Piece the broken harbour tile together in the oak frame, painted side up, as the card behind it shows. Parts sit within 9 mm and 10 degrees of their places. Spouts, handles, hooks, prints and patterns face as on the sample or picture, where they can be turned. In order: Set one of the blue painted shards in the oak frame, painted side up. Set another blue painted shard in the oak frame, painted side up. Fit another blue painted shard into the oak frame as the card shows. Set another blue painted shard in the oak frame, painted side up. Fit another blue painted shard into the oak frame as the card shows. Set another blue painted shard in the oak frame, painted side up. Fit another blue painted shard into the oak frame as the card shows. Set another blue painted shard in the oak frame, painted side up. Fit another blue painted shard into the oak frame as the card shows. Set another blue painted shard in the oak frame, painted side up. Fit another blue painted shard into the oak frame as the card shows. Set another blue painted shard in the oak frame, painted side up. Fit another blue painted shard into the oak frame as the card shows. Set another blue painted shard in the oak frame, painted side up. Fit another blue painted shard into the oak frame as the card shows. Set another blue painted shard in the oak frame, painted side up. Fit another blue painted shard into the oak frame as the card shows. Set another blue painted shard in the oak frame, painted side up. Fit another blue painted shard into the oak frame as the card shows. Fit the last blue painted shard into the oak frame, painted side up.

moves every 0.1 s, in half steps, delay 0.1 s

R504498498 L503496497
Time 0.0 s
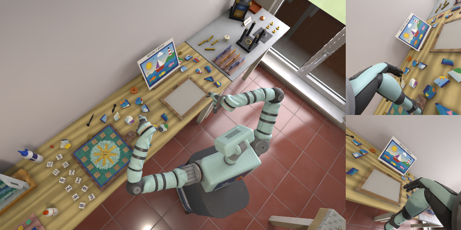C566 R584780393500600500463500593081t513490603i518589604m503590605e665744390 L484790357500600500537500407080t513510603i518411604m503410605e478781271

Lm500501500
Li498500500m500516499
Li497500500m500537488
Li496500500m501547468
Li497500500m502535463
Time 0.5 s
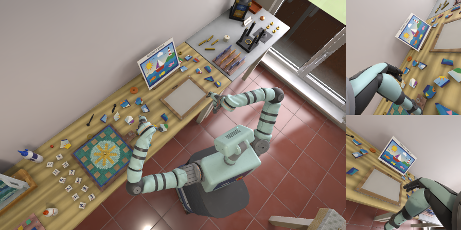C566 R584780393500600500463500593081t513490603i518589604m503590605e665744390 L484790357500600500537500407073t513510603i516411604m503439599e478781271

Lm501515473
hold
Lm500501495
Lm500500496
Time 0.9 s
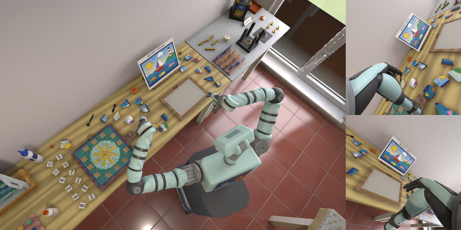C566 R584780393500600500463500593081t513490603i518589604m503590605e665744390 L484790357500600500537500407060t513510603i513411604m505463566e478781271

Rm500499500
Ri498500500m500484499
Ri496500500m500463488
Ri496500500m501453468
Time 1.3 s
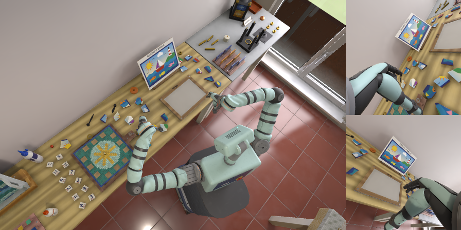C566 R584780393500600500463500593081t513490603i517589604m503579605e665744390 L484790357500600500537500407061t513511603i513412604m505463562e478781271

Ri497500500m502465463
Rm501485473
hold
Rm500499494
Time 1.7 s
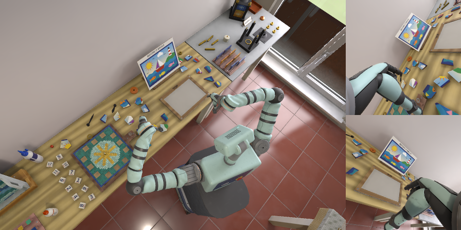C566 R584780393500600500463500593061t513489603i513589604m505537566e665744390 L484790357500600500537500407061t513511603i513412604m505463562e478781271

hold
L504498498
R501498499
Re499494501 Le501490496
R503498500e500490503 L501498499e501484493
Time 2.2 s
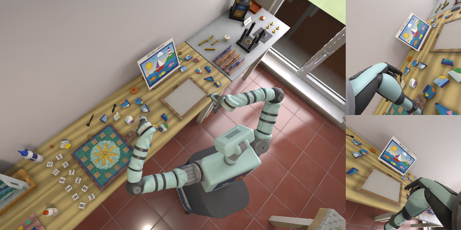C566 R584781393500600500463500593061t513489603i513589604m505536563e665744390 L484790357500600500537500407061t513511603i513412604m505463562e478781271

Re500488503 Le503482491
Re500488503 Le503480491
Re500484503 Le501478490
R503500500e500482503 Le502474489
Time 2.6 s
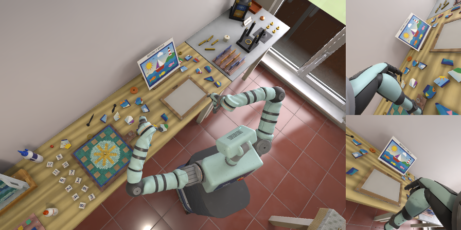C566 R584780393500600500463500593061t513489603i513589604m505536563e665741390 L484790357500600500537500407061t513511603i513412604m505463562e478777269

Re499480504 L504500498e504470487
Re499480504 Le502468489
Re499478504 Le504464487
R504500498e499478504 Le502464489
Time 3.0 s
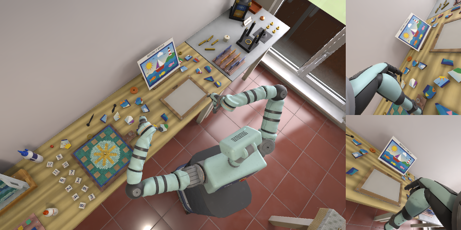C566 R584781393500600500463500593061t513489603i513589604m505536563e665735390 L484791357500600500537500407061t513511603i513412604m505463562e479769266

Re497476503 Le502462489
Re497476503 Le502462489
Re496478504 Le503464491
Re496478504 Le500468494
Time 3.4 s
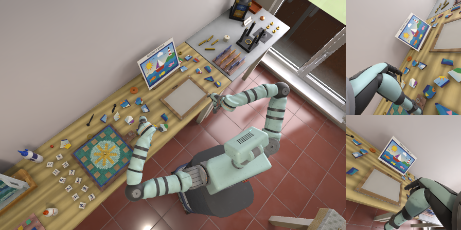C566 R584781393500600500463500593061t513489603i513589604m505536563e665729391 L484791357500600500537500407061t513511603i513412604m505463562e480761263

Re496476504 Le498474496
Re496476504 L503496497e497482497
Re493478504 Le496488499
R503498497e495478506 Le494492500
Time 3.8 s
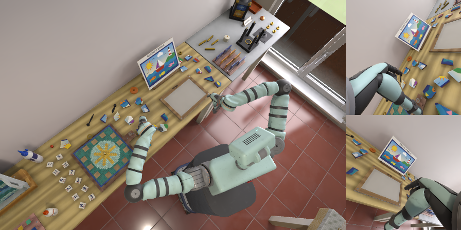C566 R584781393500600500463500593061t513489603i513589604m505536563e664725391 L484790357500600500537500407061t513511603i513412604m505463562e479756263

Re495478506 Le497492500
Re495480506 Le497492500
Re496484504 Le497494500
R504496498e496486504 Le500496500
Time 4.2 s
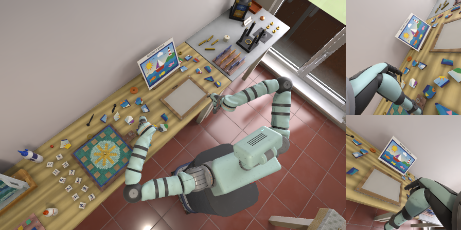C566 R584781393500600500463500593061t513489603i513589604m505536563e662719392 L484790357500600500537500407061t513511603i513412604m505463562e478754262

Re497490503 Le500496500
Re497490503 Le500496500
L504494498
R503494500e499494501 Le500496500
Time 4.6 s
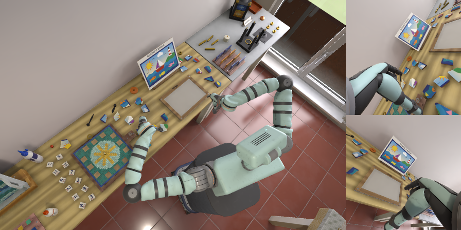C566 R584781393500600500463500593061t513489603i513589604m505536563e662718393 L484791357500600500537500407061t513511603i513412604m505463562e478753262

hold
hold
hold
hold
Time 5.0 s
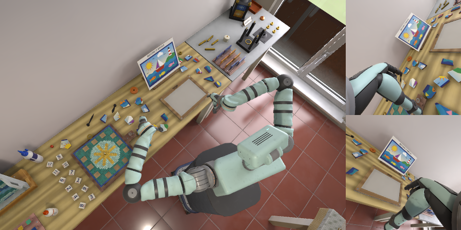C566 R584781393500600500463500593061t513489603i513589604m505536563e662717393 L484791357500600500537500407061t513511603i513412604m505463562e478753262

hold
hold
B501505503
B502513507
B504522512
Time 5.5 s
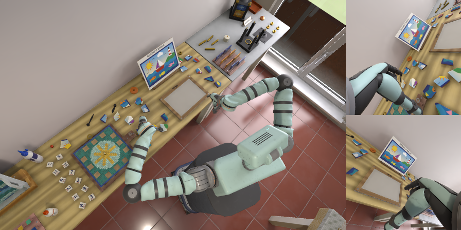C566 R583781393500600500463500593061t513489603i513589604m505536563e660717393 L484790357500600500537500407061t513511603i513412604m505463562e478752262

B505530517
B506539521
B507546525
B508552529
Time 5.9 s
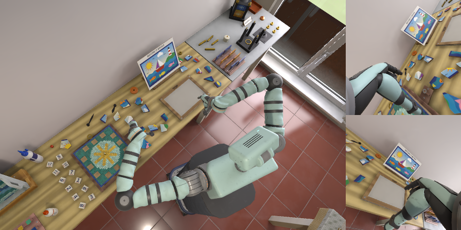C566 R562781388500600500457500591061t513489603i513589604m505536563e635717392 L465790346500600500542500409061t513511603i513412604m505463562e462753248

B508557532
L501496496 B508561534
B509564535
B509565536
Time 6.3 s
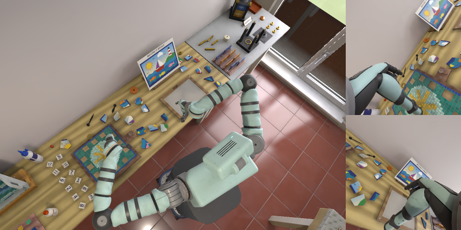C566 R532781378500600500450500586061t513489603i513589604m505536563e609717389 L439790327500600500550500414061t513511603i513412604m505463562e447752232

B509565536
B509564535
B509562534
B508558532
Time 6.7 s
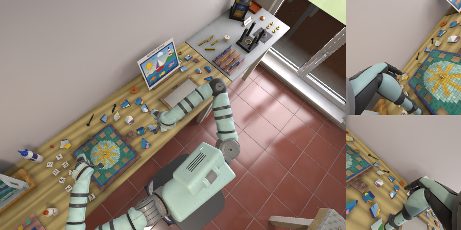C566 R490781358501600500439500580061t513489603i513589604m505536563e561717378 L404791296500600500561500420061t513511603i513412604m505463562e423752201

B508552529
B507546526
B506540522
B505532518
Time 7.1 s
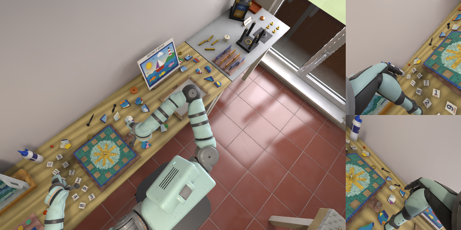C566 R466780343501600500433500575061t513489603i513589604m505536563e540717371 L384791275500600500567500425061t513511603i513412604m505463562e413752185

B504523513
B502514508
B501506503
hold
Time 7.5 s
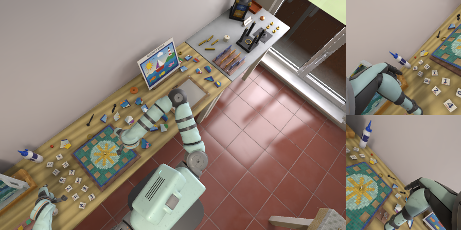C566 R453780335501600500430500572061t513489603i513589604m505536563e526717366 L375791263500600500570500428061t513511603i513412604m505463562e406752174

hold
hold
hold
hold
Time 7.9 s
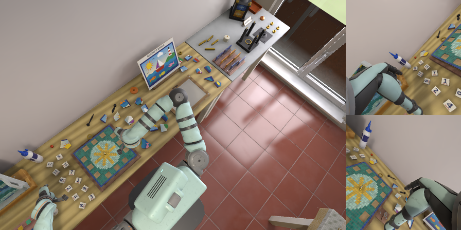C566 R454780336500600500430500572061t513489603i513589604m505536563e525717365 L376790264500600500570500428061t513511603i513412604m505463562e406752174

hold
hold
hold
hold
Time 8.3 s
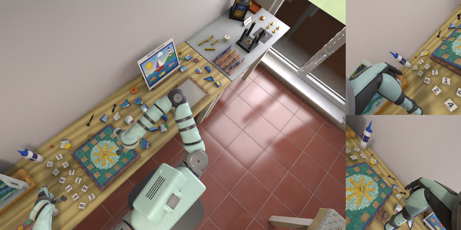C566 R453780335500600500430500572061t513489603i513589604m505536563e525717365 L375790263500600500570500428061t513511603i513412604m505463562e406752174

hold
R506500497496502499500
R508506491490504496500
R512512490483506495500e506506505
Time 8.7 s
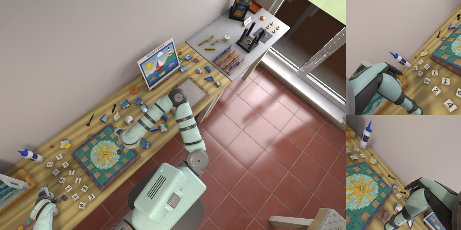C566 R454781335501600499431502572061t513489603i513589604m505536563e525717365 L375790263500600500570500428061t513511603i513412604m505463562e406752174

R519516488476510494500e512508508
R525518482467512491500e516514512
R529520475460516490500e517518514
R529518469453520489500e522516515
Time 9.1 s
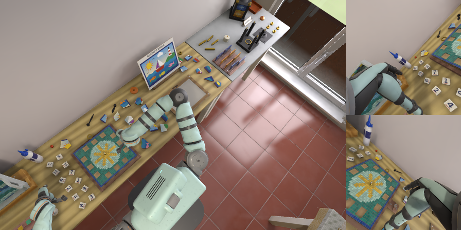C566 R458785330506597476438522575061t513489603i513589604m505536563e528720368 L375790263500600500570500428061t513511603i513412604m505463562e406752174

R528514461444524489500e523524516
R527506457437530488500e527526518
R523496455432536485500e529526516
R516482457427542487500e534528516
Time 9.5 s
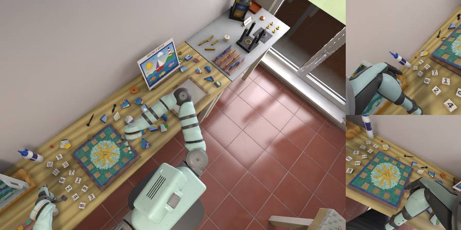C566 R463788321506581441454555570061t513489603i513589604m505536563e533724371 L375790263500600500570500428061t513511603i513412604m505463562e406752174

R507470460422550487500e537532516
R498458470417556486500e543532516
R485446486415560483500e544532514
R475440509413566482500e549534513
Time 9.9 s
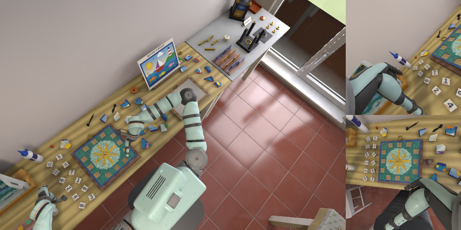C566 R463780312483535408483591538061t513489603i513589604m505536563e541730374 L375790263500600500570500428061t513511603i513412604m505463562e406752174

R466438534410574479500e551530510
R461440562409580477500e550528506
R462452590409582475500e551532504
R468468616409584472500e551532501
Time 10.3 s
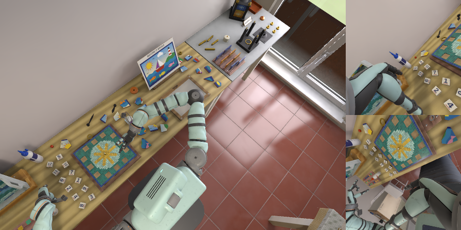C566 R453766319435482426504596474061t513489603i513589604m505536563e552736376 L375790263500600500570500428061t513511603i513412604m505463562e406752174

R479488636408586469500e554526498
R496512650410586465500e554526495
R515536654411586463500e556520493
R536556649412584462500e551514490
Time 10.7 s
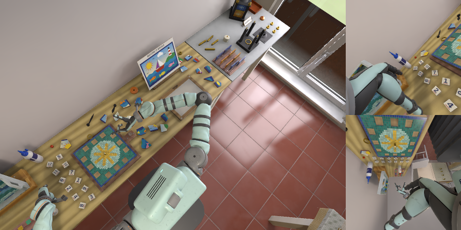C566 R447763350403477498487558420061t513489603i513589604m505536563e563741376 L375790263500600500570500428061t513511603i513412604m505463562e406752174

R557574635414578460500e549512489
R573584618415576462500
R585588596420572463500e546508486
R594590572421566464500e538504486
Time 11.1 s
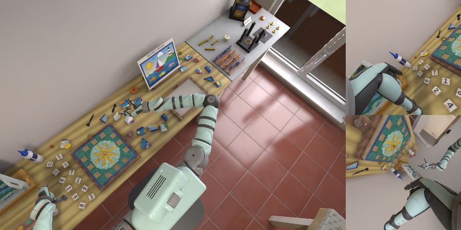C566 R458781383421525556445511417061t513489603i513589604m505536563e575744374 L375790263500600500570500428061t513511603i513412604m505463562e406752174

R598584548425560466500e539500485
R596574527428556468500e536500485
R592568510433550472500e526500486
R585554497438544475500e526498486
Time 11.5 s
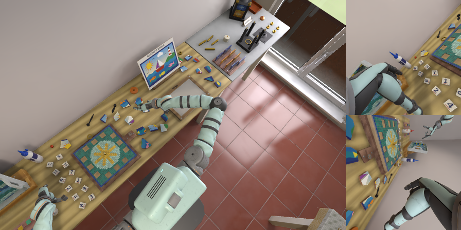C566 R480802395462575554413491451061t513489603i513589604m505536563e583744370 L375790263500600500570500428061t513511603i513412604m505463562e406752174

R575542488444538478500
R564530481453534480500
R553524479458528483500
R542516479464522488500
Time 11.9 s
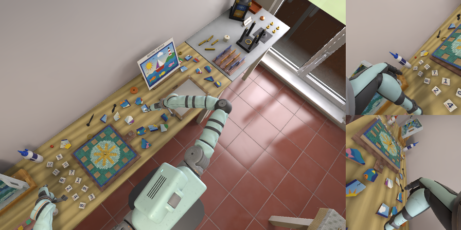C566 R498813392489596524402493484061t513489603i513589604m505536563e589743367 L375790263500600500570500428061t513511603i513412604m505463562e406752174

R533508482473518491500
R524504487480512492500
R514502491486508495500
R507500496
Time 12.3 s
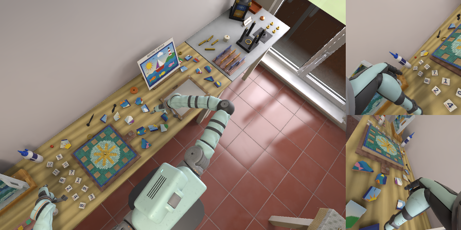C566 R506816387500600502400500500061t513489603i513589604m505536563e591741366 L375790263500600500570500428061t513511603i513412604m505463562e406752174

hold
hold
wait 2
R503494497
hold
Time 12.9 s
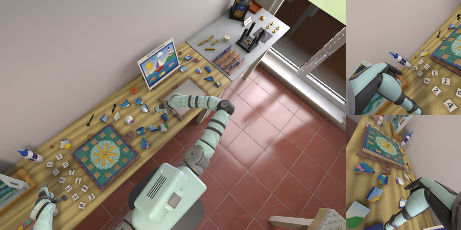C566 R506816387500600500400500501061t513489603i513589604m505536563e591741366 L375790263500600500570500428061t513511603i513412604m505463562e406752174

hold
R501496499
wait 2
B504500501
B515500502
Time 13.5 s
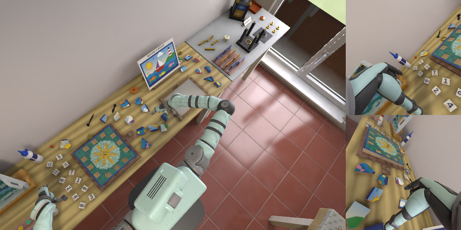C566 R506816387500600500400500500061t513489603i513589604m505536563e591741366 L375790263500600500570500428061t513511603i513412604m505463562e406752174

B525499503
B525499503
B515500502
hold
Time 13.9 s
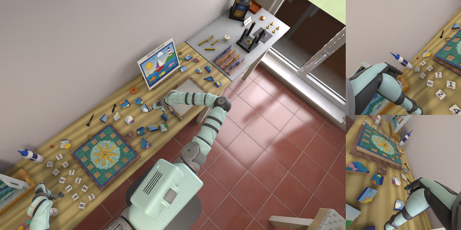C566 R500816393500600500400500500061t513489603i513589604m505536563e584741373 L370790268500600500570500429061t513511603i513412604m505463562e401753179

hold
hold
hold
hold
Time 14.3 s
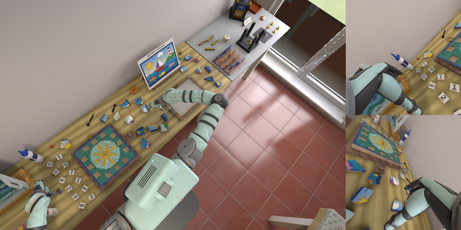C566 R499815393500600501400500500061t513489603i513589604m505536563e584740373 L369790269500600500570500429061t513511603i513412604m505463562e401751179

hold
hold
hold
hold
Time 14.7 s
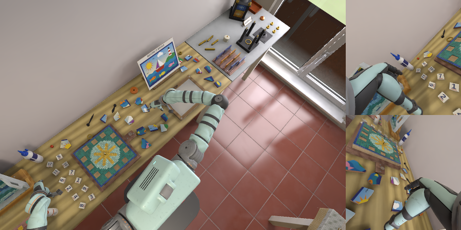C566 R498816394500600500400500500061t513489603i513589604m505536563e584741373 L368790270500600500570500429061t513511603i513412604m505463562e400753180

R487500491501502501500t500501500i500499500 L506506508500506503500t500499500i500501500
R460508493500506500500t500506501i500494501 L500522530500512506500t500495501i500505501
R426520499500510500500t500512501i500489501 L488540560500520508500t500495501i500505501
R400530502500514500500t500515501i500485501 L483556583500528511500t500493501i500504500
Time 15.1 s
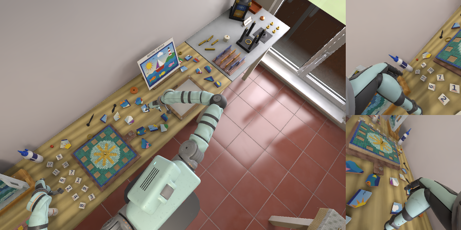C566 R492818393500600500400500503055t513493604i513584605m505536563e577745378 L368794274497600500566502425055t513508604i513417606m505463562e397762186

R385534502500516500500t500513500i500487500 L485564595500532514500i500501499
R383534502501516501500t500502500i500497500 L485566598500534514500i500499499
R384530498501516501500t500507500i500493500m500500498 L487566595499534516500i500497498
R387530495501516501500t500502500i500499500m500500499 L492564594499534516500i499497498
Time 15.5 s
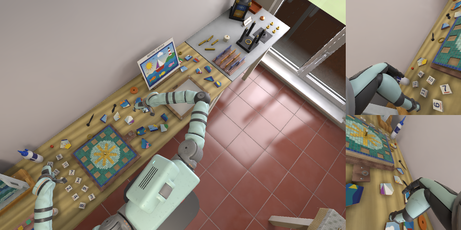C566 R470825394501600500401501513035t513506605i513571605m505536563e561754383 L364807293489599500548506412046t513502605i513423607m505463562e393776200

R385532494501518501500t500506500i500495500 L492564594496534516500i499496498
R384532492503518503500t500501500i499500500m500500501 L489566594496534516500t500497500i500495499
R384532490503516503500t500501500i500497500 L486568597496532516500t500493501i500499500m500500497
R384530487501514501500i500501500 L486568597495532517500t500501500i500497499m501500500
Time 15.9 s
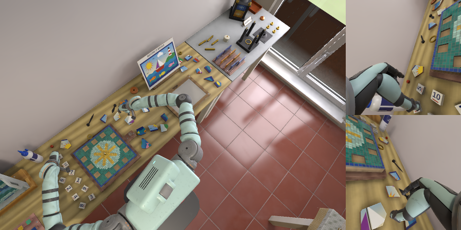C566 R444833393500600500403501525030t513510605i513568605m505536562e536764383 L361822314479598501523506403046t513501605i513422607m505463562e394786220

R386524484501514501500 L487564592493532516500i500499499m500500501
R398520481501512501500 L488558582495528514500i500498498
R422514481501510501500 L493542562496522513500m500500501
R449510485 L497526541497514509500
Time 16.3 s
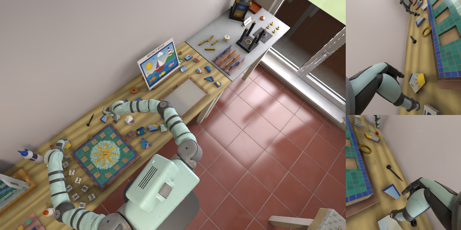C566 R419839389501600499406501535030t513510605i513568605m505536563e511772374 L357837335469595502499502400046t513501605i513423607m505463562e397789244

R477504489503502503500 L501512520499506504500i500497498
L502500504500502503500t500497500i500496499m500500499
Lt500493501i500499500m500500497
Li499500500
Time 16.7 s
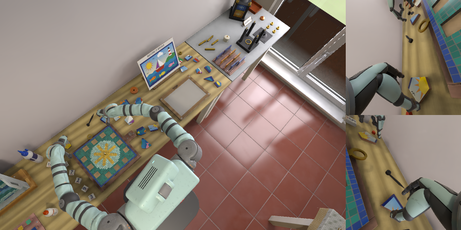C566 R412841387500600500407500537030t513510605i513569605m505536563e504774369 L356841341466594503491500400046t513501605i513423607m505463562e400788253

Lt500495500i500501500m500500497
Lm500500497
L503496497
L506494497t500507499i500496498m500500504
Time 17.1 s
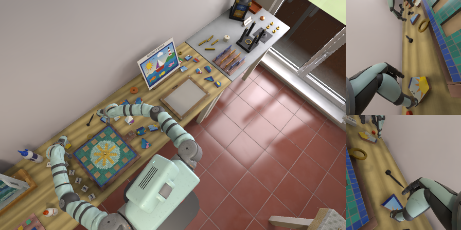C566 R412841387500600500407500537030t513510605i513569605m505536563e504774369 L355841341466594503492500400038t513494605i513424607m505463558e400788252

Li500495498
Li500497499m500500504
hold
hold
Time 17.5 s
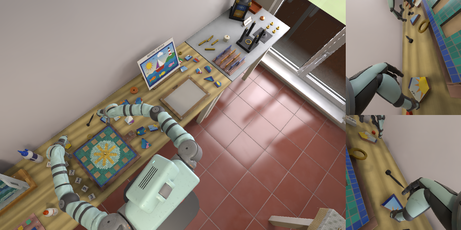C566 R412841387500600500407499537030t513510605i513569605m505536563e504774369 L356841341466594503492500400046t513501604i513420606m505463562e400788252

R497512506
R496528510
R499526507t500505500i500495500m500500499
R501520501t500502500i500498500m501500500
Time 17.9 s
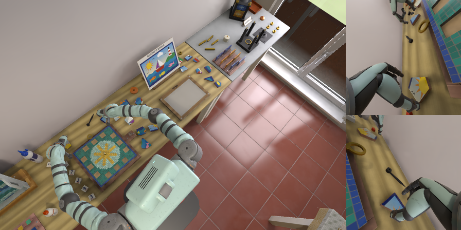C566 R411846389500600500407500537029t513511605i513568605m505536562e501777365 L356841341466594503492500400047t513501604i513420606m505463562e400788252

R504518498501500499500t500504500i500496500m500500499
R504514498m500500501
R503506497500500500500t500504500i500495500
R504500498t500504500i500495500
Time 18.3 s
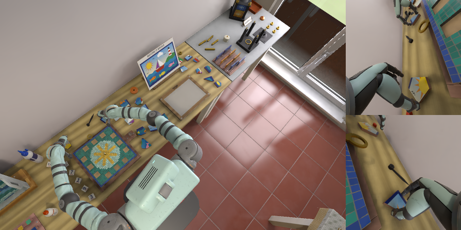C566 R411850389500600500407500537024t513514605i513564605m505536562e499779363 L356841341466594503492500400047t513501604i513420606m505463562e400788252

Rt500501500i500498500
R504498498t500504499i500496499m500500499
Rt500506499i501494499m500500497
R503496497
R503488497t500507499i500494499m500500497
R507480498m500500497
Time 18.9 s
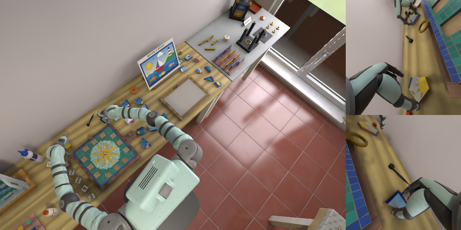C566 R411850389500600500407500537021t513516604i513562605m505536560e499779363 L356841341466594503492500400047t513501604i513420606m505463562e400788252

R524472506i500493499e525478529
R544466517500502500500i501493499m500500497
R573468530500504500500
R599474541499504501500m500500498
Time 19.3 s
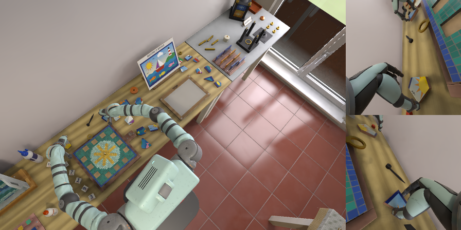C566 R417844392500600501408500538021t513516604i512562605m505536557e510774373 L356841341466594503492500400047t513501604i513420606m505463562e400788252

R613480543499504501500
R617484544499506499500
R620486544499506499500m500501499
R620490541499506499500e598472521
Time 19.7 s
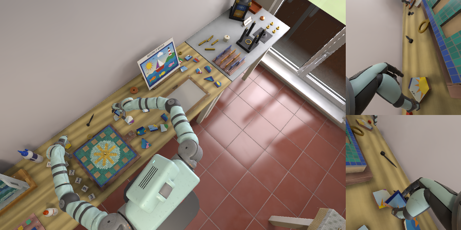C566 R438841401500600501409500541021t513516604i513562605m505536555e528770381 L356841341466594503492500400047t513501604i513420606m505463562e400788252

R620494541499506499500e592472513
R619496540500506500500e589474504
R620496539500506500500
R621498537499506499500
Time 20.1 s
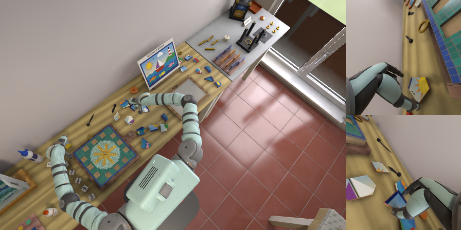C566 R464840411500600501411499546021t513516604i513562605m505537555e550764384 L356841341466594503492500400047t513501604i513420606m505463562e400788252

R619500537499506499500
R617500536500506500500
R617500536500506500500
R617500536499508499500
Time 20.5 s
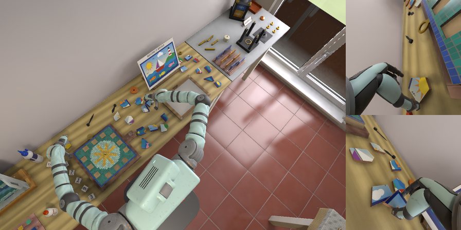C566 R491840420499600500413499550021t513516604i513562605m505537555e568758381 L356841341466594503492500400047t513501604i513420606m505463562e400788252

R613502535500508497500
R604502532501504499500
R580502526500504500500
R553502517
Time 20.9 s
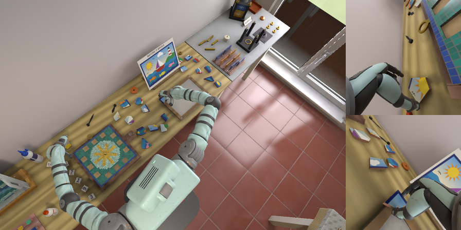C566 R515841429500600500416500554021t513516604i513562605m505537555e580755377 L356841341466594503492500400047t513501604i513420606m505463562e400788252

R526500508
R506498500
hold
hold
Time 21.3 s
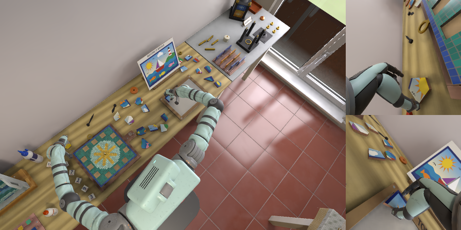C566 R523842432500600500416500555021t513516604i513562605m505537555e583757375 L356841341466594503492500400047t513501604i513420606m505463562e400788252

hold
hold
R500500500503502503500 L501496496507490498500t500497501
R497504503 L498498496513476495500t500493501i500504501m500500499
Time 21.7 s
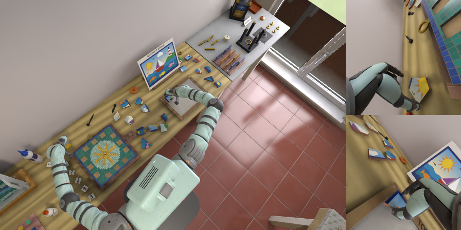C566 R523843432499600501417499556021t513516604i513562605m505537555e583757375 L356840341466594504495502400046t513501604i513420606m505463562e400789251

R497508500501500501500 L498500496518462492500t500499500i500501500m500500501
R498512496501500501500 L498500496525450491500t500499500m500501500
R500510497 L498500496531442488500t500496500i500504500m500500498
R499508499 L498500496531438485500t500494500i500505500m500500497
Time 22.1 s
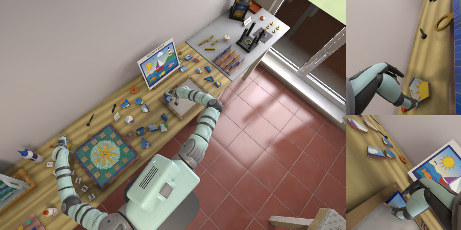C566 R522845432498600501417498556021t513516604i513562605m505537555e582759375 L356841341470595508525516405042t513498605i513422606m505464562e401793248

R497504497 L498500496529438484500t500503500i500499500m500500501
R497500497 L498502496528436485500i500497499m500500502
R497500497 L498502496526436484500
Rt501505499i501495499 L498502496526436481500
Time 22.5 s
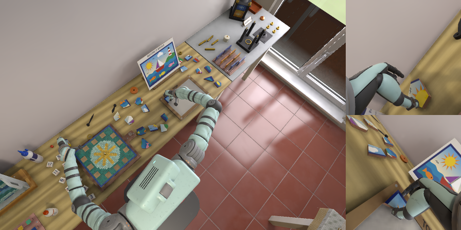C566 R522847433498600501417498556021t513516604i513562605m505537555e581761375 L356842341477596518573529438043t513499605i513422605m505464562e413805250

Rt500502500i500498500 L497504494525436479500
R500498497t500499500i500501500 L498504496523436478500e531498543
Rt500499500i500502500 L500502497522436477500
R500494497t500498500i500503500 L497500497519438477500
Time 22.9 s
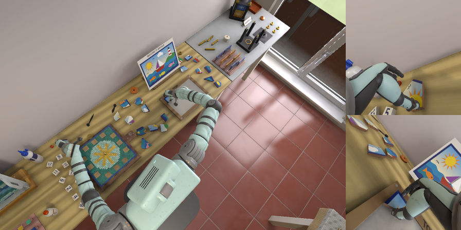C566 R522847433498600501417498556023t512514604i513563605m505537555e581761375 L355843341482595525595523479045t513500605i513422605m505463562e419807257

R500484497t500498500i500503500 L500502497518440475500
R500474494500498500500 L500502497516444474500
R495474485500488500500t500493500i500507500m500499503 L500500497512456481500
R489478473500474500500i500507500m500500505 L501498496507472487500
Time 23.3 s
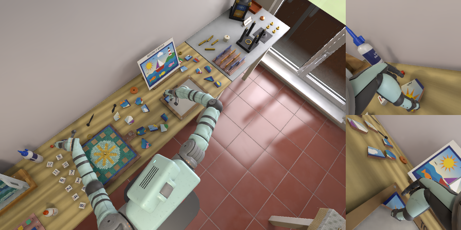C566 R521844432498600501416498554027t512512604i513566605m505537555e582759375 L355844341488594531597505524045t513500605i513422605m505463562e423802268

R483482459501456499500m500500505 L501496496504486493500
R480484448501442499500m500500504
R476488441500436500500m500500503e499516499
R474490437500432500500
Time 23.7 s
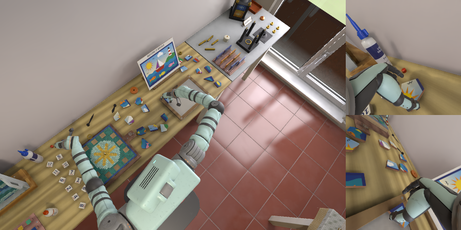C566 R518841423499600502402499521035t512507604i513572605m505537561e585761373 L355844341489594533594500533045t513500605i513422605m505463562e424799271

R471492437499428499500
R474494437499428499500m500500501
R474494437500428500500
R473496436500430497500
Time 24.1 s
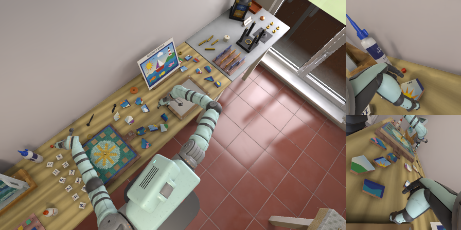C566 R512840410499600501406499467036t512506604i513572605m505537562e582764374 L355844341489594533595500533045t513500605i513422605m505463562e424799271

R473498436500430497500
R474498437499428499500e455514518
R474498437499428499500
R474498437500430497500
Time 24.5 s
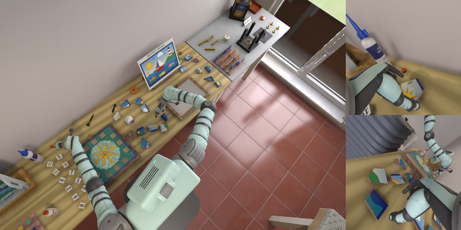C566 R507840396499600501437500423036t512506604i513572605m505537562e575768377 L355844341489594532595500533045t513500605i513422605m505463562e424799271

R473500436500430497500
R474502437499430499500
R474504440500432500500
R477506446500438500500
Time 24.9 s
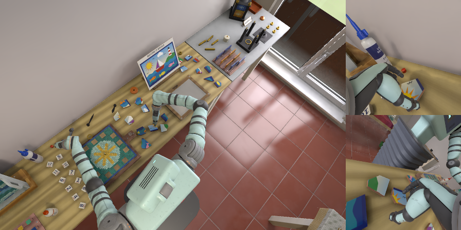C566 R501841383499600500486500401036t512506604i513572605m505537562e565772380 L355844341489594532595500533045t513500605i513422605m505463562e424800271

R483508457499452499500
R488510469500468497500
R494506483501484499500
hold
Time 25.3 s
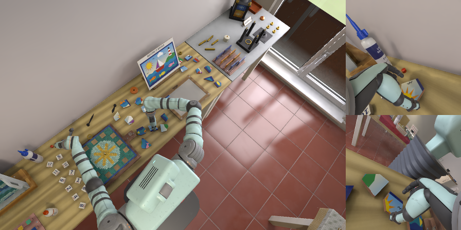C566 R497844375500600501519500402036t512506604i513572605m505537562e555776380 L355844341489594533595500533045t513500605i513422605m505463562e424800271

hold
hold
hold
R500496497 L498498496
hold
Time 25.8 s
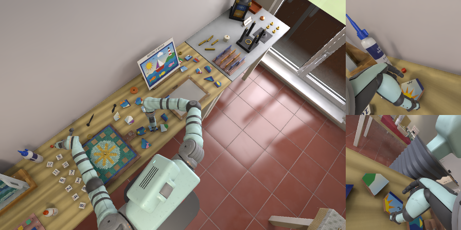C566 R497844375500600501519500402036t512506604i513572605m505537562e555776380 L355844341489594533595500533045t513500605i513422605m505463562e424800271

L498496496
hold
L501496496
hold
R500504497t500503500i500497500 L503504497500498500500t500501500i500502500
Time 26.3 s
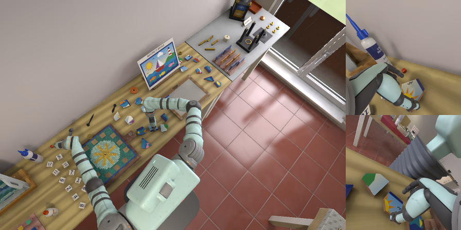C566 R497844375500600500519500402036t512506604i513572605m505537562e556776380 L355844341489594533595500533045t513500605i513422605m505463562e424800271

R500518500499500501500t501507500i501492500m500500498 L501518499t500496500i500506500m500500499
R499524501t500502500i500497500m500500499 L501524499t500499499i500501500m499500500
R499520499t500499500i500502500m500500501 L501520499t500499500i500502500m499500500
R500512497t500504500i500496500m500500501 L503512497t500495500i500508500m500500498
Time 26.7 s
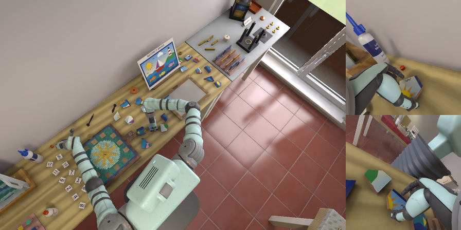C566 R497849375500600499519500402031t513509604i513569605m505537562e554779379 L355849341488594532594500533041t513499604i513425605m505463562e424798272

R500504497t500504500i500495500 L501504496t500496500i500506500m501500500
Rt500505500 L501500496t500496500i500506500
Rt500502500i500498500 Lt500499500i500502500
Rt500507499i500494499m500500498 L500498497t500495500i500507500m500500499
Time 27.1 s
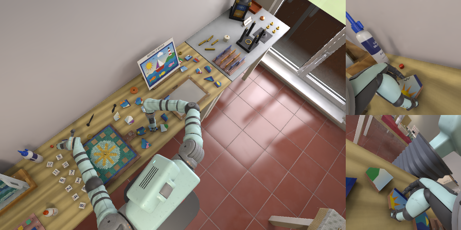C566 R497850375500600500519500402028t513511605i513567605m505537562e554779379 L355850341488594532594500533037t513496605i513430605m505464562e424798272

Rm500500497 Lt500494500m500500497
R500494497t500508499i500493499 L500494497t500493500i501508500
R500486497m500500497 L501486496t500492500m500500497
R497476497500508500500i501493500 L507462496499506501500m500500497
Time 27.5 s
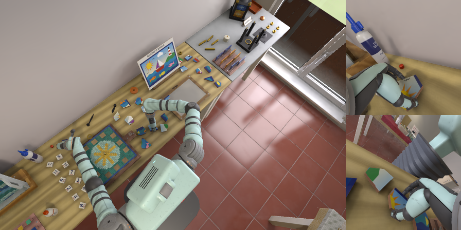C566 R497849375500600500519500402027t513512604i512566605m505537559e554779379 L355849341488594532594500533036t513496604i513431606m505463559e424799272

R493470496500520500500m500500497 L514426494497516506500e506526479
R489468498500536500500 L525410488493530513500i500508499m500500497e506536464
R482470499500554500500 L536414485488544519500e493538446
R479476499500568500500i501492499m500500498 L543426483485556522500e468528432
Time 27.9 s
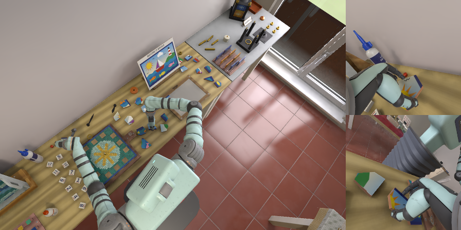C566 R495844375500600500498500400027t513512604i513566606m505537556e557776380 L359834340487594531598508517035t513496604i513431605m505463556e425804267

R476484499500574500500 L550442484482564522500e459520426
R473486499500576500500 L552454483482566522500e465512432
R475490501500578500500 L552464483481566520500e468506437
R475492501501578501500 L552468483481566518500e466496443
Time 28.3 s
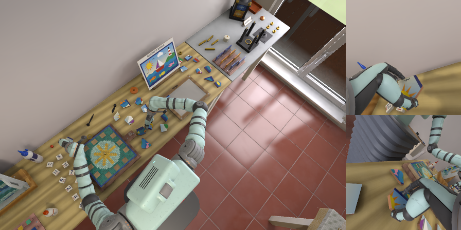C566 R489840376501600500444500417027t512512604i513566605m505537555e565774379 L370822337483596525592524468035t513496604i513432605m505463555e419810252

R475494501501578501500 L552474483481566518500e464490447
R475496501500578500500 L550478484481566518500e460482452
R475498501501578501500 L550482484479566516500
R474498498501576501500 L549484483478566515500
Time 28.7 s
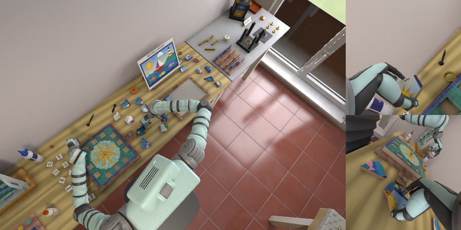C566 R483840377501600500404501470027t512512604i513566605m505537555e571770378 L383817333480596517556526421035t513496604i513432605m505463555e410807237

R474496498501576501500 L549486483479566513500
R473496497501576501500 L549486483478566512500
R473496499501578501500 L550484484476566511500
R473494502501578501500 L550484484476566511500
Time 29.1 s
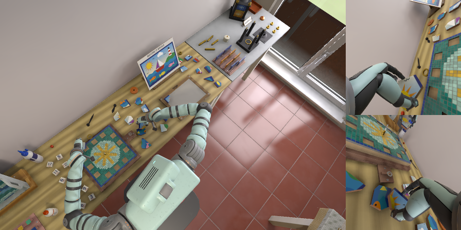C566 R478840376501600499402501520027t512512604i513566605m505537555e571774377 L392815330477597512514516402035t513496604i513432605m505463555e404801233

R473490505501578501500 L550484484476566511500e463446504
R475490504503578500500 L550486484475566509500
R475488501503574500500 L549488483475566506500
R479488499503562500500 L550490484473566505500
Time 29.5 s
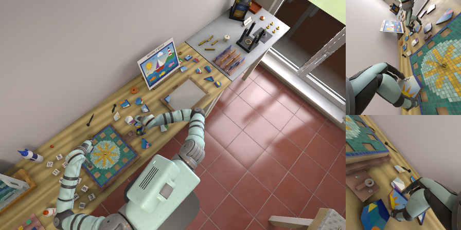C566 R472839377500600499430501572027t512512604i513566605m505537555e563787374 L404812327473596507464496407035t513496604i513432605m505463555e396791233

R487492499503546500500 L550490484473564505500
R493494499503528500500 L550492484473564505500
L552494486472564504500
R501496499501502499500 L552496486470564502500
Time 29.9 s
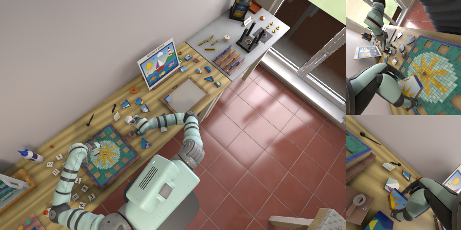C566 R468837378499600500454500589027t512512604i513566605m505537555e554795371 L415811323471596501425478438035t513496604i513432605m505463555e393782241

L552500486470564502500e510474562
L552504486469564501500e518482563
L552508486469564501500e520476566
L552512486470564500500e525476567
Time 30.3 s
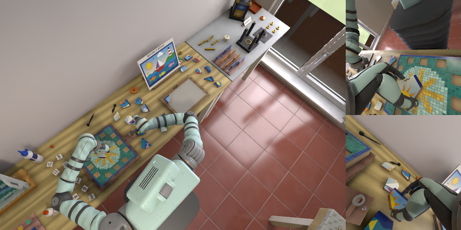C566 R469837378500600500455500589027t512512604i513566605m505537555e553795371 L426813320468595494406468488035t513496604i513432605m505463555e395777253

L550516484469562498500e530482564
L550524484469560498500
L548532484470558497500
L541542486476548497500
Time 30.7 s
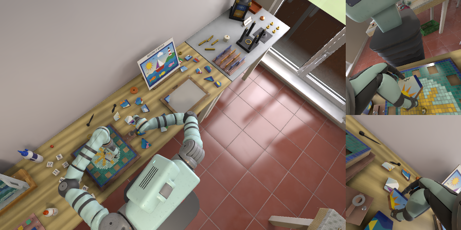C566 R469837378500600500454500589027t512512604i513566605m505537555e553795371 L437818317465593488413472540035t513496604i513432605m505463555e401772268

L529554489483534498500
L518546492490520499500
L507520496496508499500
L500502497501502499500
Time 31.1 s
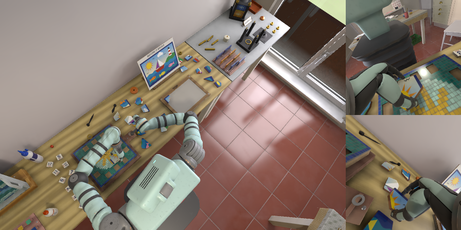C566 R469838378500600500454500589027t512512604i513566605m505537555e553795371 L443828316464592485424480562035t513496604i513432605m505463555e409776275

hold
hold
L501496496 B500498500
B500493500
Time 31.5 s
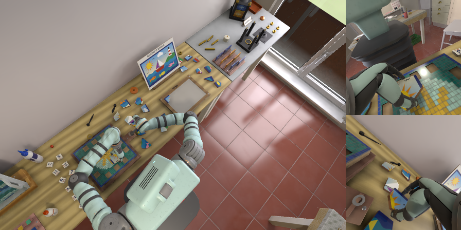C566 R469837378500600500454500589027t512512604i513566605m505537555e553795371 L443828316464592486424480562035t513496604i513432605m505463555e410777275

B500486500
L504496501499500501500 B500478500
B500470500
B500463499
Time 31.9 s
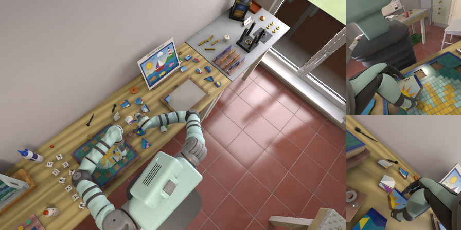C566 R473837382500600501454499589027t512512604i513566605m505537555e557795375 L447828320464592485424480562035t513496604i513432605m505463555e414777280

B500457499
B500452500
B500447500
B500442499
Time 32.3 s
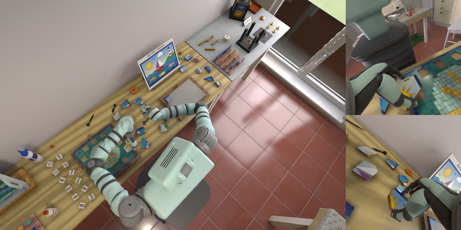C566 R490837399500600501455500589027t512512604i513566605m505537555e575795393 L464828337464592485424480562035t513496604i513432605m505463555e431777297

Rt501507500i500493499 B500438499
B500435499
B500433499
B500431499
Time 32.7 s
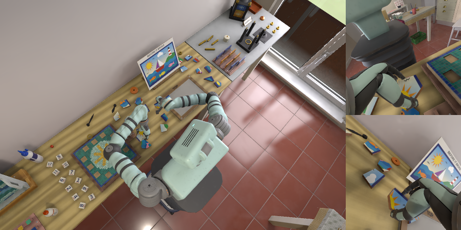C566 R509837417500600500455500589027t513511605i513566605m505537555e591795408 L482828355464592485424480562035t513496604i513432605m505463555e446777312

B500431500
Lt501492500m500499499 B500431500
B500432499
B500435499
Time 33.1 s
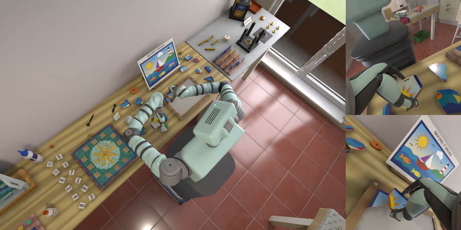C566 R531838439500600500455500589027t513511605i512566605m505537555e613795429 L505828377464592485424480562036t513496604i513432605m505463554e468777334

B500438499
B500441499
B500446499
B499451500
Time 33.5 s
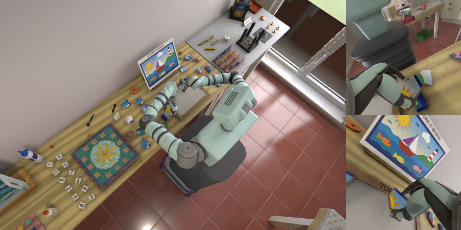C566 R551838458500600500455500589027t513511605i512566605m505537555e633795449 L524828397463592485425480563036t513496604i513432605m505462554e488777354

B499456500
B500463500
B500470499
B500477499
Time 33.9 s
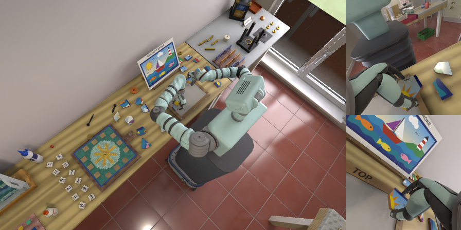C566 R565838471500600500455500589027t513511605i512566605m505537555e647795462 L538828409463592485425480563036t513496604i513432605m505462554e503777368

R497496494 B500484500
B500492500
hold
hold
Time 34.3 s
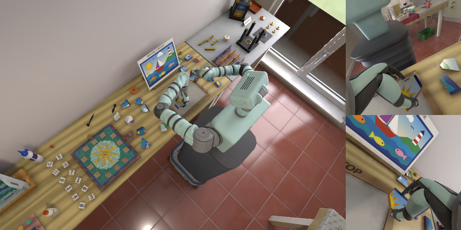C566 R569838475500600500455500590027t513511605i512566605m505537555e653795467 L542828414463592485425480563036t513496604i513432605m505462554e508777373

hold
hold
Rt499508499
hold
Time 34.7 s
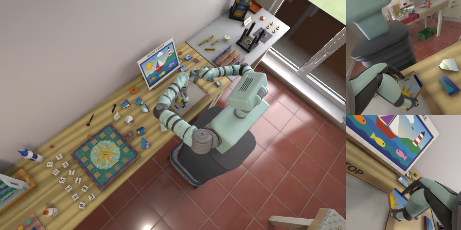C566 R568837475500600500455499590027t513511605i512566605m505537555e653795467 L542828413464592486425480563036t513496604i513432605m505462554e508777373

hold
hold
hold
L492508506499500499500
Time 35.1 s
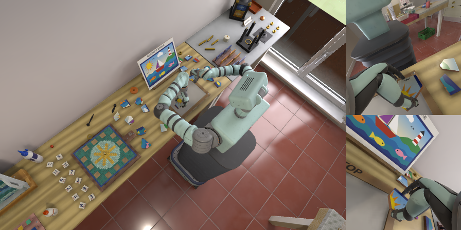C566 R569838475500600500455500590027t512512605i512566605m505537555e653795467 L542828413463592485425480563036t513496604i513432605m505462554e508777373

L482522522498500496500
L473540540497500494500
L468550549496502493500
L470544541497502494500
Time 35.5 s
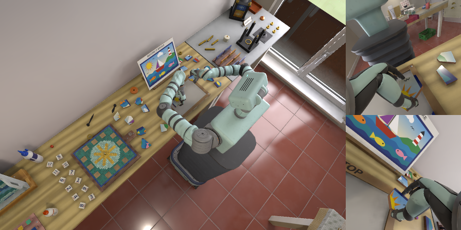C566 R569838475500600500455500590027t512512605i512566605m505537555e653795467 L537835420467593483424485563036t513496604i513432605m505462554e513779376

L480530525498502496500
L490512510
L497500500
hold
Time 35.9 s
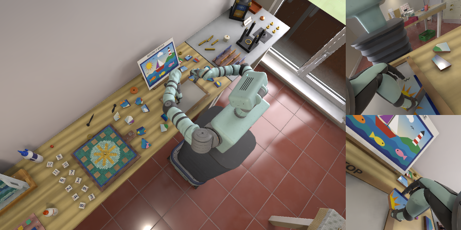C566 R569838475500600500455500590027t512512605i512566605m505537555e653795467 L533841425470593481424488564036t513496604i513432605m505462554e521782381

hold
L499508499
L500516500
L501514499499500501500
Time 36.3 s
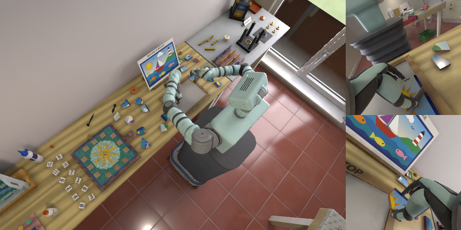C566 R569838475500600500455500590027t512512605i512566605m505537555e653795467 L533843425469593482424488564036t513496604i513432605m505462554e522783381

L498510496
L497506494
L497504494t500494500i500505500
Lt500498500i500502500
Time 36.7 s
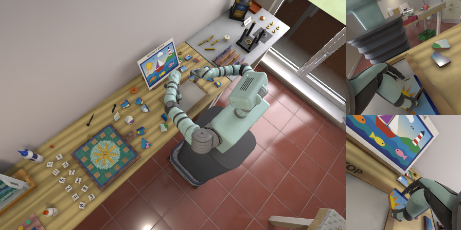C566 R569838475500600500455500590027t512512605i512566605m505537555e653795467 L533846425469593481425488564036t513496604i513432605m505462554e524784382

L497498497t500501500i500499500
Lt500501500i500499500
L499496499t500502500i500498500
L496496502t500504500i500494500m500500502
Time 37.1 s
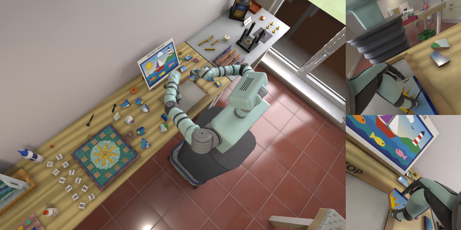C566 R569838475500600500455500590027t512512605i512566605m505537555e653795467 L532846425469593481424488564038t513497604i513430605m505462554e525785382

L492496503t500502500i500494500m500501504
Lt500499500m500500505
R497496494 L499496499m500500505
R485498483500498500500 L500486497m500500504
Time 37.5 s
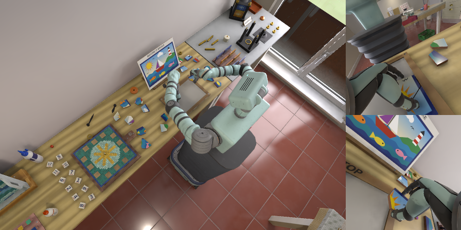C566 R568838475500600500455500590027t512512605i512566605m505537555e653795467 L531846426469593481425488564042t513498604i513424605m505463559e526784383

R468500467500494500500 L500476494503498500500t499497500i500503500m500501503
R445504448500490500500 L491478492504488501500i500502500
R426506430503488500500 L477486489509474503500t500493500i500506500m500500499
R414506419503486500500t501507499e410524473 L463490484516458504500t500499500i500501500m500500501
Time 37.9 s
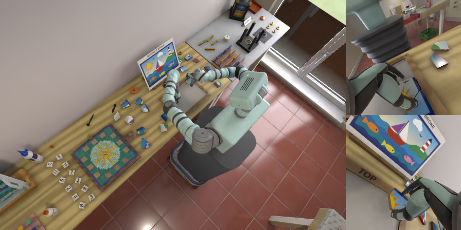C566 R560839466500600500451500587027t512512605i512566605m505537555e646798465 L530842426469593481421485559038t512496604i513426605m505464562e522783381

R411502416500484500500e407516470 L453490480520444505500t500496500i500505500m499500500
R414502419500486500500e410510467 L447492478523436505500t501500500i501500500m500500501
R423502425501486501500e418506467 L444494478524432506500t501500500i500499500e442524416
R440504441501488501500e437502471 L443492479523430508500t500501500i500498500e452524414
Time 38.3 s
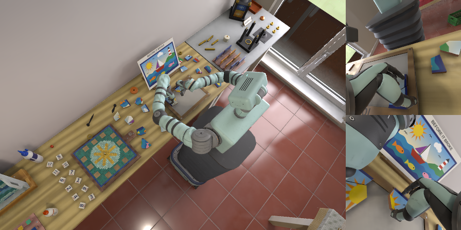C566 R540841449501600502442499581027t512512604i512566605m505537555e626803458 L519841422473595484404475516033t513492604i513430605m505464562e507785367

R462508462e460500479 L444494478521430506500
R482506481499496501500 L446494479520430505500
R497500494499498501500 L444494481520430505500
L446496482520430505500
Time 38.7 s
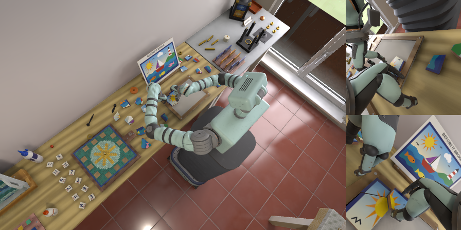C566 R532843441500600502438499578027t512512604i512566605m505537555e616803453 L504840417477596485416473454035t513493604i513428605m505464562e497790343

L447496480520430505500
L446496479520430505500
L443496479519430504500
L444496481517430502500e505516445
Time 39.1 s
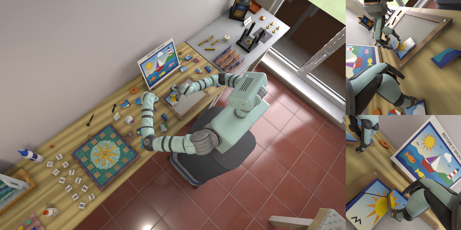C566 R533843441500600501438499578027t512512604i512566605m505537555e616803453 L492840413481598488454481413035t513493604i513428605m505464562e495793327

L446498482516430504500e510520452
L447498480516430504500e510518460
L447496480514428502500e513518468
L444496481514428502500
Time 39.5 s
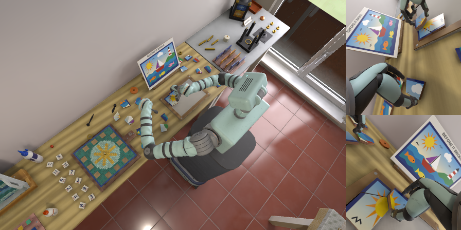C566 R533843441500600501438499578027t512512604i512566605m505537555e616804453 L479840408486599491507492401035t513493604i513428605m505464562e498797317

L444498481514428502500
L447500480511428502500
L448500482510426501500
L446500482510426501500
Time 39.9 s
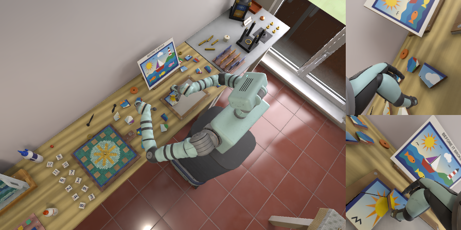C566 R533843441500600501438499578027t512512604i512566605m505537555e616803453 L468840405489599493553500415035t513493604i513428605m505464562e500800315

L446500482508428500500
L446500482508426500500
L447500480508426500500
L448500482507426498500
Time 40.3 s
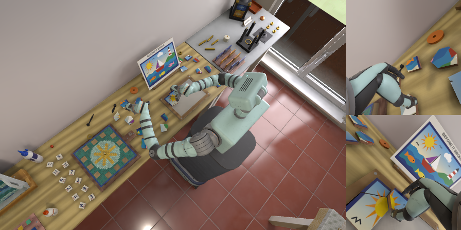C566 R533843441500600501438499578027t512512604i512566605m505537555e616803453 L455841400493600497590505457035t513493604i513428605m505464562e504805321

L447500483504426498500
L447502483503428497500
L447504483503428497500
L450504483503430497500
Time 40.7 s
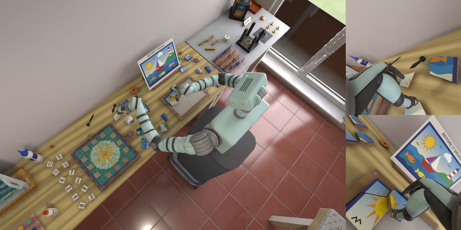C566 R533843441500600501438499578027t512512604i512566605m505537555e616803453 L442841396497600499599503512035t513493604i513428605m505464562e507806334

L456504486503436497500
L467506488501450499500
L480506492500466497500
L494500497499482499500
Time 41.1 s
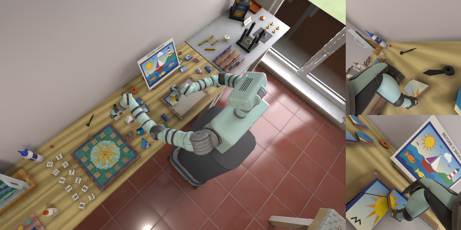C566 R532843442500600501438499578027t512512604i512566605m505537555e616803453 L432844393500600501585500553035t513493604i513428605m505464562e505798348

L503496500
L504496498
hold
hold
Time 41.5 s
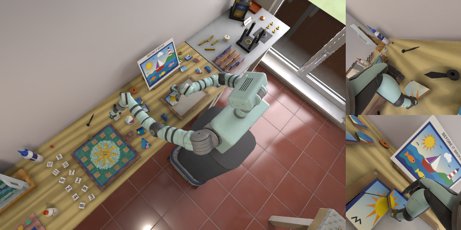C566 R533843441500600501438499578027t512512604i512566605m505537555e616803453 L432844392500600500582500557035t513493604i513428605m505464562e504795352

hold
L506496500
R504496501 L507494501
hold
R503498500 L506496500
hold
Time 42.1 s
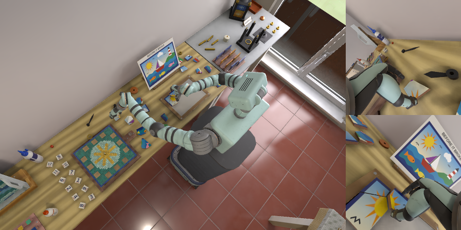C566 R533843442500600501438499578027t512512604i512566605m505537555e616803453 L432844393500600500582500557035t513493604i513428605m505464562e504795352

hold
R504498501501498501500 L501510501500502500500t500499500i500501500
R506500505 L502524504500504500500t500494500i500505500m500500499
R506506505500498500500 L503522503t500498500i500502500m499500500
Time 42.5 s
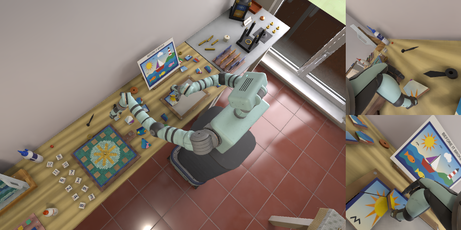C566 R533843442500600502437498578027t512512604i512566605m505537555e616803454 L432845393500600500582500557034t513493604i513428605m505464562e504795352

R504512501 L503516500t500496500i500504500
R503512500 L503508500t500499500i500502500m500500501
R501510499 Lt500496500i500505500
R498506496 L504498498t500496500i500505500
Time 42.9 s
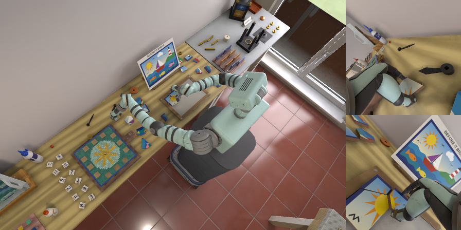C566 R533846443500600502436499577027t512512604i512566605m505537555e617804454 L432850394500600500583500556028t513489604i513432605m505464562e504794354

R494500495 Lt500499500i500502500
R497498497 Lt500497500i500503500m500500499
R500500500t500506500i501495500 Lt500493499i501507499m500500497
Rt500502500i500499500 L503488500
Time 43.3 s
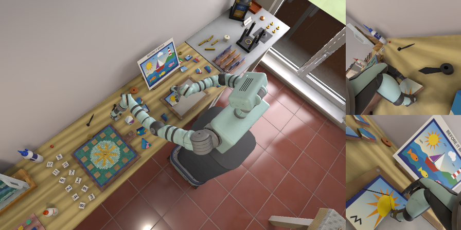C566 R532847442500600502436499577028t512511604i512565605m505537555e616804453 L432850393500600500583500556026t513488605i513434606m505464562e504794354

R503498500t501500500i500501500 L506480500500502500500t500492499i501507499m500500497
Rt500499500i500502500 L519474504500514500500i500507499m500500497e501520473
R503496500t500499500i500503500 L536470512499528501500
R503486500t500498500i500503500 L559472519499546501500m500500497
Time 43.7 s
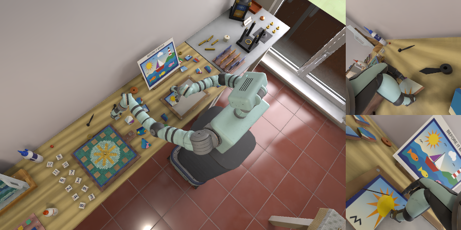C566 R532847442500600502436498577030t512509605i513567605m505537555e617804453 L434846395500600500587500549025t513487604i513435605m505463558e505799348

R504474501i500503500 L580474526497562503500
R516474512t500493500i500508500m500500503 L594478531497572503500
R531478526500498500500i500508500m500500505e528488526 L597484534496576502500m500499498e512528437
R547482547500496500500m500500505e548482540 L599488535496578502500e501514443
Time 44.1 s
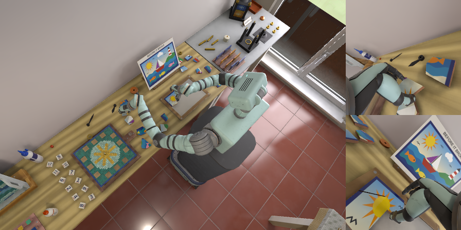C566 R533843443500600502437498577035t512507605i512571605m505537555e618803454 L449842400497600499599503511025t513487604i512435605m505463556e510808337

R561486563500496500500m500500504e569478546 L599492535494578500500e497506451
R572490573500496500500m500500503e581474546 L599494535493578502500e492498462
R575490578500496500500e586468543 L599492535493578499500
R575492578499496499500e586462537 L597494534493578499500
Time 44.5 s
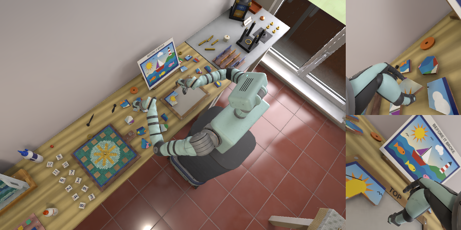C566 R546841456500600502434498575043t512502605i512577605m505537561e632799464 L470840408493600496588504453026t513487604i512435605m505462554e510810326

R575496575499496499500e584460530 L597496534493578499500
R575498575500496500500e584458521 L597496534491578497500
R573498577500496500500 L594498534490578499500
R573500577499496499500 L594498534490576499500
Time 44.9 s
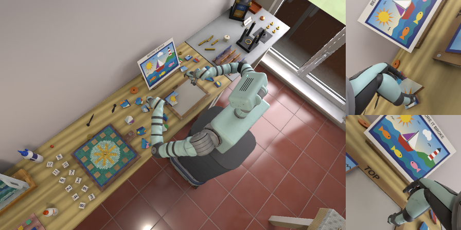C566 R564840476500600501431499573043t512501605i512577605m505537562e656787471 L494840416490599494540498408026t513487604i512435605m505462554e506806325

R575502575499496499500 L597498534490576496500
R572504573500496500500 L596498535489578495500
R564508566500496500500 L594498534487578496500
R550510549 L594498534487576496500
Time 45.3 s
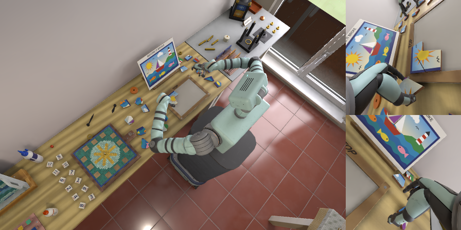C566 R580841493500600501429500570043t512501605i512577605m505537562e670778472 L515841424487599492483489402026t513487604i512435605m505462554e504802336

R534510534500498500500 L594498534487576496500e514486579
R517504516 L589500531487574496500e524486583
L583500529489568495500
L564498522491552495500
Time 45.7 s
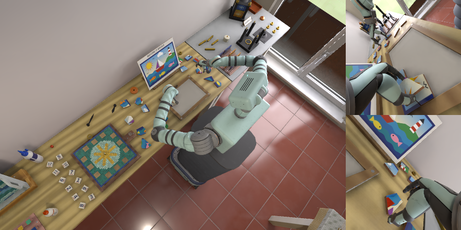C566 R586844500500600500428500569043t512501605i512577605m505537562e673777472 L533841431484598490438482424026t513487604i512435605m505462554e506800349

L544500514494534497500
L523500505496518499500
hold
hold
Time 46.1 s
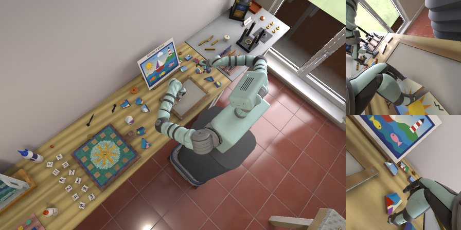C566 R586844500500600500428500569043t512501605i512577605m505537562e673776471 L544842435483598489418480446026t513487604i512435605m505462554e511797360

hold
L500496497
hold
R500498497 L498496496
R498498496
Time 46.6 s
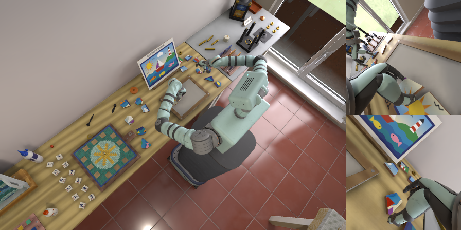C566 R586844500500600500428500569043t512501605i512577605m505537562e673776471 L544842435483598489418480446026t513487604i512435605m505462554e511797360

L498498496
hold
hold
hold
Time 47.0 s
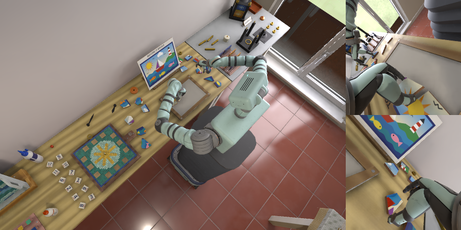C566 R586844500500600500428500569043t512501605i512577605m505537562e672777471 L543842435483598489418480446026t513487604i512435605m505462554e511797359

R501510499t500501500i500498500 L500506497
R500524500t500506500i500494500m500500499 L500516494501502501500
R500524500t500501500i500499500m500500501 L500516494
R500516497t500505500i500495500m500500499 L497510497
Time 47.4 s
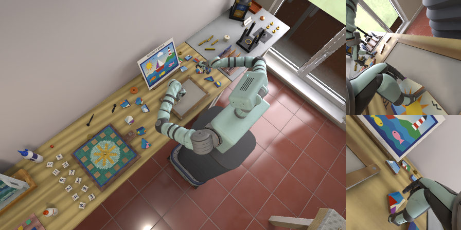C566 R586848500500600500428500569038t512505605i512573605m505537562e672779471 L543845434483598489418480447026t513487604i512435605m505462554e512799359

R500508497t500501500i500498500m500500501 L497506497
R500502497t500503500i500495500 L496504496t500494500i501505500
Rt500499500i500495500 L496500496t500498500i500502500
Ri500499500 Lt500501500i500499500
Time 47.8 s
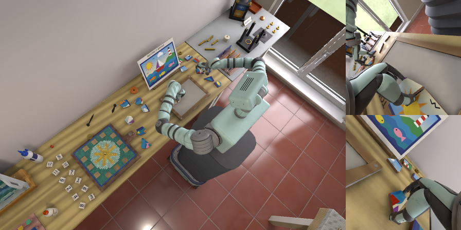C566 R586850500500600500428500569035t512506605i512570605m505537563e671780470 L542846434483598489418480447026t513488605i513434605m505462554e512799358

Rt501505500i501496500m500500499 L498496496t500502500i500499500
Rt501508500i501495500m500500497 Lt500502500i500498500
R500490497 L497498494t500503500i500498500
R500480494500498500500t500508500i500493500m500500497 L494498495t500502500i500497500m500501502
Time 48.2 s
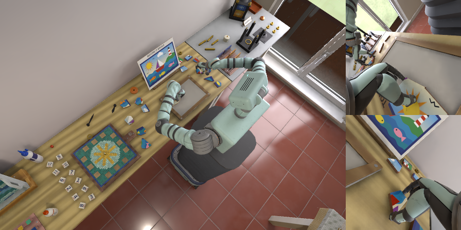C566 R586850500500600500428500569034t513507605i513570605m505537561e671780470 L542846434483598489418480447029t513490605i512433605m505462554e512799358

R492472482500488500500m500500497 Lm500501504
R482466467500476500500 L498494496
R471468446500458500500m500500497 L498486496m500500503
R462472429500442500500 L496476496t500503500i500498500m500500503
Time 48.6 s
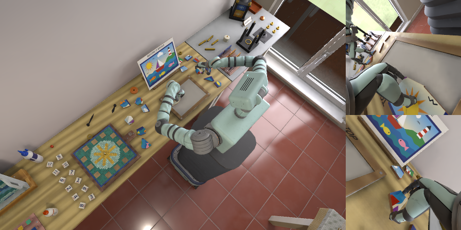C566 R583844495500600500419500559034t512507605i512569606m505537557e672777472 L541846434483598489418480447031t513491605i512430605m505463558e511799358

R456478418500434500500e475474518 L483476492501500499500m500500503
R453484412500430500500m500501498 L466480484503500497500t500502500i500498500m500500503
R452488411499428499500 L440484474503500494500
R452492411497428500500 L418486467504502493500
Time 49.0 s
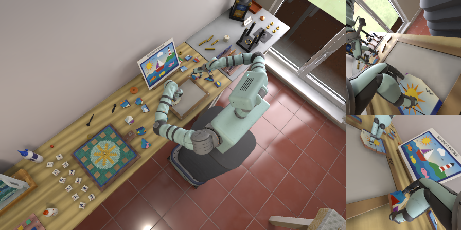C566 R574841478500600501401500512034t512507605i512569606m505537555e667772475 L536842432484598491417482447035t512493605i512428605m505464562e508797355

R452494411499430501500 L408490463504502493500
R452496411499430501500 L404494462504500493500
R455498411499428499500 L403496461504500493500e482496461
R455498411499428499500 L404496462505502491500
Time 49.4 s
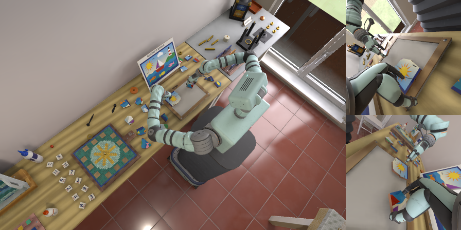C566 R563840458500600500409500459034t512507605i512569606m505538554e654773478 L515840424490599494416489447035t512493605i512428605m505464562e501795345

R453500412500430500500 L404500462504502493500
R455502414500430500500 L404502462504502493500
R456502418500432500500 L407504465504502493500
R459504423499438501500 L414508466504500496500
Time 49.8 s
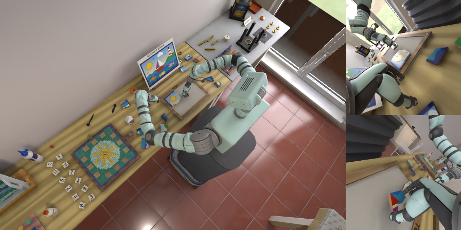C566 R553841439500600501443501418034t512507605i512569606m505538554e635778476 L494841416497600498415496448035t512493605i512428605m505464562e498793339

R471504440499452501500 L437510474503500497500
R483504459500468500500 L460510481503500497500
R494502480500484500500 L483506492
L499500499
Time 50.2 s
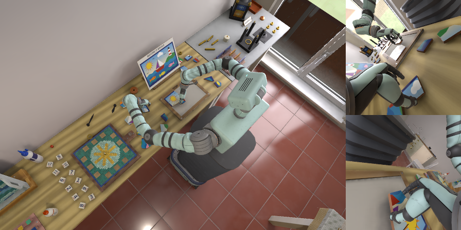C566 R547843428500600500473500404034t512507605i512569606m505538554e619781470 L480844410501600501415501448035t512493605i512428605m505464562e496791339

hold
hold
hold
R501498499 L501496499
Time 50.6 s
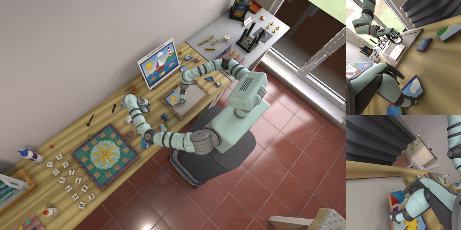C566 R547843428500600500474500404034t512507605i512569606m505538554e618782470 L481844411500600501415500448035t512493605i512428605m505464562e497791340

hold
R503498500
hold
hold
hold
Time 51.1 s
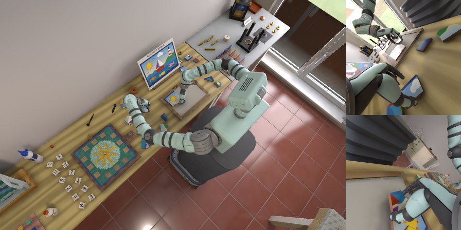C566 R547843428500600500473500404034t512507605i512569606m505538554e618782470 L480844411500600501415500448035t512493605i512428605m505464562e496791340

R501506499497500500500
R501516499496500499500
R501514501
R500510500 L503498500t500498500i500502500
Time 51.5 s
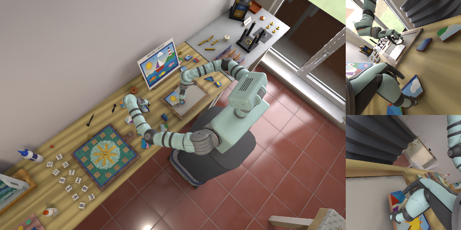C566 R547846428501600498473498404034t512507605i512569606m505538554e618783469 L480844411500600501415500448035t512493605i512428605m505464562e496791340

R500506500 L503510500t500496500i500504500
R500502500 L503524500499500501500t500499500i500501500
R500500500 L503524500t500496500i500503500
Rt500505500i500495500 L503516500t500498500
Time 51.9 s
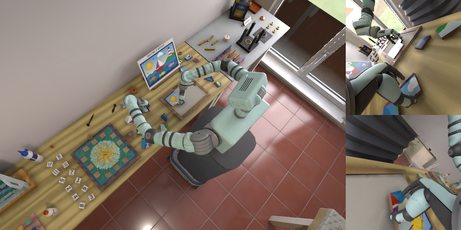C566 R547847428501600498473498404034t512507605i512569606m505538554e618785468 L480848411500600500415500448031t513491605i512430605m505464562e497792341

R503500500t500502500i500498500 L503508500t500496500i500505500
Rt500499500i500501500 L501502499t500496500i500505500
Rt500498500i500501500 Lt500496500i500502500
R501496499t500498500i500502500 Lt500497500i500503500
R501486499t500498500i500502500 Lt500494499i501507499m500500498
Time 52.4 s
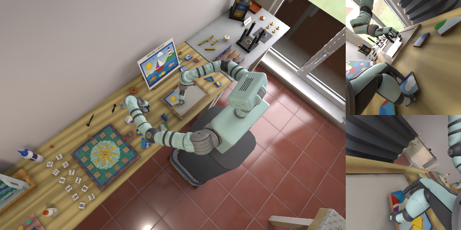C566 R547848428501600498473498404037t512505605i512571606m505538554e618785468 L480850411500600500415500448027t513488605i512434606m505464562e498793342

R501476501500502500500t500502500i500498500m500499508 L503496500m500500497
R505474513499514499500t500504500 L503490500t500493499i501508499
R505478527500528500500i500496500 L506480500m500500497
R509484546500546500500t500504500i500496500 L517470508500488500500
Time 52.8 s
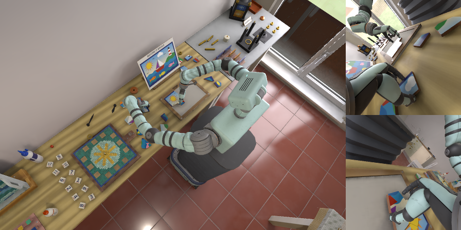C566 R547844429501600498469498405035t512506605i512570606m505537560e619783470 L480849411500600500415500448026t513488604i513435605m505463560e498793342

R510486562500562500500t500504500i500496500 L535466519500474500500t501492499m500500497
R512488572501570499500t500504500i500495500 L555468532500458500500
R511490576501574499500t500504500i500495500 L572472543500442500500
R511492576503576500500t500504500i500494500 L584480548500434500500m500499498
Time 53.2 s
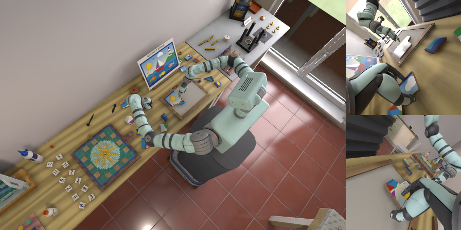C566 R548841442501600498431499427028t512511605i512566606m505537562e631779475 L487843416499600499426499433026t513488604i513435605m505463556e497794336

R511494576503576500500t500504500i500494500 L587486551501430499500
R511496576501576499500t500504500i500493500 L589490554501428499500e524532509
R509498575501576499500t500505500i500493500 L589494554503430500500e538538527
R508498576503576500500t500505500i500493500 L588498555503430500500e549542544
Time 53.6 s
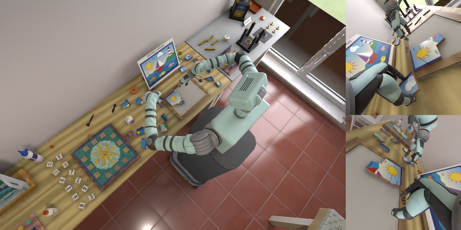C566 R550840460501600498403500477020t513515605i512559606m505537562e641774478 L506840427500600499470498405026t513488604i513435605m505462555e501799334

R508496576503576500500t500505500i501493500 L588498555501428499500e566546559
R511500576503576500500t500505500i501493500 L589500554501428501500e584548571
R511500576503576500500t500505500 L587500554501430501500e596538579
R511500576503578500500t500505500 L584502551500432500500e589516584
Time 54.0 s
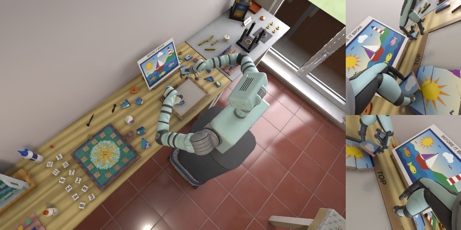C566 R552841479500600499409501541009t513522605i513549606m505537562e645778476 L527841442500600500530500405026t513488604i513435605m505462554e520811350

R508504573503576500500t500505500 L578504546499436501500e587504579
R507506572503574500500t500506500 L561504535500450503500e578500563
R508506565501568499500 L540506521500466503500e552494544
R504508548503552497500t500504500 L520502508501484501500
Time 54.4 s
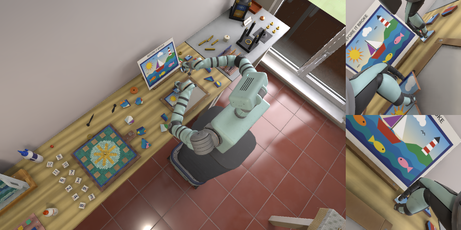C566 R553842494499600499440500580003t513527605i513547606m505537562e641782475 L541842451500600500565500424026t513488604i513435605m505462554e534811362

R502510530503536497500 L506498500
R500504511501520499500 L500498497500500500500
hold
hold
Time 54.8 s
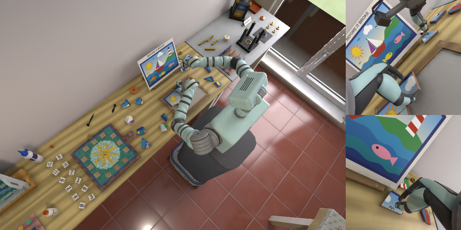C566 R554844503500600500466500594000t513531605i514547606m505537562e636784473 L543843452500600500570500429026t513488604i513435605m505462554e537811365

L503496497
hold
R500498497
hold
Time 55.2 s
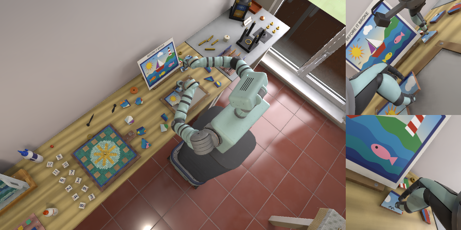C566 R554844503500600500466500594000t513531605i514547606m505537562e635785473 L544843452500600500570500429026t513488604i513435605m505462554e537811365

R500496497 L498498496
hold
hold
hold
R500506497 L500506497
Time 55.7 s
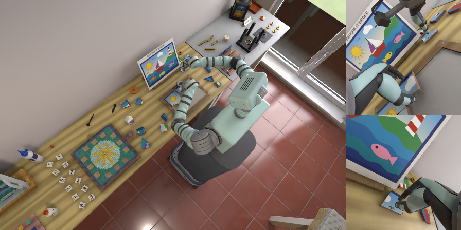C566 R554844503500600500466500594000t513531605i514547606m505537562e635785473 L543843452500600500570500429026t513488604i513435605m505462554e537811365

R498516496 L499514499499500501500
R498514496 L499514499
R500508497 L500510497
R503506497 L497506494
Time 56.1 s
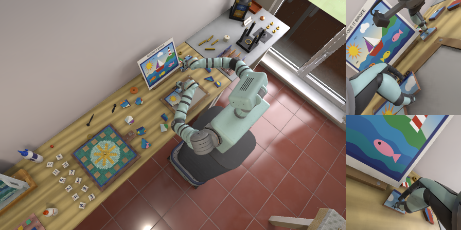C566 R554847503500600500466500594000t513531605i514547606m505537562e635786472 L543846452499600499570500429026t513488604i513435605m505462554e537811365

L494502495
R507502490
R511502486i500501499 L499498499t500495500i500506500
R512502484 L500500500t500498500i500502500
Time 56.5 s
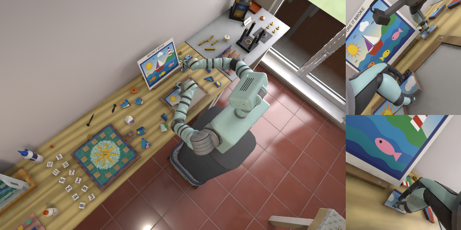C566 R555848502500600500466500594000t513531605i514547606m505537562e635786472 L543847452499600500570500429026t513488604i513435605m505462554e536811364

R512502484 Lt500501500i500499500
R507500490t499499500 L500500497i500498500
R501496496t499498500i500500501 L500498497t500501500i500497500
R500492497t499497500 L499488499t500502500i500497500
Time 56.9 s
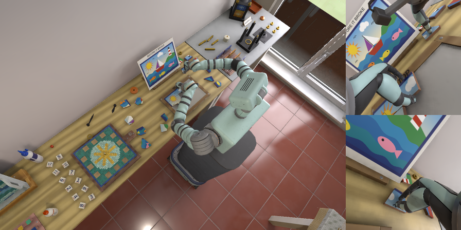C566 R557848500500600500466500594000t513533604i514548605m505537562e638787472 L543847452499600500570501429029t513490604i512434605m505462554e536811364

R500488497t499494500i499504500 L496476496i500497500
R501486496t500490500i499509500 L484474485t500507500i500492500m500501503
R501484496501498499500t500486500i499514500 L469478471t500510500i500489500m500501505e474504478
R500488497501492499500t501484500i500517500 L445484456m500500505e458508460
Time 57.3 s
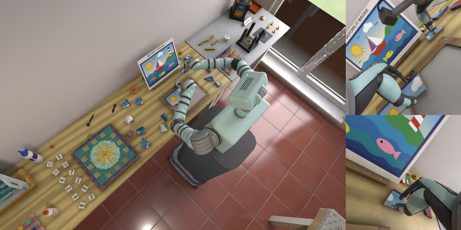C566 R557846500500600500466500594008t512525604i513553605m505537562e638786473 L540843450499600500570500429036t513494605i512427605m505463556e536811363

R497492500500486500500t500483500i500517500 L425488443m500500504e450510445
R494490503500476500500 L413490435500498500500m500500503e437502438
R496490504501470501500 L407492432e434494433
R497492503501474501500 L407492432500498500500e441492431
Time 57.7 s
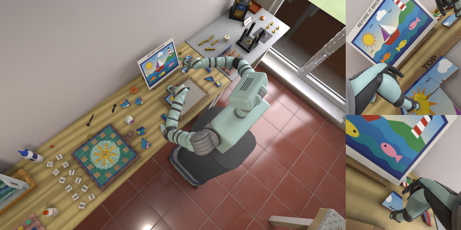C566 R556845500500600500453500588035t512507604i513572606m505537562e640784474 L523841438499600500571501429046t513501604i512421605m505463561e524813352

R499492501500482500500 L410494432m500500501e448490429
R500494500500490500500 L409496431500498500500e452486428
L407496432500496500500e457480429
L407498432e460476432
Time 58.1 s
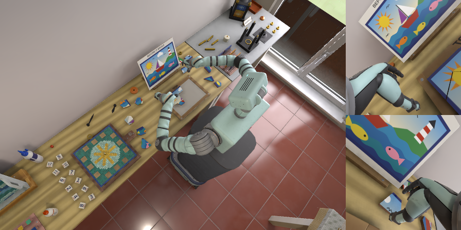C566 R556844501500600501443499582037t512506604i513573606m505537562e642782475 L503840423500600500572501430046t513501604i512421605m505463562e512811335

L410498432e462474432
L410500432500498500500e468470434
L409500434
L409502434500498500500
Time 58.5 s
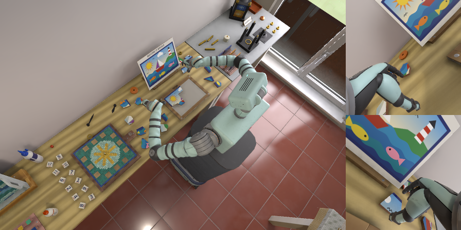C566 R555844501500600501443499582037t512506604i513573606m505537562e642782475 L482841408500600500573500431046t513501604i512421605m505463562e504805319

L410502432500496500500
L413504435
L420506442
L439508454
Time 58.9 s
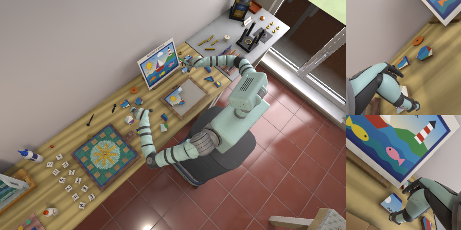C566 R555844501500600501443499582037t512506604i513573606m505537562e642782475 L460842392500600500574500433046t513501604i512421605m505463562e500796305

L459510467499498501500
L480504484
hold
hold
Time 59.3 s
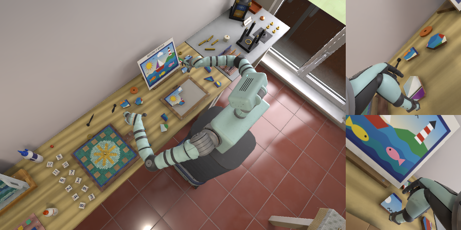C566 R555844501500600501443499582037t512506604i513573606m505537562e642782475 L454844387500600500574500433046t513501604i512421605m505463562e499795303

hold
hold
L503498500
L504498501
hold
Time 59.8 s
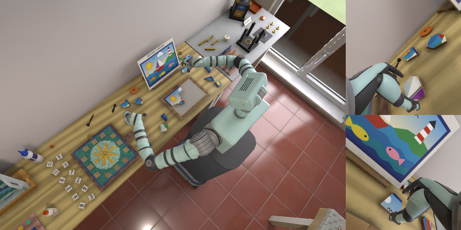C566 R555844501500600501443499582037t512506604i513573606m505537562e642782475 L455844388500600500574500433046t513501604i512421605m505463562e499795303

hold
hold
L503510500t500498500i501502500
L503524500t500493501i501506501m500500498
L503524500t500498500i500501500m500500499
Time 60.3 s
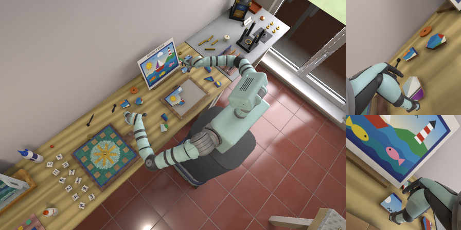C566 R555844501500600501443499582037t512506604i513573606m505537562e642782475 L455846388500600500574500433044t513500605i513422605m505463562e500796304

L503516500t500495500i500505500m500500499
L501510499t500498499i500502499m500500501
Lt500497500i500503500
Lt500499500i500501500
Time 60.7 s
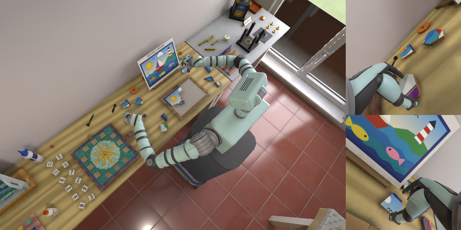C566 R555844501500600501443499582037t512506604i513573606m505537562e642782475 L455850388500600500574500433039t513496604i513426605m505463562e501798304

Lt500495501i500506501m500500498
Lm500500497
Lt500493500i500507500
L501490499m500500497
L506482500
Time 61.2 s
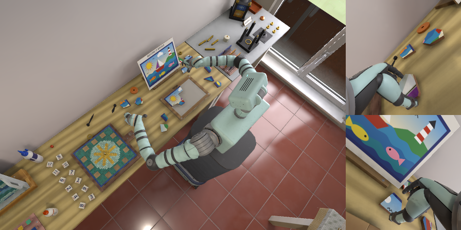C566 R555844501500600501443499582037t512506604i513573606m505537562e642782475 L455850388500600500574500433037t513495605i513427606m505463559e501798304

L520474508500508500500m500500497
L540468519500518500500
L565468533499530501500
L585474547497540503500t501494500m500499498
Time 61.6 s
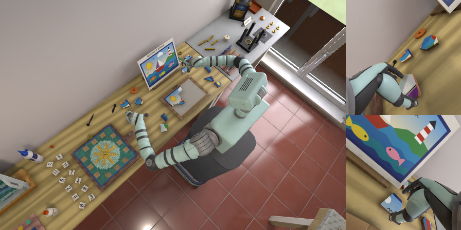C566 R555844501500600501443499582037t512506604i513573606m505537562e642782475 L461844391499600500568500426037t512495605i512427605m505463556e500796304

L597478555497546503500
L604484556496548502500
L605488558496550502500
L605490558496550499500
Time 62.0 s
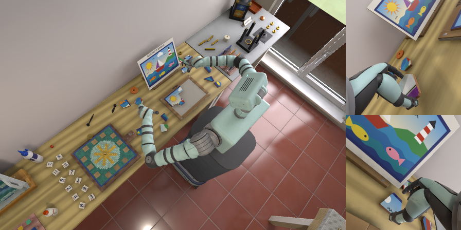C566 R555844501500600501443499582037t512506604i513573606m505537562e642782475 L482841403496600497538499408038t513495605i512427605m505462554e499797311

L605492558496550499500
L605494558494550500500
L606496556494548500500
L606496556494548500500
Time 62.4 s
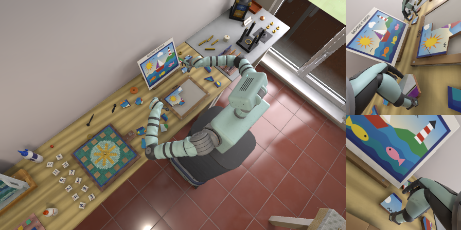C566 R555844501500600501443499582037t512506604i513573606m505537562e642782475 L502840415494600495506495400038t513495605i512427605m505462554e499798321

L604498556494550500500
L604498556494550497500
L604498556494548497500
L602498555493548499500
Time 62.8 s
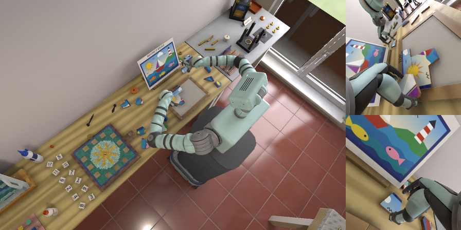C566 R555844501500600501443499582037t512506604i513573606m505537562e642782475 L525841428492599492468490406038t513495605i512427605m505462554e501798339

L599500552493546499500e545496592
L592500548494542497500
L570500536497532497500
L547500523499522499500
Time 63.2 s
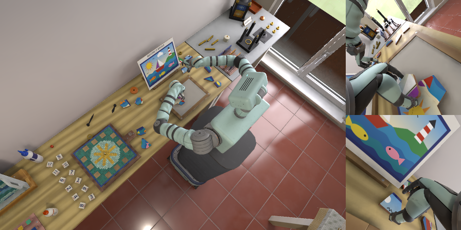C566 R556844501500600501443499582037t512506604i513573606m505537562e642782475 L546841440490599490437486423038t513495605i512427605m505462554e510797360

L524498509
L506496500500502500500
hold
hold
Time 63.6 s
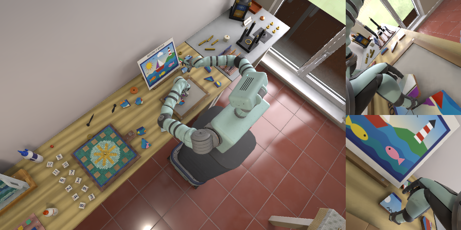C566 R556844501500600501443499582037t512506604i513573606m505537562e642782475 L553842444489599489430485430038t513495605i512427605m505462554e515796366

hold
Lt499494500i501506500
L498496496
L497496494
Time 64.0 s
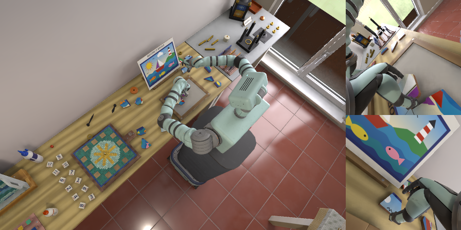C566 R556844501500600501443499582037t512506604i513573606m505537562e642782475 L553842444489599490430485430038t512495605i513427606m505462554e514796365

hold
hold
hold
L500506497504500498500
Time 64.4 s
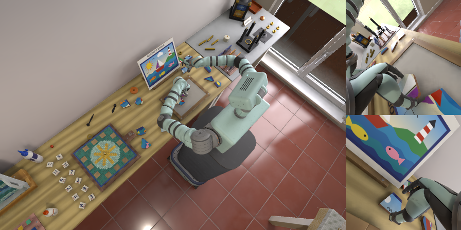C566 R556844501500600501443499582037t512506604i513573606m505537562e642782475 L552842444489599490430485430038t512495605i513427606m505462554e514796365

R500500497t500502500i500498500 L498516496506498497500
R500512497499498499500t500505500i500497500 L500516494504498498500
R501522499t500502500i500499500 L498510496
R501522499500498500500t500504500i500498500 L497506497
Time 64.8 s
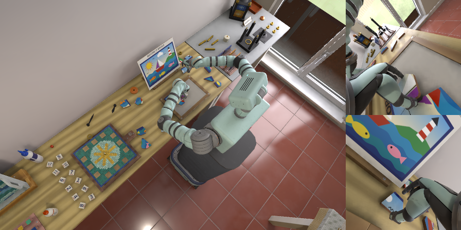C566 R556846501501600500442500582033t512508604i513571606m505537562e641783474 L552845444490599492430488429038t512495605i513427606m505462554e515798363

R500516497t500502500i500498500 L497504497t501495500i500505500
R500508497t500505500i500496500 L498500496t500498500i500502500
Ri500496500 L497496494t500501500i500499500
R500498497t500504500i500495500 Lt500501500i500499500
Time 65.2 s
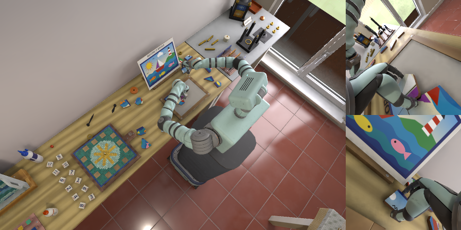C566 R556850501500600500442500581029t513511604i513568606m505537562e641785473 L552846443490599492431488429038t512496605i513427605m505462554e515799363

Rt500502500i500497500 Lt500502500i500498500
Rt501506499i501494499m500500498 L498498496t500502500i500498500
R501496499m500500497 L496498493i500498500m500501504
R501488499t501508499i501493499 Li500498500m500500505
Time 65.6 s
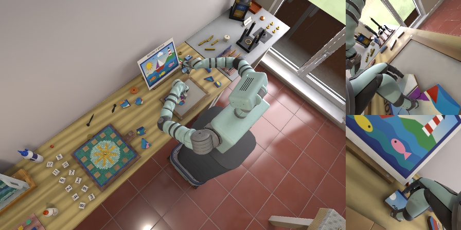C566 R556850501500600500442500581027t513512604i513567605m505537561e641785473 L551846443490599492430488429042t512498605i513424605m505462554e515799362

R500478494m500500497 L498494496m500500505
R498466479500498500500t500507500 L501484496m500500504
R497456459500496500500m500500497 L498476496t501501500i500499500
R497460436500494500500e506488505 L480478492501494499500
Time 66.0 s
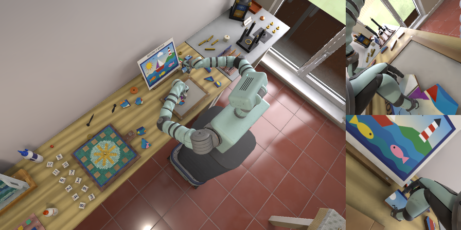C566 R555845499500600500441500581027t513512604i513567605m505537558e642784474 L551845443490599492430488429043t512498605i513423605m505463561e514798362

R493472417500490500500e501496501 L459482489503486500500t500501500m500500501
R491484404500488500500m500500498e497508497 L432486482503476500500
R493494400500488500500e493516493 L409490477504468498500
R493500403500490500500 L396492476506464500500
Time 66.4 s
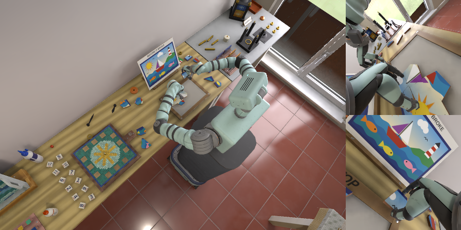C566 R554841478500600500434499575027t513512605i513567605m505537555e642784474 L536841439493599493444490418044t513500604i513422605m505463562e507797354

R494504410499490499500 L389492475506464500500
R496508428499492499500 L389492475506462500500
R498508452500494500500 L389494475504462501500
R499504475 L390496477504462501500
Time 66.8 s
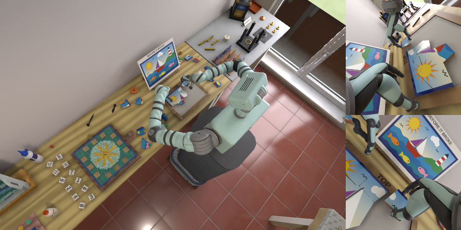C566 R553842462500600501430500571027t513512605i513567605m505537554e640789471 L511840434494600495469494405044t513500604i513422605m505463562e500795342

L390498477504462498500
L392498475504462498500
L390498474503462500500
L389498475503462500500
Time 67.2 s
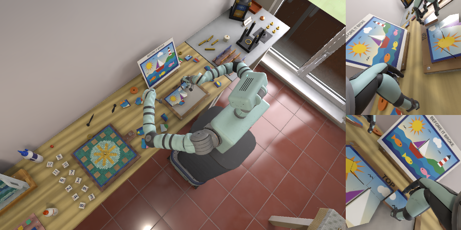C566 R553843461500600500430500571027t513512605i513567605m505537554e640790471 L490840429497600497495497400044t513500604i513422605m505463562e497794336

L390498477504462501500
L392502475504460501500
L393504476504462498500
L395504478503464500500
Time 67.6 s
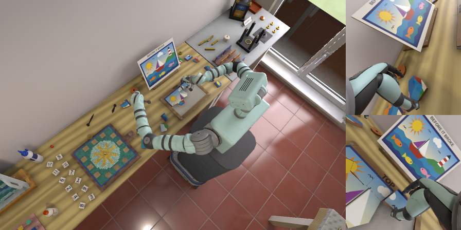C566 R553843461500600500430500571027t513512605i513567605m505537554e640790471 L462841423499600499528499404044t513500604i513422605m505463562e495791333

L405506479503466500500
L427508484501474499500
L453508489500482500500
L477504495500490503500
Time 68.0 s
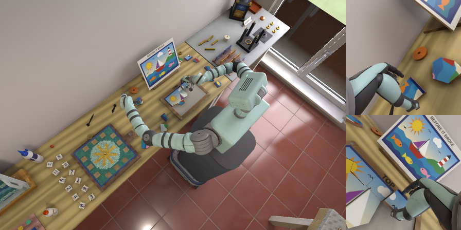C566 R553843461500600500430500571027t513512605i513567605m505537554e640790471 L444844419501600500547500412044t512500604i513422605m505463562e495789338

hold
hold
hold
hold
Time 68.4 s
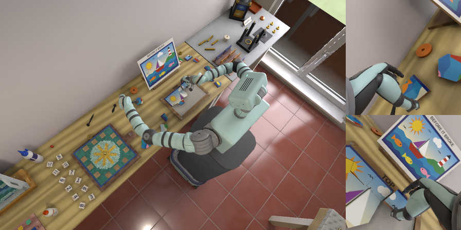C566 R553843461500600500430500571027t513512605i513567605m505537554e640790471 L444844419500600500548500412044t512500604i513422605m505463562e495789339

hold
L504496501
hold
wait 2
R503506500497500500500 L504508498t500498500i500501500
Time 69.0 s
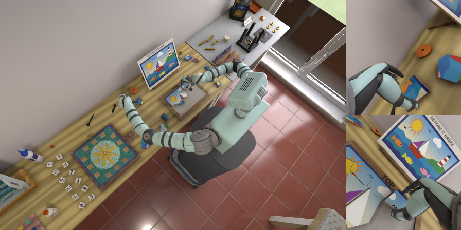C566 R553843461500600500430500571027t513512605i513567605m505537554e640790471 L444844420500600500548500412044t512500604i513422605m505463562e495789339

R503514503494498500500 L504522498t500494501i500506501m500500499
R503514503 L503522500t500499500i500501500m500500501
R501510501499500501500 L501516499t500495500i500504500m500500499
R499504499 L503508497t500498499i500501499m500500501
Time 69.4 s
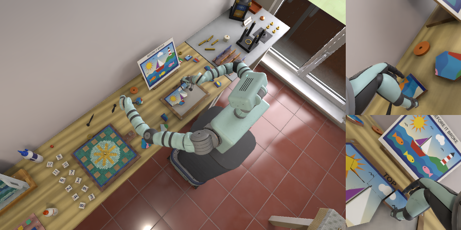C566 R553846462500600498429502570027t513512605i513567605m505537554e640790471 L444848420500600500548500412039t513496605i513426606m505463562e496790340

R497500497 L503502497t500498500i500503500
R497500497 Lt500501500i500499500
Rt501506499i500495500 Lt500497500i500504500m500500499
R503500500t500502500i500498500 Lt500494500i500507500m500500497
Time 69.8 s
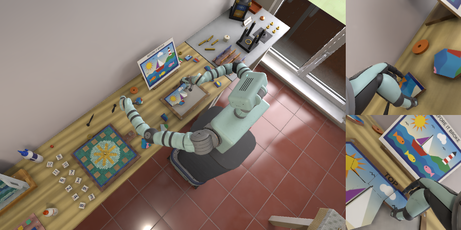C566 R552847461500600497429502571027t513512605i513567605m505537554e640791470 L444850420500600500548500412037t512495605i513426606m505463562e496790341

Rt500499500i500501500
Rt500499500i500502500 Lt500493500i500507500m500500497
Rt500498500i500502500 Lm500500497
Rt500498500i500503500
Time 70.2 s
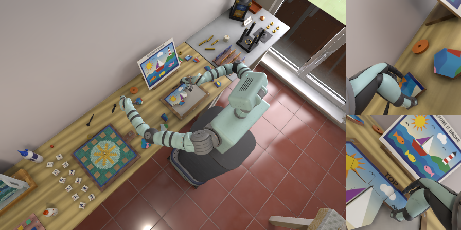C566 R552847461499600497429501570029t513510605i513568605m505537554e640791470 L444850419500600500548500412035t512494605i513428605m505463559e496790341

Rt500498500i500504500 Lm500500497
Ri500504500
Ri500504500
Ri500504500 Lm500500498
L503496500
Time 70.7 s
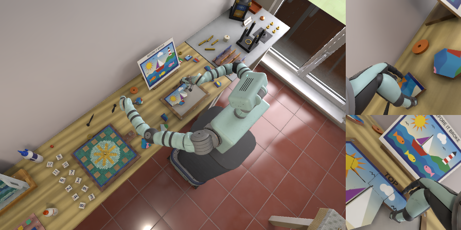C566 R553847462499600497429501570033t513508605i513571605m505537554e640791470 L444850420500600500548500412035t512494605i512428605m505463555e496790341

R501498499i500503500 L503490500
R501496499 L504480498500502500500
R501486499 L516472498500512500500
R504476501i499500500m500500508 L532470498501526501500
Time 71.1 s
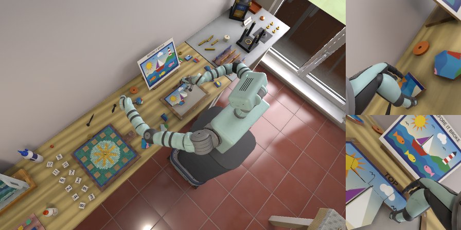C566 R552847461500600497429502570034t513508605i513573605m505537554e640791470 L445848420500600500546500411035t512494605i512428605m505463554e496790340

R510474515500502500500t500504500i499494500m500500507 L554472493501544501500
R518476536500504500500t500501500i499497500m500500506 L570474492501558501500
R530482561501504499500t500503500i500496500e530466517 L579480492503568503500
R541486585501506499500t500499500i500501500e540460519 L585484495503572503500
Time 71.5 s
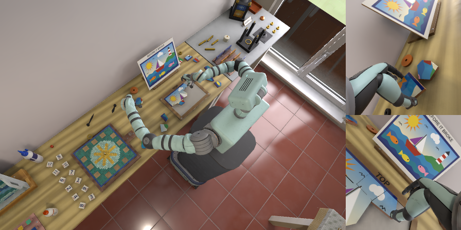C566 R555842467500600497430502572031t513510605i512570605m505537562e642788472 L457842419498600501512502401035t512494605i512428605m505463554e495791333

R546490598500508500500i500501500e544462514 L588486494501574501500
R547492602501510501500i500501500 L588490494500574503500
R549494603503508500500 L586492493502574504500
R549496603503508500500 L585494492502574504500
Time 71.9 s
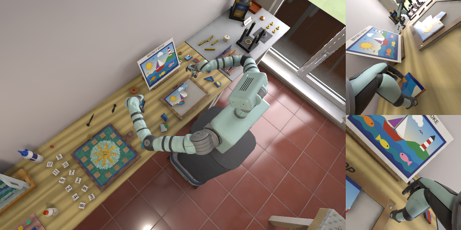C566 R565840489500600498435501576032t513509605i512570605m505537562e652779475 L475841418496600504457502410035t512494605i512428605m505463554e496792330

R547498602503510500500 L585494492499574504500
R547502602503510500500 L586494493499574504500
R546504598503508500500 L586496493499572504500
R542506589501506501500 L586498493499572507500
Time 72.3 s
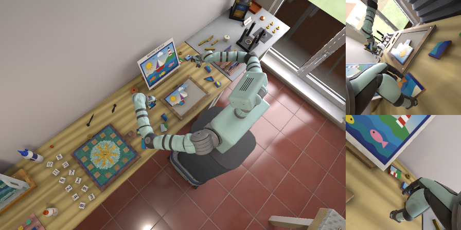C566 R575841513500600499440501580032t513509605i512570605m505537562e658775476 L494840417495600507416499446035t512494605i512428605m505463554e497793334

R532510568501506501500 L586498493499574507500
R521510545 L585498492497574506500
R511506521501502499500 L585500492496574507500
R503500503 L585500492497574509500
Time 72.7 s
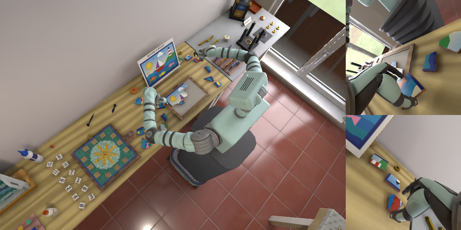C566 R581844527500600500443500582032t513509605i512570605m505537562e657775476 L512840416493599509400493499035t512494605i512428605m505463554e498793341

L583498493497572509500
R501496496 L583498493497570509500
L579500492496568510500
L573500492496564510500
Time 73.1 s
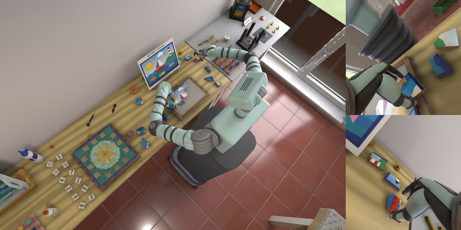C566 R581844527500600500443500582032t513509605i512570605m505537562e657775476 L533841415491599511419486557035t512494605i512428605m505463554e503791355

L556500493497550506500e527502542
L539500493497532503500
L518500495499516501500
hold
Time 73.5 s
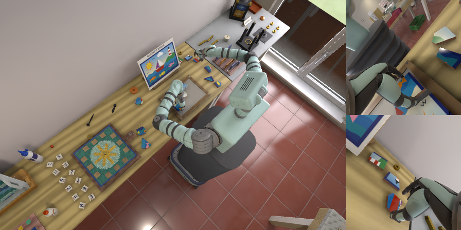C566 R581844527500600500443500582032t513509605i512570605m505537562e657775476 L542842414490599512438484577035t512494605i512428605m505463554e507791361

hold
hold
hold
R501496496 L501498496
L500498494
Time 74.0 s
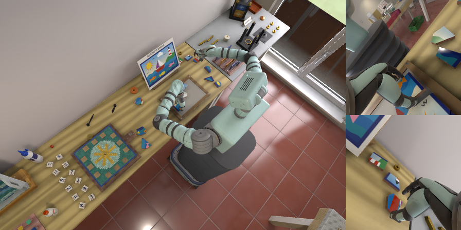C566 R581844527500600500443500582032t513509605i512570605m505537562e657775476 L542842414491599512438485577035t512494605i512428605m505463554e508791362

R498494496
hold
hold
hold
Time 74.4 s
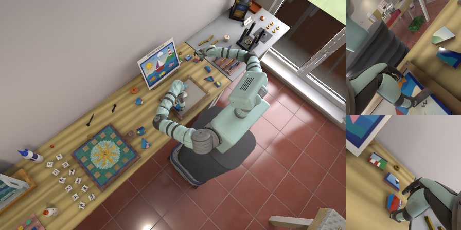C566 R581844527500600500443500582032t513509605i512570605m505537562e657775476 L542842414491599512438485577035t512494605i512428605m505463554e507791362

R501512499t500502500i500497500e492502500 L500506497499502499500
R501524499500498500500t501506500i501493500m500500498 L498514496496502496500
R500522497t500501500i500498500m500500501 L497514497
R500516497t500501500i500498500m500500501 L499510499
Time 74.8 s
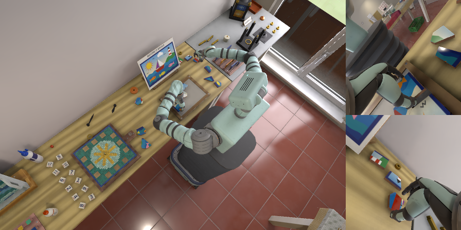C566 R581847527500600500442500582028t513511605i513567605m505537562e656776476 L542844414492599510439487578035t512494605i512428605m505463554e508792362

R501508496t500504500i500495500m500500501 L497506500
R501502496i500495500 L496502502t500495500i501505500
Rt500505500i500495500 L496500502t500498500i500502500
Rt500503499i500497499 L497498500t500501500i500499500
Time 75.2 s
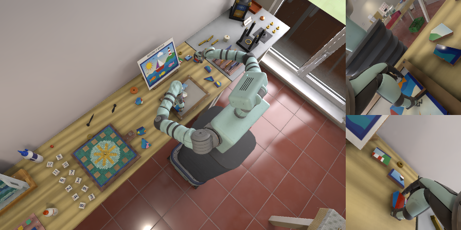C566 R581850527500600500442500582024t513513605i513564605m505537562e655777476 L541846414493599510439488578035t512494605i513428605m505463554e510793362

Rt500506499i501493499m500500497 Li500499500
R500496497 L499498499t500502500i500498500
R500488497t500507499i501493499m500500497 L497496500t500502500i500498500
R498480493501498501500m500500497 L496496502i500498500m500500503
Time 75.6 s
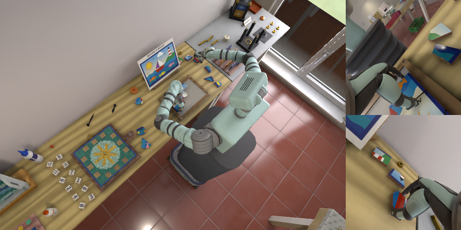C566 R581850527500600500442500582023t513514605i513563605m505537560e655777476 L541846415493599510438487578038t512495605i512427605m505463554e510793362

R494472478501490501500 Li500498500m500501504
R490466458499482501500m500500497 L499496499
R485466431497470503500 L500486497m500500502
R479472406497458506500 L500476494t500498500i500502500m500500505
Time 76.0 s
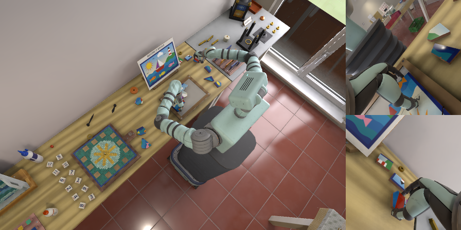C566 R580845523499600500436500577023t513514604i513563605m505537557e658774476 L540846415493599510438487578040t512497605i512424605m505464557e510793363

R475478392497450506500m500501498 L493476490500488500500t500492500i500508500
R472484386497448509500 L485482486500474497500t500498500i500501500
R471490385497448509500 L477486478501456493500t501494500i501505500m500499499
R471494385499446507500 L469488471500442492500t500498500i500503500m500499500
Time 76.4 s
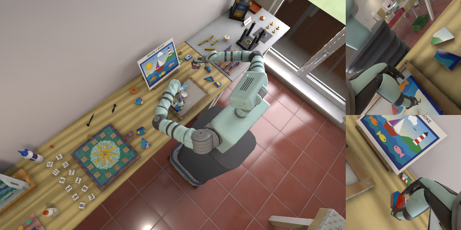C566 R574841501495600498414497551024t513514604i513563605m505538555e664771476 L538842414492599510431488572033t512493605i512429606m505464562e506791360

R471494385499446507500 L464490469498434490500t500497500i500504500
R472496383499448510500 L462494467498430490500t500497500i500504500m500500501e478522419
R474498385499448510500e476504505 L462496467500430492500t500497500i500504500
R474500385500448508500e468502508 L462498467498430493500t500499500i500502500
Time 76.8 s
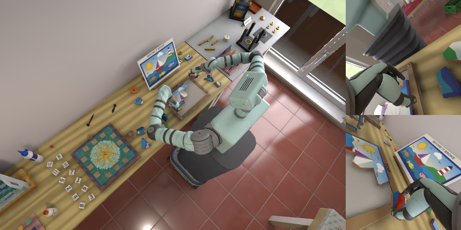C566 R568840476490599495401491513024t513514604i513563605m505538554e664772476 L531840408495600506405494530029t512490605i513432606m505463562e500794344

R474500385502448510500 L462500467498430493500t500498500i500503500
R474502385502448510500 L464502469497430494500t500499500i500499500
R474502390502450510500 L466504469497432494500i500499500
R474502399502454510500 L468508470498438496500
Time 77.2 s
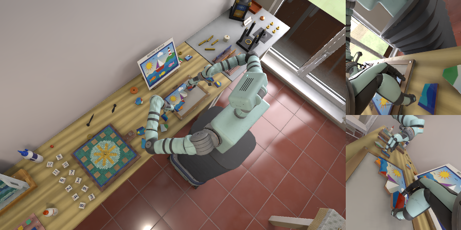C566 R562841448486599491406484469024t513514604i513563605m505538554e653775477 L522841400498600502405499469026t513487605i513435606m505463562e498797320

R482502420502464510500 L475512477497452497500
R490502447502476507500 L484514485499466499500
R495500473500488503500t501507499 L493508493500484500500
R500498492500496500500
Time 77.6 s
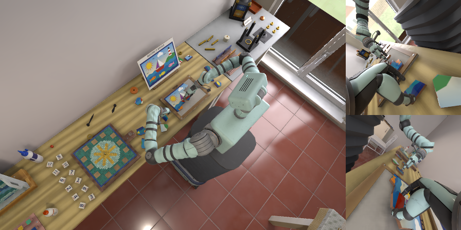C566 R558842433482598489417479449024t513514604i513563605m505538554e647777477 L517843396500600501419500441026t513487605i513434606m505463562e500798312

hold
L503496500500500500500
hold
L503500497t500498500i500502500
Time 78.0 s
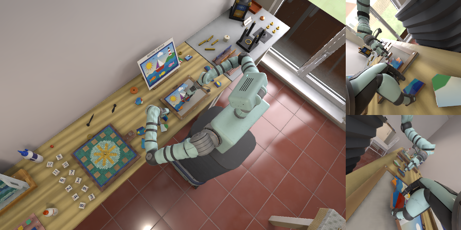C566 R558842433482598489418479447024t513514604i513563605m505538554e646777477 L517844396500600500420500440026t513487605i513434606m505463562e500799311

R501506499496496499500 L503512497t500496499i500505499
R499516501491492497500 L503524500t500498500i500502500
R497514503 L501524501
R499510501 L501518499t500498500i500502500e513514504
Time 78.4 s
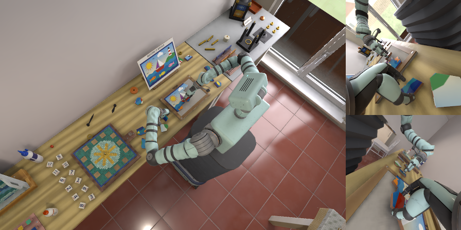C566 R558844432484598485419478445024t513514604i513563605m505538554e644776477 L517847395500600500420500440022t513485604i513437605m505463562e501800311

R499508501 L503508497t500496500i500505500
R499504501t501505499i500495499 L503502497t500496500i500505500
R499500499t500502500i500498500 Lt500496500i500505500
Rt500499500i500501500 Lt500498500i500502500
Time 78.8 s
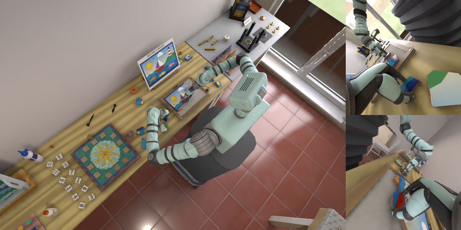C566 R557847433484598485419478445024t513514604i513563605m505538554e643778477 L517850395500600500420500440018t513482604i513440605m505463562e503802311

Rt500499500i500501500 Lt501494499i501506499m500500498
R500496497t500498500i500502500 Lm500500497
Rt500497500i500502500 L500490500t501492498i501508498
R500498497t500498500i500502500 L503480500500498500500t500493499m500500497
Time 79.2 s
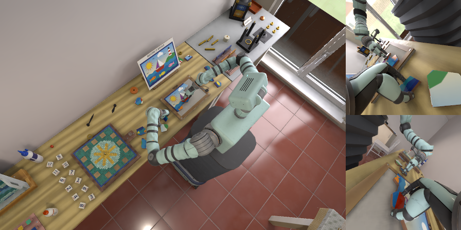C566 R557847433484598485419478445026t513512604i513565605m505538554e643778477 L517850395500600500420500440017t513482604i513440606m505463560e503802311

R500498497i500502500m500499503 L511470502500486500500
R500496497i500502500m500499505 L521464504501472501500m500500497
R501486499 L533466506504456504500t500492499
R504476501500502500500t500499500i500502500m500500504 L544472511506442503500e527526474
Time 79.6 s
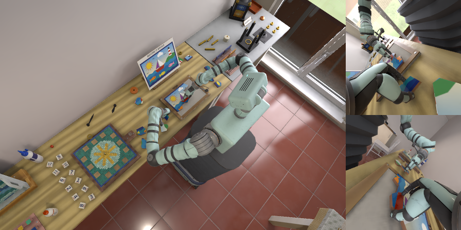C566 R556846433484598485419478445029t513510604i513567605m505537558e643777477 L520844397499600501431500428017t513482605i513441605m505463557e503801308

R505476518500508500500i500502500m500500503 L551482513509432503500m500500498e547546479
R506480541498516496500 L556488514509428503500e565560487
R506484569498528493500m500500502 L557492515510426501500e586572499
R509488593498538490500 L554496515511426500500e611580508
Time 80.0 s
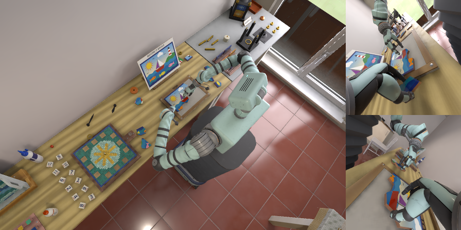C566 R557842440485598486414480453031t513510604i513569605m505537561e646772478 L531840400495600505475504403017t512482605i513441605m505463555e517814305

R510492609500544489500 L554500515511426500500
R511492614501546490500 L554502515511426500500
R511492614501546490500 L553500514511430500500
R511494614501546490500 L548502510510436498500e620526525
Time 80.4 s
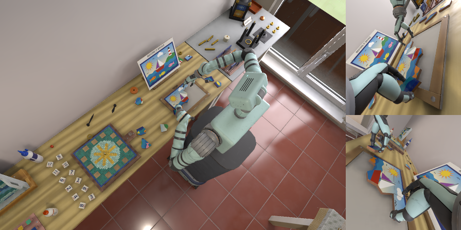C566 R559840464489599489402487484031t513510604i513569605m505537562e651767479 L542841404492599511531513406017t512482605i513441605m505463555e547828310

R508496614501546490500 L537502507510450498500e571510520
R508496614502546489500 L526502505507466498500e546504516
R506498613504546490500 L513502501503482500500
R506498613505548491500
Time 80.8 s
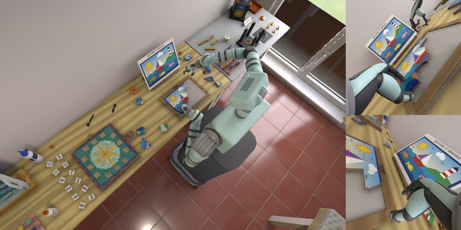C566 R561840487493599492401494515031t513510604i513569605m505537562e651765480 L549841406490599514560517422017t512482605i513441605m505463555e558829313

R508500614505548491500
R509502613505548494500
R508504609505546494500
R507508600507540493500e446510499 Lt502492499
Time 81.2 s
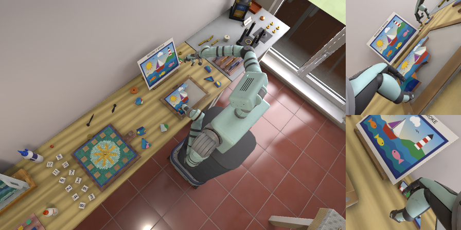C566 R562841513496600496413499550031t513510604i513569605m505537562e646766480 L549842406489598514562518423017t512482605i513441605m505463555e560829313

R507510578505532494500
R503510552506522497500
R501506523504512498500
R500500503
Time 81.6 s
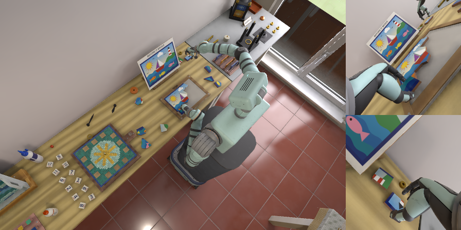C566 R564843531499600499428500569031t513510604i513569605m505537562e637768479 L549842406489598513562517423017t514482605i513441605m505463555e560829313

hold
hold
hold
hold
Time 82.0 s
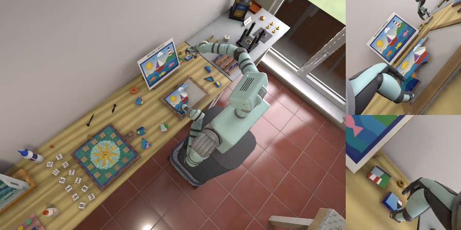C566 R564844532500600500429500571031t513510604i513569605m505537562e636769479 L549842406489598513562517423017t514482605i513441605m505463555e560829313

R497496497
hold
hold
Lt500492498
hold
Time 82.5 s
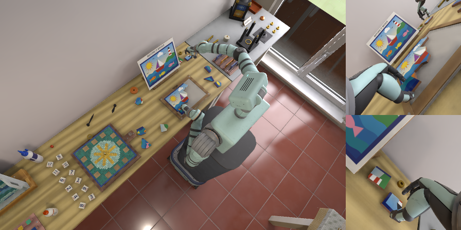C566 R563844532500600500429500571031t513510604i513569605m505537562e636769479 L549842406489598513562517423017t514482605i513441605m505463555e560829313

hold
R500512497t500501500i500499500 L500508500499500501500
R500524497 L500516500497500503500
R500522497 L499516499
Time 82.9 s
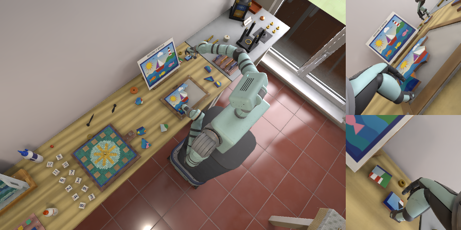C566 R564846532500600500429500571030t513510604i513569605m505537562e635770478 L549843406488598513561517423017t513481605i513441605m505463555e559829313

R500516497t500503500i500497500 L497510497
R500508497t499505500i500495500 L497506497
R500502497i500495500 L497504497t500494499i501505499
Rt500504500i500495500 Lt500498500i500502500
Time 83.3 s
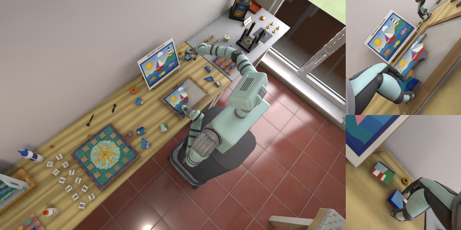C566 R563850532500600500429500571025t513513604i513565605m505537562e634773477 L549846407488598512561517423017t513481605i513441605m505463555e558829312

Rt501500500i500499500 L499500499t500501500i500499500
Rt501504500i501496500m500500499 L497500500t500502500i500499500
R500496497t501507499i501494499m500500497 Lt500502500i500499500
R500488497t500507499 Lt500503500i500498500
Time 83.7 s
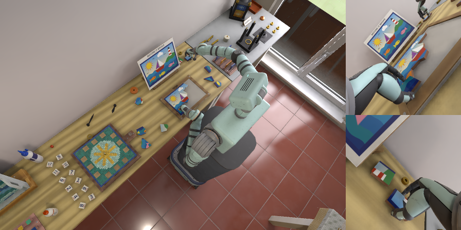C566 R564850532500600500429500571024t513514605i513564605m505537562e633773477 L548846407488599512561517423019t514483604i513439605m505463555e558829313

R500480497500498500500t500507499i500493499m500500497 L497500500t500503500
R500474489500488500500m500500497 Lt500503500
R499470477500472500500 L499498499t500503500
R499470466500454500500m500500497 L500488497
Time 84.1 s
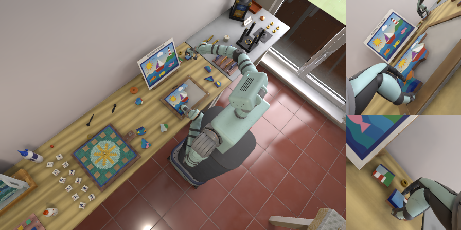C566 R564846531500600500424500565023t513515604i513563605m505537558e635771478 L548846407488599512561517423022t514485604i513437605m505463555e558829313

R499474455500438500500 L498478496t499504500i500498500
R498478449500428500500 L484476488t499508500i500492500m500500504
R498484446500424500500m500501498 L465482478499502499500t500511500i500487500m500500505e476498488
R498488443497422500500 L439488465497504497500t500509500m500500505e458494474
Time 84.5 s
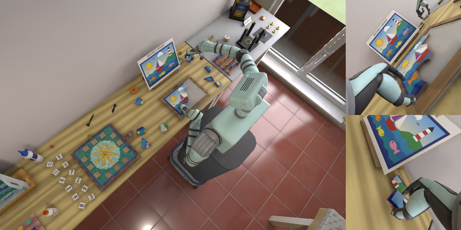C566 R563842522500600501403500523023t513515604i512563605m505537555e641772478 L546842406488599512561517423030t513491604i513432606m505463557e559829313

R497490445497422500500 L417490455496504499500t500505500m500500504e448488462
R495490444500422500500 L406490448496504496500m500500503e441482455
R498492443500424500500 L404492448496504496500e435476453
R500496445499424499500 L405496446494504497500e432470450
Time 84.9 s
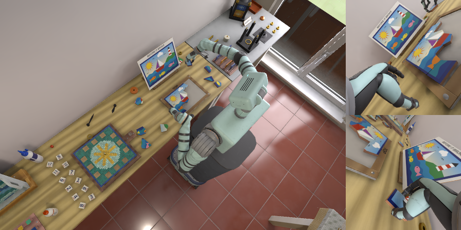C566 R563840509500600501409500458023t513515604i512563605m505538554e637777477 L525841394492599509559512420041t513498604i513424605m505463562e544825302

R500496445499422499500 L405496446493504496500
R498496443499422499500 L402498446494506495500
R498498443499422499500 L402498446496506496500
R497498445500422500500 L405500446496504496500
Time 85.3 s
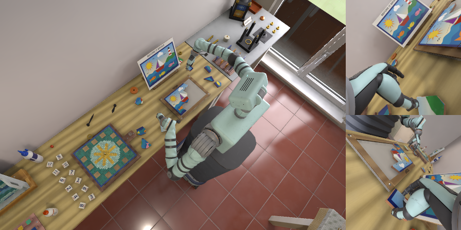C566 R563840497500600500448500414023t513515604i512563605m505538554e626778474 L503840382496600505555506417041t513498604i513424605m505463562e529816290

R498498446500422500500 L405504446496504496500
R501498446499422499500 L408504449496504496500
R503500445500422497500 L415506453496504496500
R500500445501424499500e461498486 L435510464
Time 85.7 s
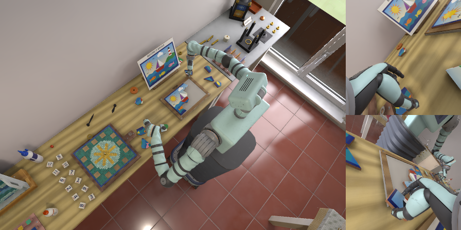C566 R562841487499600500498500400023t513515604i512563605m505538554e618778472 L485842372499600502553502415041t513498604i513424605m505463562e521807283

R500502448501424499500e464496486 L458510474497502500500
R501502449499426499500 L481506488
R503502453499432499500t499507499i501493499 L497500497
R503504465500448500500
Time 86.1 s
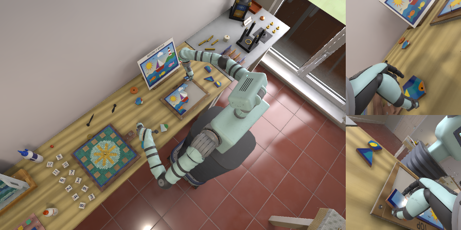C566 R562842474500600500558500418023t513515604i512563605m505538554e611779468 L476844368500600500552500414041t513498604i513424605m505463562e518802280

R502504474500464500500
R502502486500482500500 L503496500
hold
hold
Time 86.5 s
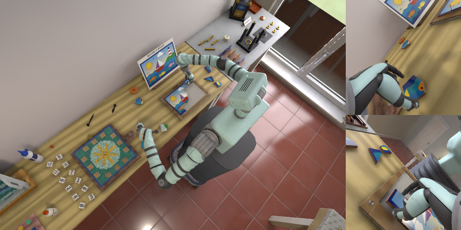C566 R562843471500600500571500429023t512515604i513563605m505538554e610779467 L477844368500600500552500414041t513498604i513424605m505463562e518802280

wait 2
R504496501
R507496501 L504498501
L506498503
L504496501
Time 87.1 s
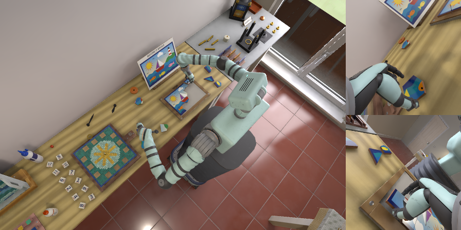C566 R562843471500600500570500429023t512515604i513563605m505538554e610779467 L477844368500600500552500414041t513498604i513424605m505463562e518802280

hold
hold
R503506500500500497500 L503510497t500498500i500501500
R503516500501502496500 L503524497500498500500t500494500i500505500m500500499
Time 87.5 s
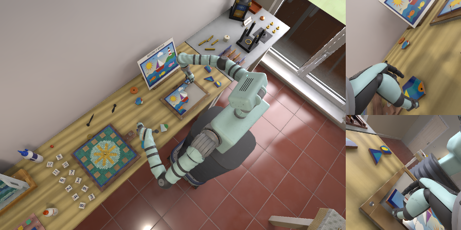C566 R562843471500600500570500429023t512515604i513563605m505538554e610779467 L477844368500600500552500414041t513498604i513424605m505463562e518802280

R503516500 L503524500t500498500i500501500m500500501
R500510500 L503516500t500496500i500503500m500501500
R499504499t502507499 L503508500t500499500m500500501
R497502497 L503502500t500496500i500504500
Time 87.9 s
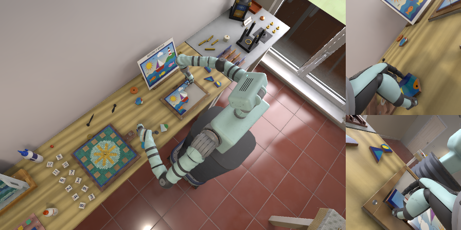C566 R562847471502600500570499428023t512515604i513563605m505538554e608781465 L477850368500600500552500415035t513493604i513428605m505464562e520804281

Lt500496500i500505500
R503498500t500505499i500495499 Lt499500500i500499500
Rt500502500i500498500 Lt500497500i500503500m500500499
R503500500t500499500i500501500 Lt500494500i500507500m500500497
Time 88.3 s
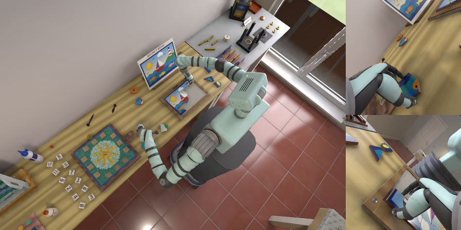C566 R561847471502600501570499428023t513515604i513564605m505538554e607782464 L477850368500600500552500415034t512493604i513428605m505463563e520804281

Rt500498500i500501500 Lt501494500
Ri500501500 Lt501493500i501507500m500500497
Rt499496500i500502500 Lm500500497
Lt500492500
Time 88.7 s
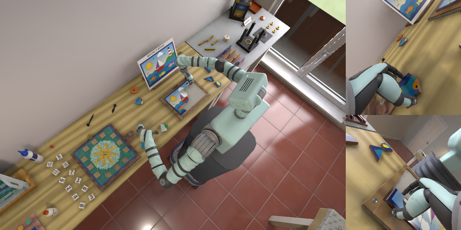C566 R561847471501600501570500428025t513514604i512566605m505538554e607782464 L477850368500600500552500415032t513492605i513430606m505463559e520804281

Rt499496500 Lm500500497
Rt499496500 L501496501
R503498500t499495500 L503490500
R503496500t500496501 L504480501500502500500m500499498
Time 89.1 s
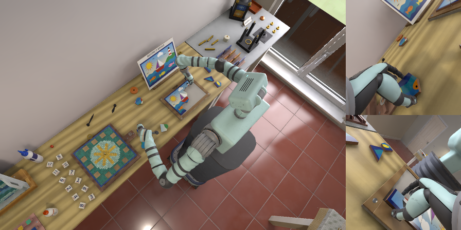C566 R561847471501600501570500428027t513512604i512567605m505538554e607782464 L477850368500600500552500415032t513491605i513430606m505463556e520804281

R503486500t500496501 L514474508500512500500
R504476498500502500500t500497500i500503500m500500501 L527470515501526501500
R513476498500512500500t500496500i500506500m500499504 L546472524501544501500
R523482499500528500500t500497500m500500505 L560476532501558501500e473482511
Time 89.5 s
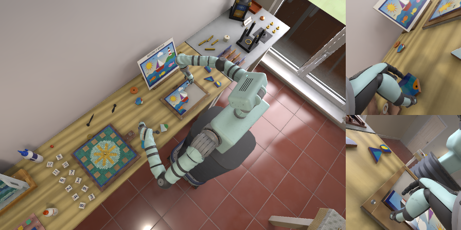C566 R562844471502600501568499427033t512507605i512569605m505538555e608780466 L481845370499600500539501408032t513491605i513430606m505462554e517802280

R533486500499548501500m500500505 L568478539503566503500
R541488500499562501500m500500504 L572482543501570501500
R547490500500570500500m500499503 L572488543500570503500
R550492500500576500500 L572490543500572503500e470502549
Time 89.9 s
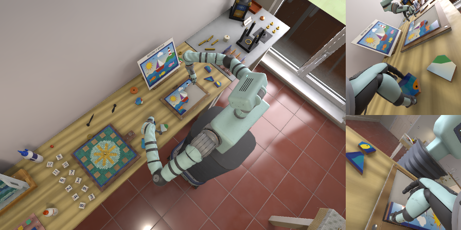C566 R569842471502600501535500406038t512505605i512573605m505537561e621780472 L495841379498600502490501401032t513491605i513430606m505462554e511798284

R551494498500578503500m500500501 L572492540500572503500e475508559
R551494498500578503500 L572492540500572503500t501493499e475508567
R551494498499578501500 L572494540500572503500
R550496500500578500500 L571496542500572503500
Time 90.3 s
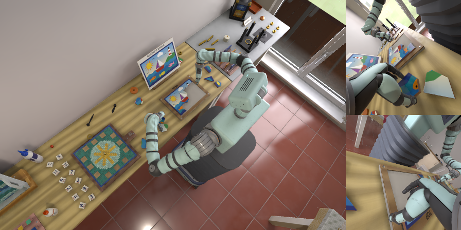C566 R579840471501600501477501403038t512505605i512573605m505537562e646780476 L511840389496600503439500420032t513491605i513430606m505462554e505799296

R550496500500576500500 L571496542500572503500
R548496498499576501500e600472481 L569496540499570504500
R548498498500576503500 L569496540499570507500
R548498498500576503500 L569498540499570507500
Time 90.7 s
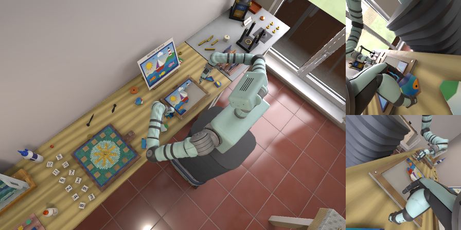C566 R590840472501600501426501433038t512505605i512573605m505537562e670776473 L526840398495600505407497464032t513491604i513430606m505462554e500800316

R548498498500576500500 L571498539497570506500e512498610
R548500498500576500500 L571498539497570506500
R547498497501578501500 L569498540497570506500
R545498496500576503500 L568498539497568506500
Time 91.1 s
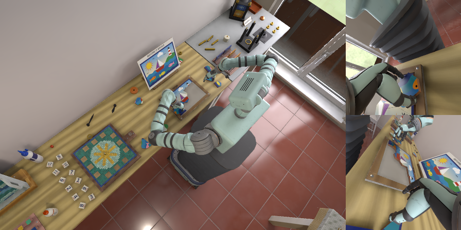C566 R601841472502600501401502486038t512505605i512573605m505537562e686766467 L541841408493600507402492518032t513491604i513430606m505462554e502799340

R544500494499576501500 L565498536499566507500
R545500496500576500500e552530450 L560498532499562507500
R545500499501578501500 L546498524499548504500
R547502500503578500500 L532500516500530503500
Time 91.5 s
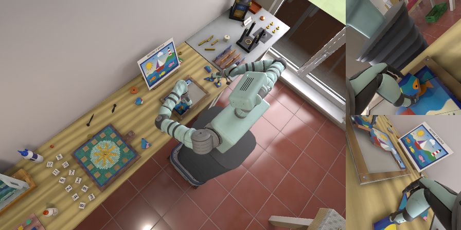C566 R611841471501600499409501542038t512505605i512573605m505537562e697765459 L555841417492599508423489563032t513491604i513430606m505462554e511794363

R545504499503576500500 L514500505500514503500
R541506497503570500500 L503496500501504501500
R531508499501554499500 L500496497
R520508499501538499500
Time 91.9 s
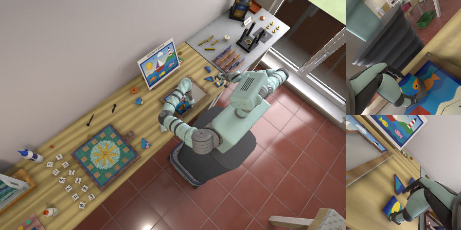C566 R621843471499600500444500583038t512505605i512573605m505537562e705776447 L558841419491599509430488571032t513491604i513430606m505462554e515792369

R511506500501520499500
hold
hold
hold
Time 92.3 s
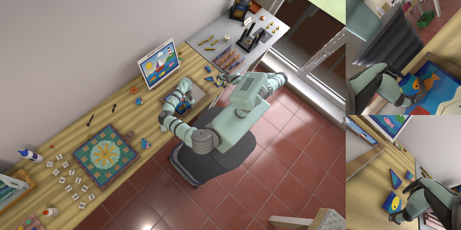C566 R623844472500600500455500589038t512505605i512573605m505537562e705781443 L558842419491599509430488570032t513491604i513430606m505462554e515792369

hold
hold
R497496494 L498498496
R496496493 L497498494
L497496494
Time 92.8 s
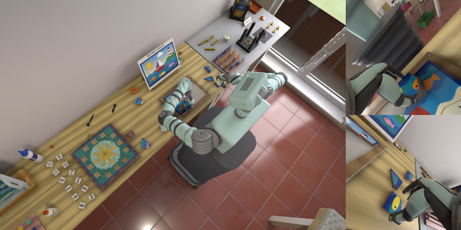C566 R622844471500600500455500589038t512505605i512573605m505537562e705782443 L558842418491599509430488570032t513491604i513430606m505462554e515792369

hold
hold
R501510499t500499500i500499500 L500508497
R501524499t501500500i500498500 L501518499
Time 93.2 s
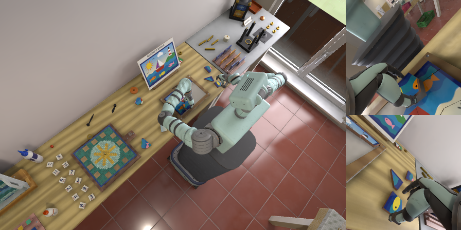C566 R622845471500600500455500589038t512505605i512573605m505537562e705783443 L558842418491599509430488570032t513491604i513430606m505462554e515793368

R501524499t501505500i501494500m500500499 L501516499
R500516497t500503500i500496500m500500501 L500510497500500497500
R500508497t500503500i500495500m500500501 L496506496
R500502497t500503500i500495500 L493504496t501495500i500505500
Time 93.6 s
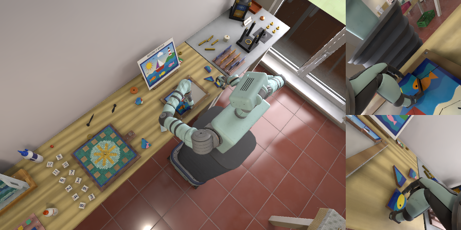C566 R622849471500600500455500589033t513508605i513568605m505537562e705785442 L558846418492599509430489570032t513491604i513430606m505462554e516795368

Ri500495500 L493500499t500498500i500502500
R500498497t500499500i500499500 Lt500501500i500499500
Rt500503500i500497500m500500499 Lt500501500
R499496499t500506499i500494499m500500497 L499498499t500502500i500498500
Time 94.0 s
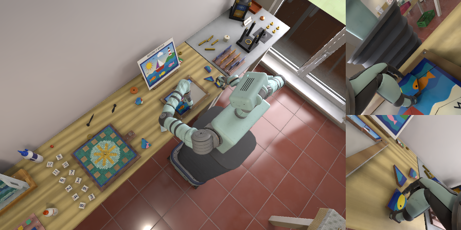C566 R622850471500600500455500589031t513508605i513566605m505537563e705786441 L557846418493599509430489570034t513492604i513428606m505462554e516795368

R499488499 L497498500t500503500i500497500
R497480494500498500500t500508499i501493499m500500497 L497498500
R488472486499488501500i501492499m500500497 L497498500i501498500
R472466477500474503500 L499496499
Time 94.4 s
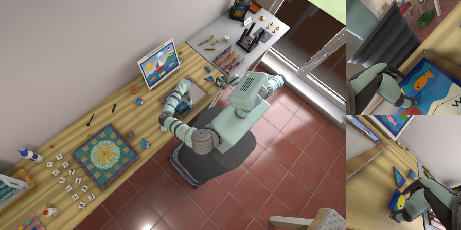C566 R622848471500600500453500588029t513509604i513564605m505537559e705785442 L556846419493599509430489570038t513495604i513426606m505462554e516795368

R454466462499458504500m500500497 L500486497
R439472451497444506500 L498478496501498501500t500502500i500499500m500501502
R430480443496434507500 L491480497501488499500m500501504e491500492
R426486439497430509500m500500498 L480484501501476496500m500501506
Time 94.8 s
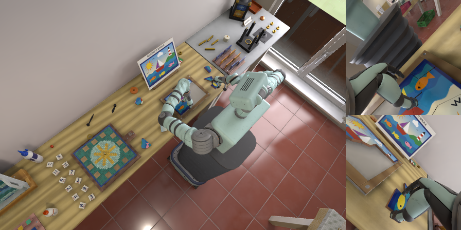C566 R611842462497600498425499566029t513509604i513564605m505537556e702780448 L556843419492599509429488569040t513496604i514425606m505463555e515793368

R424490437499430510500 L465490500501458496500i499500500m500500505
R423492439499430510500 L453492500503442494500m500500504
R423494439500430508500 L446492502504432493500
R424498437499430510500 L442492503504430493500
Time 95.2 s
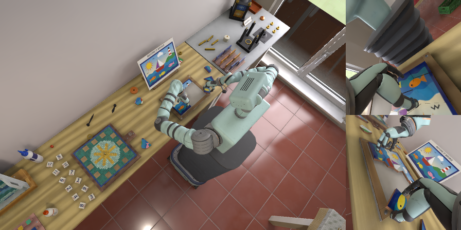C566 R594840449493600495402494519029t513509604i513564605m505537554e693781458 L547841420493599508408490538041t513497604i513424606m505463561e510795361

R424500437500430511500 L441494502503428494500
R426500439502430513500 L443494502503428494500e484520438
R429500441502432513500 L445496503504430493500e491522439
R433500446503438511500 L443496502503430494500e493518444
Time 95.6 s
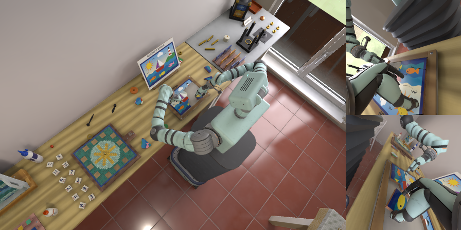C566 R578841436488599491407486467029t513509604i513564605m505537554e674783468 L534840421494600506401495484041t513497604i513425606m505463562e504798347

R448500456503452508500 L443496502503428494500
R465502470500468506500 L443496502504428496500
R484500482500484503500 L443496502503430497500
L445498503501428496500
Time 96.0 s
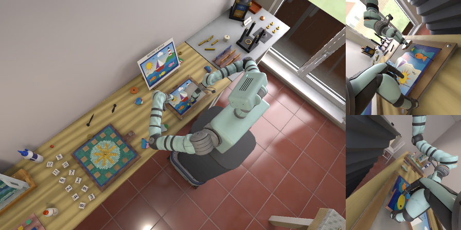C566 R567842428486598489423482439029t513509604i513564605m505537554e657784473 L521840421495600505425500434041t513497604i513425606m505463562e503802335

R501496499 L448498503501428496500
L446496505503430497500e512516476
L444498505503430497500e516520483
L445500503501428496500e517518491
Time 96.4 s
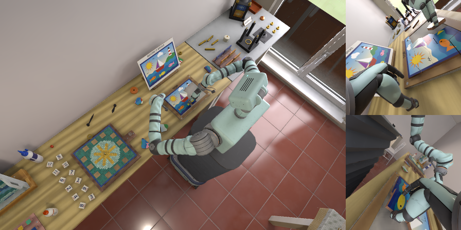C566 R567842427486598489423482439029t513509604i513564605m505537554e656784473 L509840422497600504471503404041t513497604i513425606m505463562e504804327

L445500503500428497500e518520501
L446498505500428497500
L446500505500428497500
L446500505499428499500
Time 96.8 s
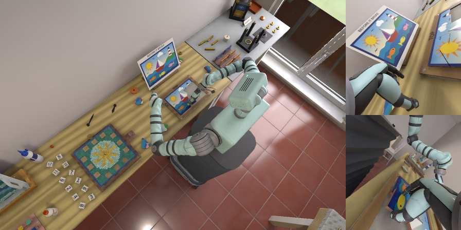C566 R567842427486598489423482439029t513509604i513564605m505537554e656785473 L496840423499600503526503403041t513497604i513425606m505463562e508808327

L446500505499428499500
L445500506500428500500
L445502503497428500500
L448504503497428500500
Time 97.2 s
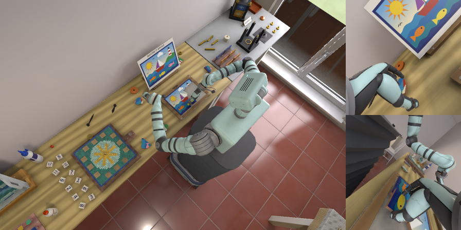C566 R567842428486598489423482439029t513509604i513564605m505537554e656784473 L483841424500600502573502432041t513497604i513425606m505463562e513812334

L449504504497430500500
L453506506497436500500
L466508504497452500500
L477508501497468500500
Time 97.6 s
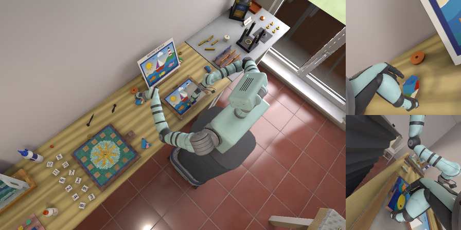C566 R567842428486598489423482439029t513509604i513564605m505537554e656784473 L471843426500600501598500479041t513497604i513425606m505463562e519810350

L490502499499482501500
L499498499499494501500
hold
hold
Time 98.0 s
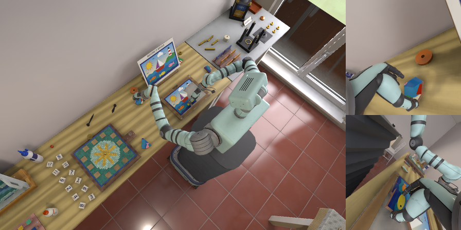C566 R567842428486598489423482439029t513509604i513564605m505537554e656784473 L469844426500600500599500487041t513497604i513425606m505463562e519809352

hold
hold
L501498499
R501498499
L501496499
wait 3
R500506497500498500500 L501512499t500498500
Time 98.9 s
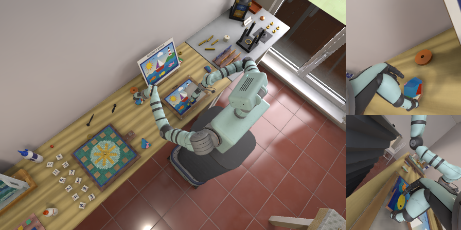C566 R567842428486598489423482439029t513509604i513564605m505537554e656784473 L469844426500600500599500487041t513497604i513425606m505463562e519809353

R499516499499496499500 L501526499t500493500i500505500m500500499
R499516499 L500524497t500499500i501500500m500500501
R499510499 L500516497t500495500i500504500m500500499
R498506496 L503508497t500499500i500501500m500500501
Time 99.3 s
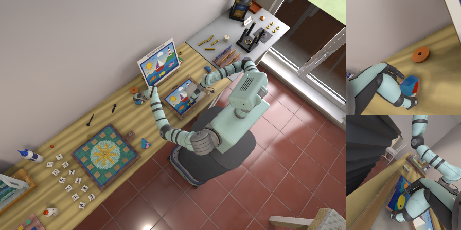C566 R567845428487598488424482438029t513509604i513564605m505537554e655786472 L469849426500600500599500487036t513494604i513427606m505464562e519809352

R498504496t500506500i500494500 L503502497t500496500i500504500
R498500496t500502500i500498500 Lt500496500i500504500
R498498496t500499500i500501500 L500498497t500496500
Rt500499500i500501500 Lt500497500i500502500m500500499
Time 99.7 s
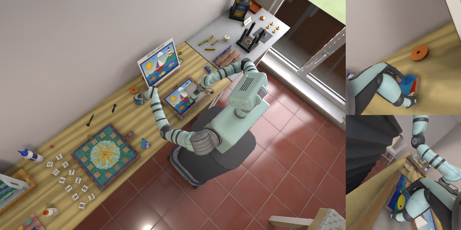C566 R566847427487598488424482438029t513509604i512565605m505537554e654787472 L469850426500600500599500487032t513491604i513429606m505464563e520810352

Rt500498500i500502500 L500496497t500494500i500506500m500500497
R500496497t500497500i500502500 L501490499
Rt500497500i500503500 L504482498500502500500t501493500i501507500m500500497
Rt500499500i500504500m500500504 L514474500500514500500m500500497e494500489
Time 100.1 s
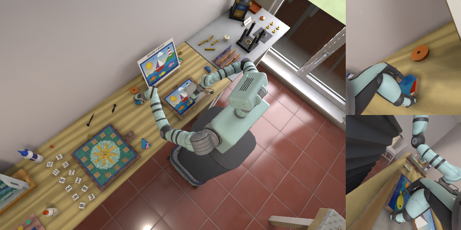C566 R566846427487598488424482438033t512506604i512567605m505537554e654787472 L469849426500600500599500487031t513490605i513430606m505463560e520810352

R500496497t500501500m500500505 L528470502501526501500e492506476
R500486497t500502500m500500505 L545472504500544503500m500500497e493512466
R503476500500502500500t500499500i500504500m500500504 L561476505500560503500e490512458
R510476515500512497500t500493500i500509500m500500503 L571482506500568503500e486508454
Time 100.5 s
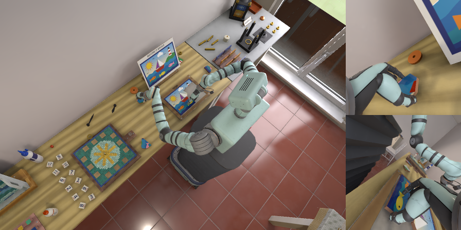C566 R566845427487598488424482438035t513506604i512571605m505537559e654785473 L477844427498600500592502461031t513490605i513430606m505463556e518812345

R519480535498522496500t500490500i500511500 L577484509500572503500t500493499i500507499m500499498e482500458
R532486563498536493500m500500501 L578488510499574501500
R544488585498550490500 L577490509499574501500
R548490598498558490500 L577492509499574501500
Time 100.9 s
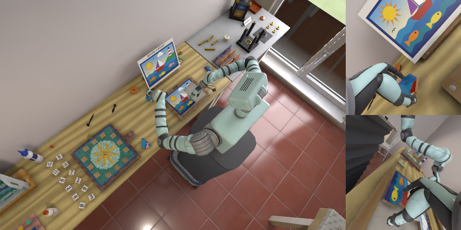C566 R570841436488599489414484452049t512498604i512582605m505537562e661781473 L491841429496600501564503423031t513490604i513430605m505463555e515812338

R551492603498562490500 L577492509497574503500
R551496603501562490500 L574494509497572503500
R551496603501562490500 L574496509497572503500
R551498603501562490500 L574496509497574503500
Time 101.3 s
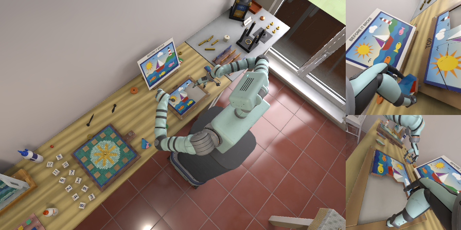C566 R581840459492599492400491496051t513496604i512582605m505537562e676774471 L508840432493600501513502401031t513490604i513430605m505462554e511809336

R551500603504562490500 L575496510496574504500
R553500604504564490500 L575496510494574503500
R551502603504564493500 L577496509494574503500
R550506599505560494500 L577498509494574503500
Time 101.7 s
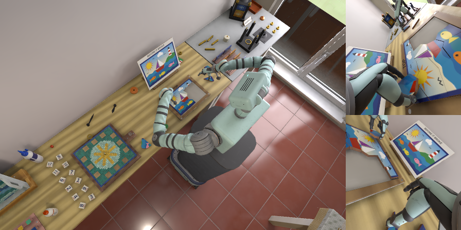C566 R593840482496600496409498542051t513496604i512582605m505537562e684770468 L525840435491600502458498409031t513490604i513430605m505462554e507804342

R547508590505556494500 L575498510493574504500e516484565
R536510570504544496500 L575498510493572504500
R524512547504530496500 L577498509493572504500
R511506521503516497500 L574498509492572506500
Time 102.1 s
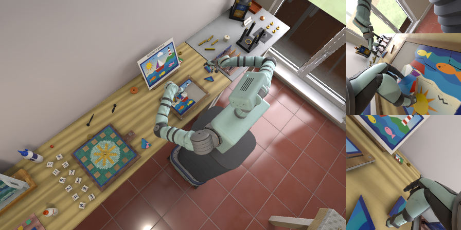C566 R602843503499600499434500575051t513496604i512582605m505537562e685772466 L542841437488599503416492446031t513490604i513430605m505462554e510800355

R503500503 L574498509492572506500
L572498508493570504500
L568498506493564504500
L552498503493548504500
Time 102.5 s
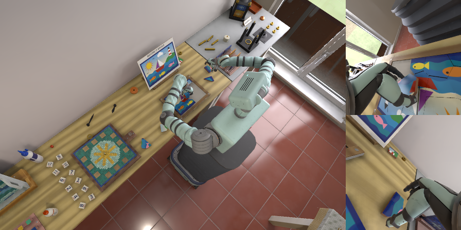C566 R604844506500600500439500579051t513496604i512582605m505537562e685774466 L558841440486599504401486499031t513490604i513430605m505462554e519794372

L535500500494532503500
L517498499499516501500
L503496497
hold
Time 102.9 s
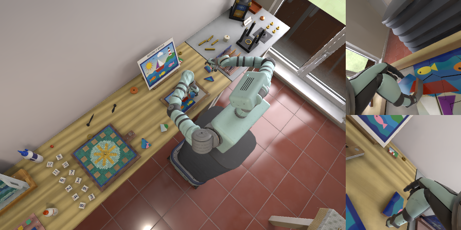C566 R604844506500600500439500579051t513496604i512582605m505537562e685774466 L567842441485599504405484526031t513490604i513430605m505462554e528790380

hold
hold
hold
R501510499t500503500i501499500 L500506500
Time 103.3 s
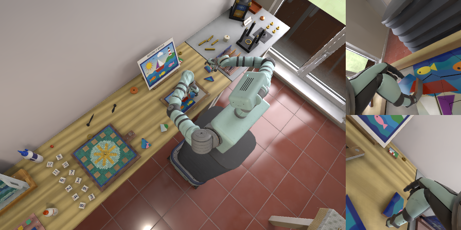C566 R604844506500600500439500579051t513496604i512582605m505537562e685774466 L566842441485599504405484526031t513490604i513430605m505462554e528791380

R500522497t500507501i501494501m500500499 L499516501
R500522497t500502500i500499500m500500501 L499516499
R500516497t500505501i500496501m500500499 L498510496500500500500
R500510497t500501500i500501500m500500501 L498506493
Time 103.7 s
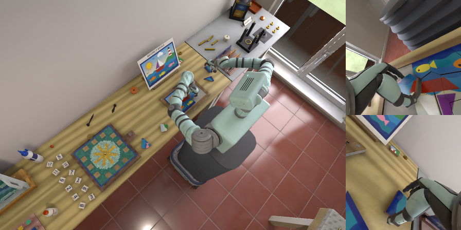C566 R604848506500600500439500579045t513501605i513579606m505537562e684777466 L566845442485599504405484526031t513490604i513430605m505462554e529792380

R500502497t500503499i500498499 L497504492t500495500i500505500
Rt500502499i500499499 L497500494t500498500i500502500
Rt500503500i500498500 L497498497t500501500i500499500
Lt500501500i500499500
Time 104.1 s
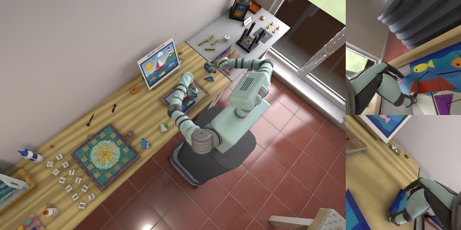C566 R604850506500600500439500579042t513503604i513578605m505537563e684778465 L566847441485599504405484526032t513491604i513429605m505462554e529792379

Rt500506501i500494501m500500498 L499496499t500502500i500498500
R500488497m500500497 L497496497t500503500i500498500
R500480494500498500500i500494500 L496496496t500504500i500497500m500500502
R494470480500488500500m500500497 L497496497t500503500i500499500m500501504
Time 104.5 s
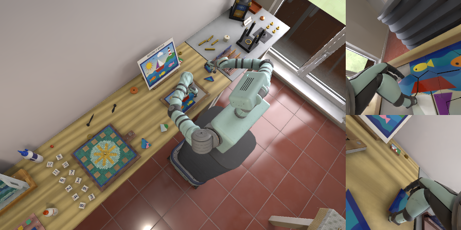C566 R604849506500600500439500579040t513504605i513577606m505537560e684777465 L565846441485599504405484526036t513493604i513427605m505462554e529792379

R486464462499476501500t500506500 Lm500500505
R478466441497460503500m500500497 L500486497m500500505
R472472422497446503500 L498476493500498500500t500502500i500498500m500500504
R467478409497438506500 L488476481501486499500t500502500
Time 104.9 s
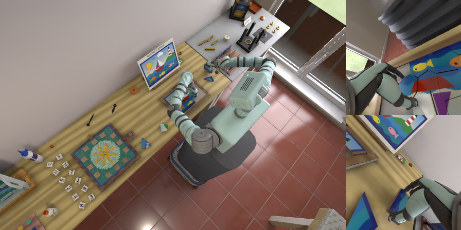C566 R601843498499600499426500567040t513504605i513577605m505537558e686772466 L565845441485599504405484526038t513495604i513426605m505463559e529792380

R466486405497434506500m500500498 L475480465504472496500i500498500
R464490403497434506500 L457486443505454494500
R464492401496434507500 L442488424507438493500m500500501e423542386
R463494399497432509500 L435490414505430491500e431542364
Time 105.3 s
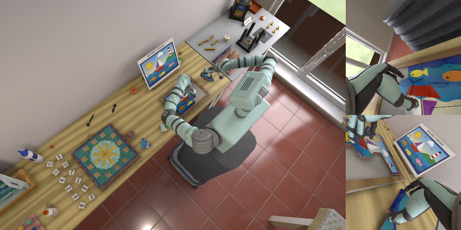C566 R594841479496600497403497524040t513504605i513577605m505537555e685767468 L560841434486599504401486505041t513497604i513424605m505463562e517795369

R464496401500432508500 L433494410505426491500e444534355
R466500402500432508500 L433496410505424491500e460526350
R466500402499432507500 L433496410505422491500e478520348
R466500408500436508500 L432498409503422491500e494512349
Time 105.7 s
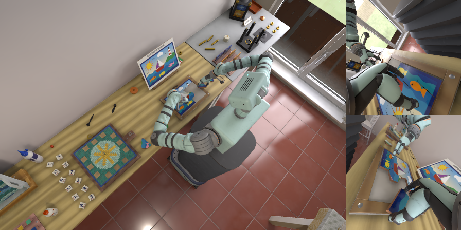C566 R586841457493600494404492473040t513504605i513577605m505537555e677769472 L545840415491600503414493450041t513498604i513424605m505463563e505803336

R469502413500440508500 L432502409503422491500e510504353
R478502433499454507500 L431504410501424493500e524498361
R484502455500470506500 L431504410500424494500e534492370
R492500476500484503500 L435506414500426494500e543490384
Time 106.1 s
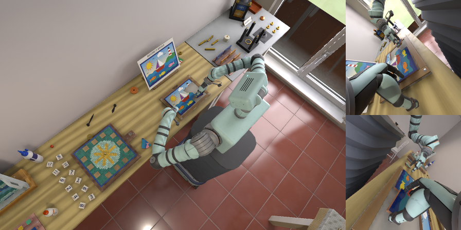C566 R580842439490599491425487435040t513504605i513577605m505537555e667776474 L531840395496600501456500410041t513498604i513424605m505463563e507804303

L442510421498432496500
L454514438499446499500
L468514459499462499500
L482508478499480499500
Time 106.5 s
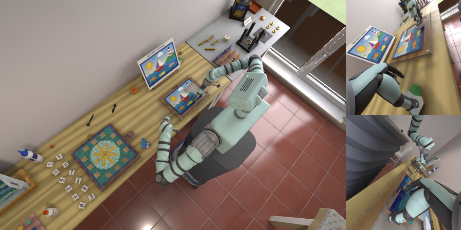C566 R579842436490599490430486430040t513504605i513577605m505537555e665778474 L518842378500600501505501400041t513498604i513424605m505463563e516802282

hold
L500500500
hold
hold
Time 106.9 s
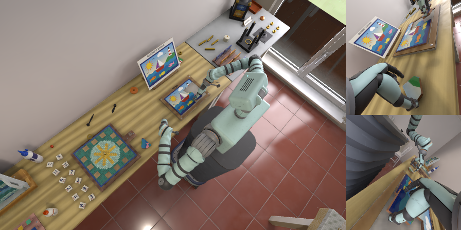C566 R579842436490599490430486430040t513504605i513577605m505537555e665778474 L516844376501600500513500401041t513498604i513424605m505463563e518802279

hold
hold
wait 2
R506506500499496501500 L500512500t500497500i500503500
R507516501499494501500 L500524500501500501500t500493500i500507500m500500498
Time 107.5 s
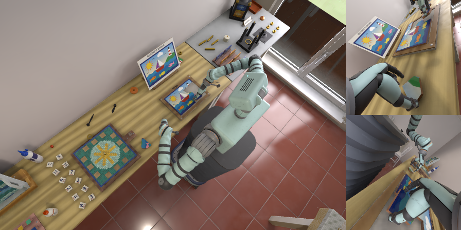C566 R579843436490599489431485430040t513504605i513577605m505537555e665779473 L516845376500600500513500401040t513497604i513425605m505463563e519802279

R503516500 L501524499t500498500i500502500m500501500
R500510497 L501516499t500499500i500502500
R499506499 L501508499t500497500i500505500m500500501
R497504500t500504500i501495501m500501499 L501504499i500505500
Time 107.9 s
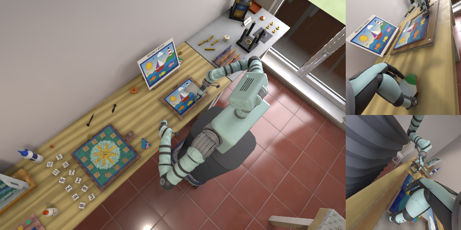C566 R579846436490599489432485429040t513504605i513577605m505537555e665780473 L516849376500600500513500401035t513494604i513429605m505464562e521804279

R499500499t500501500i500498500m500500499 Lt500500501i500501500
R498498496t500499500i500501500m500499500 Lt500496500i500504500m500500499
Rt500499500m500499501 Lt500493500i500507500m500500497
Rt500498500i500502500 L500496497
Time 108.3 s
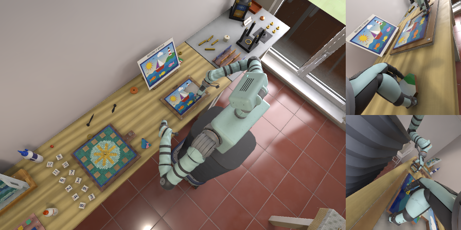C566 R579847436490599489432485429042t513503605i513578605m505536555e664781473 L516850376500600500513500401033t513493605i512430605m505463561e521804279

R498496496 L500490497t500493500i501507500m500500497
R497496494t500498500m500500502 L504482501m500500497
R497498494t500498500m500500504 L513470518499506501500
R500496497 L525464537499514501500m500500497
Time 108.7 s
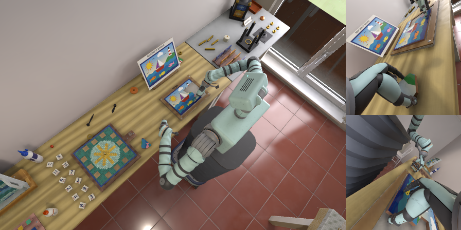C566 R578847436490599489432485429045t512501605i513580605m505536556e663781473 L516848376500600500513500401033t513492605i513431606m505463558e520804279

R500486500 L540468565497522503500
R500476503t500502500i500497500m500501504 L555472587494530503500e468532607
R496476519500508500500 L561478599494534503500m500499498e476532625
R490482540499518499500t500507501i500493501m500501500 L564484604496536502500
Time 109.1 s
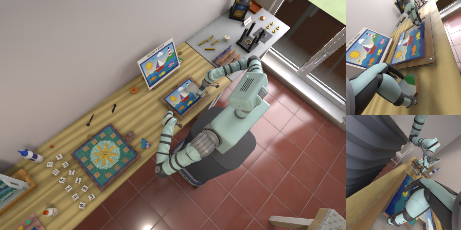C566 R578843436490599489431485429044t512501605i513578605m505536561e663780473 L526842392497600497494497400033t513492605i513431606m505463556e514808296

R482486566498528496500t500499500i500499500m500500501 L566488605496536502500
R479486587498538493500t500503500i500496500m500499500 L567492604496536502500
R478488600501544493500t500498499i500502499m500500501 L567496604496536502500e514496634
R479492607501546493500t500501500i500499500 L567496604496536502500e525490631
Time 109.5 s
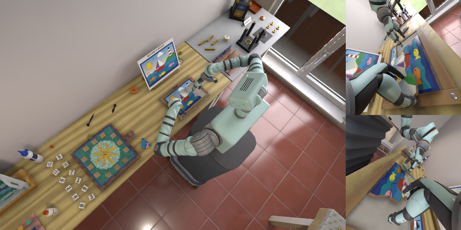C566 R573841453491599490415488448039t512504605i513574606m505536562e664776475 L540840416494600494467492406033t513492605i513431606m505462554e511811326

R479494610501546493500t500499500i500502500m500500501 L567498604496536502500e532480629
R478494608501546493500 L564500604494534500500e542472625
R478494608503546494500 L561500599494532500500
R475496608503546494500i500501500 L557500592494530500500
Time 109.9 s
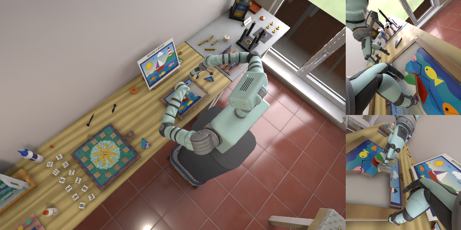C566 R568840478494600493402493481040t512503605i513575606m505537563e661773476 L554841440491599490442486419033t513492605i513431606m505462554e518806355

R472498606503548494500 L545502569497524500500
R468498604505548494500 L530502544500516500500
R459500602505550494500 L513500521501508499500
R448502596505552494500
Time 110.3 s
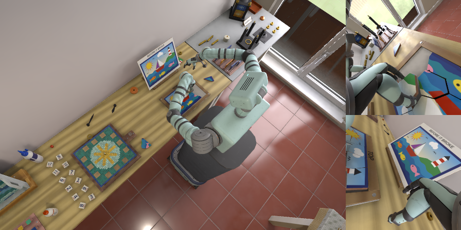C566 R561840502496600495401497517041t512503605i513576606m505536563e652772478 L563842454488599488430483431033t513492605i513431606m505462554e528798374

R439504585505552494500
R436506574507548496500
R445508553507538496500
R460510531506526497500
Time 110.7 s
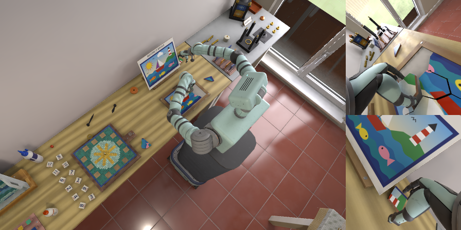C566 R548842520499600498414500551041t512503605i513576606m505536563e633774477 L562842454489599489430484431033t513492605i513431606m505462554e529798375

R479506513504514498500
hold
hold
hold
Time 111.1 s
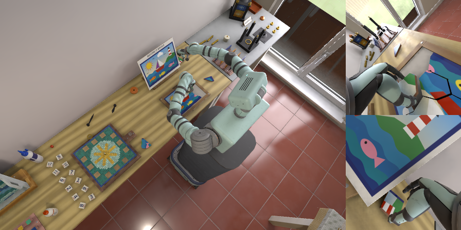C566 R544844524500600500419500559041t512503605i513576606m505536563e623776474 L563842454489599489430484431033t513492605i513431606m505462554e529798375

R500496494 Lt501493499
hold
hold
L498496496
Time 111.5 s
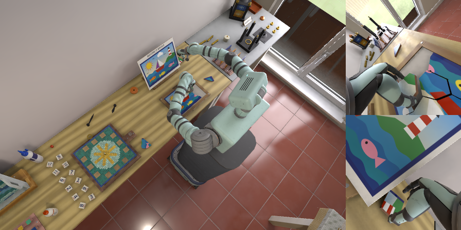C566 R544844524500600500419500559041t512503605i513576606m505536563e623776474 L563842454489599489430484431033t513492604i513431606m505462554e529798375

hold
hold
R501510496t500501500i500498500 L500506497501500499500
R500524494m500500499 L500514497506500497500
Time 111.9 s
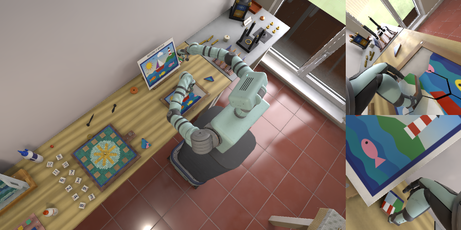C566 R544845524500600500419500558041t512503605i513576606m505536563e622776474 L562843454489599489430485430033t513492604i513431606m505462554e529798374

R501522496t500506500i500494500m500500498 L501512496
R501516496t500503500i500497500m499500500 L498510496
R501508496t500503500i500496500m500500501 L496506496
Rt500502500i500496500 L496502493t501495500i500505500
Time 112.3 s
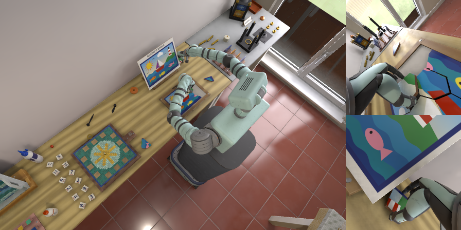C566 R544850524500600500419500559035t513506605i513571606m505536562e621779472 L562846454490599491430487430033t513492604i513431606m505462554e529800373

Ri500496500 L496500493t500498500i500502500
R500496494t500499500i500499500 L496498493t500501500i500499500
Rt500504500i500496500m500500498 Lt500501500i500499500
R501494496t501506500i501494500m500500497 Lt500502500i500498500
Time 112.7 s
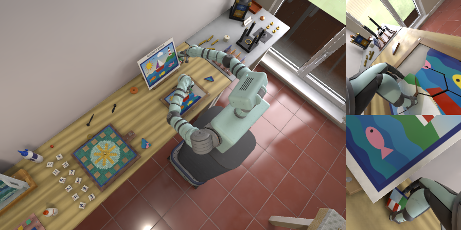C566 R544850523500600500419500559034t512506605i513570606m505537563e620779472 L561846453490599491430487430035t513493604i513429606m505462554e529800372

R501488496t501507500 L497496494t500503500i500498500
R504480496500502500500i500493499m500500497 L496498493i500497500m500501503
R517468491499512501500t500507499e529472519 Lm500501504
R535460486497526503500m500500497 L500494494m500501504
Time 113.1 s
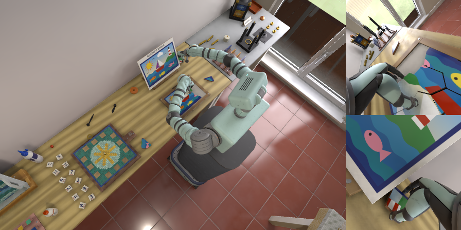C566 R545848523500600500420500560033t513507605i513568605m505537559e622778473 L561846453490599491430487430038t513496604i513427606m505463556e528801372

R559464478497544503500 L501484496m500500503
R578470472494560503500 L500476494500498500500m500500503
R591478470493568504500t500507500i501494500m500500498 L490472482501494499500
R594484470493570504500 L473476464503488500500m500500502
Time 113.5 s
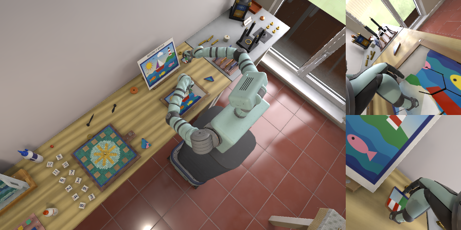C566 R559841519497600497447501585033t513507604i512568605m505537556e637771478 L560843452490599491431487429039t513496604i513426606m505463560e527800372

R592484469492572503500 L454478441504478498500t500499500m500500502
R592480469489574500500 L440478424506470497500
R592474469487572499500e544472500 L432476414507466498500e450526404
R595470469487572499500e541466500 L429472409506466497500e456520398
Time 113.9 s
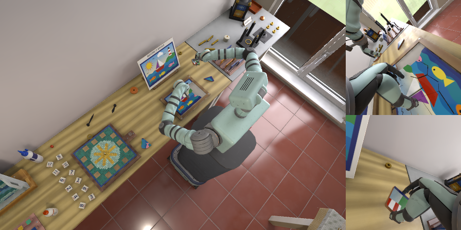C566 R580838513491599494499506600032t513508604i513569605m505537555e652768479 L550839439493600494445491417038t513496604i513426606m505464562e517804358

R598470469487572499500e540464499 L428470407506464497500e458510395
R597470470486572498500 L429470409504464498500e464502395
R591472470484570496500 L429470409503464497500e470496395
R583474473484564496500 L428470407504464496500e474490393
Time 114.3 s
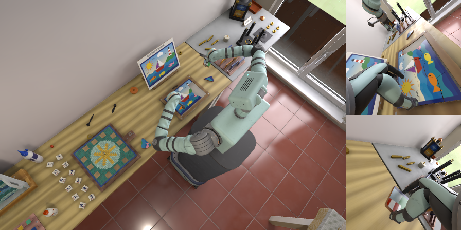C566 R601832507486599491551515585032t513508604i513569605m505537555e662759479 L534832419496600497469496405038t513496604i513426606m505464562e508807334

R564478478489548498500 L429472412504466496500e481484397
R545484484491534497500 L437474419503468497500e488478404
R522490491494518497500 L450478436501474499500e495478427
L465484456500482497500e497484451
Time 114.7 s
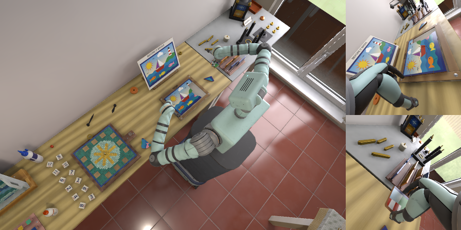C566 R613828503484598488576520562032t513508604i513569605m505537555e669752477 L519826399499600500496500400038t513496604i513426606m505464562e504803307

Re492494503 L482492478
R500498500499500499500 L496496493500498500500
hold
hold
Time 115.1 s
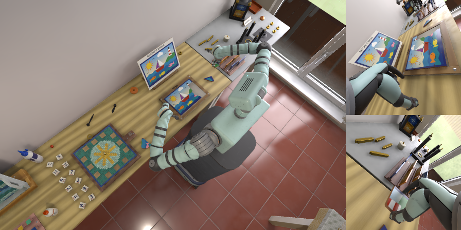C566 R613828503485598488576520561032t513508604i513569605m505537555e668752477 L517825397500600500499500400038t513496604i513426606m505464562e504802304

hold
hold
hold
R500496497 L501498499
hold
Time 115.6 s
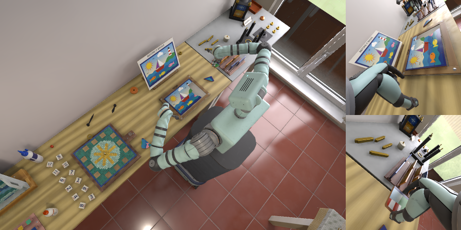C566 R613828503485598487576520561032t513508604i513569605m505537555e668751477 L517825397500600500499500400038t513496604i513426606m505464562e504802304

L501498499
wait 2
B500503500
B500511500
B500524500
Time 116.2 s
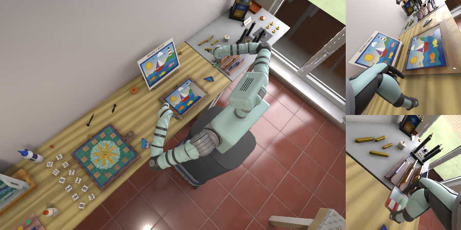C566 R613828503485598487576520561032t513508604i513569605m505537555e668751477 L517825396500600500499500400038t513496604i513426606m505464562e504802304

B500536500
B501545500
B501553500
B500559500
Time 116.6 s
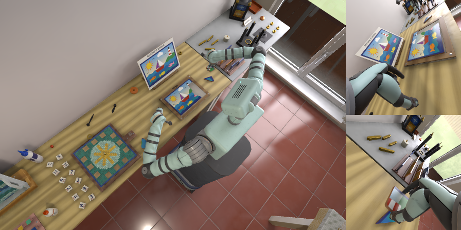C566 R600828491485598487576520561032t513508604i513569605m505537555e657751467 L504825384500600500499500400038t513496604i513426606m505464562e493802293

B500562500
B501562500
B501559500
B500554500
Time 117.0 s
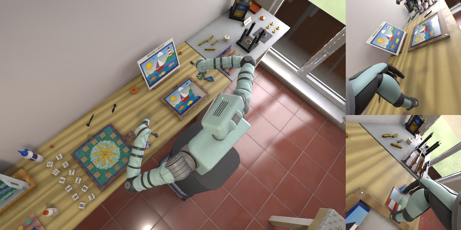C566 R580828471485598488576520561032t513508604i513569605m505537555e638751448 L484825365500600500499500400038t513496604i513426606m505464562e474802275

B500547500
B501537500
B500526500
B500514500
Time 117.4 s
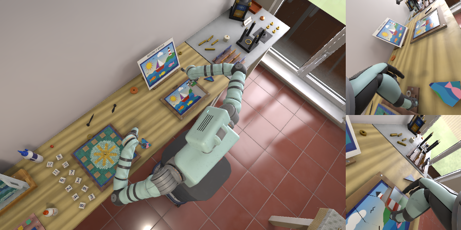C566 R565827457485598488577519561032t513508604i513569605m505537555e622751434 L469826351500600501499501400038t513496604i513426606m505464562e458802261

hold
hold
hold
hold
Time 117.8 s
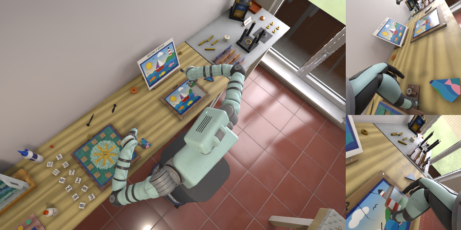C566 R565828457485598487577520561032t513508604i513569605m505537555e620751431 L469825351500600500499500400038t513496604i513426606m505464562e456802258

hold
hold
R503506500501500499500 L490498488
R514524508504502496500 L484496482500498500500
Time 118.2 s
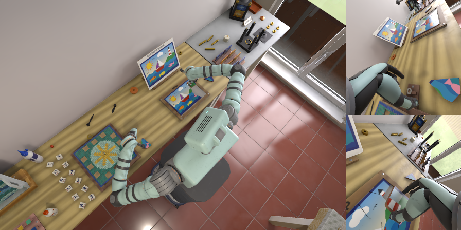C566 R565828457485598488577519561032t513508604i513569605m505537555e620751431 L469825350500600500499500400038t513496604i513426606m505464562e456802258

R525540515507502496500e489512503 L476494472500496500500
R529550519508502494500e485510505 L469494466500494500500
R523542516508502494500e485508505 L471496467
R514528511506502497500e480496506 L479498475500498500500
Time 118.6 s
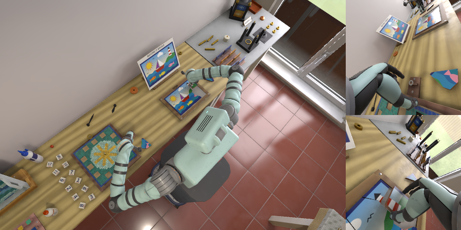C566 R570839461489599492578513561032t513508604i513569605m505537555e618754432 L463825344500600500502500400038t513496604i513426606m505464562e456799251

R507510504 L488498486500498500500
hold
hold
hold
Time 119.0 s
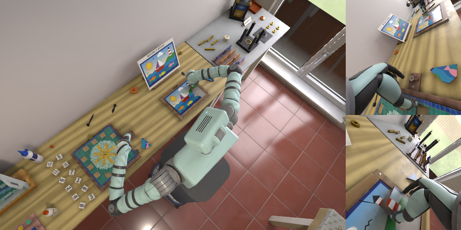C566 R571841462490599494579512561032t513508604i513569605m505537555e616753433 L460825342500600500503500400038t513496604i513426606m505464562e456797247

hold
hold
L501498499
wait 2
R504508498 L501496499
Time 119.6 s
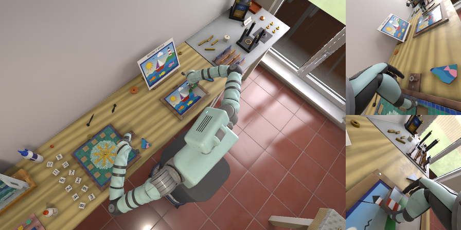C566 R571841462490599494579512561032t513508604i513569605m505537555e616753432 L461825342500600500503500400038t513496604i513426606m505464562e456798248

R506518500
R503516500
R500510500
R499506501
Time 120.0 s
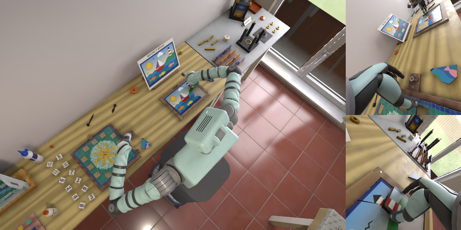C566 R572845463490599494579512561032t513508604i513569605m505537555e615755433 L461825342500600500503500400038t513496604i513426606m505464562e456797248

R497504500t500504500i500495500m500501499
Rt500501500i500498500m500500499
R497496497t500499500i500501500m500499500
Rt500499500i500501500m500499501
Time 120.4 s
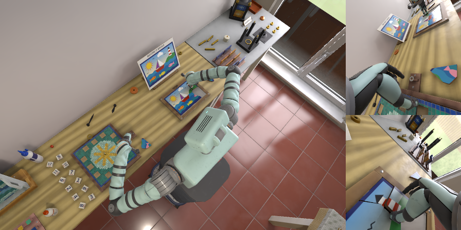C566 R571846463490599494579512561034t512507604i513570605m505537554e614756433 L461825342500600500503500400038t513496604i513426606m505464562e456797248

Rt500498500i500502500
R498498496t500497500i500503500
R497498494t500498500i500504500m500500502
Rm500500503
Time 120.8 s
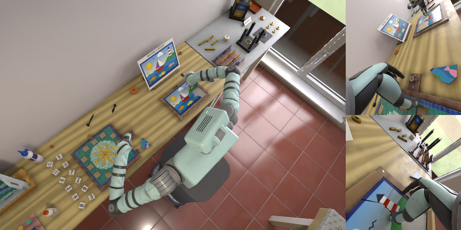C566 R570846463490599494579512561037t512505604i513572605m505536555e614756433 L461825342500600500503500400038t513496604i513426606m505464562e456797248

R500496497m500500503
R501486499
R500476497t500497500i500503500m500500502
R490478482501488501500m500500503
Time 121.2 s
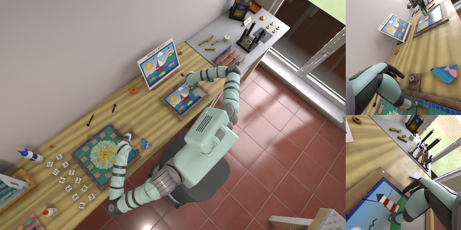C566 R570844462490599494579512561039t512504604i513574606m505536558e614756433 L461825342500600500503500400038t513496604i513426606m505464562e456797248

R476484464503474500500
R460488443506456500500m500501502
R444490425507442501500
R436492413507434501500m500500501
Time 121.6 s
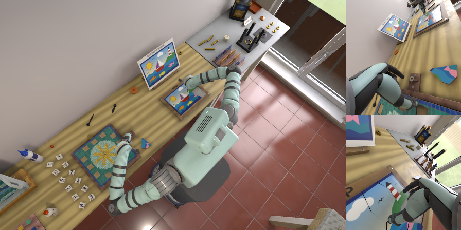C566 R561841451491600495555509583043t512501604i513577606m505537562e614755433 L461825342500600500503500400038t513496604i513426606m505464562e456797248

R433494407507430501500m500500501
R433494407506428503500
R432494409506428503500
R435496409506428500500e458522504
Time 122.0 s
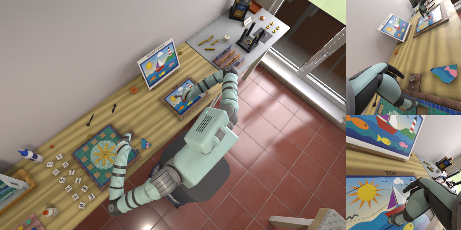C566 R548840433493600496511505599043t512501604i513577606m505537562e610758433 L461825342500600500503500400038t513496604i513426606m505464562e456797248

R435498409506428500500e452520504
R432498409504428501500e453522503
R432498409504428501500e448520500
R433498407504428501500e442518498
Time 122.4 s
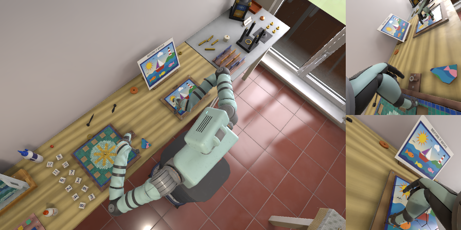C566 R533840412495600497456500590043t512501604i513577606m505537562e600764434 L461825342500600500503500400038t513496604i513426606m505464562e456798248

R435498409503428500500e438512496
R433498410503428500500e431502495
R432498409503428500500e423496491
R432500409503428500500e420492486
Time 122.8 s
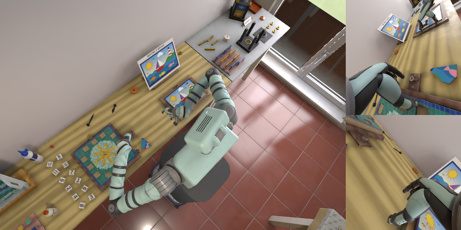C566 R517840389497600499412498547043t512501604i513577606m505537562e581766432 L461825342500600500503500400038t513496604i513426606m505464562e456797248

R432500409501428499500e414486480
R432500409501426499500e410478473
R433502410501428499500e406470466
R433502410501428499500e401466454
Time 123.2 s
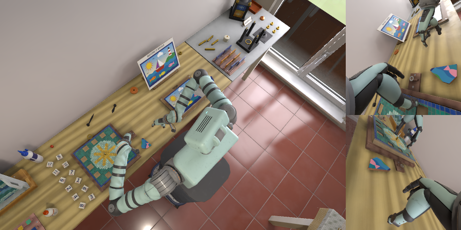C566 R504841371498600500400498500043t512501604i513577606m505537562e566764428 L461825342500600500503500400038t513496604i513426606m505464562e456797248

R433504410501428499500e398460440
R434502413499430499500e396452424
R440504421499436499500e402444414
R453506439500452500500
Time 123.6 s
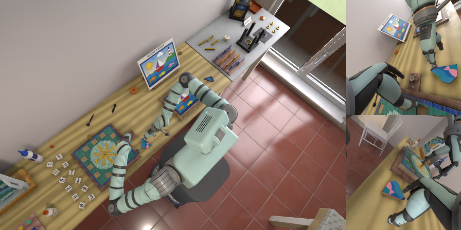C566 R489843351500600500415500448043t512501604i513577606m505537562e543755415 L460825342500600500503500400038t513496604i513426606m505464562e456797248

R468506459500468500500
R485502481499484499500
hold
R503496503499500501500
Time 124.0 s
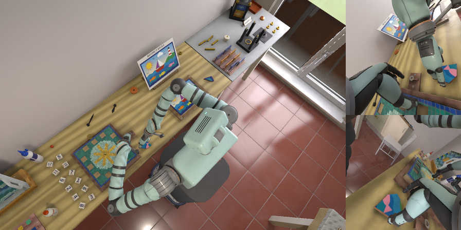C566 R483844344501600500428501431043t512501604i513577606m505537562e531747400 L460825342500600500503500400038t513496604i513426606m505464562e456798248

hold
hold
hold
hold
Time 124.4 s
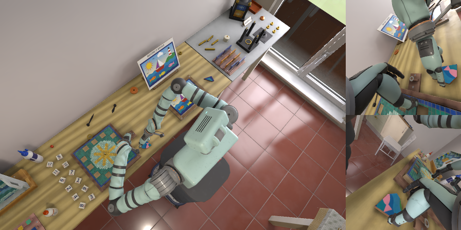C566 R483844344500600500428500431043t512501604i513577606m505537562e531748400 L460825342500600500503500400038t513496604i513426606m505464562e456798248

hold
R504498501
hold
hold
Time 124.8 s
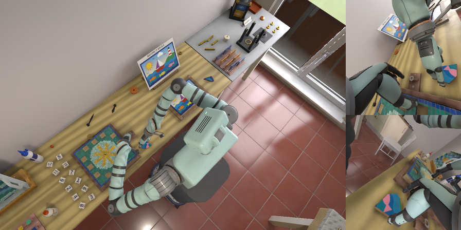C566 R483845344500600500427500431043t512501604i513577606m505537562e531748400 L460825342500600500503500400038t513496604i513426606m505464562e456798248

hold
R503496500
R504504501t500502500i500499500
R504516501t500506500i500495500m500500498
R504520501t500501500i500499500m499500500
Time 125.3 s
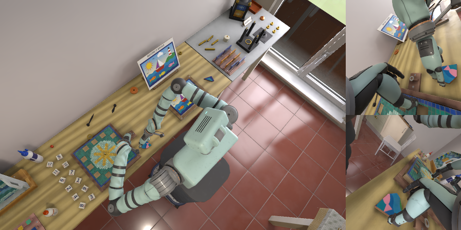C566 R483846344500600500427500431042t512502604i513576606m505537562e531750401 L460825342500600500503500400038t513496604i513426606m505464562e456798248

R504518501t500505500i500495500m500500499
R503512500t500501500i500499500m500500501
R503506500t500504500i500496500
Rt500504500i500496500
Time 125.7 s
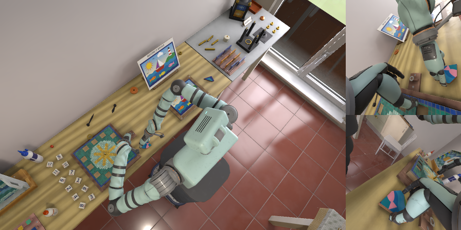C566 R483849344500600500427500431036t512506604i513572606m505537562e531753401 L460825342500600500503500400038t513496604i513426606m505464562e456798248

hold
R503498500t500502500i500498500
Rt501506500i501494500m500500498
R503494500m500500497
R503486500t501507500i501493500
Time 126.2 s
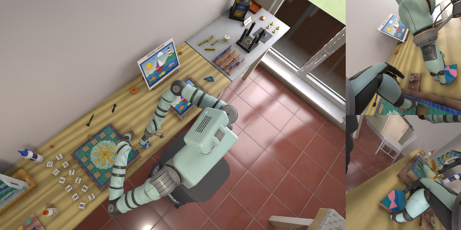C566 R483850344500600500427500431033t512508604i513571606m505537561e531753401 L460825342500600500503500400038t513496604i513426606m505464562e456798248

R510478507501502501500m500500497
R523472522501504501500
R544470544500508503500m500500497
R562474566500514503500
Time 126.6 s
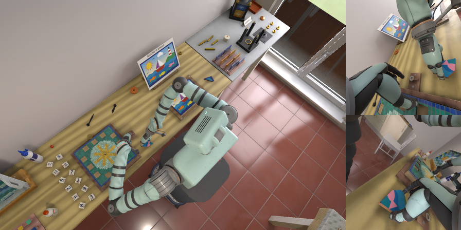C566 R487845348499600501426500433033t513508605i513570606m505537558e534750404 L460825342500600500503500400038t513496604i513426606m505464562e456798248

R575480581500518503500
R582484588500520503500m500500498
R585486588500520503500
R583490587500520503500
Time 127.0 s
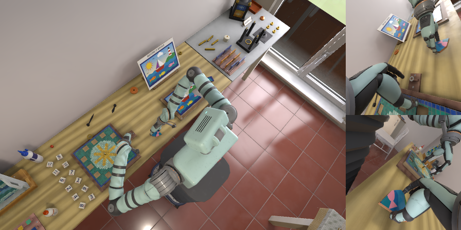C566 R502841366497600501417498444033t513508605i513570606m505537555e554752423 L461825342500600500503500400038t513496604i513426606m505464562e456798248

R583492587499520501500e622496543
R583494589499520501500e624486531
R583496589499520504500e625486519
R582498588499520504500
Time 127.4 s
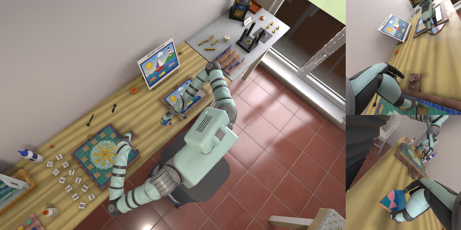C566 R520840386494600501410495458033t513508605i513570606m505537555e582751434 L461825342500600500503500400038t513496604i513426606m505464562e456797248

R582498588500520503500
R582498588500520503500
R582498588499520501500
R582500588499520501500
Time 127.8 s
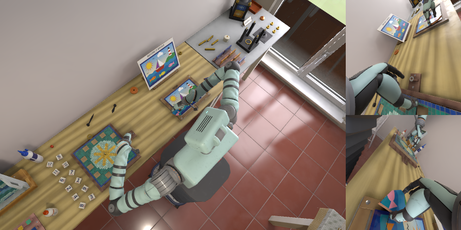C566 R541840409491600501404492474033t513508605i513570606m505537555e615747432 L461825342500600500503500400038t513496604i513426606m505464562e456797248

R581500587499520504500
R581500587499520504500
R581500587500520503500
R581500587499520501500
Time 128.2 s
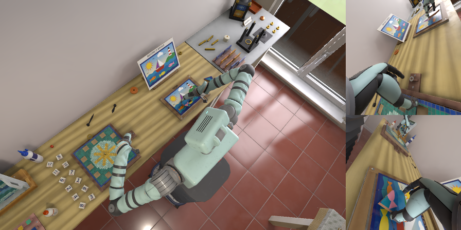C566 R556840427488599501401489487033t513508605i513570606m505537555e629744427 L461825342500600500503500400038t513496604i513426606m505464562e456797248

R579500585497520503500
R575500581499520504500
R563500567500516503500
R545500548500512503500
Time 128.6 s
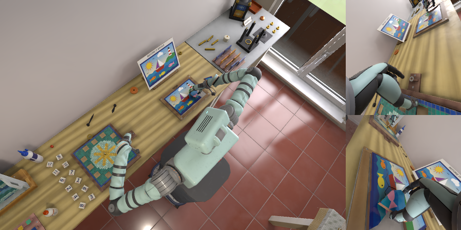C566 R573841446486599501401486502033t513508605i513570606m505537555e638743422 L461825342500600500503500400038t513496604i513426606m505464562e456797248

R526500527500508500500
R510498510
hold
hold
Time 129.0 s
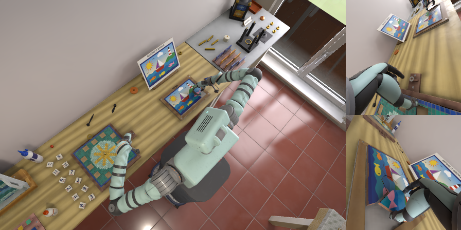C566 R578842451486599501401486507033t513508605i513570606m505537555e639744421 L461825342500600500503500400038t513496604i513426606m505464562e456797248

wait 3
R500496497
hold
hold
R499506499501502501500
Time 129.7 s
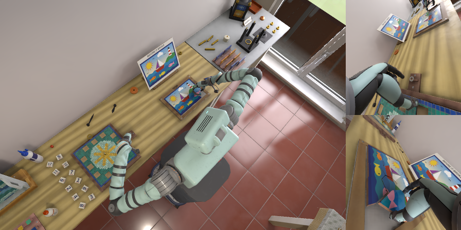C566 R578842451486599501401486507033t513508605i513570606m505537555e639744421 L461825342500600500503500400038t513496604i513426606m505464562e456797248

R497514500
R499514499
R499510499
R496506499
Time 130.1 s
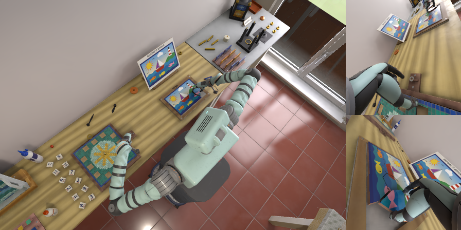C566 R577845451485599502401485508033t513508605i513570606m505537555e638746422 L461825342500600500503500400038t513496604i513426606m505464562e456797248

R494502497t501505500i500495500
R496498496t500502500i500498500
R497496497t500499500i500501500
R499496499t500499500i500501500
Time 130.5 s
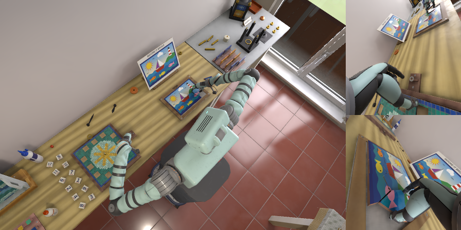C566 R576846451485599502401485508034t513507605i513571606m505537555e637748423 L461825342500600500503500400038t513496604i513426606m505464562e456797248

Rt500498500i500502500
R499496499t500498500i500503500
R497496497t500498500m500500501
Rm500500504
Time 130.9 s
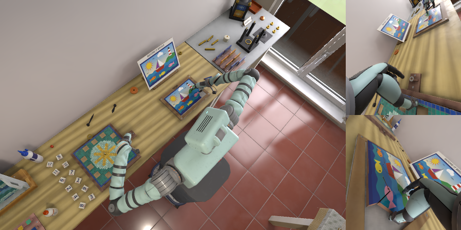C566 R576846452485599502401485508037t513505605i513573606m505537555e637748423 L461825342500600500503500400038t513496604i513426606m505464562e456797248

R500494497t500499500m500500505
R501486499m500500504
R503476500500502500500i500501500m500500504
R514474511499510499500t500504500i500497500m500500502
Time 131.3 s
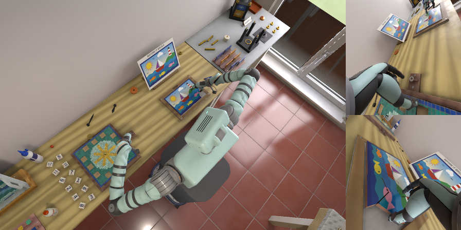C566 R576844452485599502401485508039t513504605i513574606m505537560e637747423 L461825342500600500503500400038t513496604i513426606m505464562e456797248

R529476525497522497500t500501500i499500500m500500502
R549480544494538495500t500503500i500497500
R568486559494550492500t500499500i500501500
R579492568494558492500
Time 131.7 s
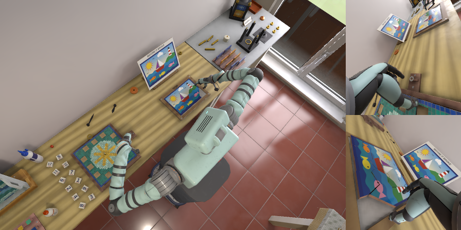C566 R584840460489599501405489530036t513506605i513572606m505536562e640743420 L461825342500600500503500400038t513496604i513426606m505464562e456797248

R581496571495560490500
R579500571497560489500
R571504567498556490500
R555510552498544493500
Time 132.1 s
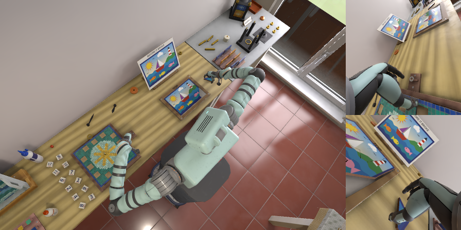C566 R602841476496600500427497569037t513505605i513574606m505536562e641741419 L461825342500600500503500400038t513496604i513426606m505464562e456797248

R538514533500530494500
R519508515501514496500
hold
hold
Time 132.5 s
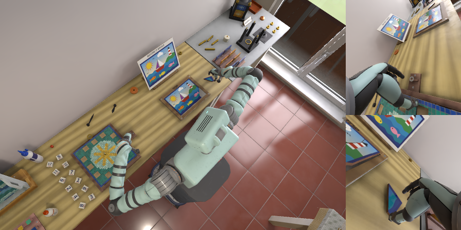C566 R609844482500600500441500581037t513505605i513574606m505536562e640744421 L461825343500600500503500400038t513496604i513426606m505464562e456797248

hold
R500512497500500500500i500501500
R500526497t500505500i500496500m500500499
R500524500t500501500i500500499m500500501
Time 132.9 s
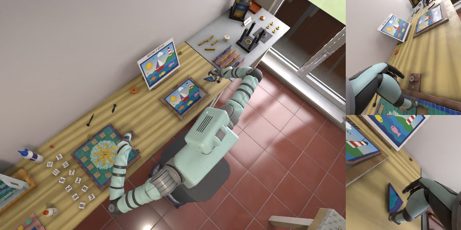C566 R609846482500600500441500581038t513505605i513574606m505537562e640745421 L461825342500600500503500400038t513496604i513426606m505464562e456797248

R501516499t500501500i500499500m500500501
R500508497t500506500i500495500m500500498
R500502497t500503500i500495500m500500499
Rt500503500i500496500m500500501
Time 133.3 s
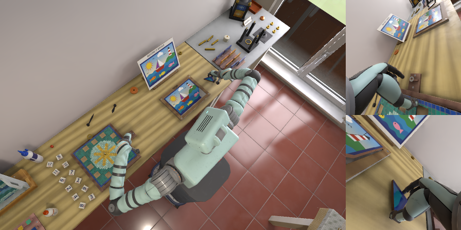C566 R609850482500600500441500581031t513510605i513570606m505537561e639749421 L461825343500600500503500400038t513496604i513426606m505464562e456797248

Ri500499500m500500501
Rt500505500i500495500m500500499
R500494497t500506499i500494499m500500497
R500488497t500507499i500493499
R498480496500504500500t500507499i500493499m500500497
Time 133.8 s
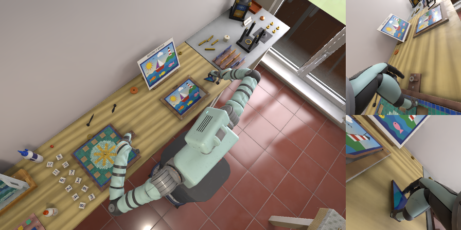C566 R609850482500600500441500581029t513511605i513568605m505537560e639749421 L461825342500600500503500400038t513496604i513426606m505464562e456797248

R493468488499512501500i501493500m500500497
R485460472497524500500
R476462453496540502500m500500497
R468470440494554503500
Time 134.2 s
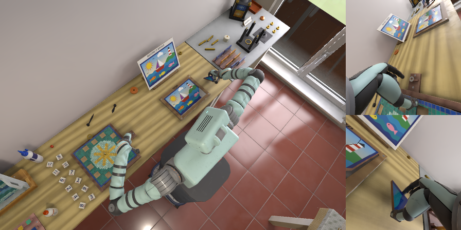C566 R606843478500600498454501589029t513511604i513568605m505537557e642744419 L461825343500600500503500400038t513496604i513426606m505464562e456797248

R465478435493562502500
R461486430493568502500m500501498
R460494432492568500500
R460500432490566499500e477520522
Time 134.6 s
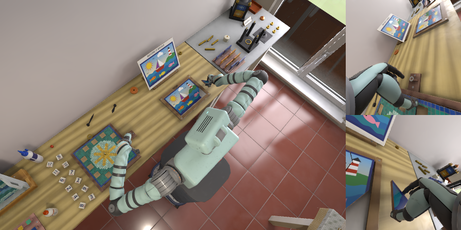C566 R598840464496600495500505600029t513511604i513568605m505537554e645741416 L461825342500600500503500400038t513496604i513426606m505464562e456797248

R464504433490564499500
R464502439491560497500
R473502453493546496500
R482502467494532497500
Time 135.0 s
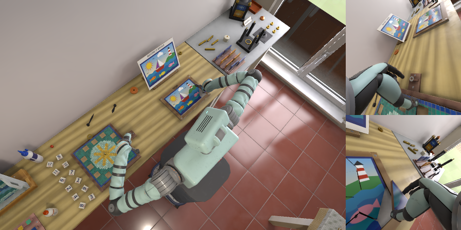C566 R590841449494599490548511587029t513511604i513568605m505538554e639748422 L461825342500600500503500400038t513496604i513426606m505464562e456798248

R491502480497516500500
hold
hold
hold
hold
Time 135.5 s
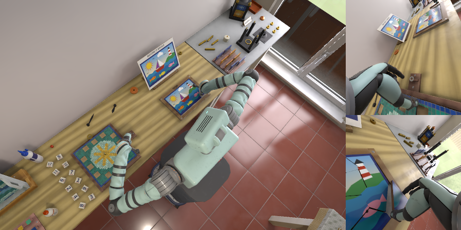C566 R588841447493599490554513583029t513511604i513568605m505538554e637750423 L461825342500600500503500400038t513496604i513426606m505464562e456797248

hold
R501506499500508500500
R501516499499514499500
R501516499
R499510499500502500500
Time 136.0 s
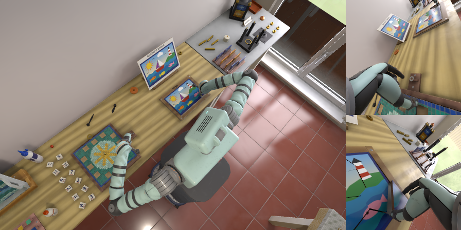C566 R588844447493599489558513580029t513511604i513568605m505538554e636752424 L461825342500600500503500400038t513496604i513426606m505464562e456798248

R499506499t501507499i500493499
R497504497t501505500i500495500
R498500496t500502500i500498500
R498496496t500499500i501501500
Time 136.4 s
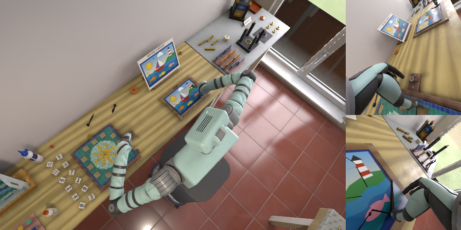C566 R588846447493599489559513580029t513511604i513568605m505538554e635754424 L461825342500600500503500400038t513496604i513426606m505464562e456797248

Rt500499500
R500498497t500498500i500502500
R500498494t500497500i500502500
R498498493i500503500
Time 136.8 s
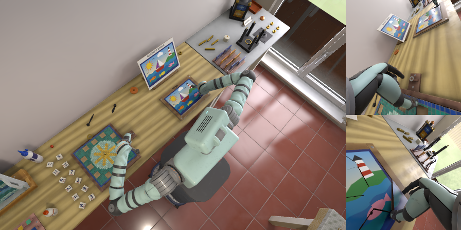C566 R588846447493599489559513580032t513509604i513570605m505538554e635754424 L461825342500600500503500400038t513496604i513426606m505464562e456797248

hold
R500496497i500502500
R500486497
R501476499i499500500m500500501
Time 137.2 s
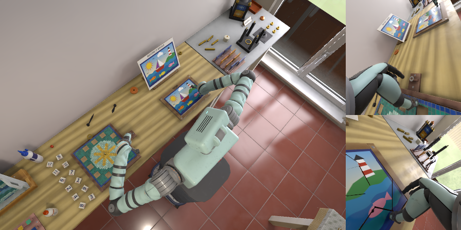C566 R587846446493599489559513580035t513507604i513572605m505538554e635754424 L461825342500600500503500400038t513496604i513426606m505464562e456798248

R497474500501488501500m500499504
R492478500503472503500m500499506
R489482500506454503500m500499506
R484484502507440504500m500500504
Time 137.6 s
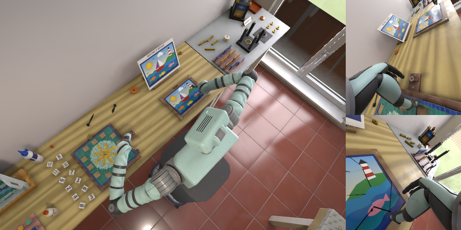C566 R586842446493599490551513585035t513507604i512573605m505537557e637751423 L461825342500600500503500400038t513496604i513426606m505464562e456797248

R482482502509432505500m500500503
R482478502509426505500
R480476501507424504500
R479476502507426504500
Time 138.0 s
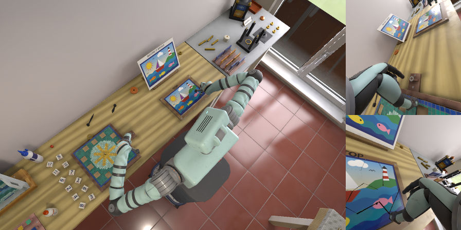C566 R582838447495600492502508600035t513507604i512572605m505536562e641746420 L461825342500600500503500400038t513496604i513426606m505464562e456798248

R480476503506426503500
R480476503506424503500
R479476505506424503500
R480476503504428501500
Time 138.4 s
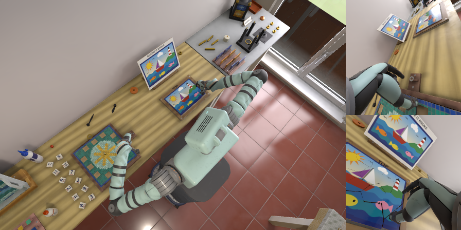C566 R578834448497600495447503585035t513507604i512572605m505536562e644739416 L461825342500600500503500400038t513496604i513426606m505464562e456797248

R484480502504442501500
R489484503504454501500
R490486502503460500500
R489486500504460498500
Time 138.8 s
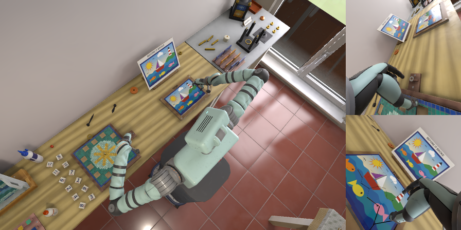C566 R574830449498600497415500553035t513507604i512572605m505536562e644737416 L461825342500600500503500400038t513496604i513426606m505464562e456798248

R489486500504458498500
R489484500501454499500
R487484499500454500500
R487486499501462501500
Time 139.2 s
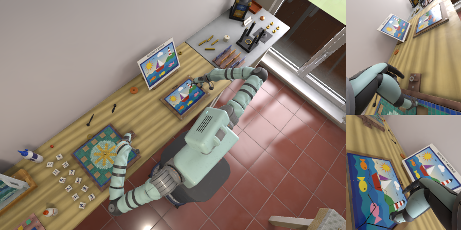C566 R572827450500600499403500523035t513507604i512572605m505536562e643737417 L461825342500600500503500400038t513496604i513426606m505464562e456798248

R490488499501470501500
R496492496500484500500
R498494496
hold
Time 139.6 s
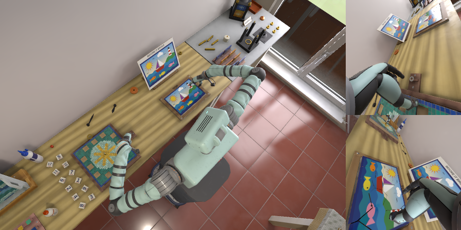C566 R570826450500600500400500501035t513507604i512572605m505536562e641739419 L461825342500600500503500400038t513496604i513426606m505464562e456798248

hold
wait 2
R501498499
R503498500
hold
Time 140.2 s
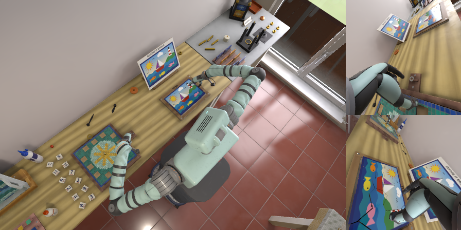C566 R570826450500600499400500501035t513507604i512572605m505536562e641739419 L461825342500600500503500400038t513496604i513426606m505464562e456798248

hold
hold
hold
hold
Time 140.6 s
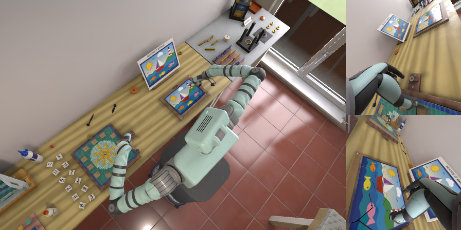C566 R570826450500600499400500501035t513507604i512572605m505536562e641739419 L461825342500600500503500400038t513496604i513426606m505464562e456798248

hold
hold
hold
hold
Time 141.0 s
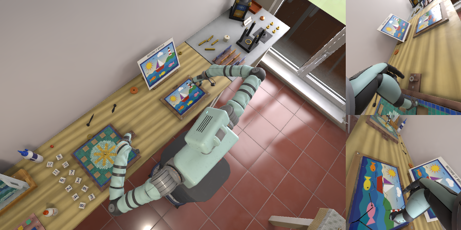C566 R570826450500600499400500501035t513507604i512572605m505536562e641739419 L461825342500600500503500400038t513496604i513426606m505464562e456798248

done
